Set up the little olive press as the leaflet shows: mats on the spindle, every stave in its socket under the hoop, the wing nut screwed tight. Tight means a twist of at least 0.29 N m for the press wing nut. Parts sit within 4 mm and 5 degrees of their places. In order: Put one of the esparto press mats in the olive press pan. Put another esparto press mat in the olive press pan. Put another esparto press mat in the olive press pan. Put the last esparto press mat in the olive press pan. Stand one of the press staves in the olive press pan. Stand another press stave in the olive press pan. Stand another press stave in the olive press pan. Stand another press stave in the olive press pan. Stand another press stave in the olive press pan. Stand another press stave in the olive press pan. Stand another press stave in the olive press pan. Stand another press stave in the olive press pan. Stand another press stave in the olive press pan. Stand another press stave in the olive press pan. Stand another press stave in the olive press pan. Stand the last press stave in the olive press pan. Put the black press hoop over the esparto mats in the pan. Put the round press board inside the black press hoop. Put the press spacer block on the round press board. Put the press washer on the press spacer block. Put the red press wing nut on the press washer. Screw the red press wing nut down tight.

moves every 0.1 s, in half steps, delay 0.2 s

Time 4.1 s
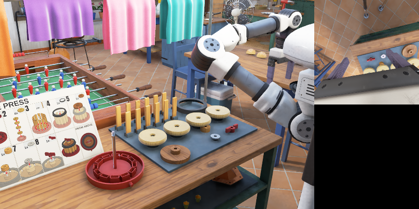C524 R615605541500600500420500440110e538566498

hold
B504502500
B515508500
B530516500
B541523500
B546525500
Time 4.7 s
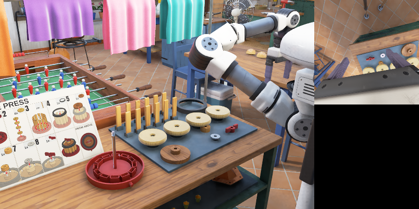C524 R612604542499600501420500440110e536566499

B544524500
B537520500
B524513500
B510505500
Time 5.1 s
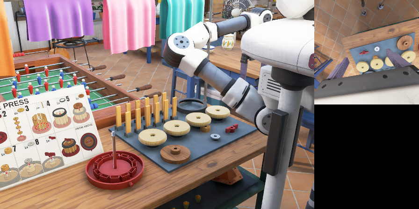C524 R591605552500600500420500440110e516566508

hold
hold
hold
hold
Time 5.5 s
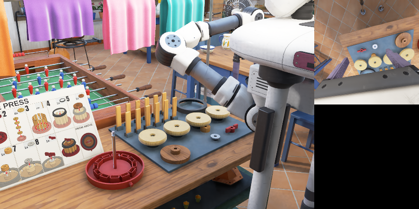C524 R587604554500600500420500440110e510566511

hold
hold
R499506506500494500500
R496516516500484500500
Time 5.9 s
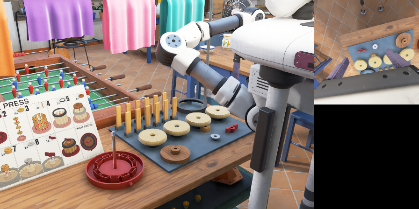C524 R587605554500600500420500440110e510566511

R491528527500470500500e496520516
R490538538500458500500e494526522
R488546546500452500500e499518518
R488550550500448500500e498528524
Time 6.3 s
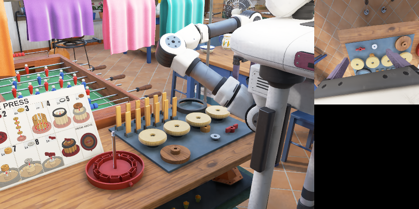C524 R586609558500600500431500428110e510567512

R487550552502444501500e498528524
R487552552502444501500
R485552551501446498500e501524519
R485550551501446498500e496538523
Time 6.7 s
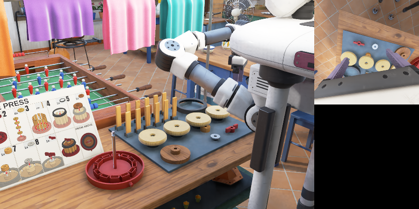C524 R583620569499600500465500406110e509572518

R485550551502446501500e502528524
R485550551502444501500
R487550552500444500500
R485550551500446500500
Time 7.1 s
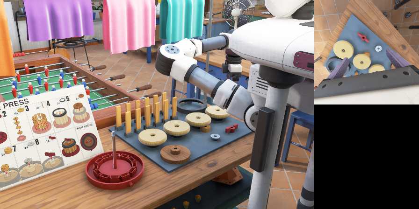C524 R579631580500600500506500400110e510578523

R485552551500446500500
R485552551503446499500
R488552550502446501500
R486552549500446500500
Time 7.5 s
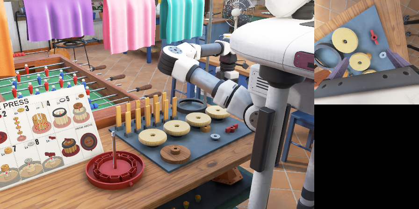C524 R576643592500600500546500411110e512580527

R486552549500446500500
R485554547502446501500
R491556536502448501500
R492554526503454499500
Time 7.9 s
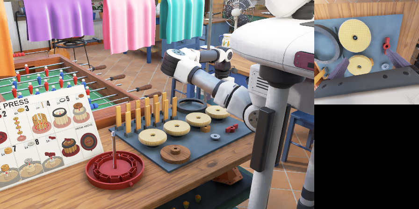C524 R573654603500600500578500437110e515584533

R497542514501470498500
R500530504500484500500
R500516500
hold
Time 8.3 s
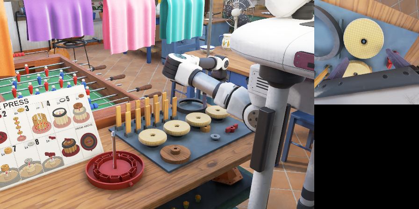C524 R572665607500600500593500462110e517589537

hold
R501512498
R501524498502502501500
R503530502
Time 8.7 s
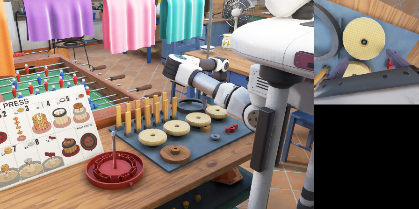C524 R571666607500600500593500464110e517590537

R502526504
R502516504
hold
hold
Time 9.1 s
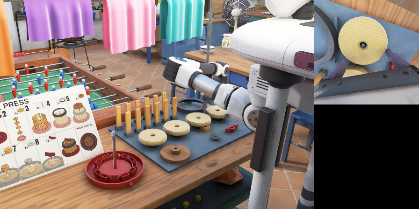C524 R572672607499600501593501463110e517593538

R500500500500500500497
hold
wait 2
R500500500500500500497
hold
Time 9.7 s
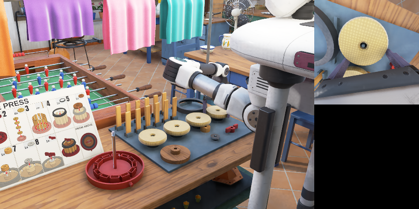C524 R572672608499600501593501463108e517593539

hold
R500500500500500500497
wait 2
R500484500
R497468498
R488454489
R476446477500500500497
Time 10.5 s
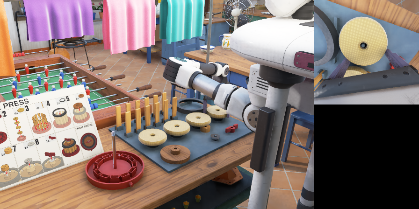C524 R572671608499600501593501463105e517592539

R454444456500502500500
R433448437
R419458424
R414468417
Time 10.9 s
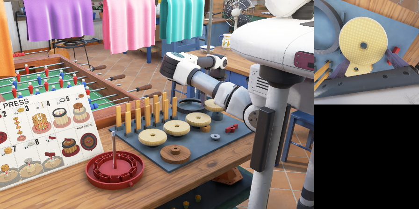C524 R567660602499600501593501463105e513586531

R410476415
R410478415500502500500
R412476416
R411476417
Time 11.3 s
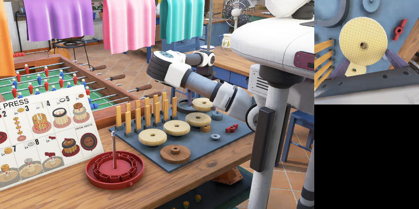C524 R548653585499600501593501462105e502580508

R411474417
R412472416498502499500
R412470416
R411472417
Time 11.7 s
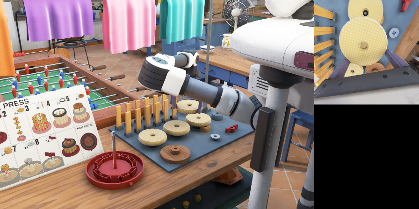C524 R529648567499600501592501461105e497578482

R411474417
R411474417
R413474418
R412476416499502502500
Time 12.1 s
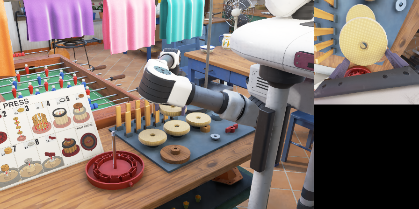C524 R510641548500600501592501461105e499579458

R411474417
R413470418
R413468418500500500500
R413470418
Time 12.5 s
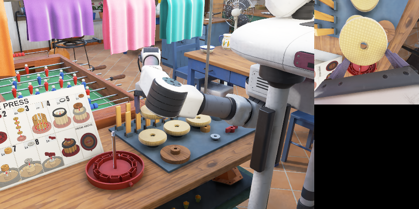C524 R491636530499600501592501460105e505580440

R413476418500502500500
R413486418
R419506424
R430524433
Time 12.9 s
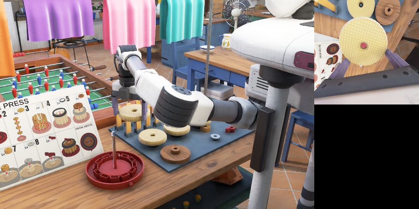C524 R472630512500600501591501459105e510582430

R454532456
R476528477
R492516493
R498506499
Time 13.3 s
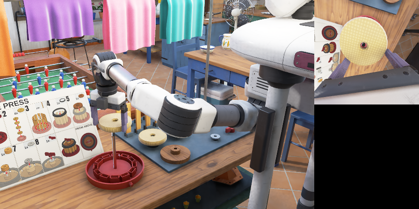C524 R457633497500600501591500459105e511586426

hold
hold
R499508502499500502490
R499516502499500502490
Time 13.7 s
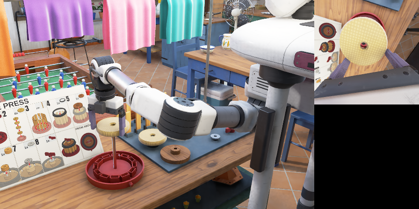C524 R456636496500600501591501459105e511587425

R501524503500500500490
R499528502
R500534500500500500490
R500540500500500500490
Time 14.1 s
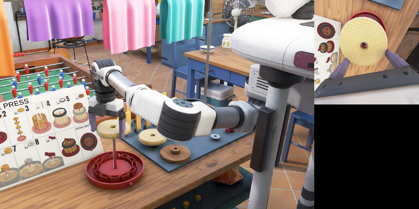C524 R456639497499600500591501459102e511589425

R500556500503500499490
R500572500504500498500
R500578500505500496500
R500578500505500498500
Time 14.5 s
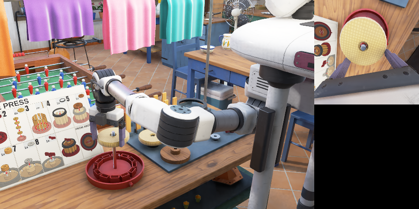C524 R456648497499600501591501459101e510593424

R500576500505500498500
R500572500505500498500
R498556499
R499538497503500499510
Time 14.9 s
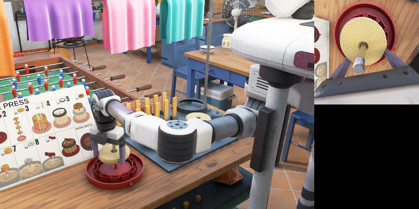C524 R456666497501600504591500459100e510603423

R501518498
hold
hold
hold
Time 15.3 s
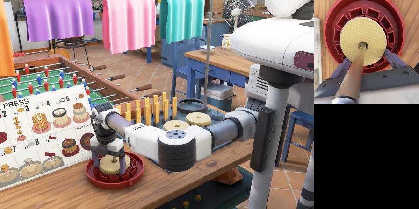C524 R456675496502600506591501459100e510608422

hold
hold
hold
R498484496
R497464494
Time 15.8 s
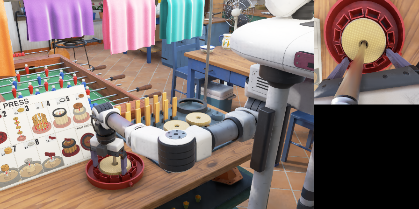C524 R456675496502600506591501459110e510608422

R498440499
R504426509497500501500
R518430529497498501500
R536446550497498501500
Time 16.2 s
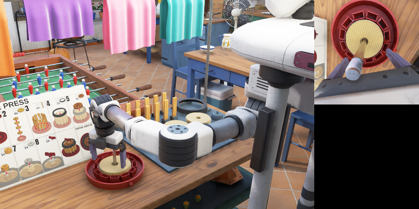C524 R455665496502600506591501459110e511604422

R554464574497498501500e481484530
R570480592497498501500e474488543
R577496599497498501500
R579504600497498501500
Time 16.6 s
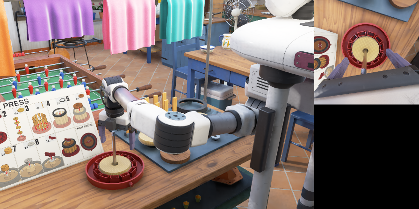C524 R464654509501600504592501460110e508597426

R579510600497496501500
R575518595497496501500
R564532582497498501500
R550544563
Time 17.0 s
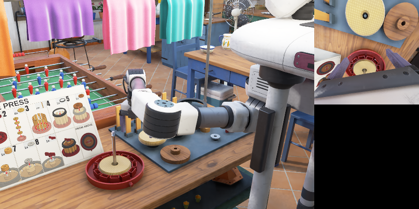C524 R482656531500600501593501463110e501595440

R530544536
R513536514500500500500
R502520504
hold
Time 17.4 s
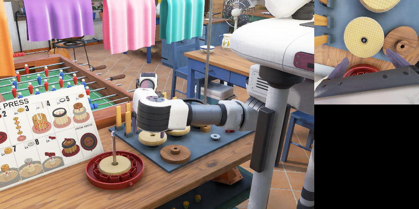C524 R491664542499600500593501463110e496597452

hold
R500500500
R500502500
R500514500
R500524500500498500500
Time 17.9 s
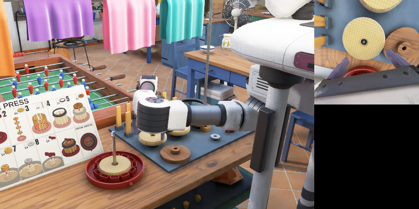C524 R491666543499600500593501463110e496598453

R503528502
R502526504
R502516504
R501506503
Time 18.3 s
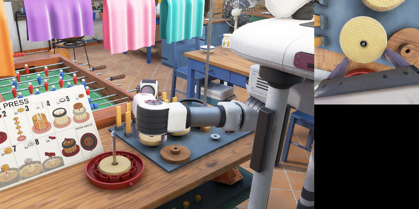C524 R491671543499600500593501464110e495600453

hold
R500500500500500500497
hold
hold
R500500500500500500497
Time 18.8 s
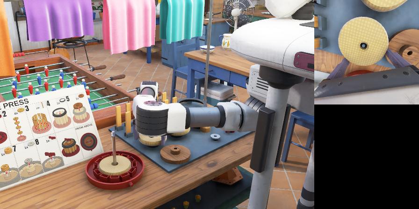C524 R491673543499600500593501464110e495601454

hold
hold
R500500500500500500497
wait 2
R500484500
R498466499
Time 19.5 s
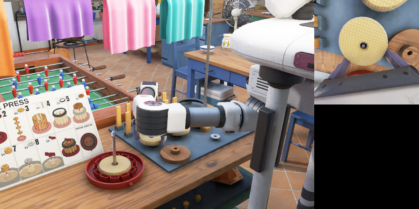C524 R491673543499600500593501464106e495601454

R491446488
R480430475500502500497
R465422453
R451420433501502498500e525472443
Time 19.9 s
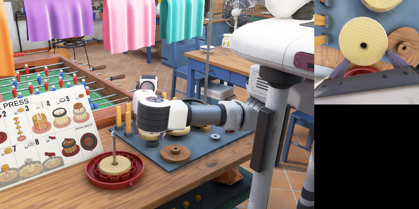C524 R490664541499600500593501464105e496598453

R440422423501504498500e528478442
R437426421
R438430419497502501500
R437432416497502501500
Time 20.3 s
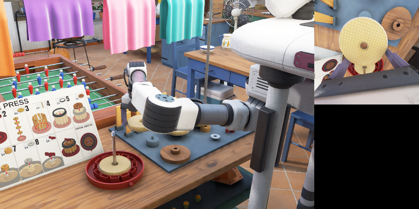C524 R479647527500600501592500462105e501591441

R435440415500504500500
R436454418
R445480427
R454504439499502502500
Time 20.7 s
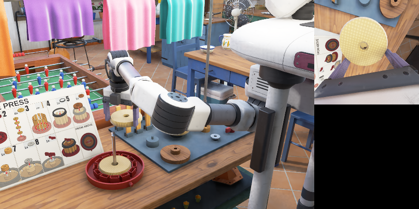C524 R465633508500600500591500459105e508586431

R470520460
R484526479
R493518492
hold
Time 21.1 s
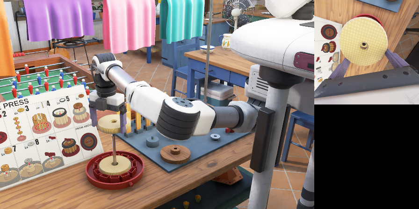C524 R456634497499600500591501458105e511588426

hold
hold
R499510502500500500490
R499520502500500500490
R500526500500500500490
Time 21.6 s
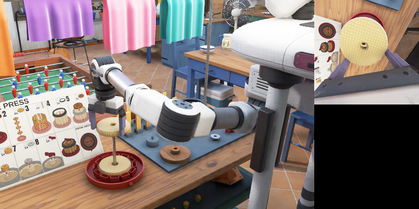C524 R456636497499600500591501459105e511589426

R500530500
R500544500
R500560500503500499490
R500574500504500498490
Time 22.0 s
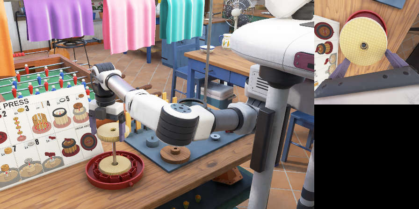C524 R456642497499600499591501458103e510591425

R498582499504500498490
R500586500
R500582500503500499500
R500564500503500499500
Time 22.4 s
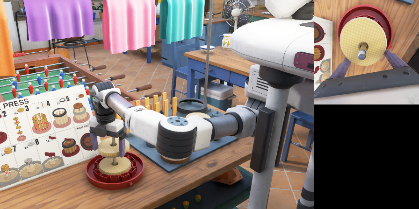C524 R455659497500600502591500458101e510600424

R500544500503500499510
R500522500
hold
hold
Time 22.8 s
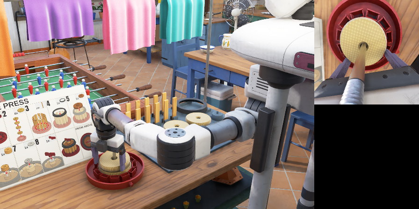C524 R456672497501600503591500458102e510607423

R500500500
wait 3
R498482496
R498464495
R504444500
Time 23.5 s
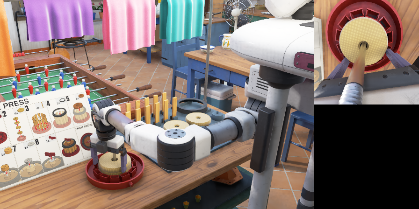C524 R456672497501600503591500458110e510608423

R514434512500498500500
R530436536
R550448558497498501500
R569468578
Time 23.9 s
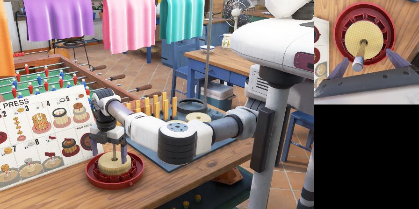C524 R456661497501600503591501459110e510602423

R582486590
R588498596500498500500e471496548
R588500596e467498557
R590502597498498499500e465494570
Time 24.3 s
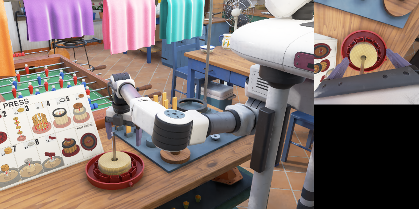C524 R471653513500600502592501460110e507596429

R591504595
R589506594
R589508594500498500500
R589510594
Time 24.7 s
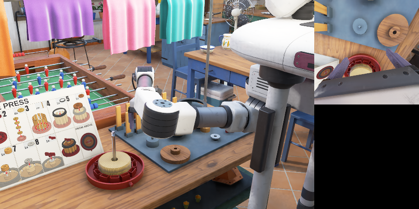C524 R490654534500600501592500461110e499595444

R586516592500498500500
R574532581
R559544563500500500500
R535544536
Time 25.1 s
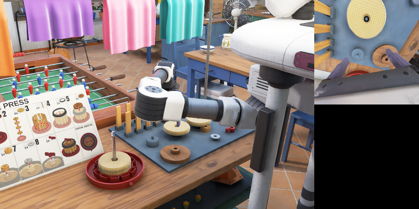C524 R509656555500600501593501463110e494594466

R513536514500498500500
R502520504
hold
R500500500
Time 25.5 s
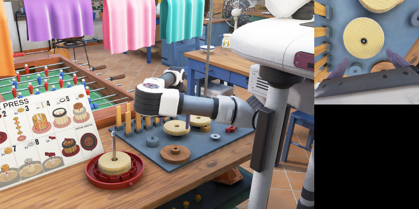C524 R518665564500600500593500463110e492597478

hold
R500502500
R500514500500502500500
R500524500
R501528503
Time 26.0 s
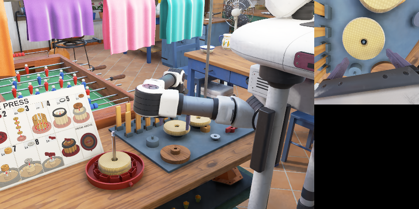C524 R518666564500600500593501464110e492598478

R502526505
R502516504
hold
hold
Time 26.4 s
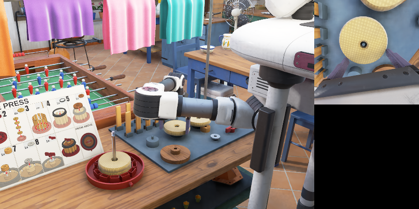C524 R518672565500600500593500463110e492600479

R500500500500500500497
hold
hold
R500500500500500500497
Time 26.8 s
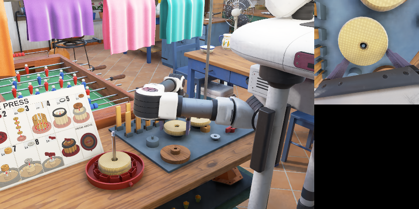C524 R518672565500600500593500463109e492601479

hold
hold
R500500500500500500497
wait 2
R500484500
R497466498e501488494
R489448487e502482480
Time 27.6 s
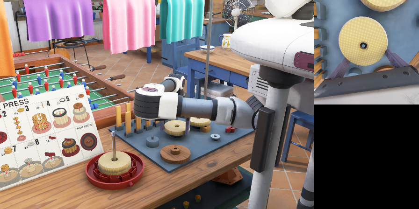C524 R518672565500600500593500463105e492601479

R476436473500502500497
R455432449
R436436430500502500500
R425442418
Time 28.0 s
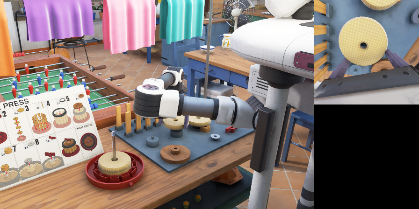C524 R516662562499600500593500462105e492596475

R421448416
R419452415500502500500
R420454413
R420454413
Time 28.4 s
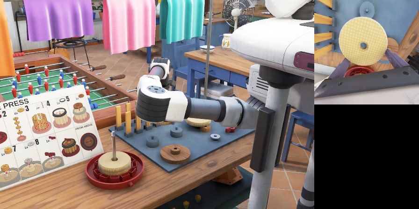C524 R500649545499600500592501462105e496591455

R420454413
R419456412498502499500
R419458412
R419460415499502502500
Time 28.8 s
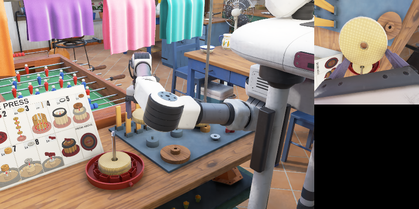C524 R483639526500600500592501461105e503589438

R421466416
R430490424
R440512436500500500500
R459526458
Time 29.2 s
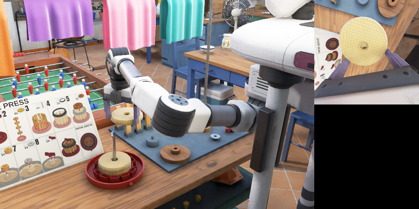C524 R465631507499600500591500459105e508588429

R480528479500502500500
R493518492
hold
R500500500
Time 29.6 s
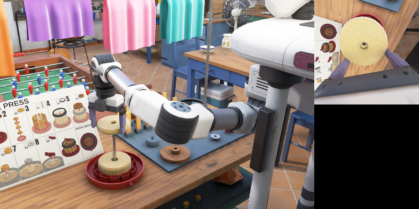C524 R456635497500600500591500458104e510591426

hold
R500500500500500500490
R500508500499500502490
R500518500499500502490
R500524500
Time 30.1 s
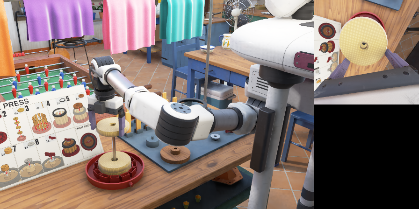C524 R456636496499600500591500458104e510591426

R500526500
R500536500500500500490
R500546500500500500490
R500560500503500499490
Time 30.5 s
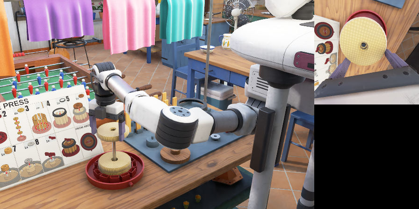C524 R456642497499600499591501458101e510593425

R500574500503500499490
R500578500503500499500
R500574500
R500558500501500498500
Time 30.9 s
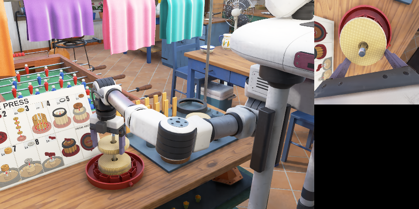C524 R456656496499600500591501458100e510600424

R500538500501500498510
R500518500
hold
R500500500
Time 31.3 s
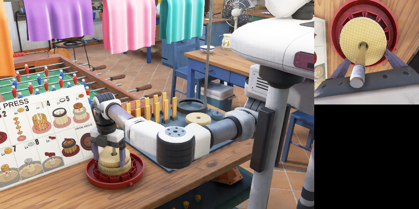C524 R456667496501600501591500458100e509607424

hold
hold
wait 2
R499482497
R498464495
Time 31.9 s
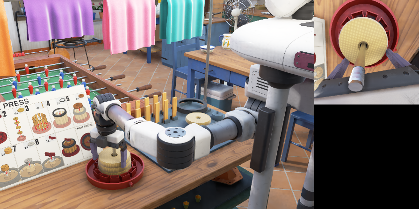C524 R456667496500600501591500458110e509607424

R508452502
R522450517500498500500e499484502
R547454543e496482507
R573464566e490478517
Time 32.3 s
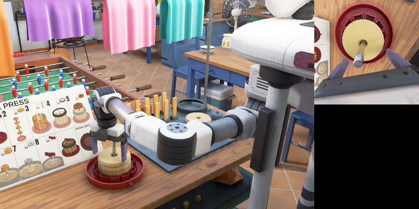C524 R457659497500600501591500458110e510604423

R589480583e482486527
R592494589500498500500
R592504593500498500500
R594506594
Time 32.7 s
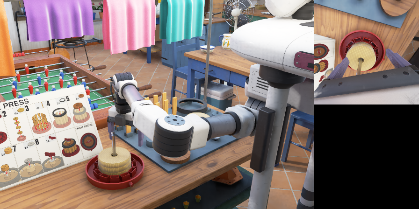C524 R473653512500600501591501459110e508600427

R595504593500498500500
R593502592
R592502593
R594504594
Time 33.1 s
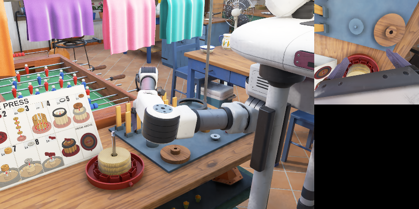C524 R493654532499600501592501461110e501598440

R594504594498498499500
R592504593e480502620
R592502593e489502620
R592502593
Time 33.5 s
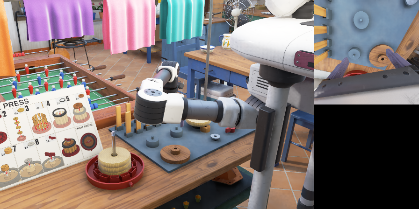C524 R513655553499600500592501462110e494595462

R592506593502498501500
R588514591
R578530581
R562544565501498498500
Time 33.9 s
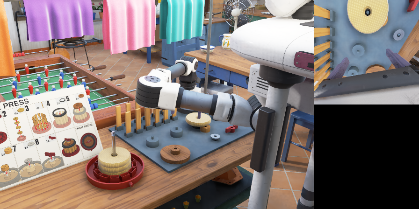C524 R533656573499600500593501463110e493595489

R536546539
R514538515500500500500
R501520503
R500506500
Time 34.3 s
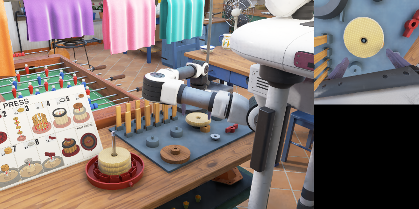C524 R545665585499600500593501464110e498598508

hold
hold
R500512500
R500524500501500498500
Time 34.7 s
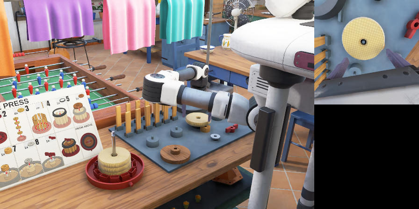C524 R545666585499600500593501463110e498599509

R501530503
R500526504
R502516505
hold
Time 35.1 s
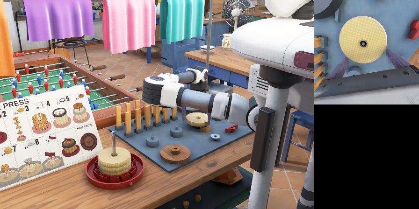C524 R545671586500600500593500463110e498602509

R500500500
R500498500502500501497
R500500500
hold
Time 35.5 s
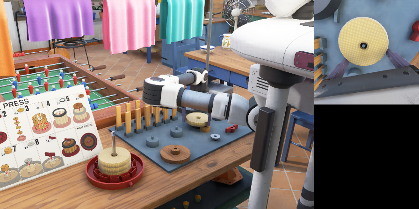C524 R545672586500600500593500463110e498603510

hold
R498500499498500499497
hold
R500500500
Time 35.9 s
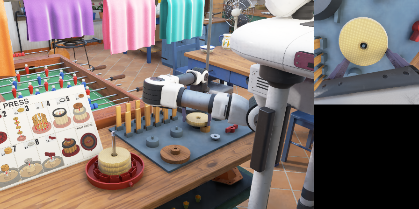C524 R545672586500600501593501463108e498603510

R500500500500500500497
hold
R500498500
R500484500
R499466497
R489450487
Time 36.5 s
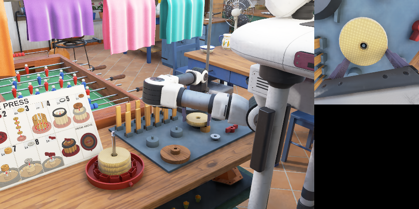C524 R545672586500600500593500463106e498603510

R472440473500502500500e489476462
R448438450
R430440428
R418448417500502500500
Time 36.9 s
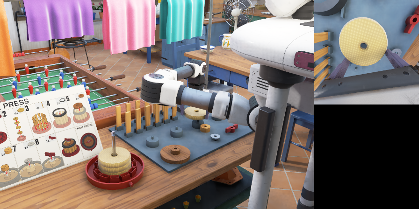C524 R541661582500600500593500462106e497598505

R411458413
R410466412
R411466410
R411464410
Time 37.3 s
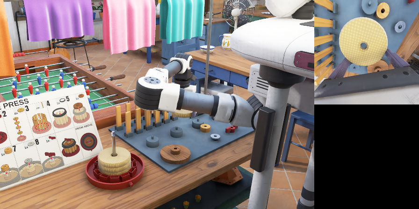C524 R523650564500600501592501462106e493593482

R412466411500502500500
R410468412e522508404
R410470412e525508415
R410472412497502501500
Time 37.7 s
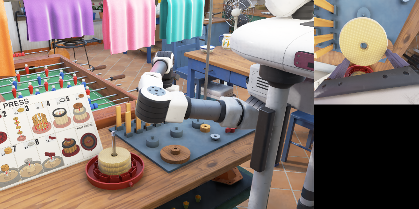C524 R503643544500600501592501461106e496592457

R410470412
R411468413e535472437
R411464413500500500500e538460446
R411464413
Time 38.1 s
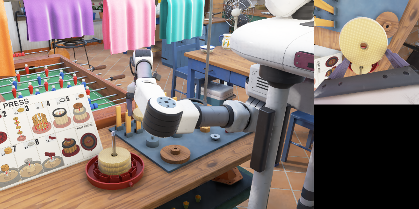C524 R484636525500600500592500460106e502593439

R413472414500502500500
R419494420
R429516430
R452528455
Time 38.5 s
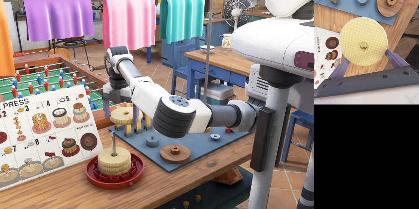C524 R465630506500600500591500459106e508588429

R474530476
R489518491
R498506499
hold
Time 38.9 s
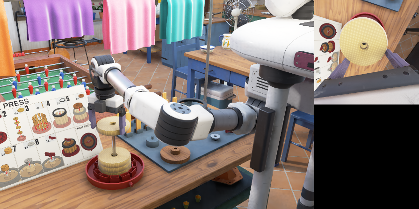C524 R456635497500600500591500459106e510592426

hold
R500510500499500502490
R503520499499500502490
R503526499500500500490
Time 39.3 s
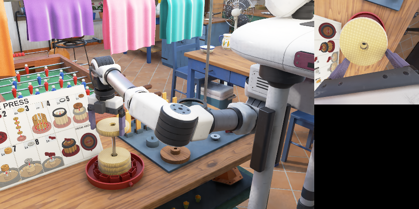C524 R456636497499600500591500459106e510592426

R500530500
R500544500503500499490
R500560500503500499490
R500572500503500499490
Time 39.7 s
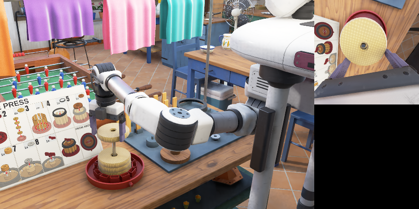C524 R456642497499600499591501459102e510594425

R500578500500500500490
R500564500
R499544502503500499510
R500522500
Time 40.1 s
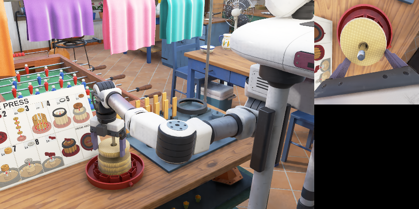C524 R456658497500600500591500459101e510602424

hold
hold
hold
hold
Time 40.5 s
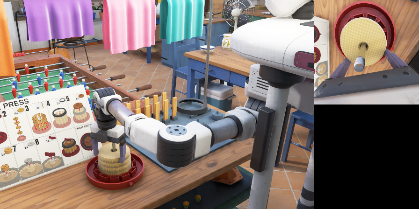C524 R456662497500600501591501459103e510605423

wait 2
R499486497
R498466495500502500460
R498436496499506502460
R500412500499510502460
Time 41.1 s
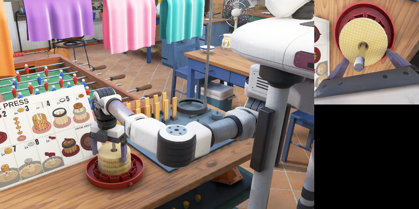C524 R456661496500600501591501459110e510605423

R507404520500514500460
R514412540498514499460
R518434561498514499460
R517458579500514500465
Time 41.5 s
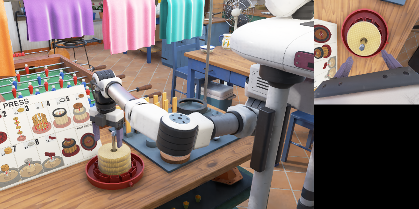C524 R456644498499600501588501452077e510596425

R517482599500516500500
R517498613498516499500
R517506620500516500500
R516508622500516500500
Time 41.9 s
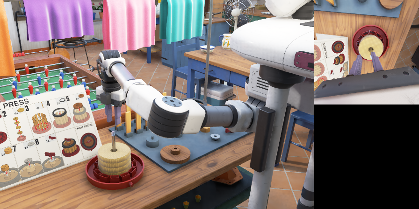C524 R460634514499600501582501443028e504590436

R514510621500518500500
R514514621500518500500
R515518619502516501500
R516522615502516501500
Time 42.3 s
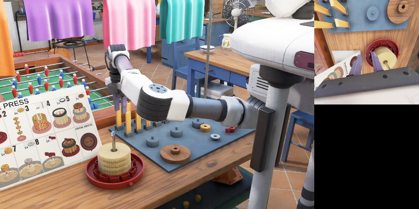C524 R463636541500600500574500433028e496590458

R513536595500516500500
R510546572499512502500
R505544540501508503500
R503534515
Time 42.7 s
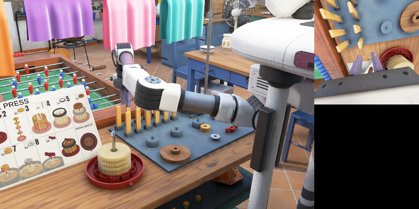C524 R466641565500600499565499424028e493592480

R501520503
hold
hold
hold
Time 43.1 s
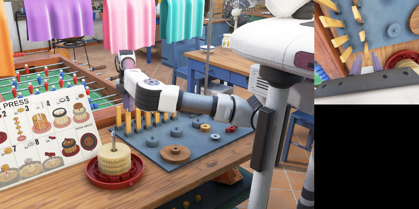C524 R467648570499600500562500422028e493596484

hold
R498514499
R497530498
R498538499
R500534500
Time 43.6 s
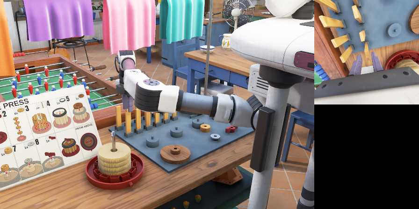C524 R467649570499600500562500422028e493596484

R500520500
hold
hold
R500500500500498500472
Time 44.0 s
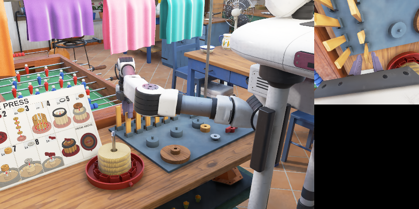C524 R467656570499600500562500422028e492600484

hold
hold
hold
hold
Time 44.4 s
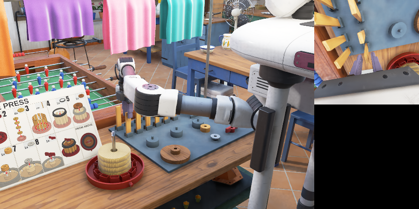C524 R467656570499600500563500422018e492600484

hold
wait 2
R500484500
R499468497
R495454488500490500500
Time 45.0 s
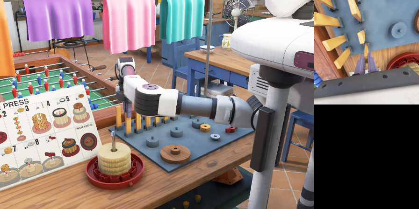C524 R467656570499600500563500422009e492600484

R489448475500478500500
R474450449501466498500
R461456423501456498500
R450472405500448500500
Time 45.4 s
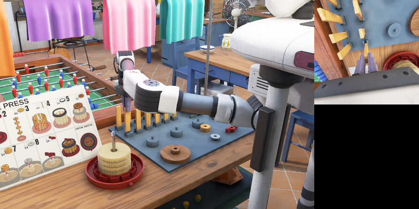C524 R465647568499600500569501428009e493595482

R445486398498444499500e506498428
R443494394498442499500
R441496393500444500500
R444494392500444500500
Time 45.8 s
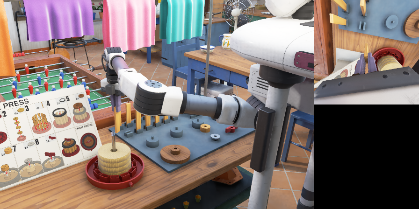C524 R455641548500600500591500458009e494592467

R446494392500442500500
R452496390497444501500
R463500387497444501500
R487504394500448500500
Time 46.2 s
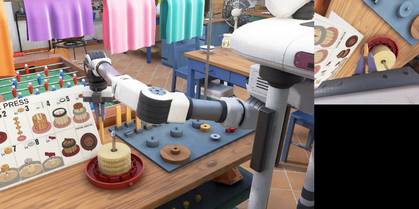C524 R443640525500600500600500501009e497591452

R510510405500454500500
R525522427500458500500
R530536448500464500500
R521540471500476500500
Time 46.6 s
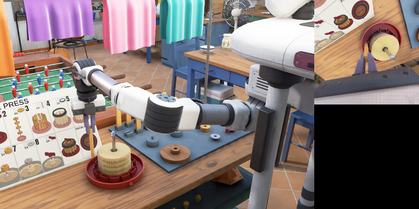C524 R440640501499600500592501539009e503591437

R511534488498484499500
R504520498
hold
hold
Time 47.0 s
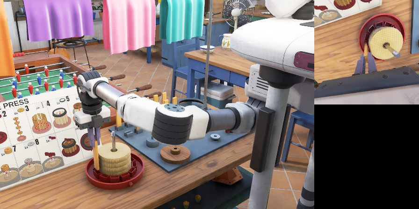C524 R445648494499600499582501557009e507593429

hold
R500508500
R500518500
R500526500
R500526500503500499500
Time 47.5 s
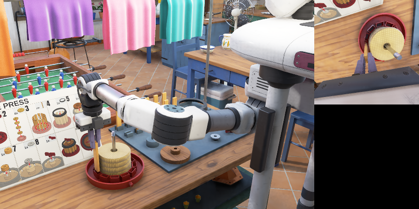C524 R445650494499600499582501558009e507594429

R500524500
R500520500500500500519
R500512500
hold
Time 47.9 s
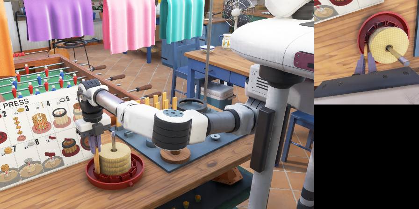C524 R445655494500600500582500558009e507597428

R500506500
hold
hold
hold
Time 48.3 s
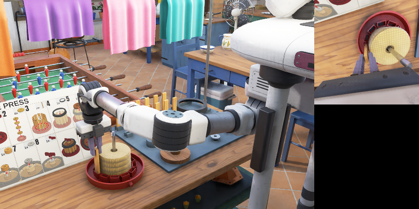C524 R445657494500600500582500558021e507597428

hold
hold
hold
hold
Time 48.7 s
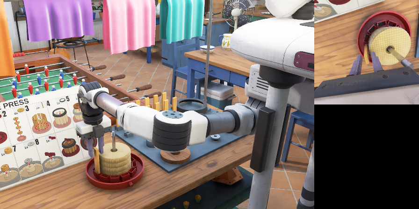C524 R445657494500600500582500558028e507598428

R500482500
R501464503500498500500
R503450511500488500500
R509444526500478500500
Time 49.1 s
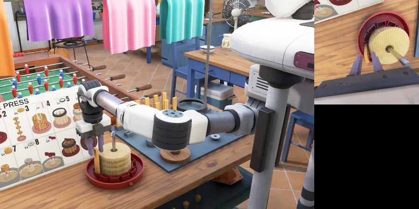C524 R445654494500600500582500558028e507597428

R520450557500464500500
R531460587500452500500
R539476605500444500500
R544486612500442500500
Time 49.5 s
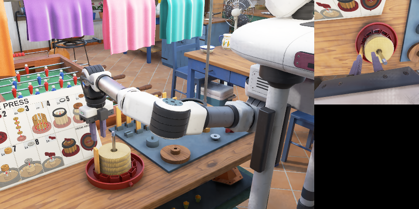C524 R448643503499600500567500574028e506591432

R548492614500442500500e474484570
R546492613500442500500e475486576
R546494613500440500500e478488579
R545494615500440500500e482486584
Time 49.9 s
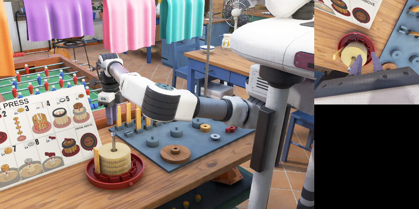C524 R457640527499600500530501595028e501585446

R545494615503442499500
R545496615502442501500
R546500613500440500500
R544508610500442500500
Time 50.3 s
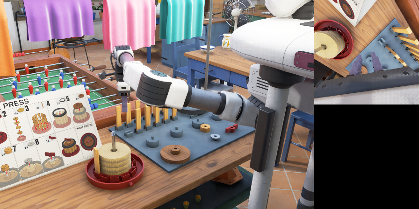C524 R467639553499600500486500599028e496582464

R538524595500448500500
R531538575502454501500
R518542545502468501500
R508534518502484501500
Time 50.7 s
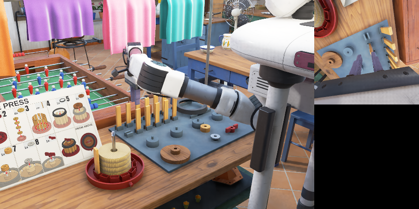C524 R476642575499600499447500585028e496581485

R501520503
R500506500
hold
hold
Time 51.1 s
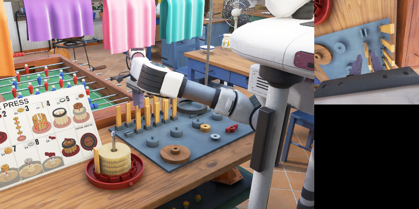C524 R478648579499600500438499578028e496584491

R500516500499498497500
R500530500499494497500
R500538500
R500534500
R500520500
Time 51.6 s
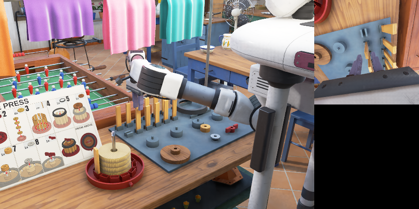C524 R478652579500600500436500577028e496586491

hold
hold
R500500500500500500472
hold
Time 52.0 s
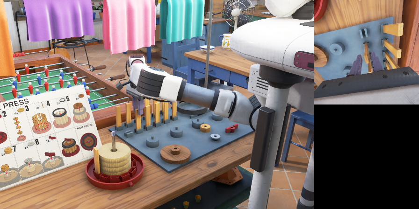C524 R478656579500600500436500577028e495588491

hold
hold
hold
hold
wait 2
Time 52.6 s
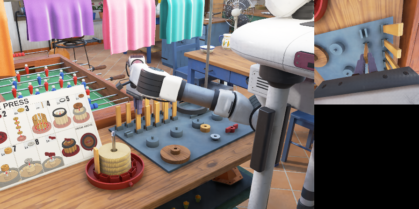C524 R478656579500600500436500577009e495588491

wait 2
R500486500
R499468497500502500500
R499454490500506500500
R499446477500512500500
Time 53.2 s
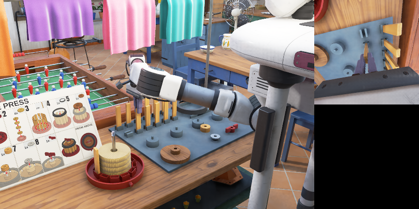C524 R478654579500600500436500577009e495587491

R497442448500518500500
R492446420500524500500
R489456397498528499500
R489466386498532499500
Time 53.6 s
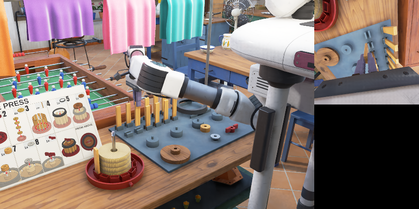C524 R477643571499600500445499583009e496581485

R486472382500532500500
R487474380500532500500e521500390
R490470379498532499500
R491470382499532497500
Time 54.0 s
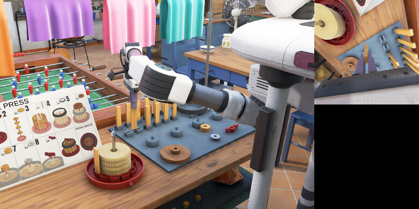C524 R475635546499600500466499594009e499577462

R489476381498532499500
R485484381498532499500
R476492381500532500500
R468500383500530500500
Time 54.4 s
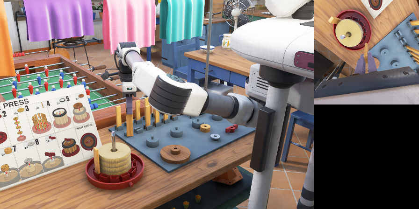C524 R472630520499600500490500599009e506577439

R461504386498530499500
R457508393498530499500
R455510417500526500500
R454512444500520500500
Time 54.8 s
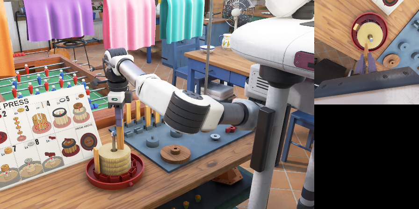C524 R465629495500600500513500599009e515582423

R455524479500518500500
R458538506499518502500
R469558519499518502500
R481572517499520502500
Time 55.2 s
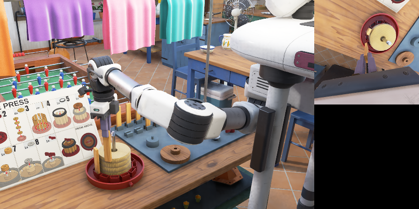C524 R456634485500600500529500596009e517586419

R491564511500516500500
R497544505500510500500
R499522502
hold
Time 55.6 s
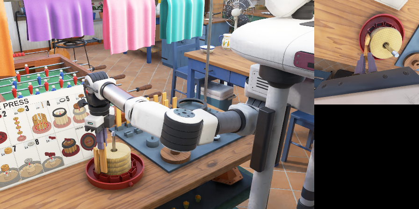C524 R452647488500600499540501591009e513593422

hold
hold
R502510501
R502520501502502501500
R503524499
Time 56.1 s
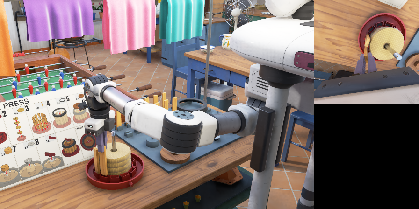C524 R452649488500600499541501591009e512595422

R501524498
R500526500
R499522502500498500519
R500512500
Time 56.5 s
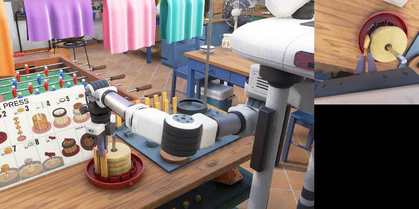C524 R452654488499600500542500591009e512597421

R500510500500500500500
hold
hold
hold
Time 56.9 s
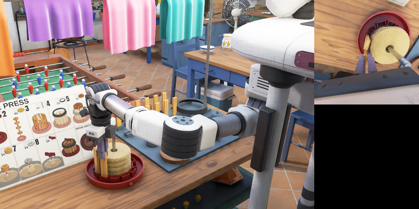C524 R452656488499600500542501591010e512598421

hold
hold
hold
R500484500
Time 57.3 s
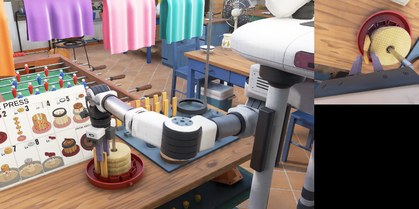C524 R452657488499600500542501591028e512599421

R500464500500502500500
R502438504500516500500
R505422512500532500500
R510424527500540500500
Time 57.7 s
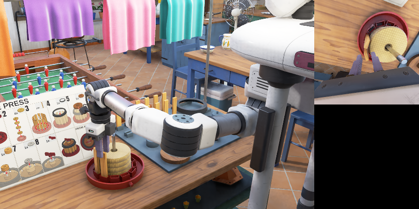C524 R452652488499600500544501590028e512597421

R517440547500542500500
R527460570500548500500
R533480588500554500500e470498545
R534500598500556500500e463512553
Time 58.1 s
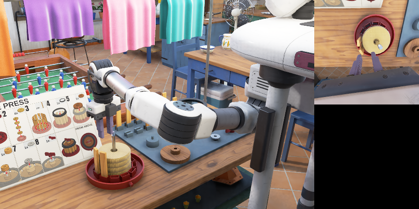C524 R455637496499600500569501573028e511590424

R535514600500556500500e462514559
R536522599500556500500
R537528597500556500500
R534532598500556500500
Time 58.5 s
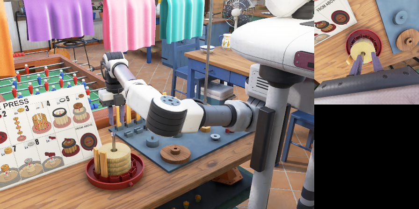C524 R463637517499600500593501537028e504590435

R533534597500554500500
R533536597501554498500
R534536595501556498500
R534536595502556501500
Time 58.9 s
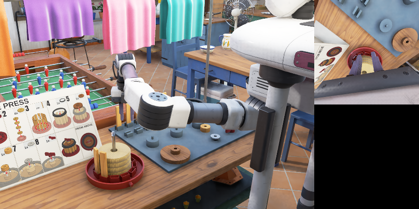C524 R470644538499600500600501496028e497594450

R533536597502556501500
R533536597500556500500
R530534597500556500500
R525528594502552501500
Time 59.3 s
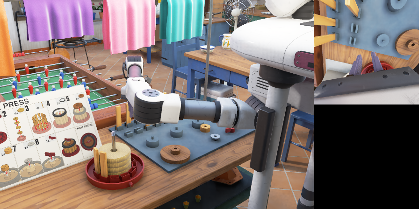C524 R477652560500600500589500455028e493598468

R518520586502546501500
R510510563502532501500
R505506540502518501500
R501502519500508500500
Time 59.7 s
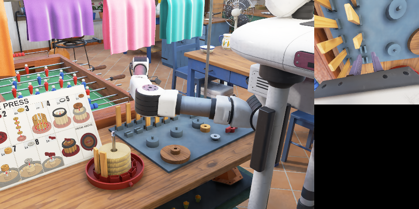C524 R482657579500600500566500425028e492602488

hold
hold
R500500500
R503500502
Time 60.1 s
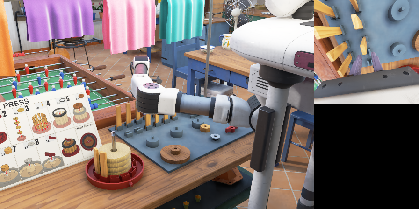C524 R482658583500600500562500422028e493602493

R513500510
R522500517502498501500
R527500522
R525500521
R515500513
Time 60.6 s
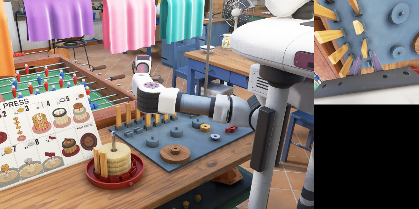C524 R485658585499600500563501422028e493602495

hold
hold
R500500500500500500472
hold
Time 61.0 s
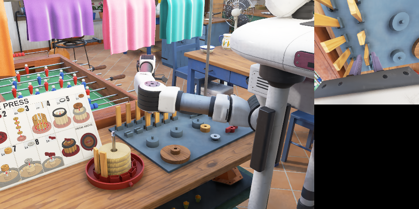C524 R488658588499600501563501422028e494602497

hold
hold
hold
hold
hold
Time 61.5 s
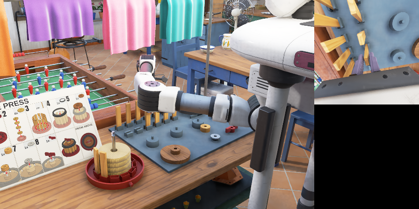C524 R488658588499600501563501422011e494602497

hold
R504496493506500506500
R509492489514500512500
R511490485519500515500
R511488485521500516500
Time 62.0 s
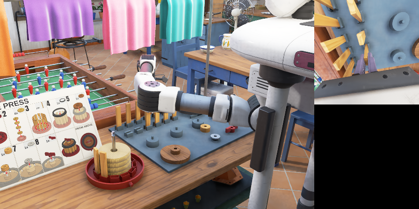C524 R489658587497600502563503422009e494602496

R511480485518500513500
R511468485515498511500
R504450481511494509500e499486465
R491434479509490505500
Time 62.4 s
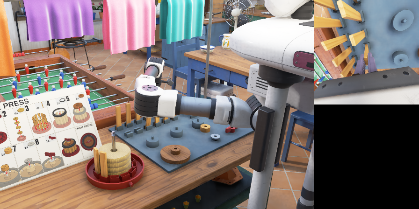C524 R491657584487598515561519424009e492601485

R469428457504482500500
R449434428499474497500
R435466412494470494500
R429494407494468494500
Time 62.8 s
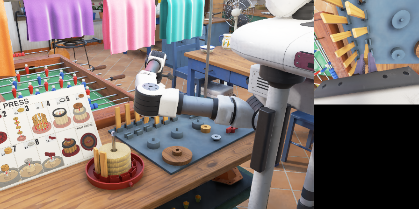C524 R488646578483597517567524430009e492597478

R426500403495466493500
R424494402495466493500
R422492403495468493500
R423492404496468491500
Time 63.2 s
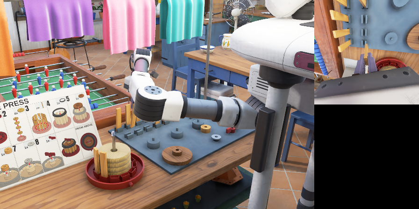C524 R473642558485598510583518447009e494594463

R422494406496466491500
R421494409495468493500
R424496407497468494500
R431500403498468492500e508510470
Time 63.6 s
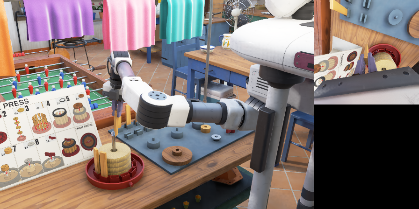C524 R456640536490599504595511469009e497594451

R450506402498470492500
R471514405498472495500
R491528423500476496500
R502540448500480496500
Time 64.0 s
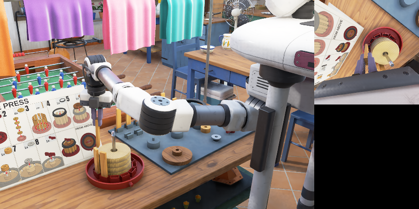C524 R442640515496600500600504492009e499595444

R503542474500486496500
R501536489499492497500
R502520497
hold
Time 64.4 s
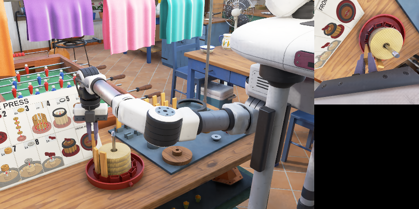C524 R441648503499600500600501508009e502599436

R500500500
hold
hold
R499508502
R499518502
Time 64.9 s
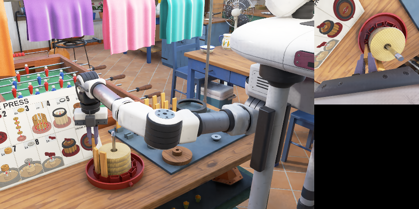C524 R441651503499600500600501509009e502600436

R500524500
R500526500500498500500
R500524500
R500522500500500500519
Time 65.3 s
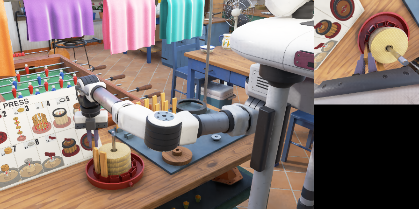C524 R441655503499600500600501509009e502602436

R500514500
hold
hold
hold
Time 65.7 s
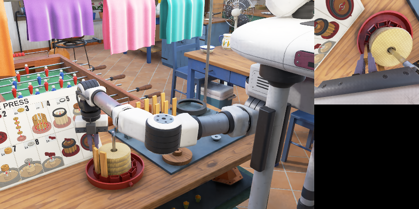C524 R441658503499600500600501510009e502604436

hold
hold
hold
hold
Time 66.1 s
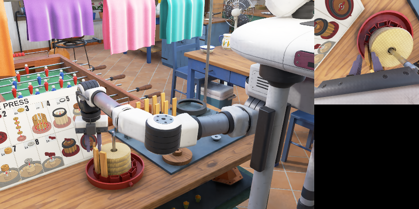C524 R441658503499600500600501510028e502604436

hold
hold
hold
R500482500
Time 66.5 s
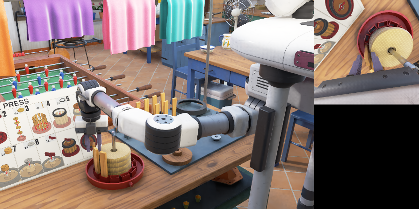C524 R441658503499600500600501510028e502604436

R502464501
R505450507500504500500
R511446518500510500500
R526452543500518500500
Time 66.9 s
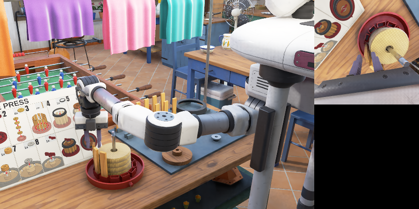C524 R442653503499600500600501509028e502602436

R547464568500526500500
R561486592500530500500
R567504605500534500500
R569516610500536500500
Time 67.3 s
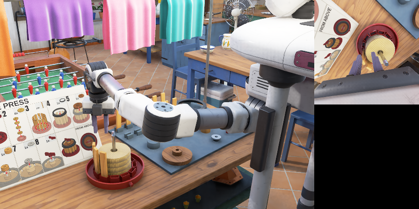C524 R449644514499600500600501494028e501597440

R571518609500534500500
R571520609501534498500
R570522608501536498500
R572524608500536500500e484516581
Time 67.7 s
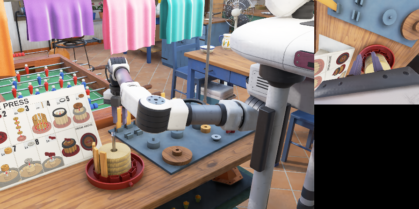C524 R464647538499600500595501468028e496597452

R573526606500536500500e487520587
R574530604500536500500
R570528604500534500500
R563524604502532501500
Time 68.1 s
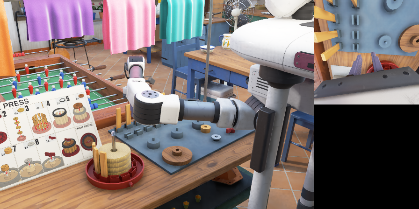C524 R480653562499600500582500443028e492600470

R550520599502530501500
R531512575500522500500
R515504550501512498500
R505500524
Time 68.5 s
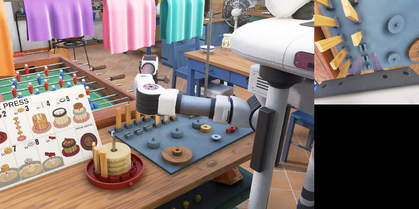C524 R492658584499600500567500426028e493602491

hold
hold
R511500509
R521500519501502503500
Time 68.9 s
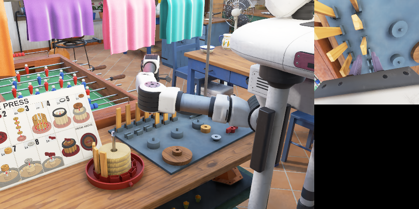C524 R493658588500600500564500424028e494603498

R528500523
R525500521500500500500
R515500513
hold
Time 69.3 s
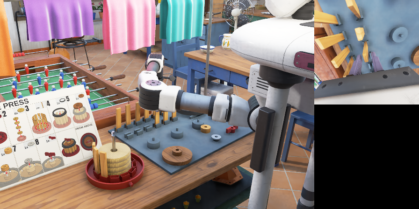C524 R498658592498600500564501423028e495602501

hold
R498500499500500500472
hold
hold
hold
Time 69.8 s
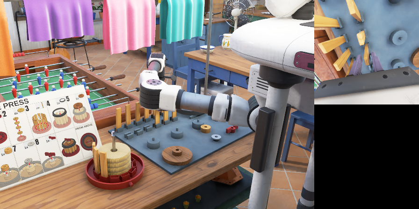C524 R499658593499600500564501423028e495602503

hold
hold
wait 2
R500484500
R501466498
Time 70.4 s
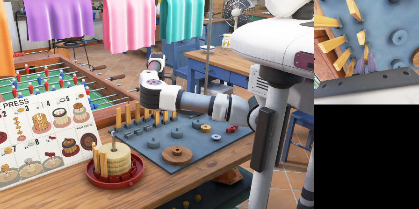C524 R499658593499600500564501423009e495602503

R498454487500502500500
R494448469500506500500
R487442438500510500500
R480440410500514500500
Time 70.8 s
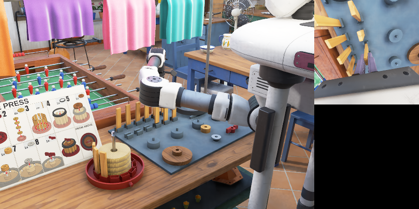C524 R499650591499600500563501422009e495599502

R475454389498516499500
R474468380498516499500
R472480374498516499500
R473484372498518499500e514482374
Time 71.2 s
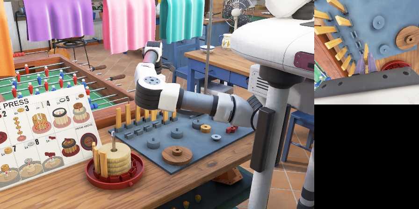C524 R494639571498600501555502416009e493594484

R476486372498518499500e523478378
R479486371498516499500e531492377
R477488370498516499500e537504381
R476492372498516499500e552484384
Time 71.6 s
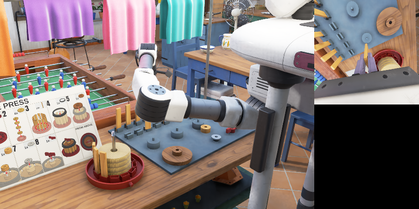C524 R489636543498600501543501410009e496591457

R474496371498516499500e560482389
R472500371498516499500e561504397
R468504374499516497500e564506407
R461504379498516499500e569488419
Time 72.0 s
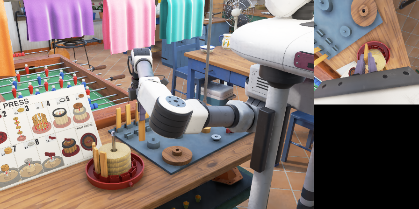C524 R484634515499600500532501405009e506589432

R453502393499516502500e556492442
R445504414500514500500
R437512448498512499500
R437524478498510499500
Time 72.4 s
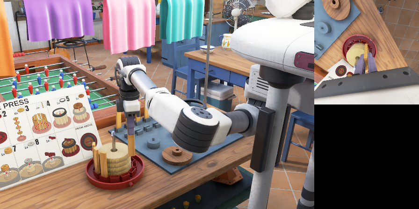C524 R475635490499600500520500402009e520589415

R448546498499510502500
R464564507499510502500
R482562508499508502500
R493546505
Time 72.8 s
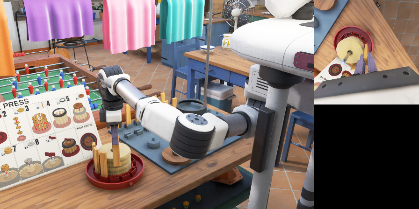C524 R463642486500600500512500401009e518594415

R499524502
hold
hold
hold
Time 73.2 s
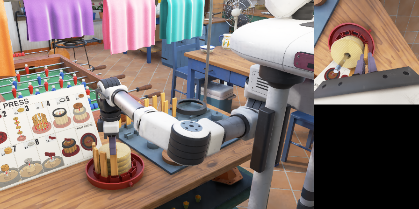C524 R461651486499600499510499400009e517599416

R499508502502502501500
R499518502
R500524500
R500526500
R500524500
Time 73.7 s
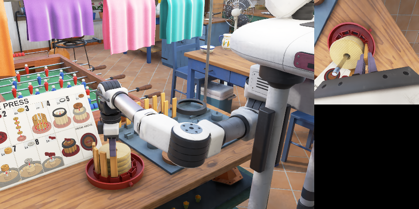C524 R461653487499600500509500400009e517600415

R500520500500500500519
R500512500
hold
hold
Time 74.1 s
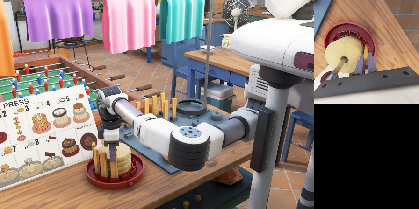C524 R461658487499600500509500400009e517602415

hold
hold
hold
hold
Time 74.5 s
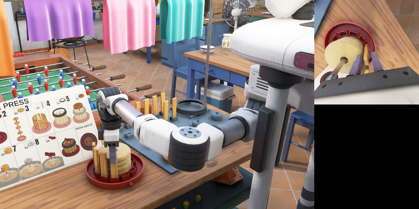C524 R461658487499600500509500400028e517603415

R500484500
R502468501
R504454505500498500500
R507448511500496500500
R523454532500492500500
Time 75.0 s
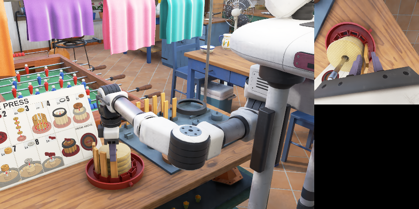C524 R461655487499600500509500400028e517601415

R539466557500490500500
R553486581500486500500
R561504595501484498500
R564516603501482498500
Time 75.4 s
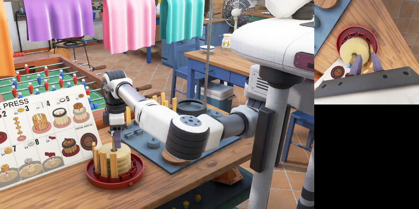C524 R466645494499600500514500401028e515595418

R563520604500482500500
R561522608500482500500
R557522610500482500500
R552520612501482498500
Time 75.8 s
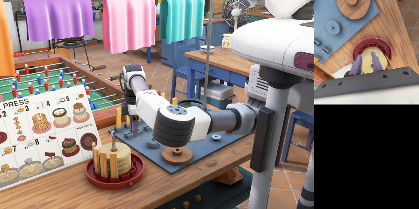C524 R479647515499600500527500404028e507593429

R546518613503484499500
R543518614502484501500
R540516617500482500500
R536514619500482500500
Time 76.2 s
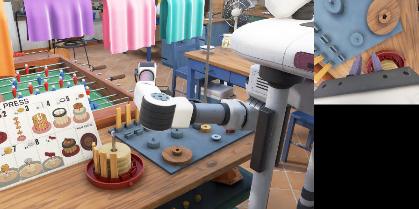C524 R491652540499600500540500408028e497593450

R533514620502482501500
R529514620502482501500
R524512619503484499500
R520510615503484499500
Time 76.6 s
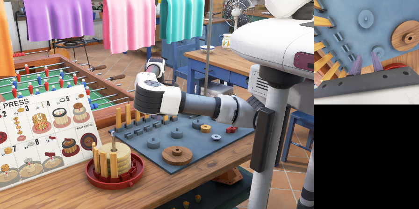C524 R499655566499600500552500415028e493593476

R515508603502486501500
R508504576502490501500
R501502547502494501500
R497500521
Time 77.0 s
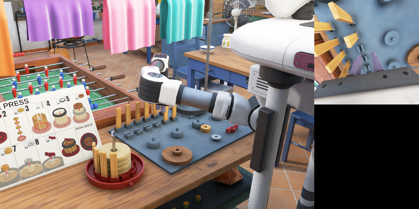C524 R503658591499600500562500422028e496595501

hold
R500500500
hold
R502500501
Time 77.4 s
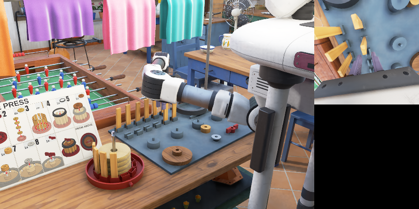C524 R504658597499600500564501423028e498596507

R511498509
R521498519
R527498522
R525498521
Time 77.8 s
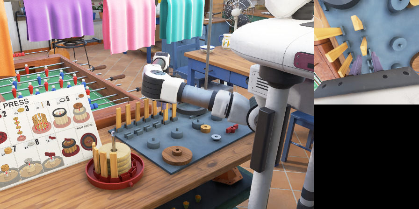C524 R505658598499600501564501423028e498596507

R515498513
hold
hold
R500500500500500500472
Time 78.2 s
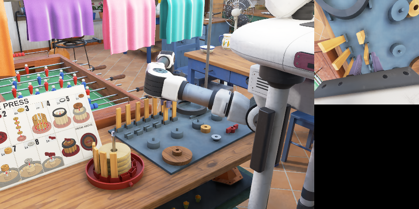C524 R510657602499600501564501423028e500595512

hold
hold
hold
hold
hold
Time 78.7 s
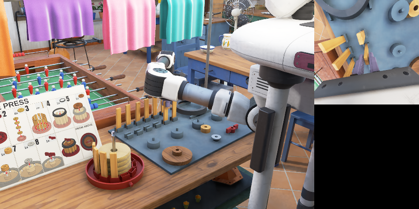C524 R510657602499600501564501423010e500595512

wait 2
R500486500
R499472497
R493468492500498500500
R483474481
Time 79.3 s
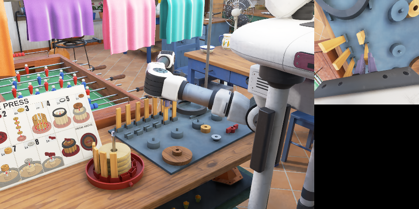C524 R510656602499600501564501423009e500595512

R464480459500494500500
R442484435500490500500e477500434
R429484418501488498500e476500417
R422488410499488497500
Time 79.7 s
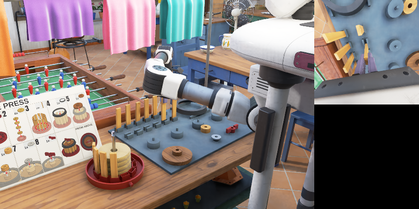C524 R505651597499600501566501425009e498592507

R419488408498486499500
R419488408497486501500
R419488408499488502500
R420488411500488500500
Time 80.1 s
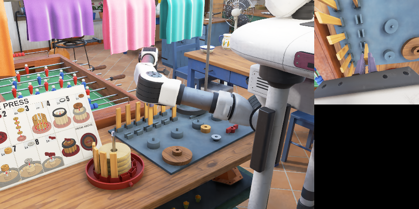C524 R489648578499600501573501432009e494591488

R418486410498486499500
R418484410498486499500
R417484412500486500500
R416486413500486500500
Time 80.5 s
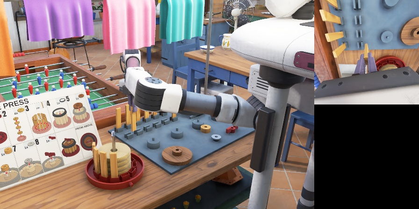C524 R471645558499600500579501439009e494590471

R421490407499488502500
R433494400499488502500
R447500394500486500500
R459508394500486500500
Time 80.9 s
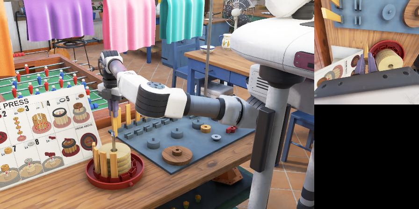C524 R453642538500600500585500447009e496590459

R471522413498490499500
R483536437498492499500
R489538466499494502500
R495532488
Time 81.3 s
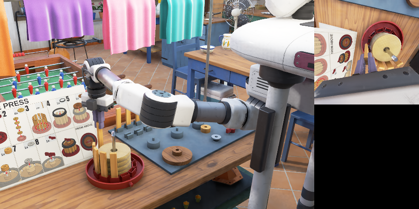C524 R444644516500600500590500456009e499591445

R499518497
hold
hold
hold
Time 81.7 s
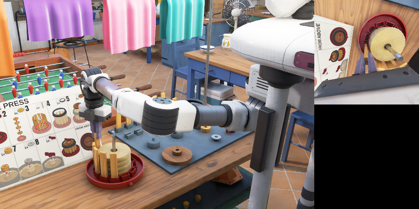C524 R443650512499600500591501458009e500594442

R502510501500498500500
R502520501
R500524500
R500526500
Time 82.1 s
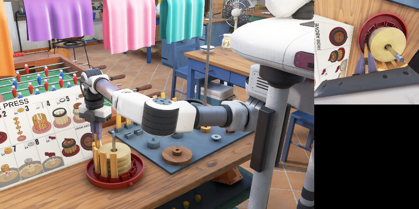C524 R443652512499600500591501459009e500594442

R500526500
R500522500500500500519
R500512500
hold
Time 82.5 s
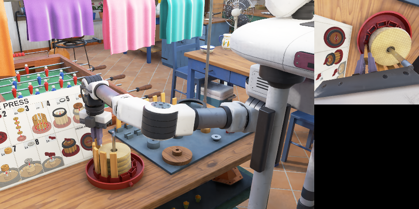C524 R443657512499600499591501459009e500597442

hold
hold
hold
hold
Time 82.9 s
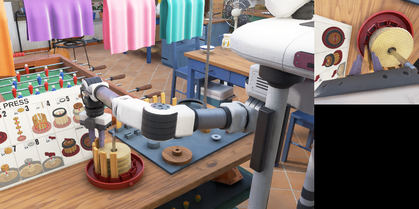C524 R443658512499600499591500459028e500598442

hold
hold
R500484500
R502468501
R504454505500502500500
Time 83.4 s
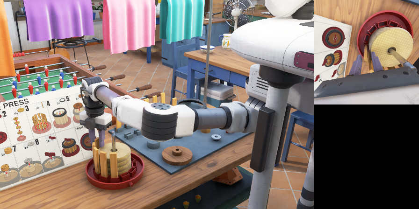C524 R443658512499600499591500459028e500598442

R510448510
R526450531500506500500
R546462553500510500500
R563482572498512499500
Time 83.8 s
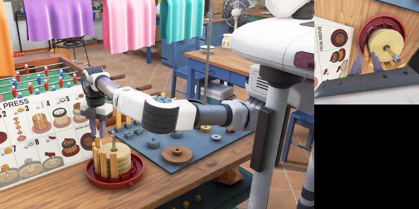C524 R445648514499600500591501458028e500593442

R574502585500512500500
R579514593501512498500
R579518593501512498500
R579520593500512500500
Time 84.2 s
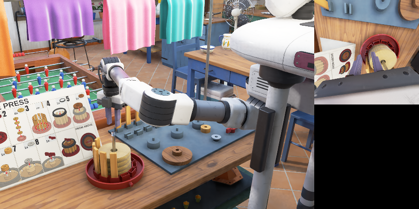C524 R459645530499600500586501450028e499590448

R579518593500514500500
R579518593500514500500
R579518593503512499500
R578518594503512499500
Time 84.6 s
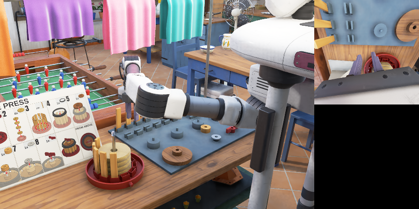C524 R476649551499600499581500441028e495591461

R578518594500514500500
R578518594500514500500
R579518593502514501500e505516593
R576516593502512501500
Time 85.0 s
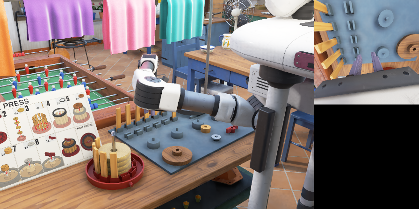C524 R493653572499600500575501433028e493592479

R569514597500512500500
R560512596501512498500
R548510589501512498500
R529506567502508501500
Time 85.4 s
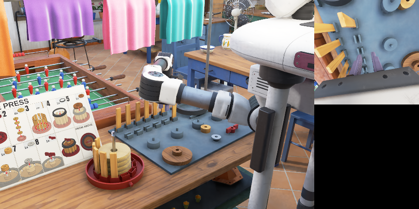C524 R509657593499600500568501427028e496595501

R515502543502504501500
R505500519
hold
R497500501
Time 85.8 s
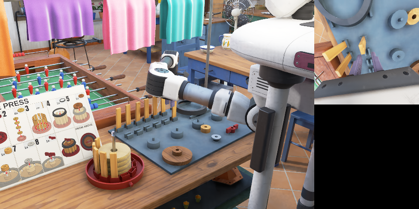C524 R515658606499600500564501423028e501596516

hold
R502500501
R511500509
R521500519
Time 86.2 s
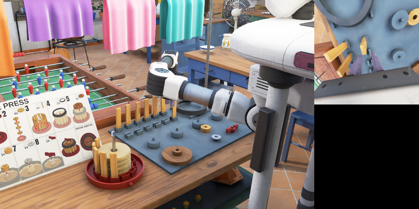C524 R514658606499600501564501423028e501597516

R526500524
R524500523
R515500513
hold
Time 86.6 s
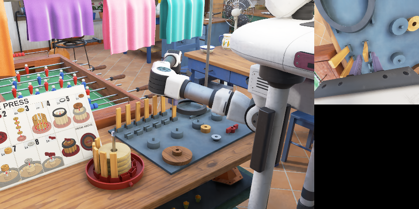C524 R519658610499600501564501423028e503597520

hold
R500500500499500502472
hold
R500500500500500500500
hold
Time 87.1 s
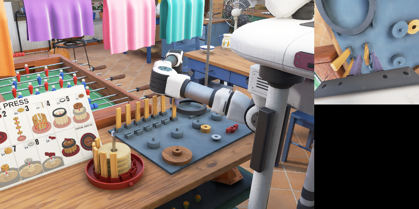C524 R520658611499600500564501423028e504597522

hold
hold
hold
hold
R500484500
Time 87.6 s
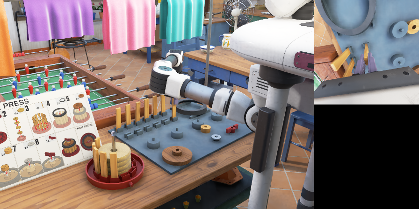C524 R520658611499600500564501423009e504597522

R499470497
R496466486
R490472469
R478476437498502499500
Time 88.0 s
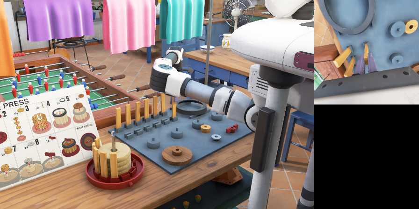C524 R520654610499600501564501423009e504595522

R469478409
R464480390
R460482381498502499500
R457484377
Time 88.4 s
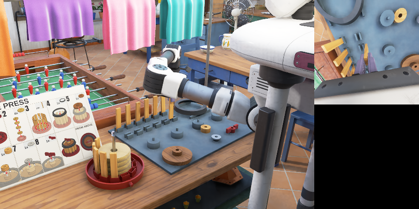C524 R515649595499600501564501423009e499591509

R457484377498502499500
R460486376
R460488376498502499500
R460490376498502499500
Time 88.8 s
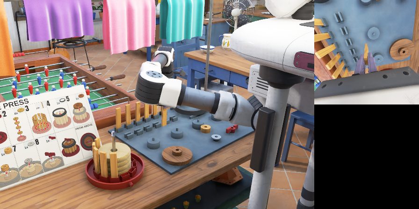C524 R506645569499600500562501422009e494589482

R460490376498502499500
R461490374498502499500
R461492374498502499500
R464494374498502499500
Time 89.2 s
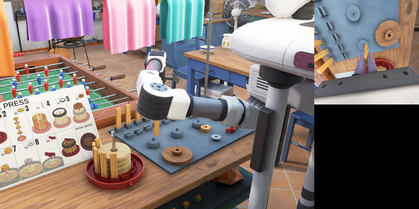C524 R497643542499600500561501421009e497588455

R465496375500502500500
R462496377500502500500
R451496383498502499500
R435502396498502499500
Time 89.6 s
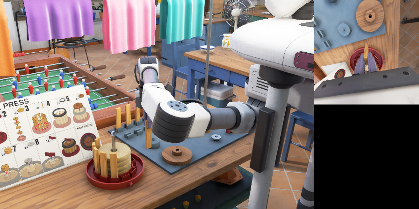C524 R490641514499600500560501420009e508591429

R423508413
R431522440500502500500
R446536465499502502500
R467542486
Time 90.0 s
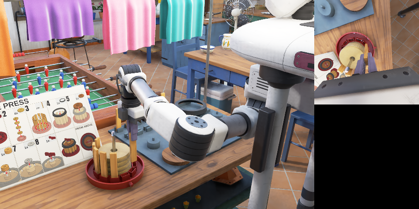C524 R476642493500600500559500419009e518595415

R486538497
R496522500
hold
hold
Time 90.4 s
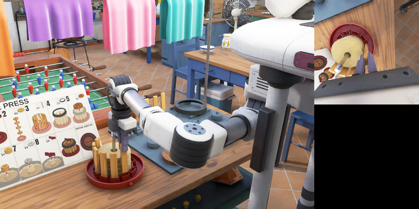C524 R470650490500600500558500419009e518599414

R502508501
R502518501500502500500
R502524501
R500526500
R500524500
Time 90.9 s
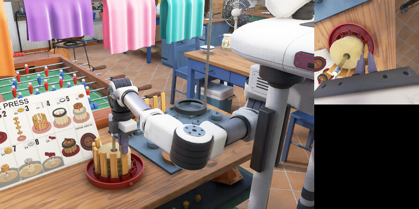C524 R470652490499600500558500418009e518601414

R500520500500500500519
R502512501
R500504500
R500502500
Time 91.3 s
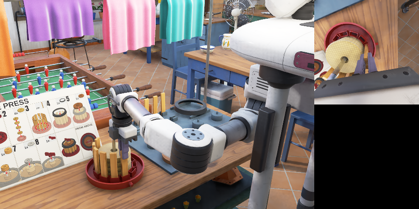C524 R470658490499600500557500418009e518603414

hold
hold
hold
hold
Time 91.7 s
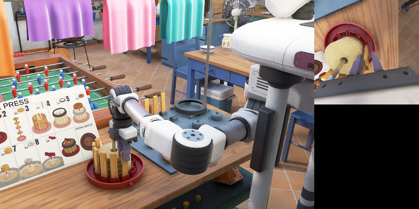C524 R470658490499600500557500418028e518604414

R500484500
R500468500500500500510e499492502
R502454505
R504448514
R506452538500498500500
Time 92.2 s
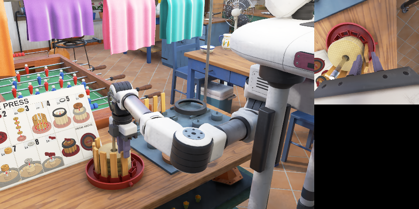C524 R470654490499600500558500418028e518602414

R506464566
R500484594500498500500
R490502611500496500500
R472518615
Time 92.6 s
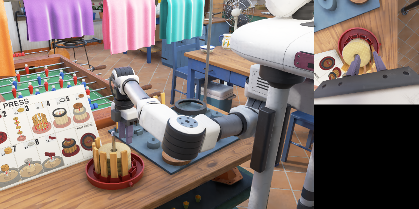C524 R471644501499600500558500419038e514597419

R458528612500496500500
R451532610
R451532610502498501500
R458532612502498501500
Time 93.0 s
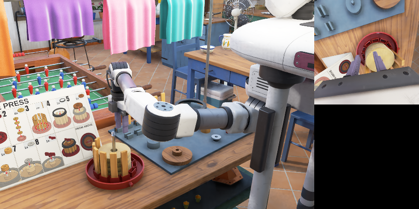C524 R464648525500600499561499421038e501597440

R463530615502496501500
R466528616
R469526616502496501500
R472518611
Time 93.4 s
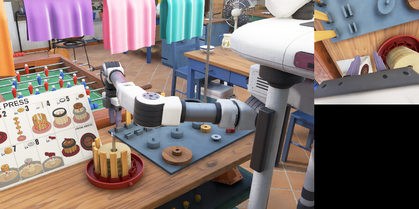C524 R455655550500600500562500422038e493600465

R473510600501498503500
R482504573
R491500545
R495500520
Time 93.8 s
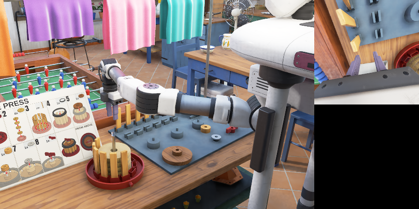C524 R449658573500600500564500423038e493602492

hold
R498500499
hold
hold
hold
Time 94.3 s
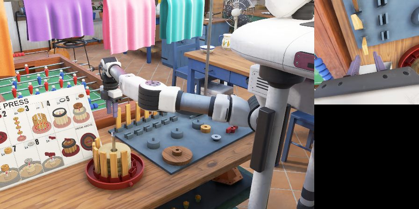C524 R449658577499600500564501423038e494602499

R511500509
R524498518500498500500
R528498523
R525500521
R514500512
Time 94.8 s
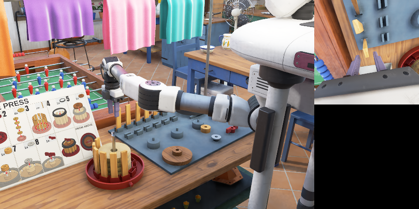C524 R451658579499600500564501423038e495602499

R504500505
hold
R500500500498500499462
hold
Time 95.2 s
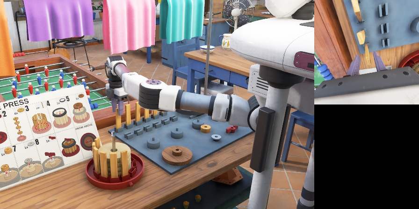C524 R454658582499600500565501424038e495602501

hold
hold
hold
hold
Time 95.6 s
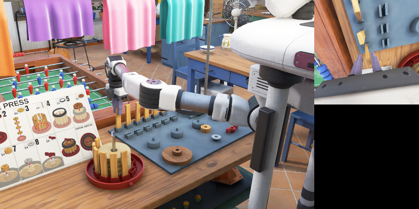C524 R454658582499600499565500424017e495602501

hold
hold
R491496492
R480494482
R471494474
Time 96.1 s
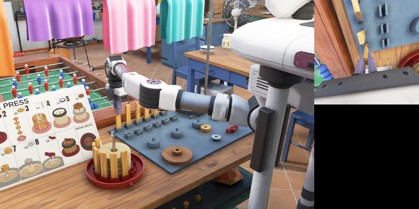C524 R454658582499600499565500424009e495602501

R466498471
R465500469
R467502461502502501500
R477502443
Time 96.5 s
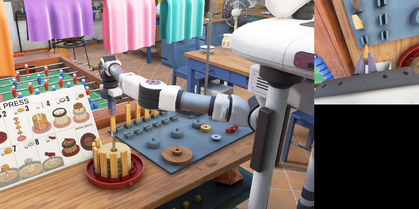C524 R448657576499600499565500424009e495601499

R491498423500502500500
R506482404498504499500
R516466394
R521456390501504498500e504484383
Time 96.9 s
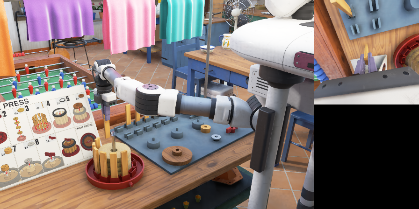C524 R444657562499600500563501423009e493601488

R519452389501506498500e512484390
R515458389498506499500
R509470395498504499500
R505494411499504497500
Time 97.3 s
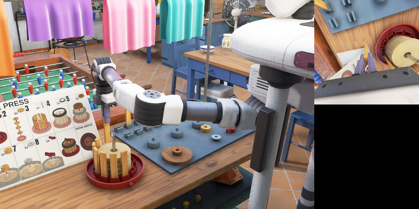C524 R448647538499600500560501420009e493597463

R500516431
R498528460498502499500
R499530481
R501518494
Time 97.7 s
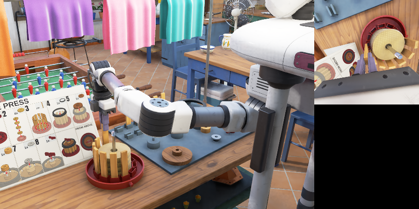C524 R449647520500600500558500419009e498597446

hold
hold
hold
R499510502502500501500
R499520502
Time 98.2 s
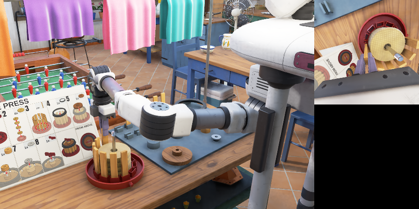C524 R449650519500600499558500419009e499599444

R500524500
R500526500
R500526500
R500522500500502500519
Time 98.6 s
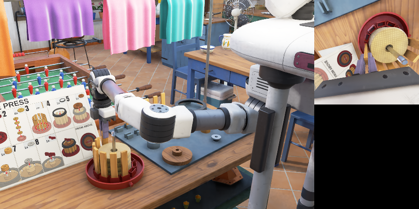C524 R449654519499600500558500419009e499600444

R500512500
R500504500500500500500
hold
hold
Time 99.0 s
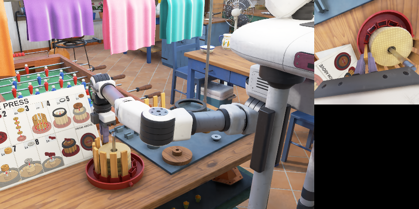C524 R449658519499600500557500418009e498602444

hold
hold
hold
R500482500
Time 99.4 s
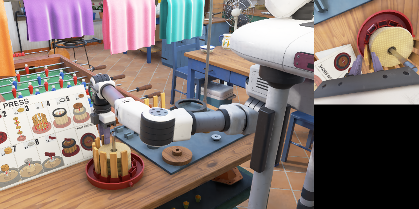C524 R449658519499600500558500418028e498602444

R501464503
R501452507
R502448517
R507458541500498500500
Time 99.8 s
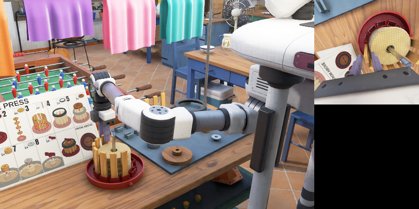C524 R449654519499600500558500418028e498601444

R513474570500496500500
R519500596500496500500
R521522613500496500500
R524536619500496500500
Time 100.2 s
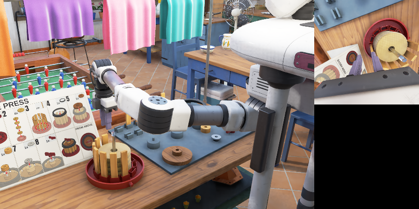C524 R450646528499600500559501419028e497596451

R526542620500496500500
R523542621500496500500
R521538622502496501500
R516526617502496501500
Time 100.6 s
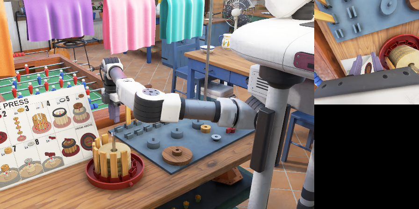C524 R455652553500600500561500421028e492599471

R512512608502496501500
R508502580
R504498550
R499496522
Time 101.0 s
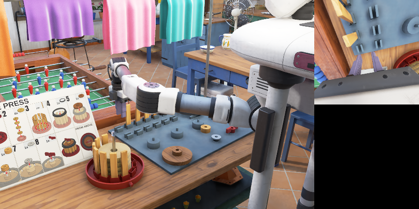C524 R459658579500600500564500423028e494602496

R499498506
hold
hold
R510498510500498500500
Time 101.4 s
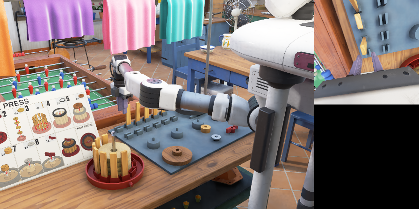C524 R459658586499600500564501423028e496602503

R521498519
R528498523
R525500521
R515500513
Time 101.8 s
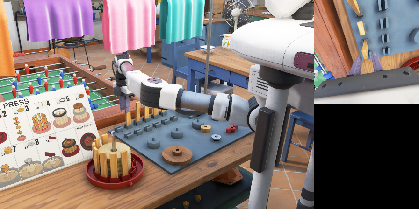C524 R462657588499600500565501424028e496602504

hold
hold
R500500500500500500472
hold
hold
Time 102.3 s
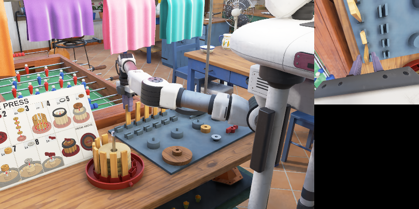C524 R465657591499600500565501424028e496601506

hold
hold
hold
hold
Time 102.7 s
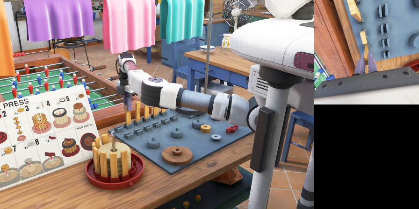C524 R465657591499600500565501424009e496601506

hold
R496494495505500496500
R491490492509500489500
R485492487514500483500
R483496486519500479500
R483496486520500477500
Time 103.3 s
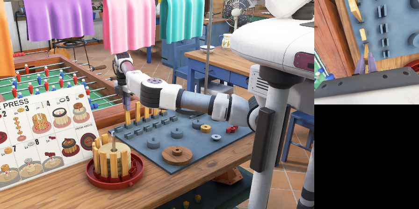C524 R464656590505600505565501424009e496602504

R483492486520500477500
R483490486519500479500
R485486487516502479500
R485484487516502479500
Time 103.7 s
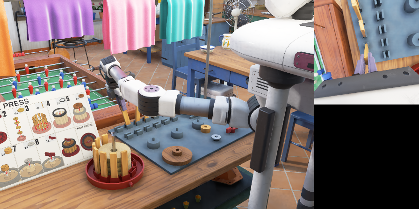C524 R460655586521596519565501424009e494606498

R485484487515500481500
R487488479508498491500
R493496468500496500500
R507496447495492504500
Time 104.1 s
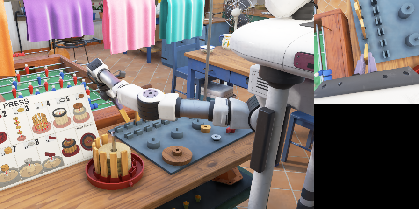C524 R457652583535589530564501424009e494609497

R521494422492488507500
R534490400489486512500
R542486386486484513500e505494365
R543486380484484512500
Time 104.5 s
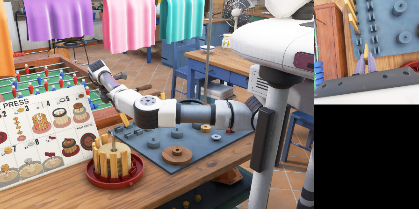C524 R459651570528592528570501428009e492610482

R540486376484484512500
R540484376482482511500
R540482376483482509500
R540478376483482509500
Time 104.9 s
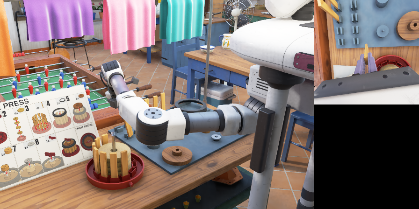C524 R468647544515597521578501438009e495607453

R539478378482482511500
R531482380482484508500
R520494387483486506500
R500514406485486506500
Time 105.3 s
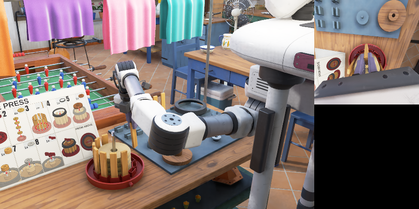C524 R477643517505599511586501449009e505601430

R486532428488488505500
R483538456491492504500
R489534480494494503500
R495518493
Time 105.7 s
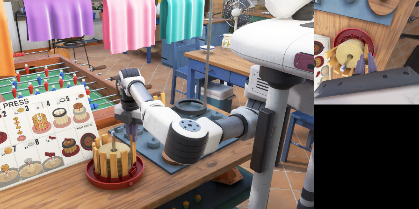C524 R477647499501600502590500457009e515599417

hold
R500500500
hold
R499502502
R499510502
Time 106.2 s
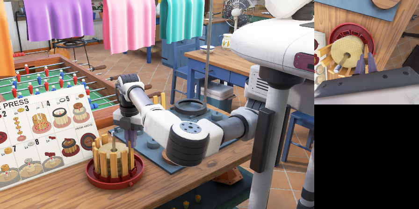C524 R476650497500600500591500459009e516600416

R500518500500502500500
R500524500
R500526500
R500524500
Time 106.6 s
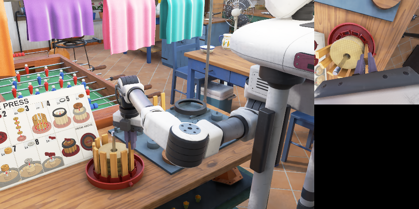C524 R476653497500600500591500458009e516601417

R500520500500500500519
R500514500
hold
hold
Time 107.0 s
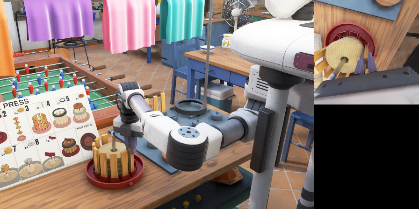C524 R476658497500600500591500458009e516603416

hold
hold
hold
hold
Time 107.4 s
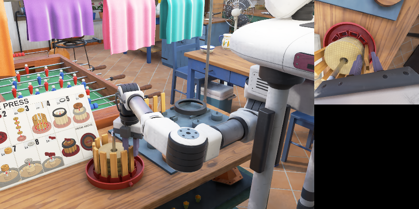C524 R476659497500600500591500458028e516604416

hold
R500482500
R499464502500500500510
R501452507500502500500
R501446519500504500500
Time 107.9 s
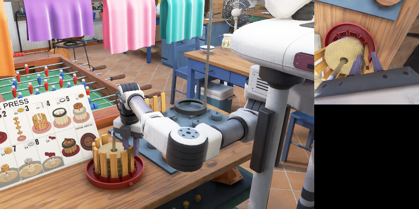C524 R476657497500600500591500458028e516603416

R497454546500508500500
R496468576500510500500
R495492603500512500500e442496582
R495510619500516500500e439508596
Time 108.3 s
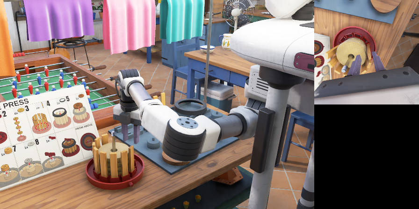C524 R475646502499600500589500455038e513597421

R494524625500516500500
R493528627500516500500
R493528630502516501500
R494530628502516501500
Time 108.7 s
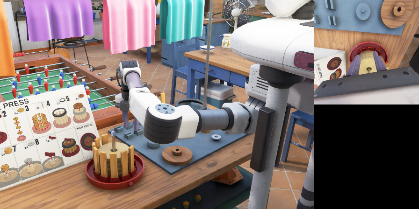C524 R474647527500600500584500446038e500597441

R493530627502516501500
R491530626502518501500
R492528629501518503500
R490526628501516503500
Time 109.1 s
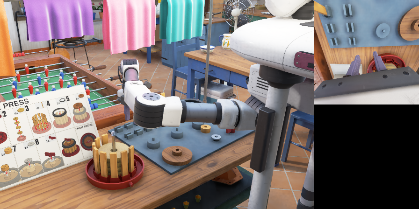C524 R472653555500600500577500436038e493600467

R491514621502514501500
R492504611502514501500
R495498582502510501500
R496498551501506503500
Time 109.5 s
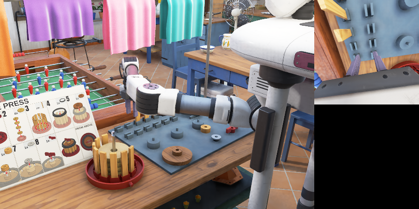C524 R471658582500600500568500427038e494602495

R496498523
hold
hold
hold
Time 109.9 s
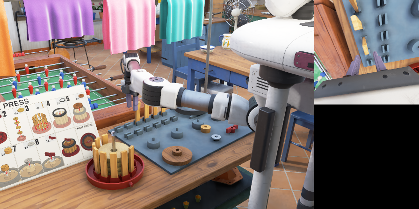C524 R470658595499600500564500423038e497602509

R510500510501500498500
R521500519
R527500522
R525500521
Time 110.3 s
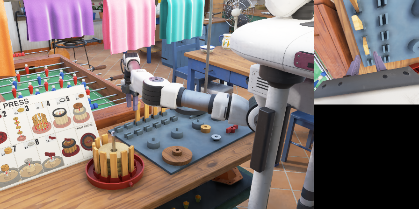C524 R471657595499600500564501423038e498602509

R515500513
hold
hold
R500500500500500500462
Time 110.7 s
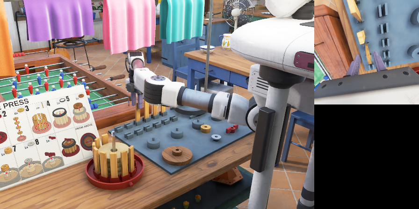C524 R475658600500600500564500423038e499602512

hold
hold
hold
hold
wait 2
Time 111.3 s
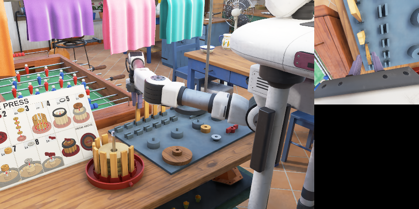C524 R475658600500600500564500423023e499602512

hold
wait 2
R496496495506500494500
R492492491511500488500
R485492487514500483500
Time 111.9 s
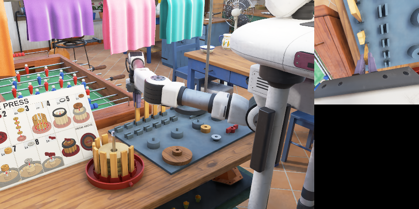C524 R475658600500600500564500423009e499602512

R483496486516500479500
R481494485520500477500
R481492485520500477500
R481488485520500477500
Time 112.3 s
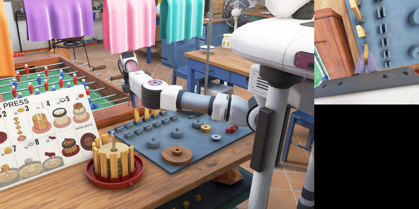C524 R473656597511599510564500423009e496605506

R485486487517502478500
R485484487516500479500
R486484485514500483500
R489492475507504492500
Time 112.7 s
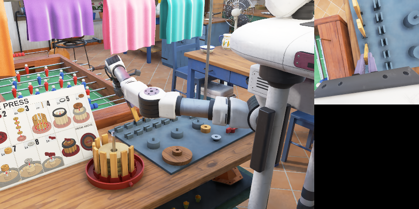C524 R469654594528593524564501423009e495610500

R497498461499508502500
R512498438493512508500
R524490417491518511500
R527466412489522515500
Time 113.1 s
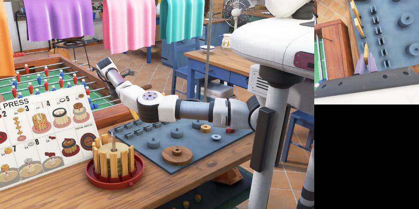C524 R467652588535589528562501421009e493611495

R522444412488524516500
R507440403488524516500
R489446390490526517500
R474458380491528520500e512444415
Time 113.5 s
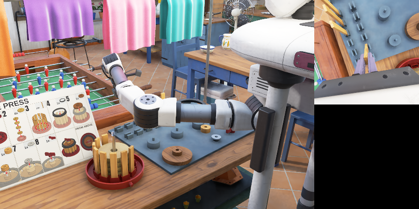C524 R472645570528594517549501413009e492607479

R464472376491528520500e521434406
R456494379491526520500e526446409
R451518387493526521500e525474420
R457546409494524519500
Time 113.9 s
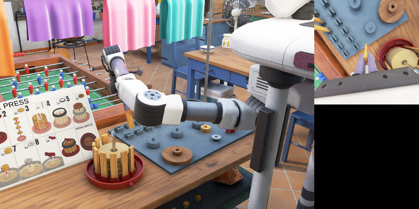C524 R467636545516598506531501405009e494595460

R467562433496520516500
R481558461498514512500
R493542484500510509500
R498522496
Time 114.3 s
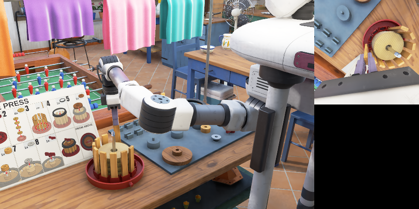C524 R459645524503600500514500401009e499595445

R500508500
hold
hold
R500508500
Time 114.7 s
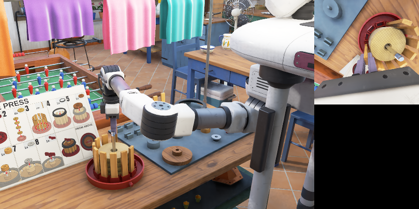C524 R457651522499600500509500400009e499597442

R500518500
R500524500
R500524500
R500524500
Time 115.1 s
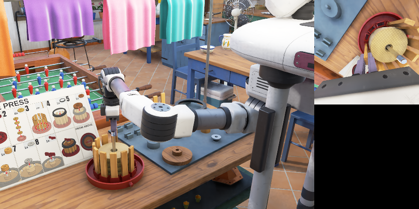C524 R458653522499600500509500400009e499598442

R500522500500500500519
hold
R500504500
hold
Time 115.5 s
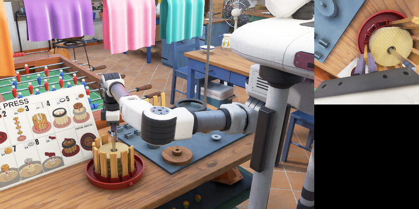C524 R458658522499600500509500400009e499601442

hold
hold
hold
hold
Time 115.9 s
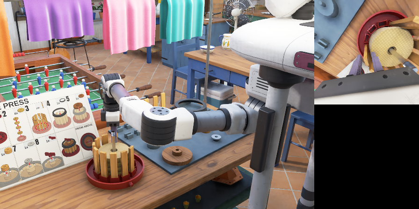C524 R458658522499600500509500400028e499601442

R500482500
R500464500
R502450505500496500500
R506446517500492500500
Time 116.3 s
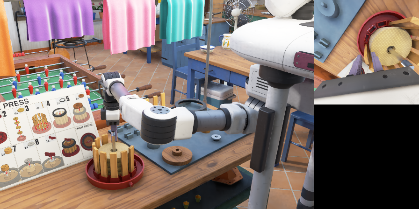C524 R458656522499600500509500400028e499600442

R516456546500488500500
R526472572500484500500
R534498598498480499500
R539518614500476500500
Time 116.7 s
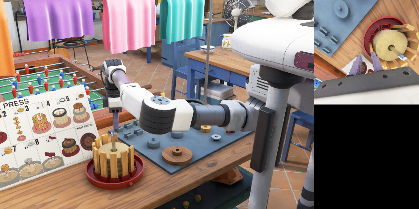C524 R460646529499600500516500401028e498595446

R539532621500474500500
R537536622500474500500
R537538622502474501500
R538538620502474501500
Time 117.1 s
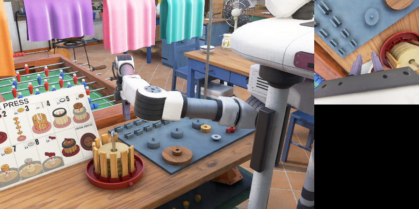C524 R468650554500600499534499406028e494594465

R538534620502474501500
R537528622502474501500
R531514619502476501500
R523500610502478501500
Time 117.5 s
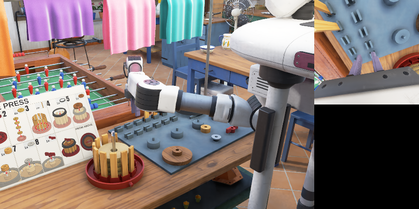C524 R476657581499600500552500415028e493598489

R513494583502484501500
R504494553502492501500
R499496522
R499498506
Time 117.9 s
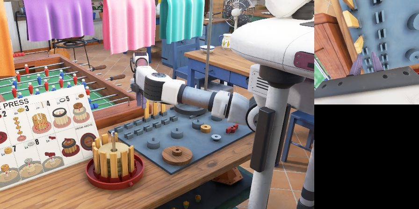C524 R480658602499600500564500423028e499599512

R500500500500500500500
R500500500
hold
R502500501
R510498510
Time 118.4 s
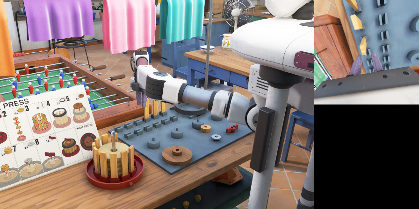C524 R480658603499600500564501423028e500599515

R519498520501500498500
R526500524
R525500521
R516500512
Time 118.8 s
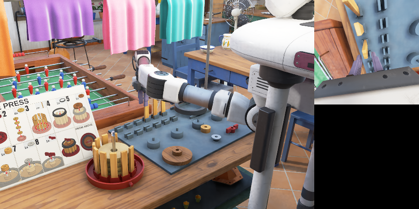C524 R483657606500600500564500423028e501599517

hold
R500500500
R500500500500500500472
hold
hold
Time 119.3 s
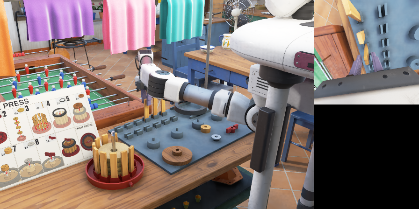C524 R486657608500600500564500423028e502600519

hold
hold
hold
hold
hold
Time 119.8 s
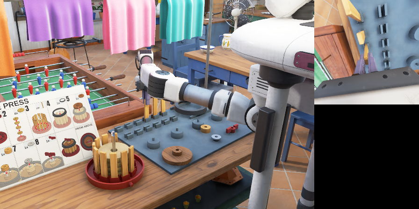C524 R486657608500600500564500423009e502600519

R495496497506500494500
R491492492510500487500
R485492487514500483500
R483496486518500480500
R481496485520500477500
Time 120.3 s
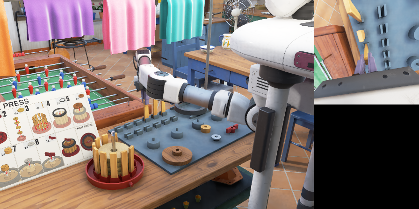C524 R485657607504600504564500423009e501600517

R481492485520500477500
R482486487518500476500
R485484487517500478500
R485484487516500479500
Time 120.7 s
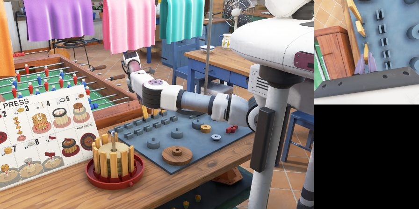C524 R481655604520596518564501423009e497605508

R484484484514498483500
R489490478508496491500
R496496463500492500500
R506496437494482506500
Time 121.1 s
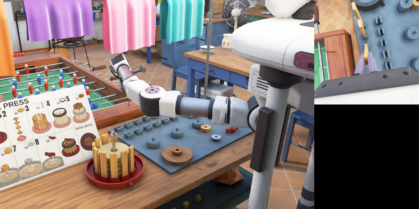C524 R478652601534589529565500424009e495609502

R513494413490474510500
R512488401488472509500
R508484397486470508500
R506482384484466507500e507472391
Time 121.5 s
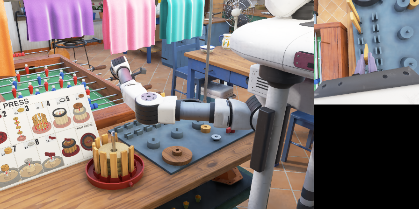C524 R479651588527591531574501433009e492608485

R504482371483464509500e516470383
R502482366482464508500
R498482366480464507500
R495484366479462504500
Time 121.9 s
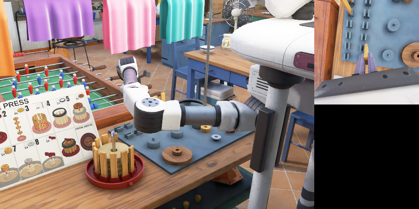C524 R480647563513595527588501453009e493603461

R491484366479462504500
R488486367479462504500
R487492369480464503500
R489512386482466499500
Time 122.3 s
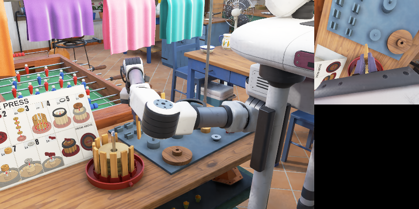C524 R479644534503599515598500479009e502594439

R492532408484472500500
R493538443488480500500
R497534473494488499500
R498520492
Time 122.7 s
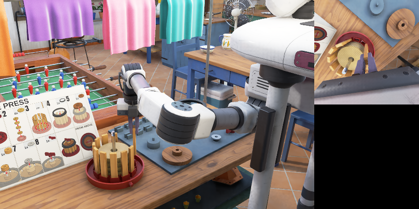C524 R477646510499600503600500504009e511590424

hold
R500500500499500502500
hold
hold
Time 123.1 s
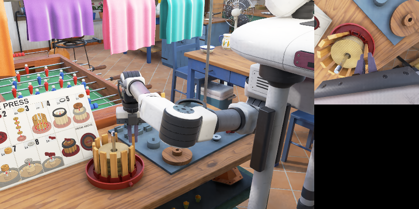C524 R477651506500600500600500509009e512591423

R500508500
R501518498
R501524498
R500526500
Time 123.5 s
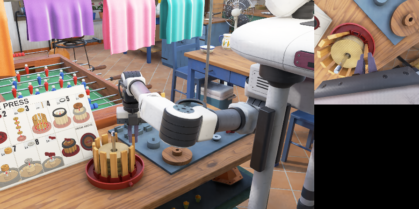C524 R477651506499600500600501509009e512591423

R498524499498500499500
R500520500498500499519
R501514498
hold
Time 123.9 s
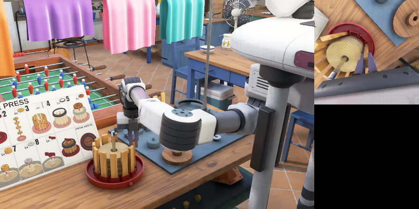C524 R477657506500600500600500509009e512594423

hold
hold
R500498500
hold
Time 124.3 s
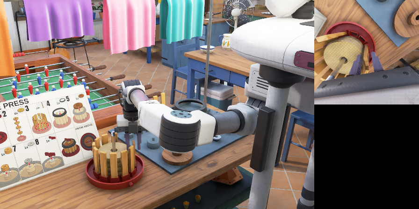C524 R477658506500600500600500509028e511595423

hold
R500484500
R499466502
R501454507500502500500
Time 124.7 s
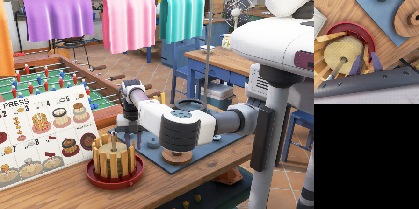C524 R477658506500600499600500509028e511594423

R503448515500508500500
R505452540500514500500
R508464571500520500500
R514488597500526500500
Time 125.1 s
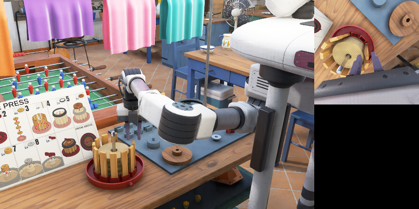C524 R478648508500600500600500505028e511590424

R516508615500530500500
R516520622500532500500
R516524622500532500500
R516526622502532501500
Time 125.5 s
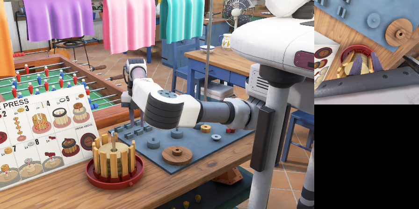C524 R480646531500600499599500485028e502588440

R516528622502532501500
R516528622502530501500
R516528622502530501500
R519526621502532501500
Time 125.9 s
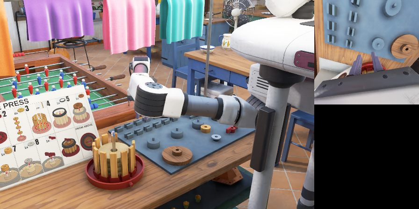C524 R484652557500600499592500462028e494591465

R519526621502532501500
R518524623502532501500
R519518621502532501500
R516506615502530501500
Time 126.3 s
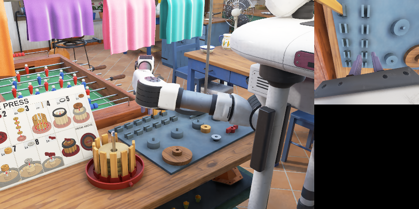C524 R488657584500600500581500441028e493596491

R510494604502526501500
R504492578502518501500
R500494548502510501500
R497498521
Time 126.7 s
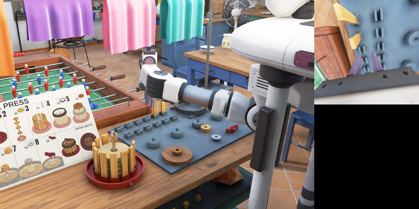C524 R491658608500600500567500425028e501599516

hold
R500500500
hold
R502498501
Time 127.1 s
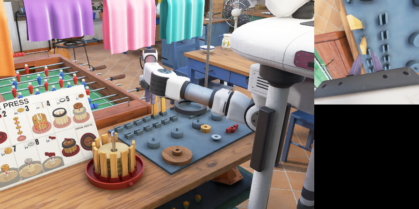C524 R491658612499600500565501424028e504599522

R510498510500502500500
R521498519
R527500525
R525500521
R515500513
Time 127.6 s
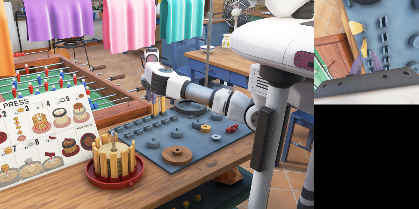C524 R493657614499600500564501423028e505599524

hold
hold
R500500500500500500472
hold
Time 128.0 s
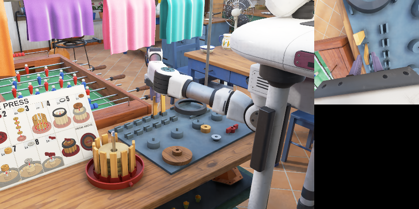C524 R497657617499600500564501423028e507599527

hold
hold
hold
hold
hold
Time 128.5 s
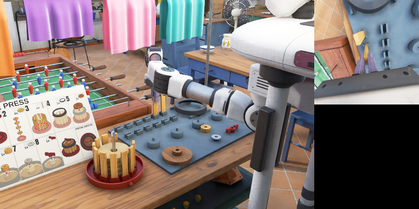C524 R497657617499600500564501423009e507599527

hold
R496494495503500495500
R491490492509500489500
R486492488514500483500
R483498486516500479500
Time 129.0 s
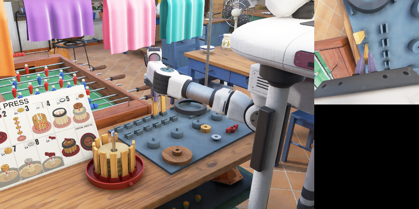C524 R496657617502600502564501423009e507599527

R481496485517500478500
R483492486520500477500
R485488487520500477500
R483486486517500478500
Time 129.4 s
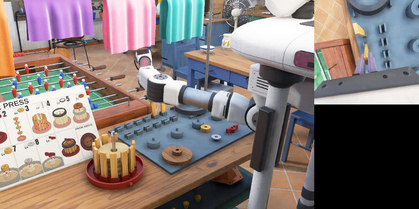C524 R492655614517597515564501423009e501603518

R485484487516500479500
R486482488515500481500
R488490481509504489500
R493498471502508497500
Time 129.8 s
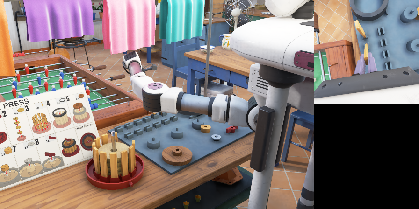C524 R489652611532591527564501423009e498608510

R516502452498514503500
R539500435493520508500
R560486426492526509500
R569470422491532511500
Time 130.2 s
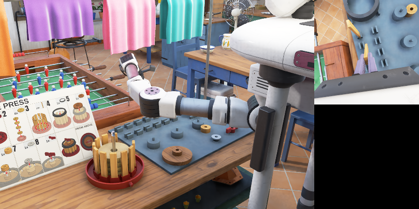C524 R491652603535590526558501418010e495610503

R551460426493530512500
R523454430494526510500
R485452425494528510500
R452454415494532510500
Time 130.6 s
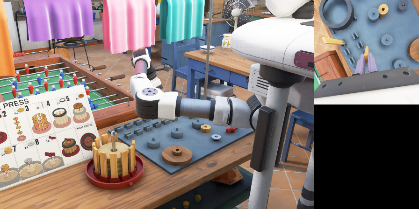C524 R502645587531594515539501408009e493605490

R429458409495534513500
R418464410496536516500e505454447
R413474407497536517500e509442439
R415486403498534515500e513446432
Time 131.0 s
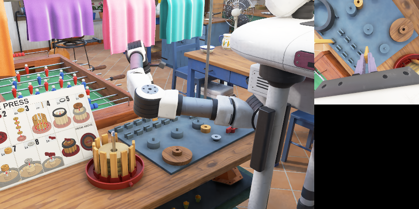C524 R491636568525597505516501401009e492599480

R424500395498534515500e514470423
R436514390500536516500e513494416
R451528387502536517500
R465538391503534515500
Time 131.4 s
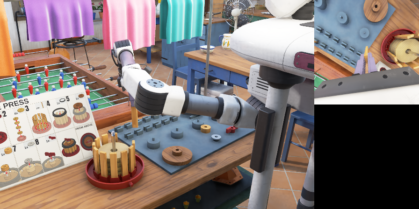C524 R474634546514599499490500401009e495589465

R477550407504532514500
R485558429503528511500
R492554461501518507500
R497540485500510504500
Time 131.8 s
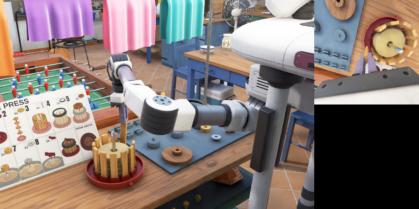C524 R467643524502600499465500406009e499594444

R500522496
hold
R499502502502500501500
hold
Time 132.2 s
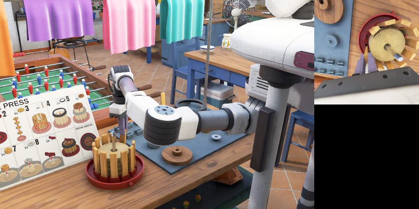C524 R467650521500600499458499409009e501598438

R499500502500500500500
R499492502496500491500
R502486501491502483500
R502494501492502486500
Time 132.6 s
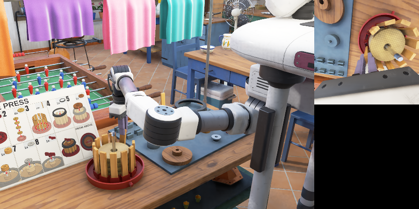C524 R467650521501600499458500409009e501598438

R502508501495502493500
R501518498
R501524498
R500524500
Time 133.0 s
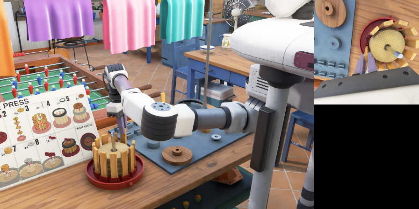C524 R467650521509599494457499410009e499598442

R499522502502500501519
R497514501
hold
hold
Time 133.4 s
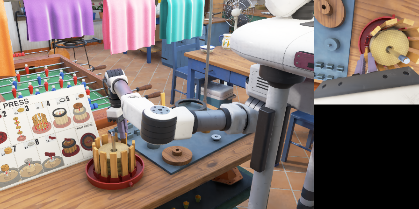C524 R467655521510599494457499410009e499600442

hold
hold
hold
hold
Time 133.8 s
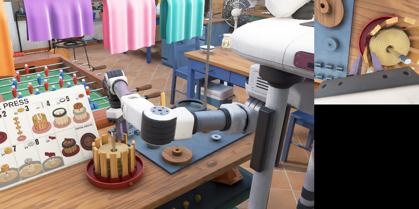C524 R467655521510599495457499410028e499601442

hold
hold
hold
hold
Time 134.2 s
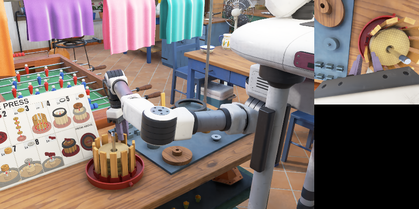C524 R467655521510599495457499410028e499601442

hold
R500484500
R502466501500498500510
R503452506500496500500
R505448516500492500500
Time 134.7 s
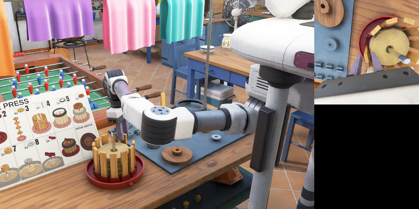C524 R467654521510599495457499410028e499600442

R511456541500484500500
R522468567501476503500
R530490593501470503500
R534512607501466503500
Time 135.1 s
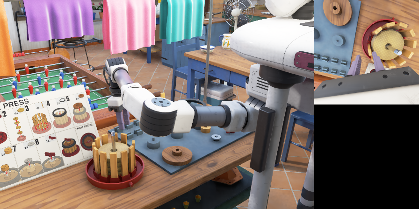C524 R468644525510599496463499407038e499595445

R536528615501464503500
R540532617502462504500
R542532616502462505500
R542532613502462505500
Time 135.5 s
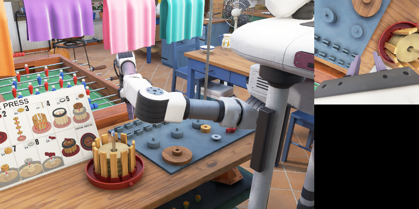C524 R475645547508600498487499401038e494593462

R543532614500464504500
R543534614501462503500
R546534613502462504500
R547530612500462504500
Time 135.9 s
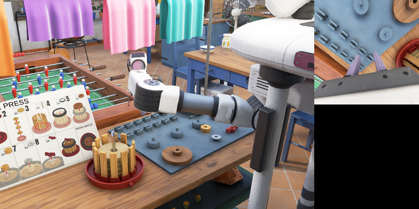C524 R484652572505600500516499401038e493595483

R546524613500462504500
R544518612500464504500
R539504609500466504500
R531494600500468504500
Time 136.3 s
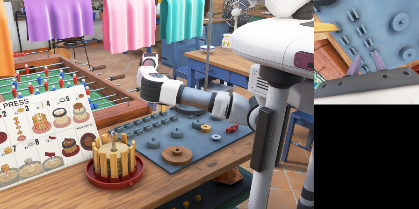C524 R495658597502600501544500410038e497597507

R518492574501478503500
R507494545499488502500
R500496521
hold
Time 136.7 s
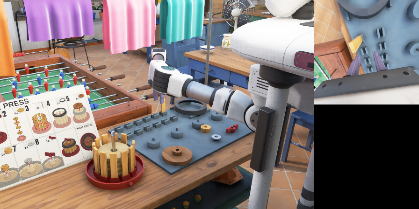C524 R501658618500600500562500422038e508598528

R498500499502500501500
hold
hold
R510500510
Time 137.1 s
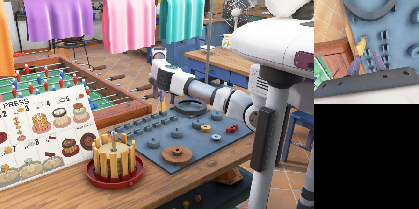C524 R501658621499600500564501423038e510598531

R522502522
R527502525
R525500521
R515500513
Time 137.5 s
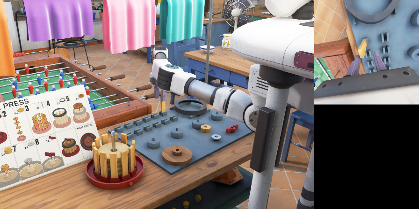C524 R504658623499600500564501423038e511598533

hold
hold
R500500500501500498462
hold
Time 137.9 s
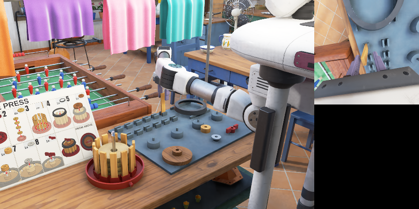C524 R507658626499600500564501423038e514598536

hold
hold
hold
hold
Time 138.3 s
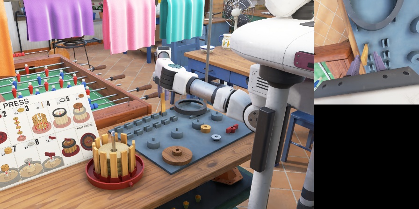C524 R507658626500600501564501423032e514599536

hold
hold
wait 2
R496494495505500496500
R491490492510500490500
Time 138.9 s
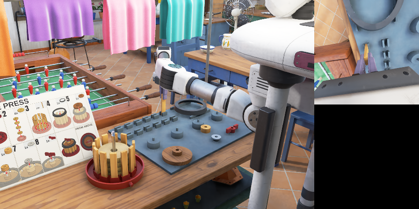C524 R507658626500600501564501423009e514598536

R486492488514500483500
R485498487516500479500
R483496486517500478500
R483492486518500476500
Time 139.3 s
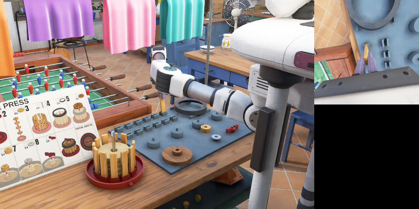C524 R505656624509599509564501423009e509599530

R481486485520502477500
R483484486519500479500
R485482487516500479500
R486484488515500481500
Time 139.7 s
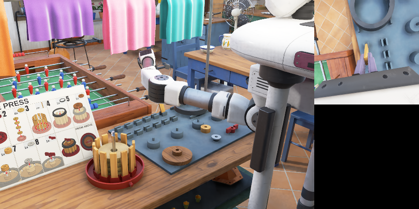C524 R501654621525594523564501423009e502604520

R488490481509496489500
R492496470501490498500
R498498446495480504500
R505496422492470507500
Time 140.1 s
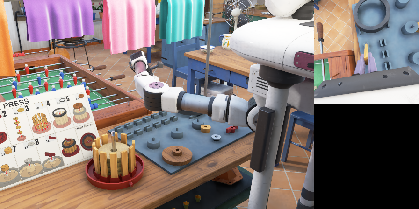C524 R499652617534589531566501425009e499608512

R502492402489462507500
R494488389487456506500
R476486383486452508500
R460482381484450507500
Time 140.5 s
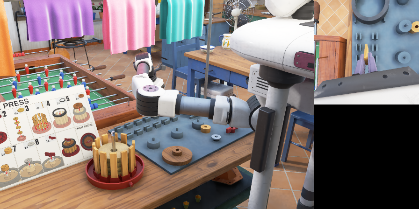C524 R499650599521592533582501443009e493604494

R456480379482450504500
R457482377482450504500
R458484375483450502500e521462411
R456484374481450501500e526466414
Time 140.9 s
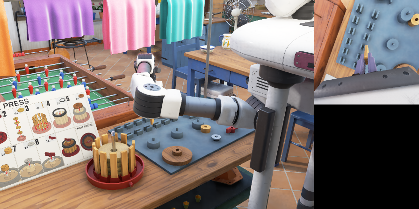C524 R491647573506596527597501477009e493594470

R458480375482448499500
R460478376481448496500
R461488374481450496500
R463504378482450495500
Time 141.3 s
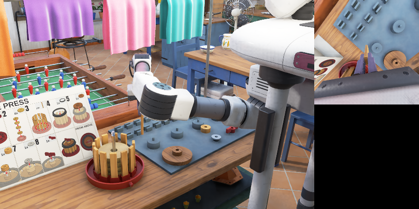C524 R482643546497599516599500516009e499586450

R468524390485454494500
R473538409488460493500
R484538443491474495500
R492528473494486499500
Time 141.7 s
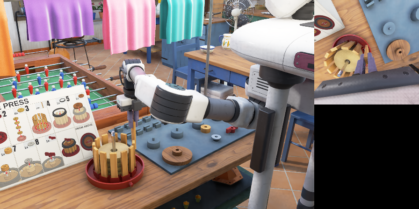C524 R475646521498600503587500549009e507582435

R496514491497494501500
R499504497
hold
hold
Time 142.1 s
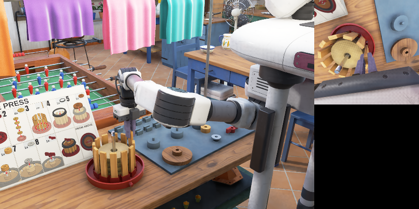C524 R474651515499600500582501558009e508583432

R502500501505500503500
R502500501509502505500
R500508500507502504500
R499518502
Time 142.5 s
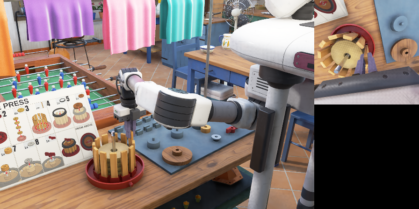C524 R474651515498600502582500558009e509583431

R500524500
R500522500
R500520500
R500518500500500500519
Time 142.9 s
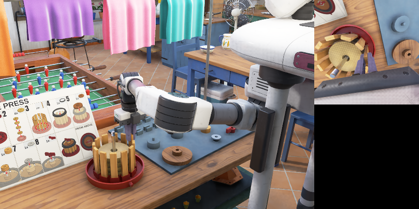C524 R474654515497600504582500557009e509585429

hold
hold
hold
hold
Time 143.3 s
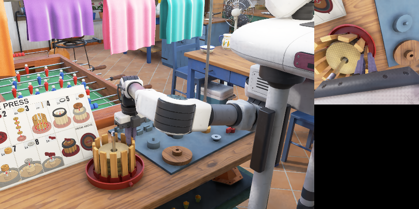C524 R474657515497600504582500557016e509587429

hold
hold
hold
hold
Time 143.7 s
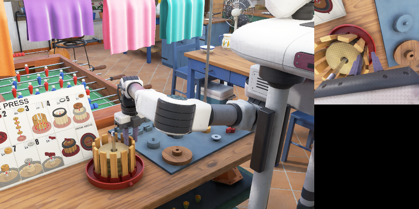C524 R474657515497600504582500557028e509587429

hold
R500486500
R500468500500500500512
R502452504
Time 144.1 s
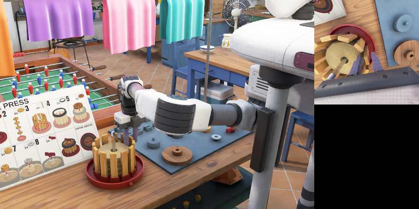C524 R474657515497600504582500557028e509587429

R506446513
R518452538498498499500
R531464563
R542484588
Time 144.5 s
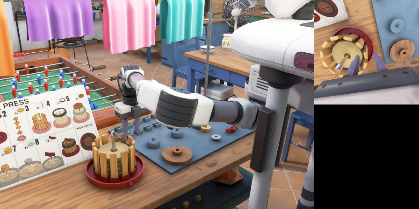C524 R475647517497600504582500557040e510582430

R549500604498498499500
R551512609
R553518610500496500500
R556518608
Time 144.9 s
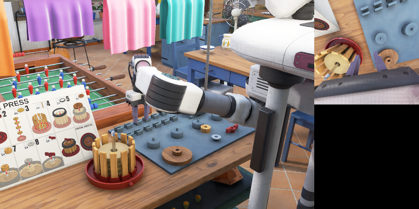C524 R484644537497600503581501559040e504578444

R557516606500498500500
R557514606
R558514609500498500500
R559514607501498498500
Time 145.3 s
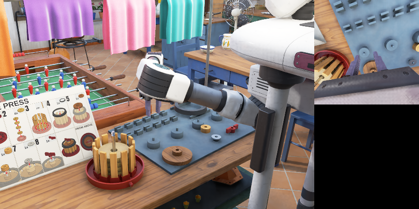C524 R496648561497600502580501560040e498578467

R560518605501498498500
R557520606500498500500
R556520608500498500500
R556518608500498500500
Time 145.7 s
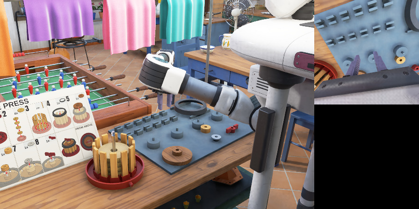C524 R509651584498600502579500562040e497580492

R552520607500498500500
R549524608500498500500
R544532605500498500500
R538544591501498498500
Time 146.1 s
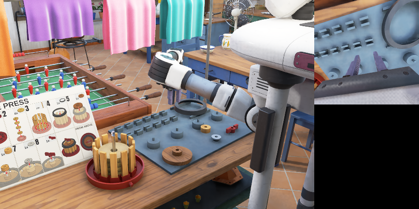C524 R521656608498600501578501563040e504585517

R530552570
R516546541
R505536516
R498518503
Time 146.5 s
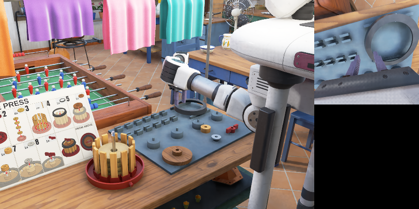C524 R529665626500600500577500564040e515594536

hold
R500500500500498500500
hold
R500500500500500500500
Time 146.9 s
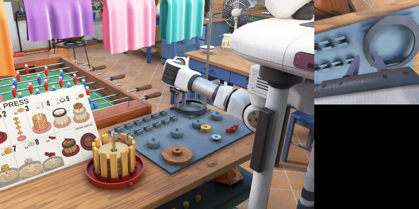C524 R529669627499600501577500564040e516596538

R498502499
R498512499
R498522499
R500526500499500502500
R500524500
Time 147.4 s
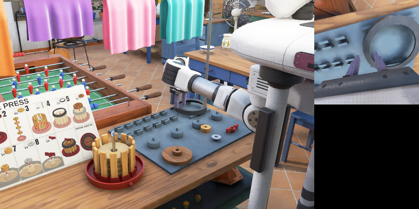C524 R529670627499600501577500564040e516597538

R500514500
hold
hold
R500500500500500500495
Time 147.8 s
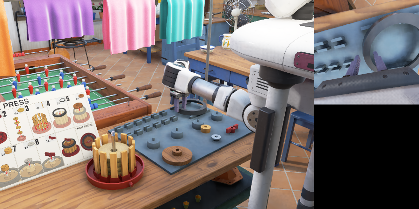C524 R529674627498600500577501564040e517599539

hold
hold
hold
R500500500500500500495
hold
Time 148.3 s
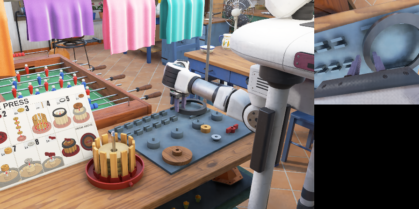C524 R529674627498600500577501564035e517599539

R500500500500500500495
hold
R500500500500500500495
hold
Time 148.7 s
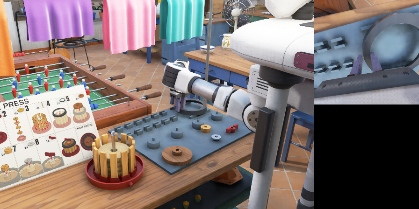C524 R529674627498600500577501564025e517599539

R500500500500500500495
hold
hold
hold
hold
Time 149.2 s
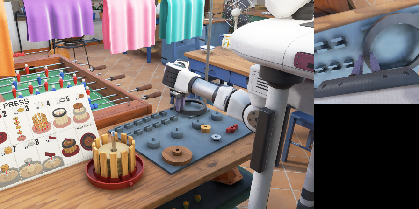C524 R529674627498600500577501564019e517599539

hold
R498484499
R496468495
R487448479501500498500
R473436455
R455436429501502498500
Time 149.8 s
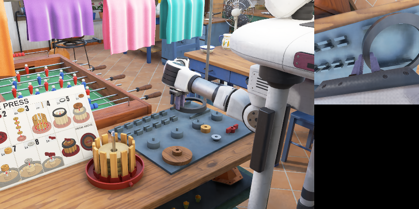C524 R528670626498600500577502564019e516597539

R441446409
R435456399
R435462396
R433466395499502497500e459480390
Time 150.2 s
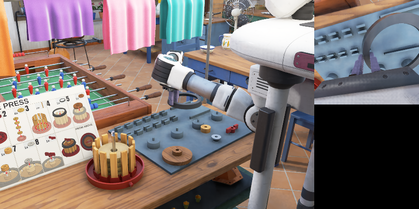C524 R517658609498600500578502563019e507588524

R431468394
R431466394501502498500
R433466395
R433466395
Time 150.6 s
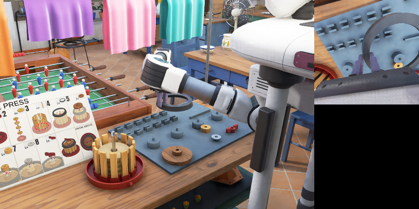C524 R503651587499600500578501562019e498583500

R433466395498502499500
R430466396
R432466397e509496404
R433468395501500498500e504524403
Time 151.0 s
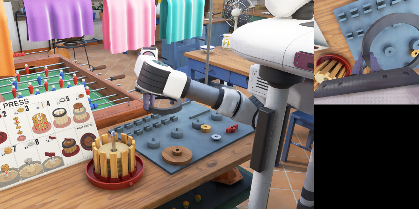C524 R489644564498600499579502561019e497578477

R433470395501502498500e508526408
R431474394
R431474394
R431476394501500498500
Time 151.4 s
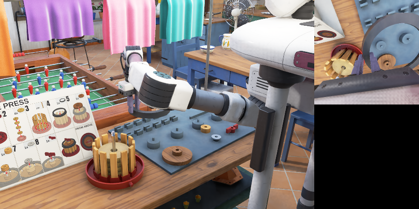C524 R474637541499600500580501560019e499581456

R431480394501502498500
R432486393
R433492395
R438504403500502500500
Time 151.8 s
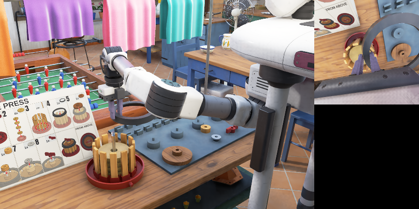C524 R459633517499600500581501559019e504581441

R444518416
R459538438e510512478
R474552460
R488550481
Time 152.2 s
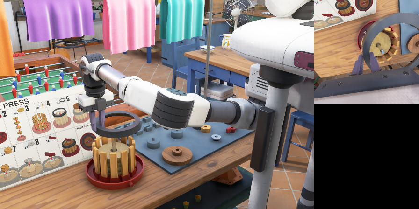C524 R446635497499600499581501558019e507584432

R497540494
R500520500
R502504501
R502498501
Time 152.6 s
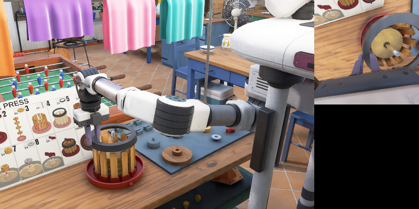C524 R443646493499600499581501558019e508588430

hold
R500500500501500498490
R503506499
R504514500
R503520499
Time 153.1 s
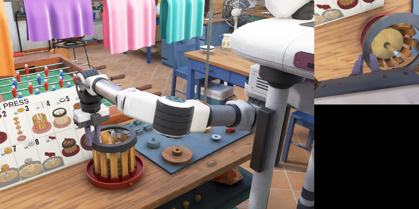C524 R443646493499600499581501558019e508588430

R501522498
R500522500
R502520501500500500514
R502512501
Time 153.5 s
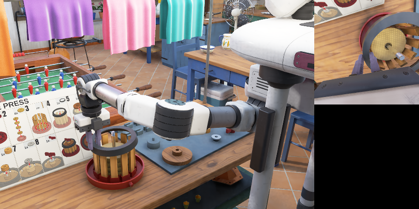C524 R444650493499600499581501558018e508590429

hold
hold
hold
hold
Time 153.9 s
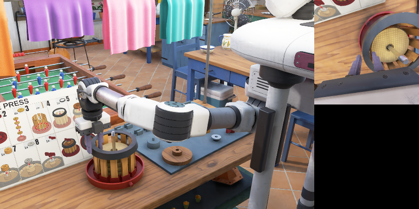C524 R444653493499600499581502558032e508591429

R500484500500500500527
R503464499
R512446495
R526436494
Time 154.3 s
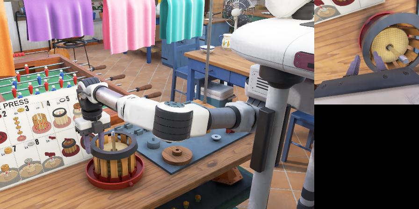C524 R444652493499600499581501558047e508591429

R549446495
R572462499501500498500
R592486513
R607506531
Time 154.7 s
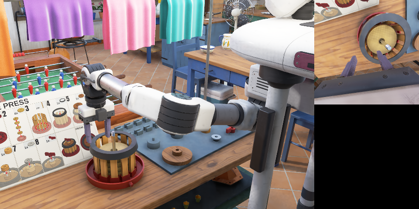C524 R450640492499600499581502558059e511584426

R613522543
R616532547
R614536551
R609538555
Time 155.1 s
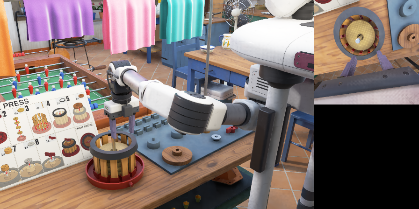C524 R472640498499600499581501558059e518581420

R606542560
R604546564
R600550566
R593554564
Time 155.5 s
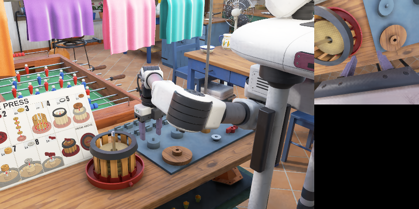C524 R496648510499600499581501558059e516580423

R573560553e454522561
R552562538
R528554520
R509540508
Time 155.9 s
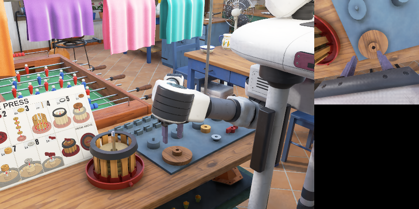C524 R515660523499600500581501558059e506582436

R502522501
hold
R500500500
hold
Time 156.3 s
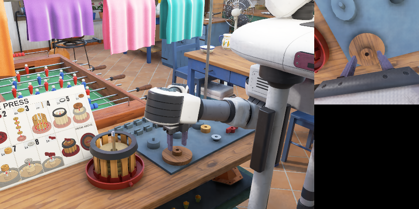C524 R519669526500600500581500558059e502586441

R500502500
R500512500
R503522499
R503528499
R502526501
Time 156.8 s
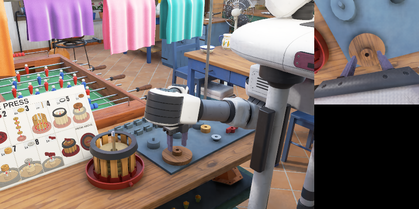C524 R519670526500600500581500558059e502587441

R500516500
hold
hold
R500500500500500500460
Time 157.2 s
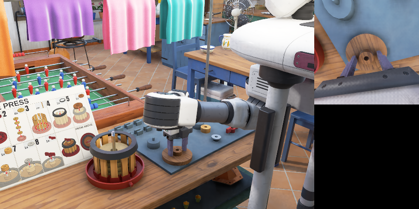C524 R519675526500600500581500558059e501589442

R500500500500500500460
R500500500500500500460
R500500500500500500460
R500500500500500500460
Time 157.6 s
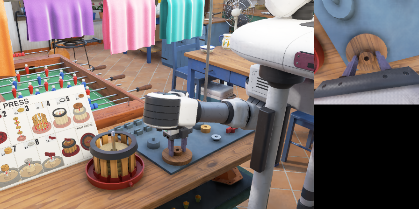C524 R519675526500600500581500558045e501589442

hold
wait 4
R500484500
R496466500
R482440495
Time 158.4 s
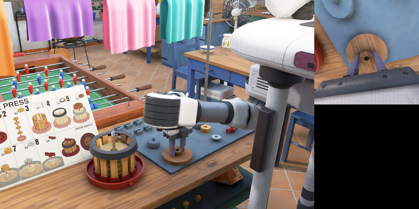C524 R519675526500600500581500558039e501589442

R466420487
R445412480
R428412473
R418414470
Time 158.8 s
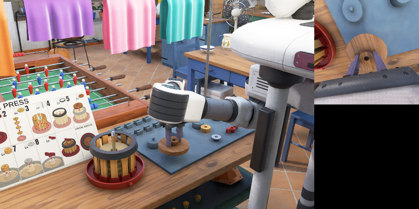C524 R514661524500600500581500558039e505583437

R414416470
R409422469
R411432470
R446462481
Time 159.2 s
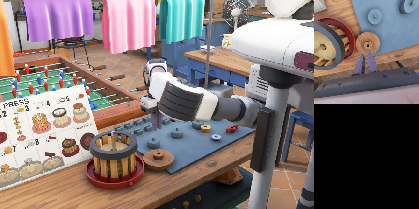C524 R496642517500600500581500558004e512577429

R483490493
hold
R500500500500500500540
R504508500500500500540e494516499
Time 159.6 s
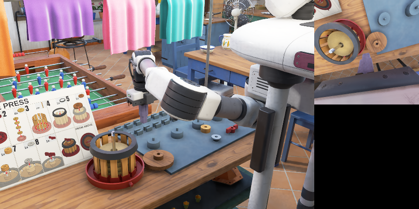C524 R486635514500600500581500558000e514576428

R510520503500500500540e486538497
R521544507500500500540e483546497
R534566510500500500540
R541582512500500500540
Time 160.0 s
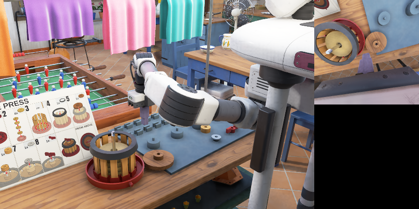C524 R488638515500600500581500558000e512579428

R545592514500500500538
R540592514
R531584511
R519562506
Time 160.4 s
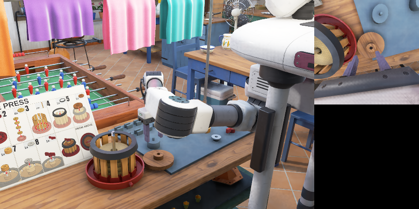C524 R497657517500600500581500558058e509587428

R508540502
R503520499
R500506500499500502500
hold
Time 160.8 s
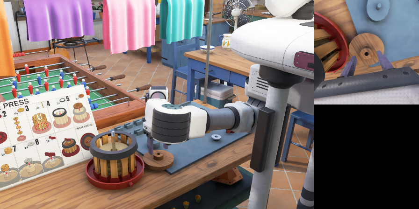C524 R500669518500600500581500558060e507593430

hold
R498512499
R498524499
R500530500
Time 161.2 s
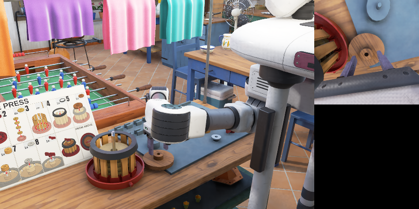C524 R500669519499600499581501558060e506593430

R500526500
R500516500
hold
hold
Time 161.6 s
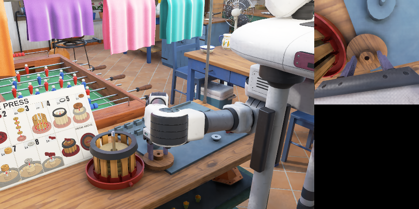C524 R500675518499600499581501558060e506596431

R500500500500500500460
R500500500500500500460
R500500500500500500460
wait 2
R500500500500500500460
R500500500500500500490
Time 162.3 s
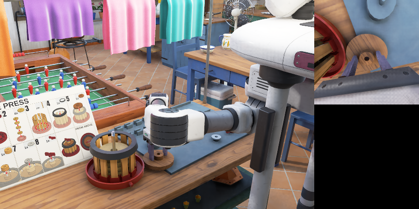C524 R500675518499600499581501558047e505597431

R500500500500500500490
R500500500500500500490
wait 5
R500482500
R500460500
R498428499
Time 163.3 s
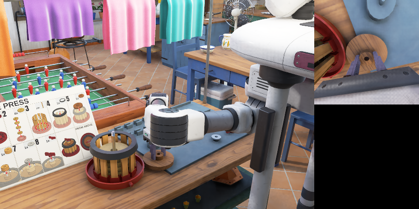C524 R500675518500600499581501558038e505597431

R495400497e516458488
R487382495
R479376493
R465386489
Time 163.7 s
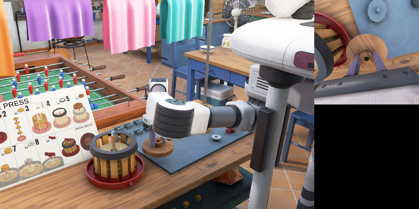C524 R499658518499600500581501558038e508590429

R450404483
R426424476
R405442469500500500500
R392458464
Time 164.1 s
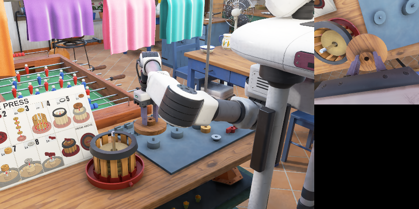C524 R490634515499600499581501558038e512580428

R390470463
R405494469
R429518476
R456530484
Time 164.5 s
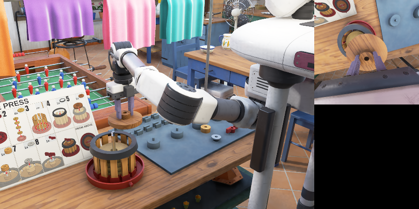C524 R468626507500600500581500558038e512579429

R481530494
R494520499
hold
hold
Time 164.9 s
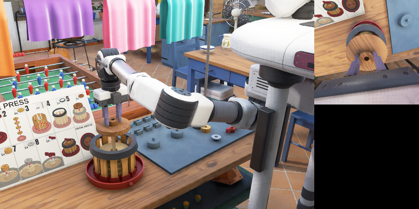C524 R459632504500600499581501558038e510582430

hold
R499504502
R499510502
R500514500
R500514500
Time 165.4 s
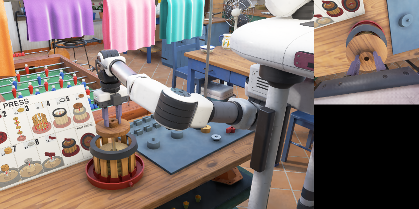C524 R459633505499600499581501558038e509583430

R500516500
R500522500
R500536500
R500550500
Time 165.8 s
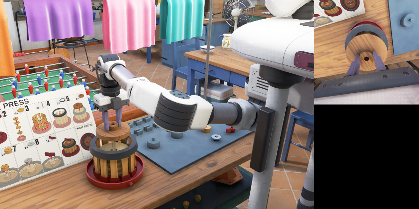C524 R459637505499600499581501558038e509585430

R500556500
R500556500
R500546500
R500534500500500500522
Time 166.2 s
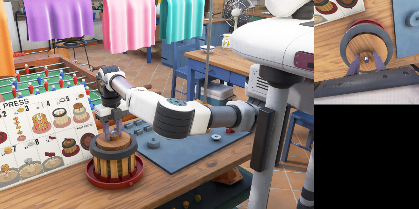C524 R459648505500600499581501558038e508589429

R500518500
hold
hold
hold
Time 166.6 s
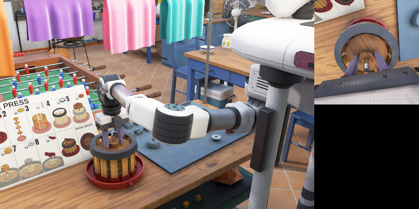C524 R459654505500600499581501558053e507593429

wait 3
R500484500500500500506
R502464501
R507438504
R515422511
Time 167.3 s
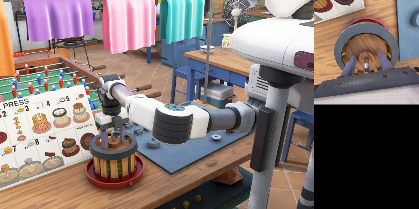C524 R459653505500600499581501558060e508592429

R528426523
R546446537
R568472555
R585492569
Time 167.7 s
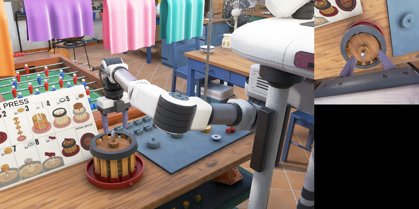C524 R463638507499600499581501558066e509585430

R595508577
R596520578
R596528578e475502548
R596532578
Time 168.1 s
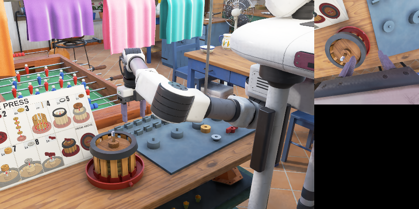C524 R480635521499600499581501558066e507580436

R595536577
R593536576
R594536574
R596538575
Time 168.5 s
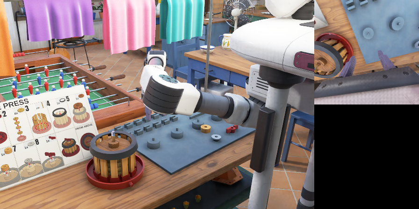C524 R501642538499600499581501558066e501580449

R595538577502500501500
R593538576
R593538576e494512612
R594538574e502518618
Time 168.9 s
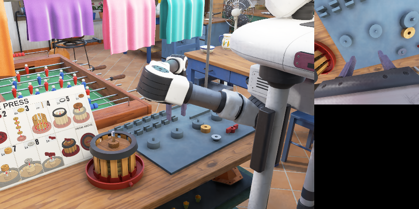C524 R521650555499600499581501558066e497579469

R593540576e511518619
R589542574e519524617
R579552563
R565558551
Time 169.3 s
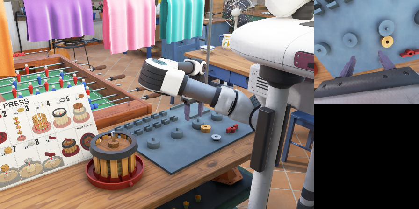C524 R542659571499600500581501558066e497582495

R538552531
R514538512
R502520501
hold
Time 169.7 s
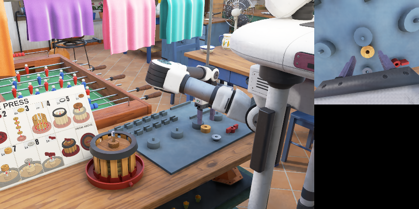C524 R556670583499600500581501558066e502589514

R500500500
hold
R500502500
R500514500
R501526498
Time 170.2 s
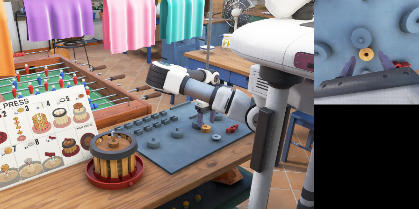C524 R556673583499600500581501558066e502590515

R500532500
R498528499
R498518499
hold
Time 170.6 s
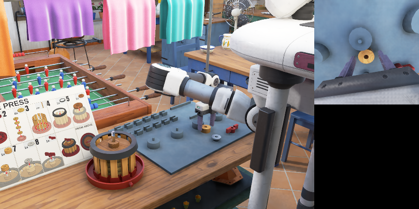C524 R556677583499600500582501558066e502593516

hold
R500500500500500500460
R500500500500500500460
R500500500500500500460
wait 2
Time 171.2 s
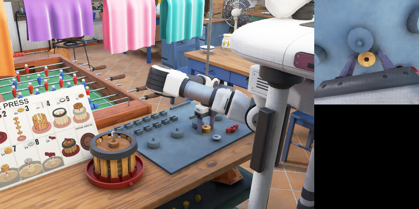C524 R556680583499600500581501558066e502594516

R500500500500500500460
R500500500501500498490
R500500500500500500490
R500500500500500500490
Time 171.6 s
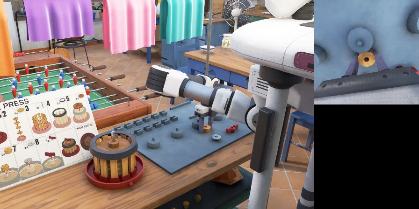C524 R556680583499600500581500558044e502594516

hold
hold
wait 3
R500484500
R496466495
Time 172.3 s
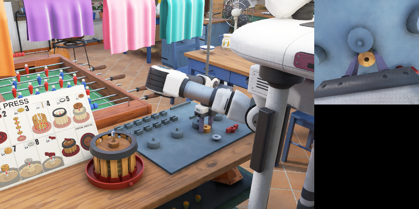C524 R556680583500600500581500558044e501594516

R479446481
R458436465
R434436446
R416442434
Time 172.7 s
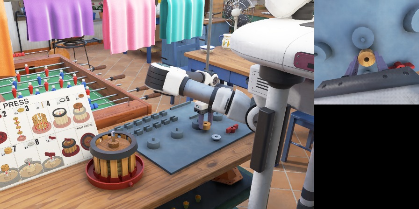C524 R554673581499600501581500558044e501590512

R406450426
R405456423
R405456423
R405454423e506492384
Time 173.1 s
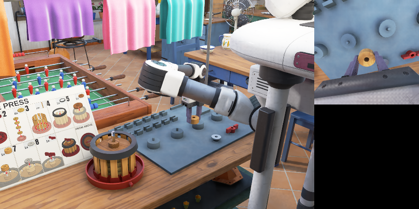C524 R537660567500600501581500558044e496582489

R404454425
R404454425
R405456423497500501500
R405456423
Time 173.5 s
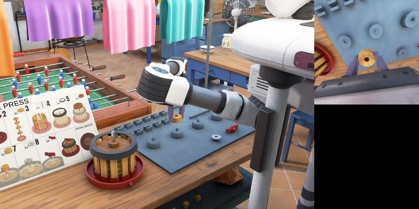C524 R516650551500600501581500558044e498580462

R403456424
R403458424
R405458423
R405456423
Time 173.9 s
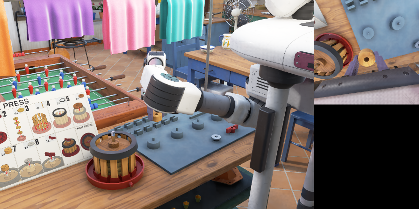C524 R495640534500600500581500558044e504579444

R404462425
R406476426
R417500435500500500500
R432522445
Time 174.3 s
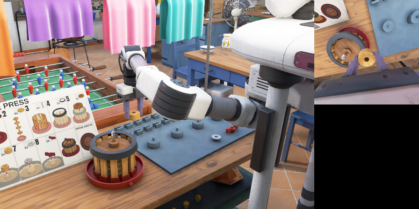C524 R475631517500600500581500558044e509579434

R457534466
R480532486
R495520497
hold
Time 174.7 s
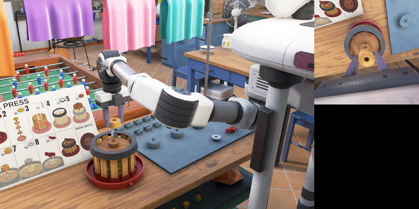C524 R460634505500600500581500558044e510583430

hold
hold
R500504500
R500508500
R500512500
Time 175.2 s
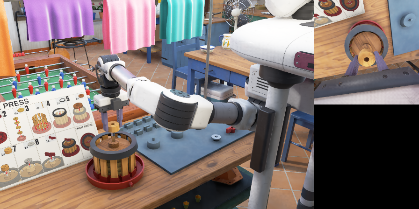C524 R459637505500600500581501558044e509584430

R500514500499500502500
R500514500
R500518500
R500530500
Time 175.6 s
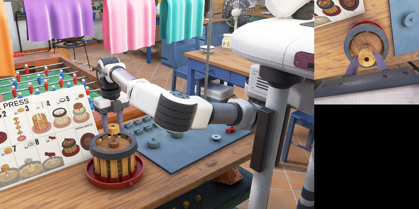C524 R459639505499600499581501558044e509585430

R500538500
R500536500
R500528500500500500522
R500516500
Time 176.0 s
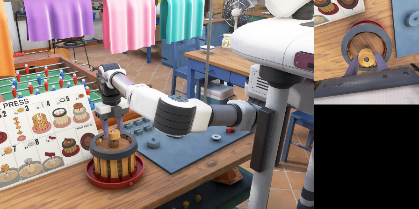C524 R459645505499600499581501558044e509588429

hold
hold
hold
hold
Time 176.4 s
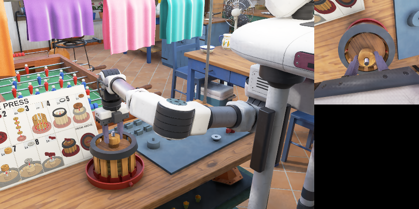C524 R459649505499600499582501558044e508589429

hold
hold
R500484500500500500496
R502464501
R510450506
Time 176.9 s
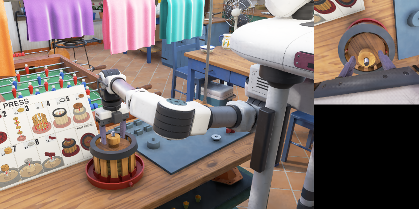C524 R459649505499600499582501558066e508589429

R526444515
R555454529
R579472543
R597496552
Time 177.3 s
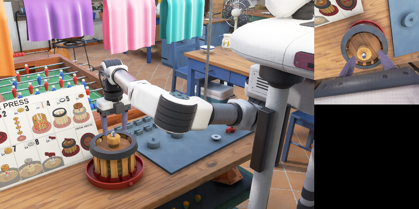C524 R462639506499600499581501558066e509584429

R607516558
R611530560e485502522
R611536560
R609540559
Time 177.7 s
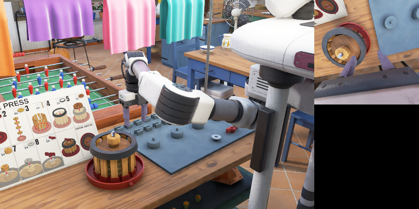C524 R482637517498600499581502558062e510580431

R608540557501500498500
R608540557
R610540558
R610540558
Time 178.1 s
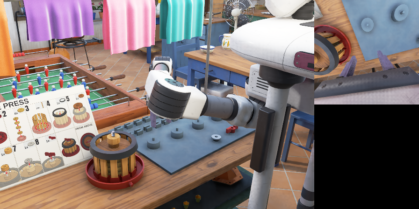C524 R506646530499600499582501558062e505580440

R610538558
R610534558
R612530559e483506624
R611530560
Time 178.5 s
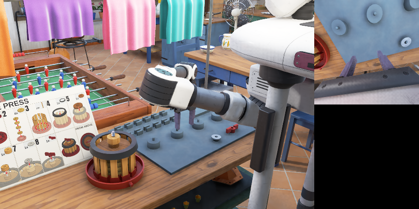C524 R530654543499600499581501558062e499578460

R607534558
R593546550
R574556540
R544552525
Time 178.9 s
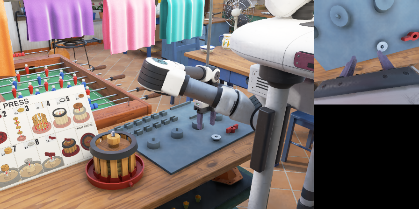C524 R554661555499600499582501558062e497579490

R517538510
R503520502
hold
hold
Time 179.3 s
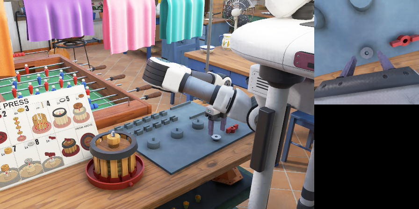C524 R565672561499600499582501558062e500584506

hold
R500510500
R500520500
R500522500
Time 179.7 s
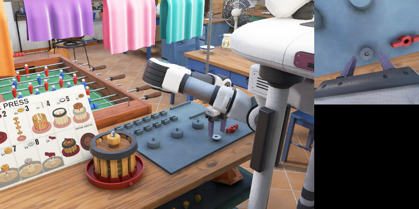C524 R565673561500600500582500558062e500585506

R500520500
R498512499
hold
R500500500
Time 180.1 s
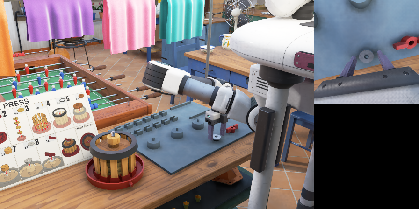C524 R565678561500600500582500558062e499587507

R500500500501500498460
R500500500501500498460
R500500500500500500460
R500500500500500500460
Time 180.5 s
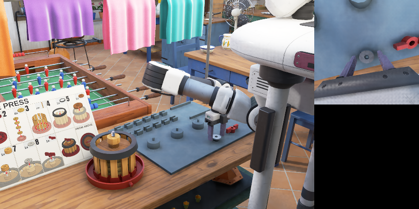C524 R564678561500600500582500558061e499588507

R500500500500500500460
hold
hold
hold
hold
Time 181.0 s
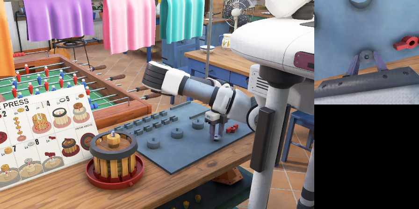C524 R565678561500600500582500558041e499588507

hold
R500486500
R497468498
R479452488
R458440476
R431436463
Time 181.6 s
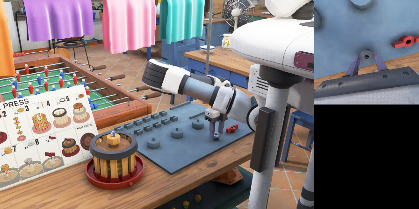C524 R564673561500600500582500558042e499586506

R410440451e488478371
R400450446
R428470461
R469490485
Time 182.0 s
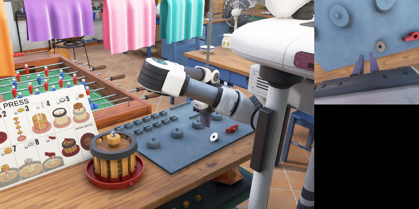C524 R548660552500600501582499558009e497579484

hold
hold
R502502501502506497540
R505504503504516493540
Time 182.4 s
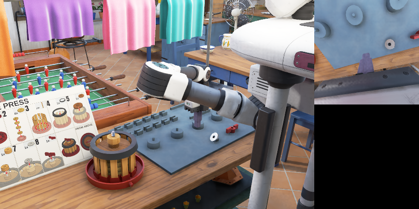C524 R541657549500600500582500558000e497578472

R511508509504528489540
R516512512507540483540
R518516513511548481540
R518516513516550479536
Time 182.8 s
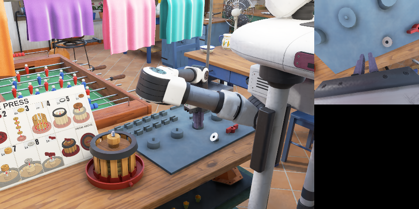C524 R543659550507600502589492544019e496582471

R518516513518552480500
R516518512520552481500
R516518512522550482500
R516518512523550483500
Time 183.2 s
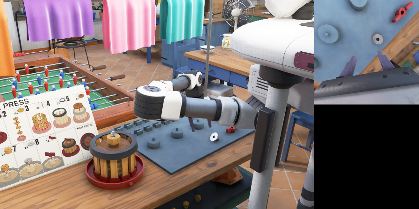C524 R547662552524597508597476505062e493595467

R516518512526550483500
R516518512528548484500
R515518511529546485500
R515518511531546485500
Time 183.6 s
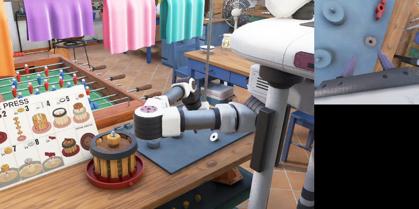C524 R550666555540590513587466464062e493610464

R516516512534546485500
R517516510537544487500
R516516509539542488500
R516516509539540488500
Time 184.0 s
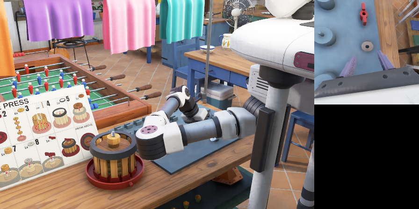C524 R554670558556581518565471430062e495625461

R518514508538536489500
R517512507535532490500
R511508504526524494500
R507506504518514496500
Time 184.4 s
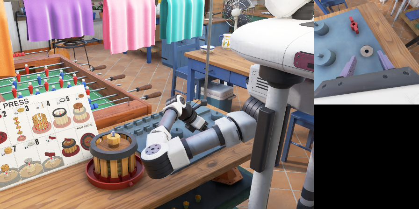C524 R558673559568570522539490409062e499640459

hold
R502500501503502499500
hold
hold
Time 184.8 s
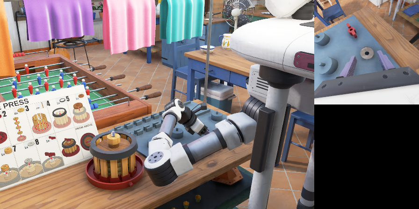C524 R559674560572566523530500405062e502646458

R507506499498498499500
R515512502
R519514504
R516514504
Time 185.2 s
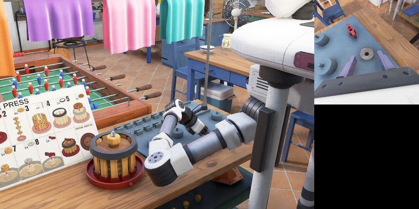C524 R560675560572566523531500405062e502646458

R510510503
hold
hold
R500500500500500500460
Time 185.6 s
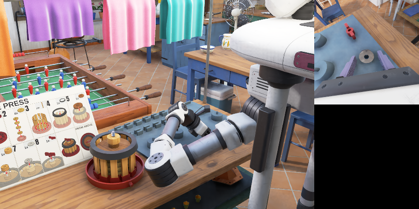C524 R563677561572566523531500405062e503648459

R500500500500500500460
R500500500500500500460
R500500500500500500460
R500500500500500500460
R500500500500500500490
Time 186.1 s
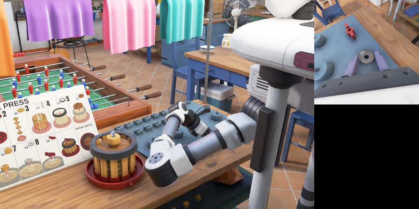C524 R563677561572566523531500405039e503648459

R500500500500500500490
R500500500500500500490
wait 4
R489488496499500502500
R472476489500500504500
R445462476497500510500
R420452462495500518500
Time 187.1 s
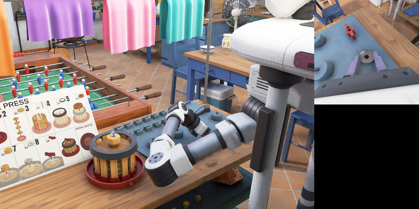C524 R562676561572566523531500405038e502647459

R407446450493500521500
R399446443492500523500e493434455
R396448441491500525500
R393450442491502525500
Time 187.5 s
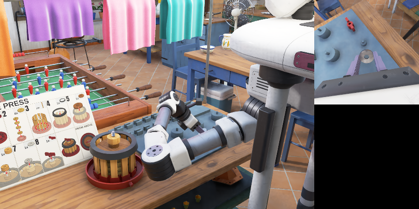C524 R546667553563575521531500405038e500635451

R393450442492502526500
R391450441492500526500
R391452441491500525500
R391452441491500525500
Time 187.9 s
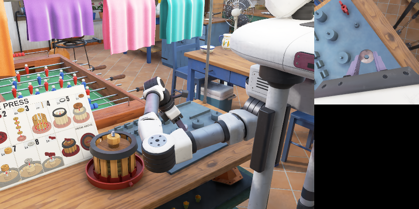C524 R523656540548586516531500405038e500621442

R390452442491500525500
R390450442492500526500e516412477
R390448442492502526500e518412476
R391446441491500527500e521416484
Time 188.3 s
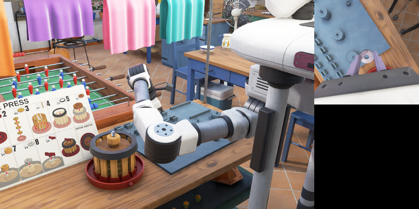C524 R500645527532594510531500405038e502609435

R393456442491500525500e522422489
R396466444492500523500e518444492
R409490450494500522500
R425516458495500518500
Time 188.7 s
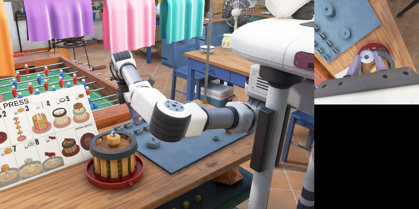C524 R476634514514599504531499405038e507590431

R453532473496500511500
R476532489498500508500
R493518496
R500506500
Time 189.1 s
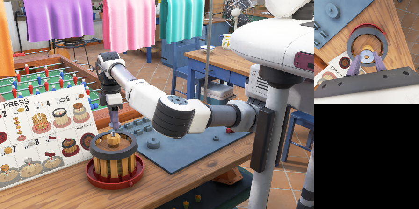C524 R460635505502600500531499405038e508588430

hold
hold
R500504500
R498508499
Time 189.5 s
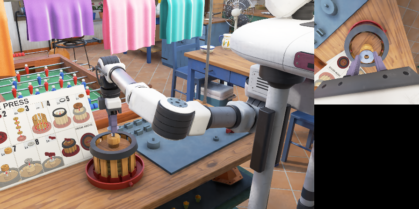C524 R459638505500600499531500405038e508589429

R498512499
R498514499
R500516500
R500516500
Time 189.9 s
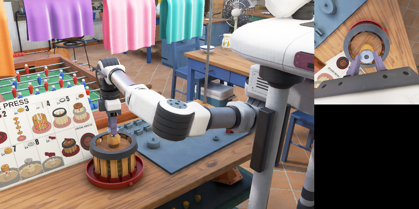C524 R459640504500600500531500405038e508590429

R500518500
R500520500500500500524
R500512500
hold
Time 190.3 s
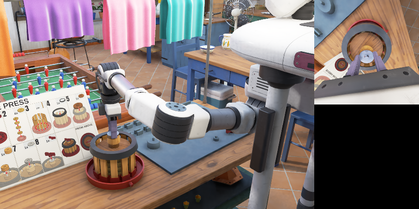C524 R459644504500600500531500405038e508592429

hold
hold
hold
hold
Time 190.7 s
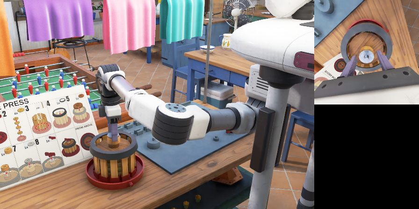C524 R459644504500600500531500405062e508593429

hold
R500486500500500500538
R503470502500498500500
R516458509500490500500
R532456520500482500500
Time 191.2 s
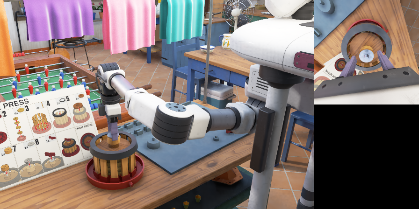C524 R459642504500600500531500405062e508592429

R562464537500472500500
R588478552500462500500
R599500561500456500500
R604518564500454500500
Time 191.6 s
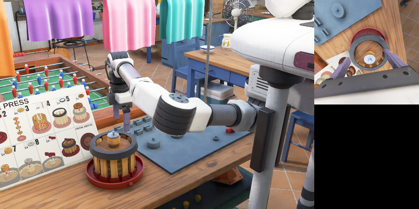C524 R469634511499600500546500411100e508587430

R607530563500454500500
R607532563501456498500
R607530563501456498500
R607528563501454498500e474496559
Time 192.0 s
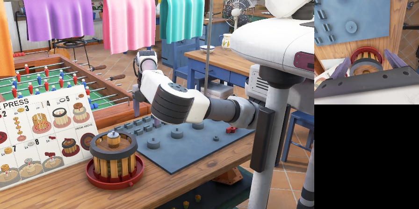C524 R492638524499600499574501432100e507581434

R608528566501454498500e466512573
R608528566503456499500e472500583
R607528563500456500500e473498593
R607526563500454500500e472514606
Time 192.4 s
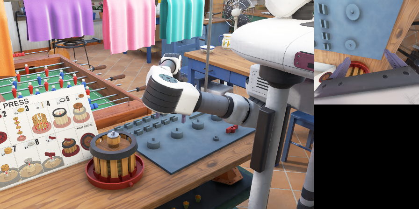C524 R515644538499600499592501461100e502580447

R606528565503454499500e481510615
R606530565501454498500e494492621
R607528563500454500500e505488629
R607526563502454501500e507520633
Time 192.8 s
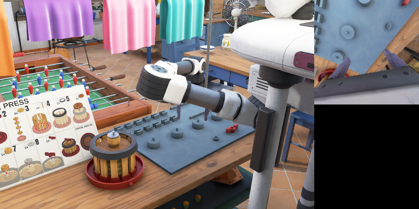C524 R538650552499600500600501494100e496580470

R606522565503454499500e518528634
R608522566501454498500
R606528565501454498500
R603534561500456500500
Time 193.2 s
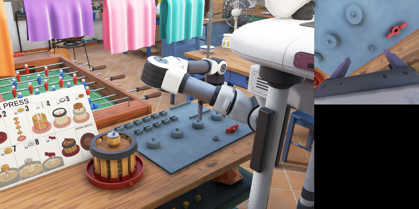C524 R562656566499600500596501528100e498582500

R590546553502460501500
R569554544503464499500
R541550525501474498500
R515538511500486500500
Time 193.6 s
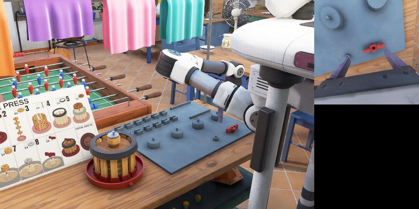C524 R583665579499600499583501556100e510583526

R502520504
hold
hold
hold
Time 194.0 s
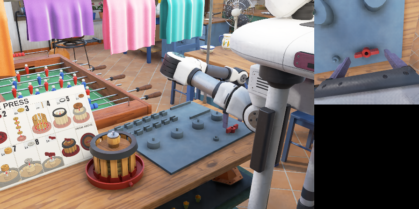C524 R586672581499600500577501564100e515587534

hold
R499514497
R499530497501500498500
R500536500
R500534500
R500520500
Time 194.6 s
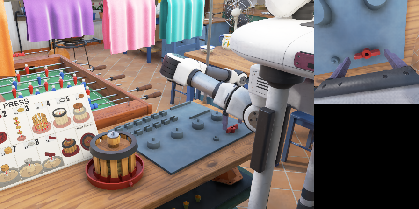C524 R586675581500600500577500564100e514589534

hold
R500500500
R500500500500500500460
R500500500500500500460
R500500500500500500460
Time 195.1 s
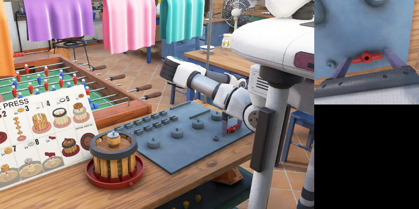C524 R586679581500600500577500564100e514591535

R500500500500500500460
R500500500500500500460
R500500500500500500490
R500500500500500500490
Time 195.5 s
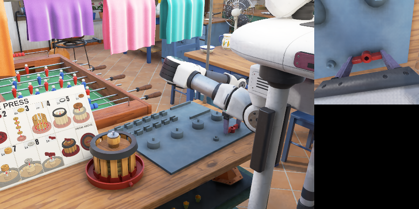C524 R586679581500600500577500564080e514591535

R500500500500500500490
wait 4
R500486500
R495468497
R478452485e481478469
R457440474
R431440459
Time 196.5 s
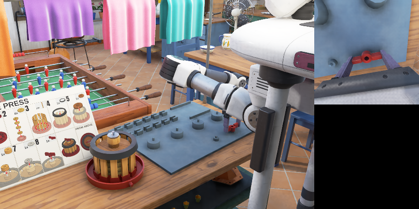C524 R586676581500600500577500564079e514589534

R410448447
R398458440
R395466438
R395468438
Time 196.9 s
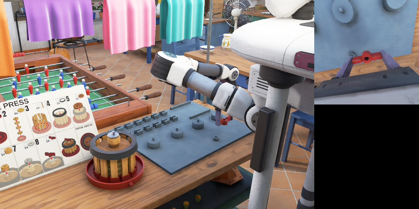C524 R572664572500600500577500564079e505582516

R395468438
R396464436
R397460439e499498373
R398458440e506502379
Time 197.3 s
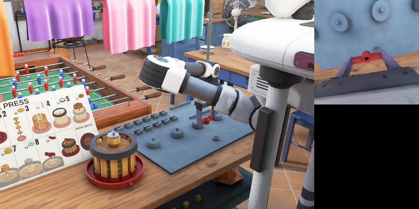C524 R549657559500600500577500564079e497579487

R398460440e515502389
R397460439e521502397
R397462439e524504408
R397464439e526504421
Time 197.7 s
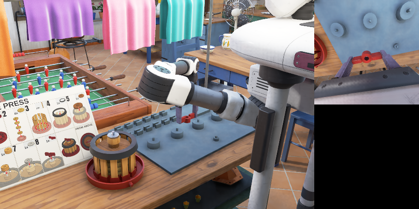C524 R527648545500600500577500564079e499578460

R397464439e526508430
R397462439
R396462441
R396462441
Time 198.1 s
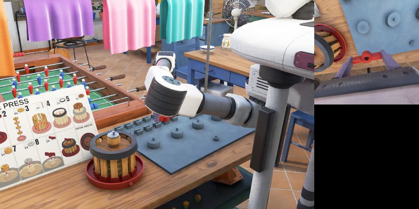C524 R504640531500600500577500564079e504580441

R397462439
R397468439
R398480440
R408506448
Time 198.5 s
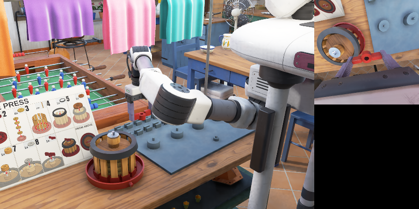C524 R482632518500600500577500564079e509581432

R425526458
R452534475
R478530490
R494518499
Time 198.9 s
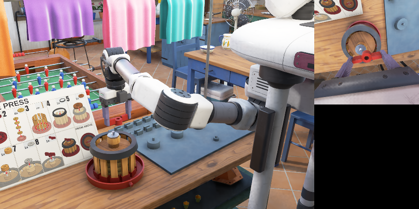C524 R462632506500600499577500564079e509584430

hold
hold
R501504503
R501510503
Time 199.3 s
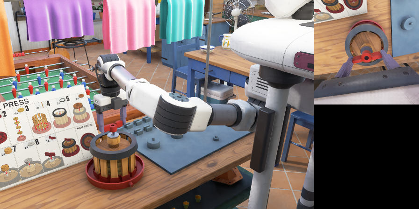C524 R459636504500600499577501564079e509586430

R502512501
R500512500
R500508500
hold
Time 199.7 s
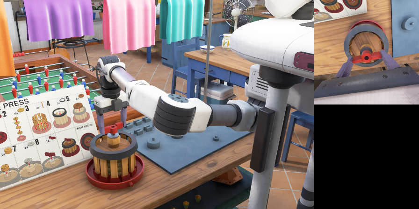C524 R459638505500600499577501564079e508587430

hold
R499502502500546500500
R499502502500592500500
R499502502500610500500
R501502503500612500500
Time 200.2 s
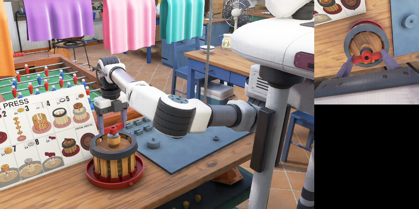C524 R459638504500600499585501553079e508588429

R500502500500612500500
R500502500500612500500
R500502500500612500500
R499502502500610500500
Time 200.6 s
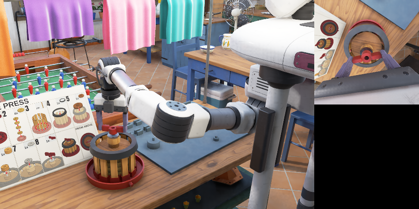C524 R459638504499600499597501474079e507592429

R501502503500600500500
R500502500500586500500
R500502500500562500500e503490499
R500502500500538500531e504476500
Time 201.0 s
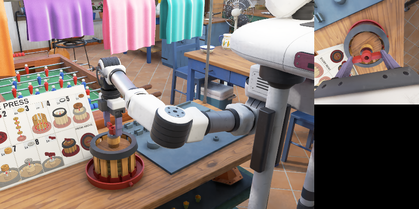C524 R459638504499600499548500412079e507595429

R499502502500518500500
hold
hold
hold
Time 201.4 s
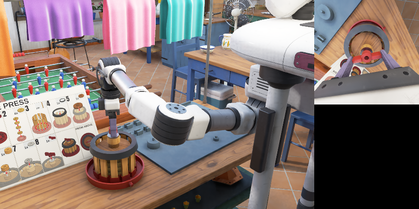C524 R459639504499600500517500401079e507593429

hold
hold
hold
hold
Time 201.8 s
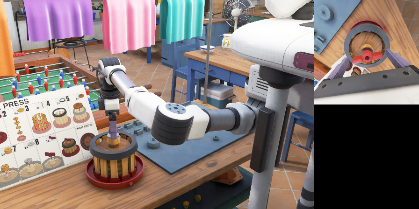C524 R459639505499600500517500401110e507593429

hold
R479504488
R461506476
R469506462
R489502455
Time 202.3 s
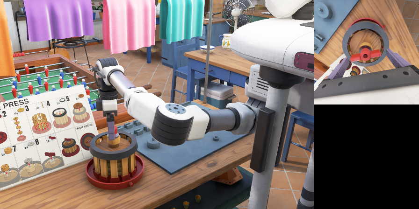C524 R456639503499600500517500401110e507593429

R505500466
R519500488500498500500
R538500514498492499500
R558500528498484499500
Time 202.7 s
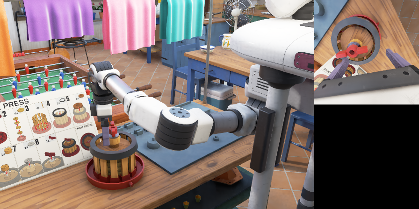C524 R455640495499600500517500402110e510594425

R572498515500482500500
R574498487500482500500
R560500458500482500500
R541500440501482498500
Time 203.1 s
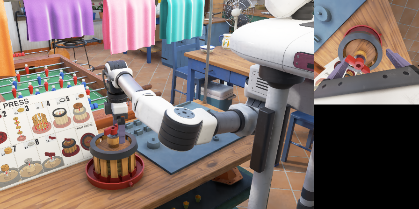C524 R467640498499600499529500404110e512593423

R511500435501482498500
R482500439501482498500
R457500457500480500500
R443500479498480499500
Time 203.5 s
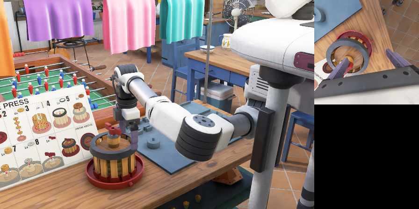C524 R474640486499600500542500409110e522593412

R440500512498480499500
R448500539499480502500
R467500562499482502500
R491500573500482500500
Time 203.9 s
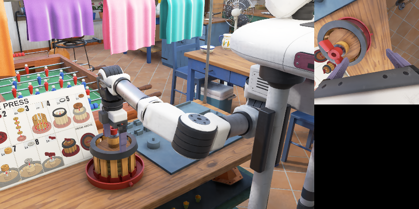C524 R462640485500600500555500416110e520593414

R522500575500480500500
R547500563499480502500
R567500540501482503500
R578500517502484501500
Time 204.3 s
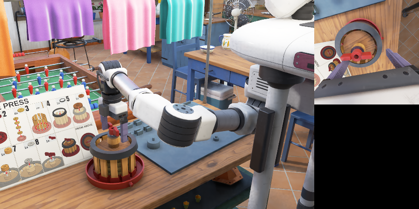C524 R463640499500600499566499425110e511591424

R572500486501482498500
R558500462501482498500
R534500444501482498500
R508500438501482498500
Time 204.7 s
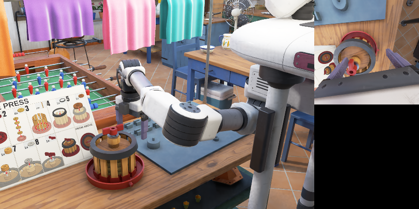C524 R478640501499600499576500435110e514589421

R478500446500482500500
R453500462500482500500
R438500488500480500500
R435500514500480500500
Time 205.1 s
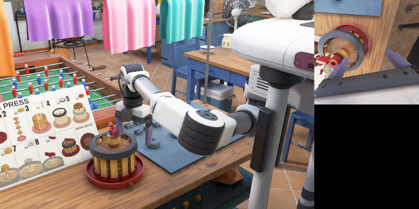C524 R477640489499600500584501446110e523589412

R446500543500480500500
R463500566499480502500
R491500577499482502500
R517500579500482500500
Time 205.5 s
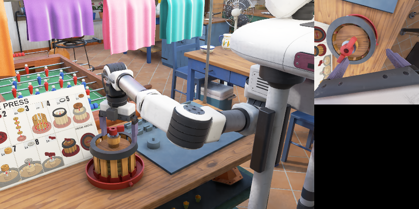C524 R465640494500600500591500459110e517589418

R544500564500482500500
R563500543499482502500
R572500515502482501500
R569500488502482501500
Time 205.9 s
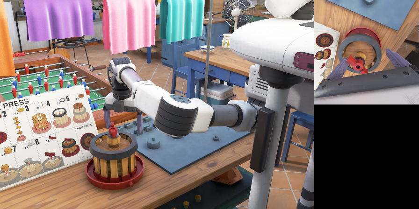C524 R470640509500600499596500473110e510586428

R551498462500482500500
R531498446501482498500
R500500443501480498500
R473500446500480500500
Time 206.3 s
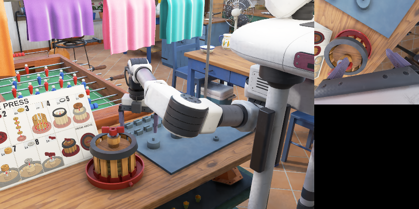C524 R483640505498600499599501486110e515584422

R447500463498480499500
R433500488498480499500
R432500519500482500500
R438500545500482500500
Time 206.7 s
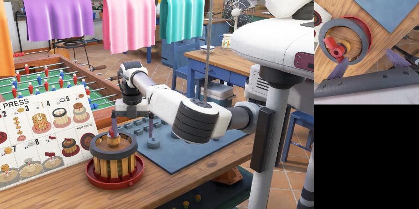C524 R476640496499600500600501501110e520585416

R460500567499480502500
R485500579499480502500
R516500578501482503500
R540500567502482501500
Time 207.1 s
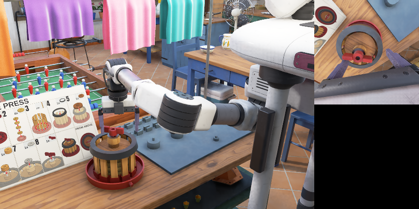C524 R465640506500600499599500516110e511584427

R559500542502484501500
R566500517500482500500
R561500486500482500500
R548500460500482500500
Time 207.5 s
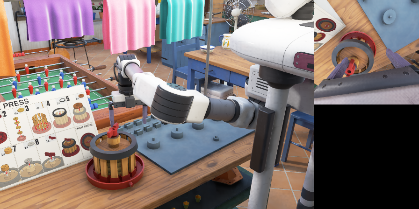C524 R474640518499600499596501529110e507581435

R523500444501482498500
R495500440501480498500
R465500448500480500500
R443500463500482500500
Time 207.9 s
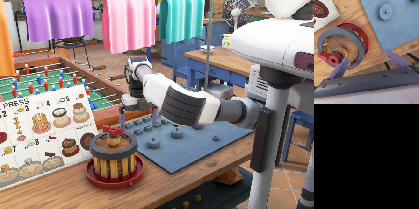C524 R482640510499600500590501543110e513579427

R430500490500482500500
R426500518500480500500
R436500544500480500500
R454500566499482502500
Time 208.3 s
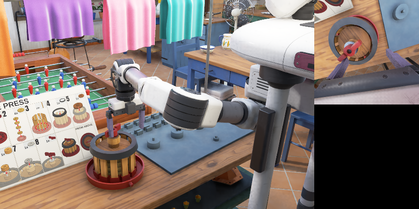C524 R470640504499600500583501555110e515580424

R483500575499482502500
R509500577499482502500
R537500560500482500500
R555500540500482500500
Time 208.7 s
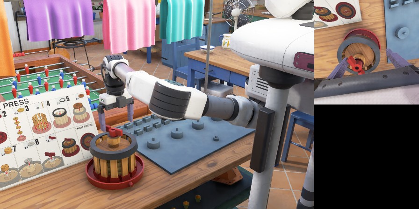C524 R462640518499600499574501567110e506580438

R560500511500482500500e502512485
R557498484502482501500e510522462
R541500456502480501500e522510448
R520500440500482500500
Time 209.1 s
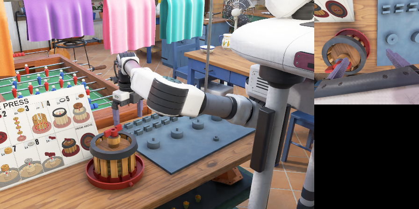C524 R473640524499600499565501576110e505579441

R494500434499488497500
R468500438
R446500462
R440500484
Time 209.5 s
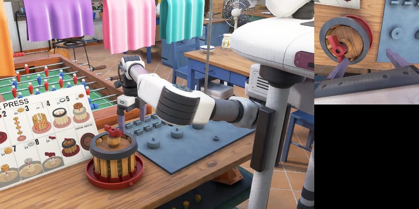C524 R475640512499600500556501583110e510580430

R465500489
R491500479
R489500471
R476500473
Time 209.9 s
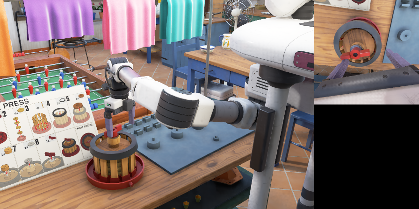C524 R466640507500600499556501583110e510582429

R478500485
R491500495
hold
hold
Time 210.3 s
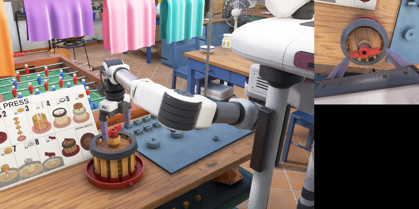C524 R463640503500600499556501583110e511583427

R493502505500504500500
R486504508502510501500
R484508507501510503500
R487508506499506502500
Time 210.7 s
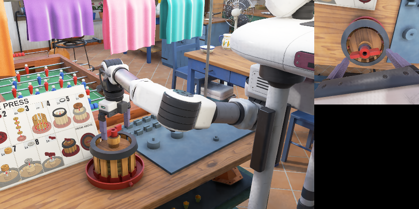C524 R462640503500600499558501582110e511583428

R493506505
R497502501
hold
R500498500500500500460
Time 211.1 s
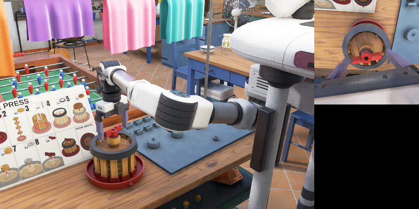C524 R459641505499600499561501579110e509584429

R500500500500500500460
R500500500500500500460
hold
R500500500500500500460
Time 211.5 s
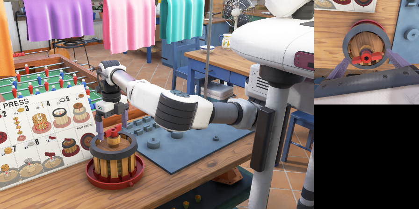C524 R459641504499600499561501579103e509584429

R500500500500500500460
R502500501500500500490
R502500501500500500490
R500500500500500500490
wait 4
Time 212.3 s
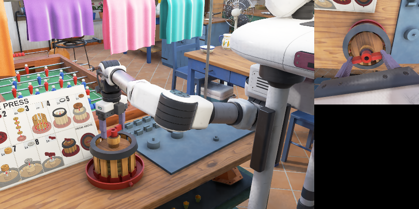C524 R459641504499600499561501579079e509584429

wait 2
R502500501500536500500
R502500501500572500500
R500500500500584500500
R500500500500584500500
R500500500498584499500
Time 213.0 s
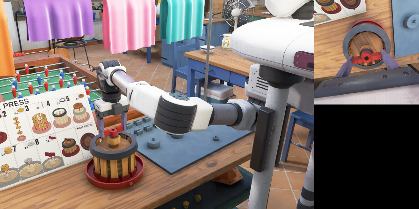C524 R459641504499600500584501555079e509586429

R502500501498582499500
R502500501498576499500
R502500501498566499500
R500500500498548499500
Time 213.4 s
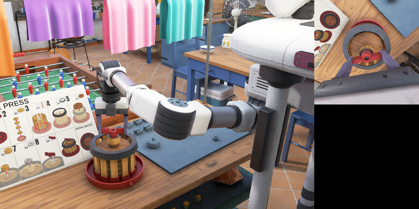C524 R459641504499600500600501496079e508589428

R500500500498530499500
hold
R502500501498506499500
hold
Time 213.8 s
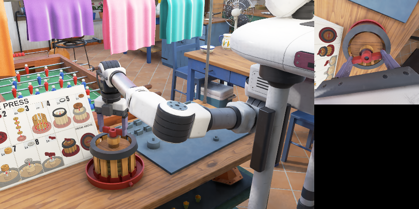C524 R459641504499600500594501467079e508591428

hold
R502500501498530499500
R500500500498554499500
R500500500498540499500
R502500501498516499500
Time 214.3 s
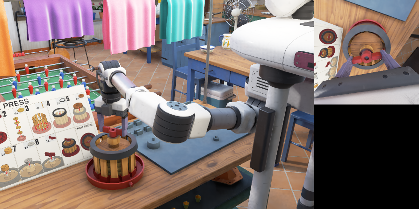C524 R459641504499600500591501459079e508591428

hold
hold
R502500501497532501500
R500500500497554501500
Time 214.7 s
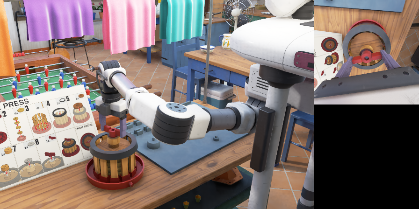C524 R459641504499600500584501445079e508592428

R502500501498542499500
hold
hold
hold
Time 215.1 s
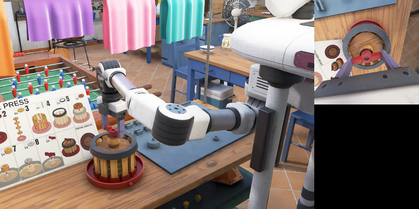C524 R459641504499600500569501428079e508593428

R502500501500508500531
hold
hold
hold
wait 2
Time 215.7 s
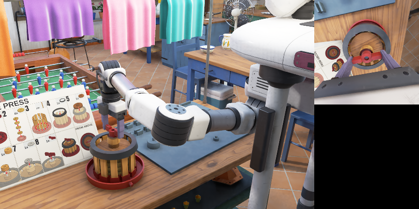C524 R459641504499600500568501427079e507593429

hold
hold
R498492499
R500478500
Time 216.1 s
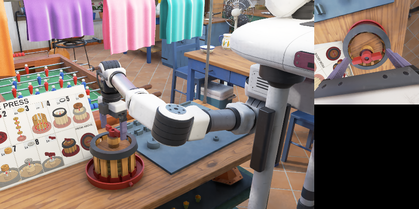C524 R459641505499600500566501425110e507593429

R503452499
R508426498
R524418495
R543430490
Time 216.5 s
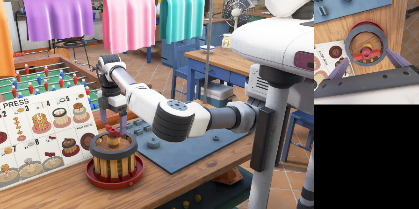C524 R460634504499600500566501425110e508591429

R562450484
R580470481
R577484482498500499500
R558494487
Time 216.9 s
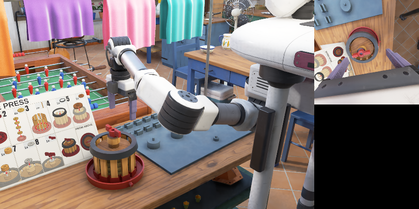C524 R471620502499600500566501425110e512583426

R533500494
R513502498
hold
R500500500
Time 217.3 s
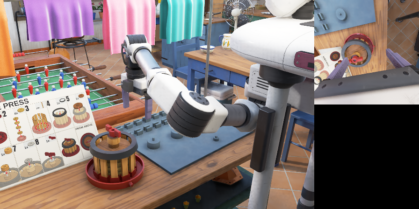C524 R481619500499600499566500425110e517582420

hold
hold
hold
hold
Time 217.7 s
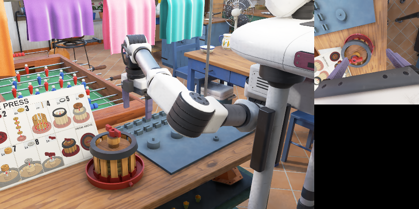C524 R481619500499600499566500425110e517582420

hold
hold
hold
hold
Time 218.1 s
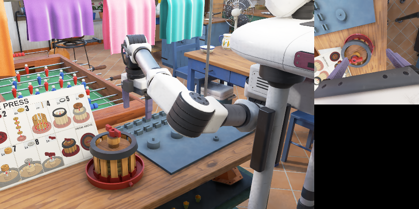C524 R481619500499600499566500425110e517582420

done
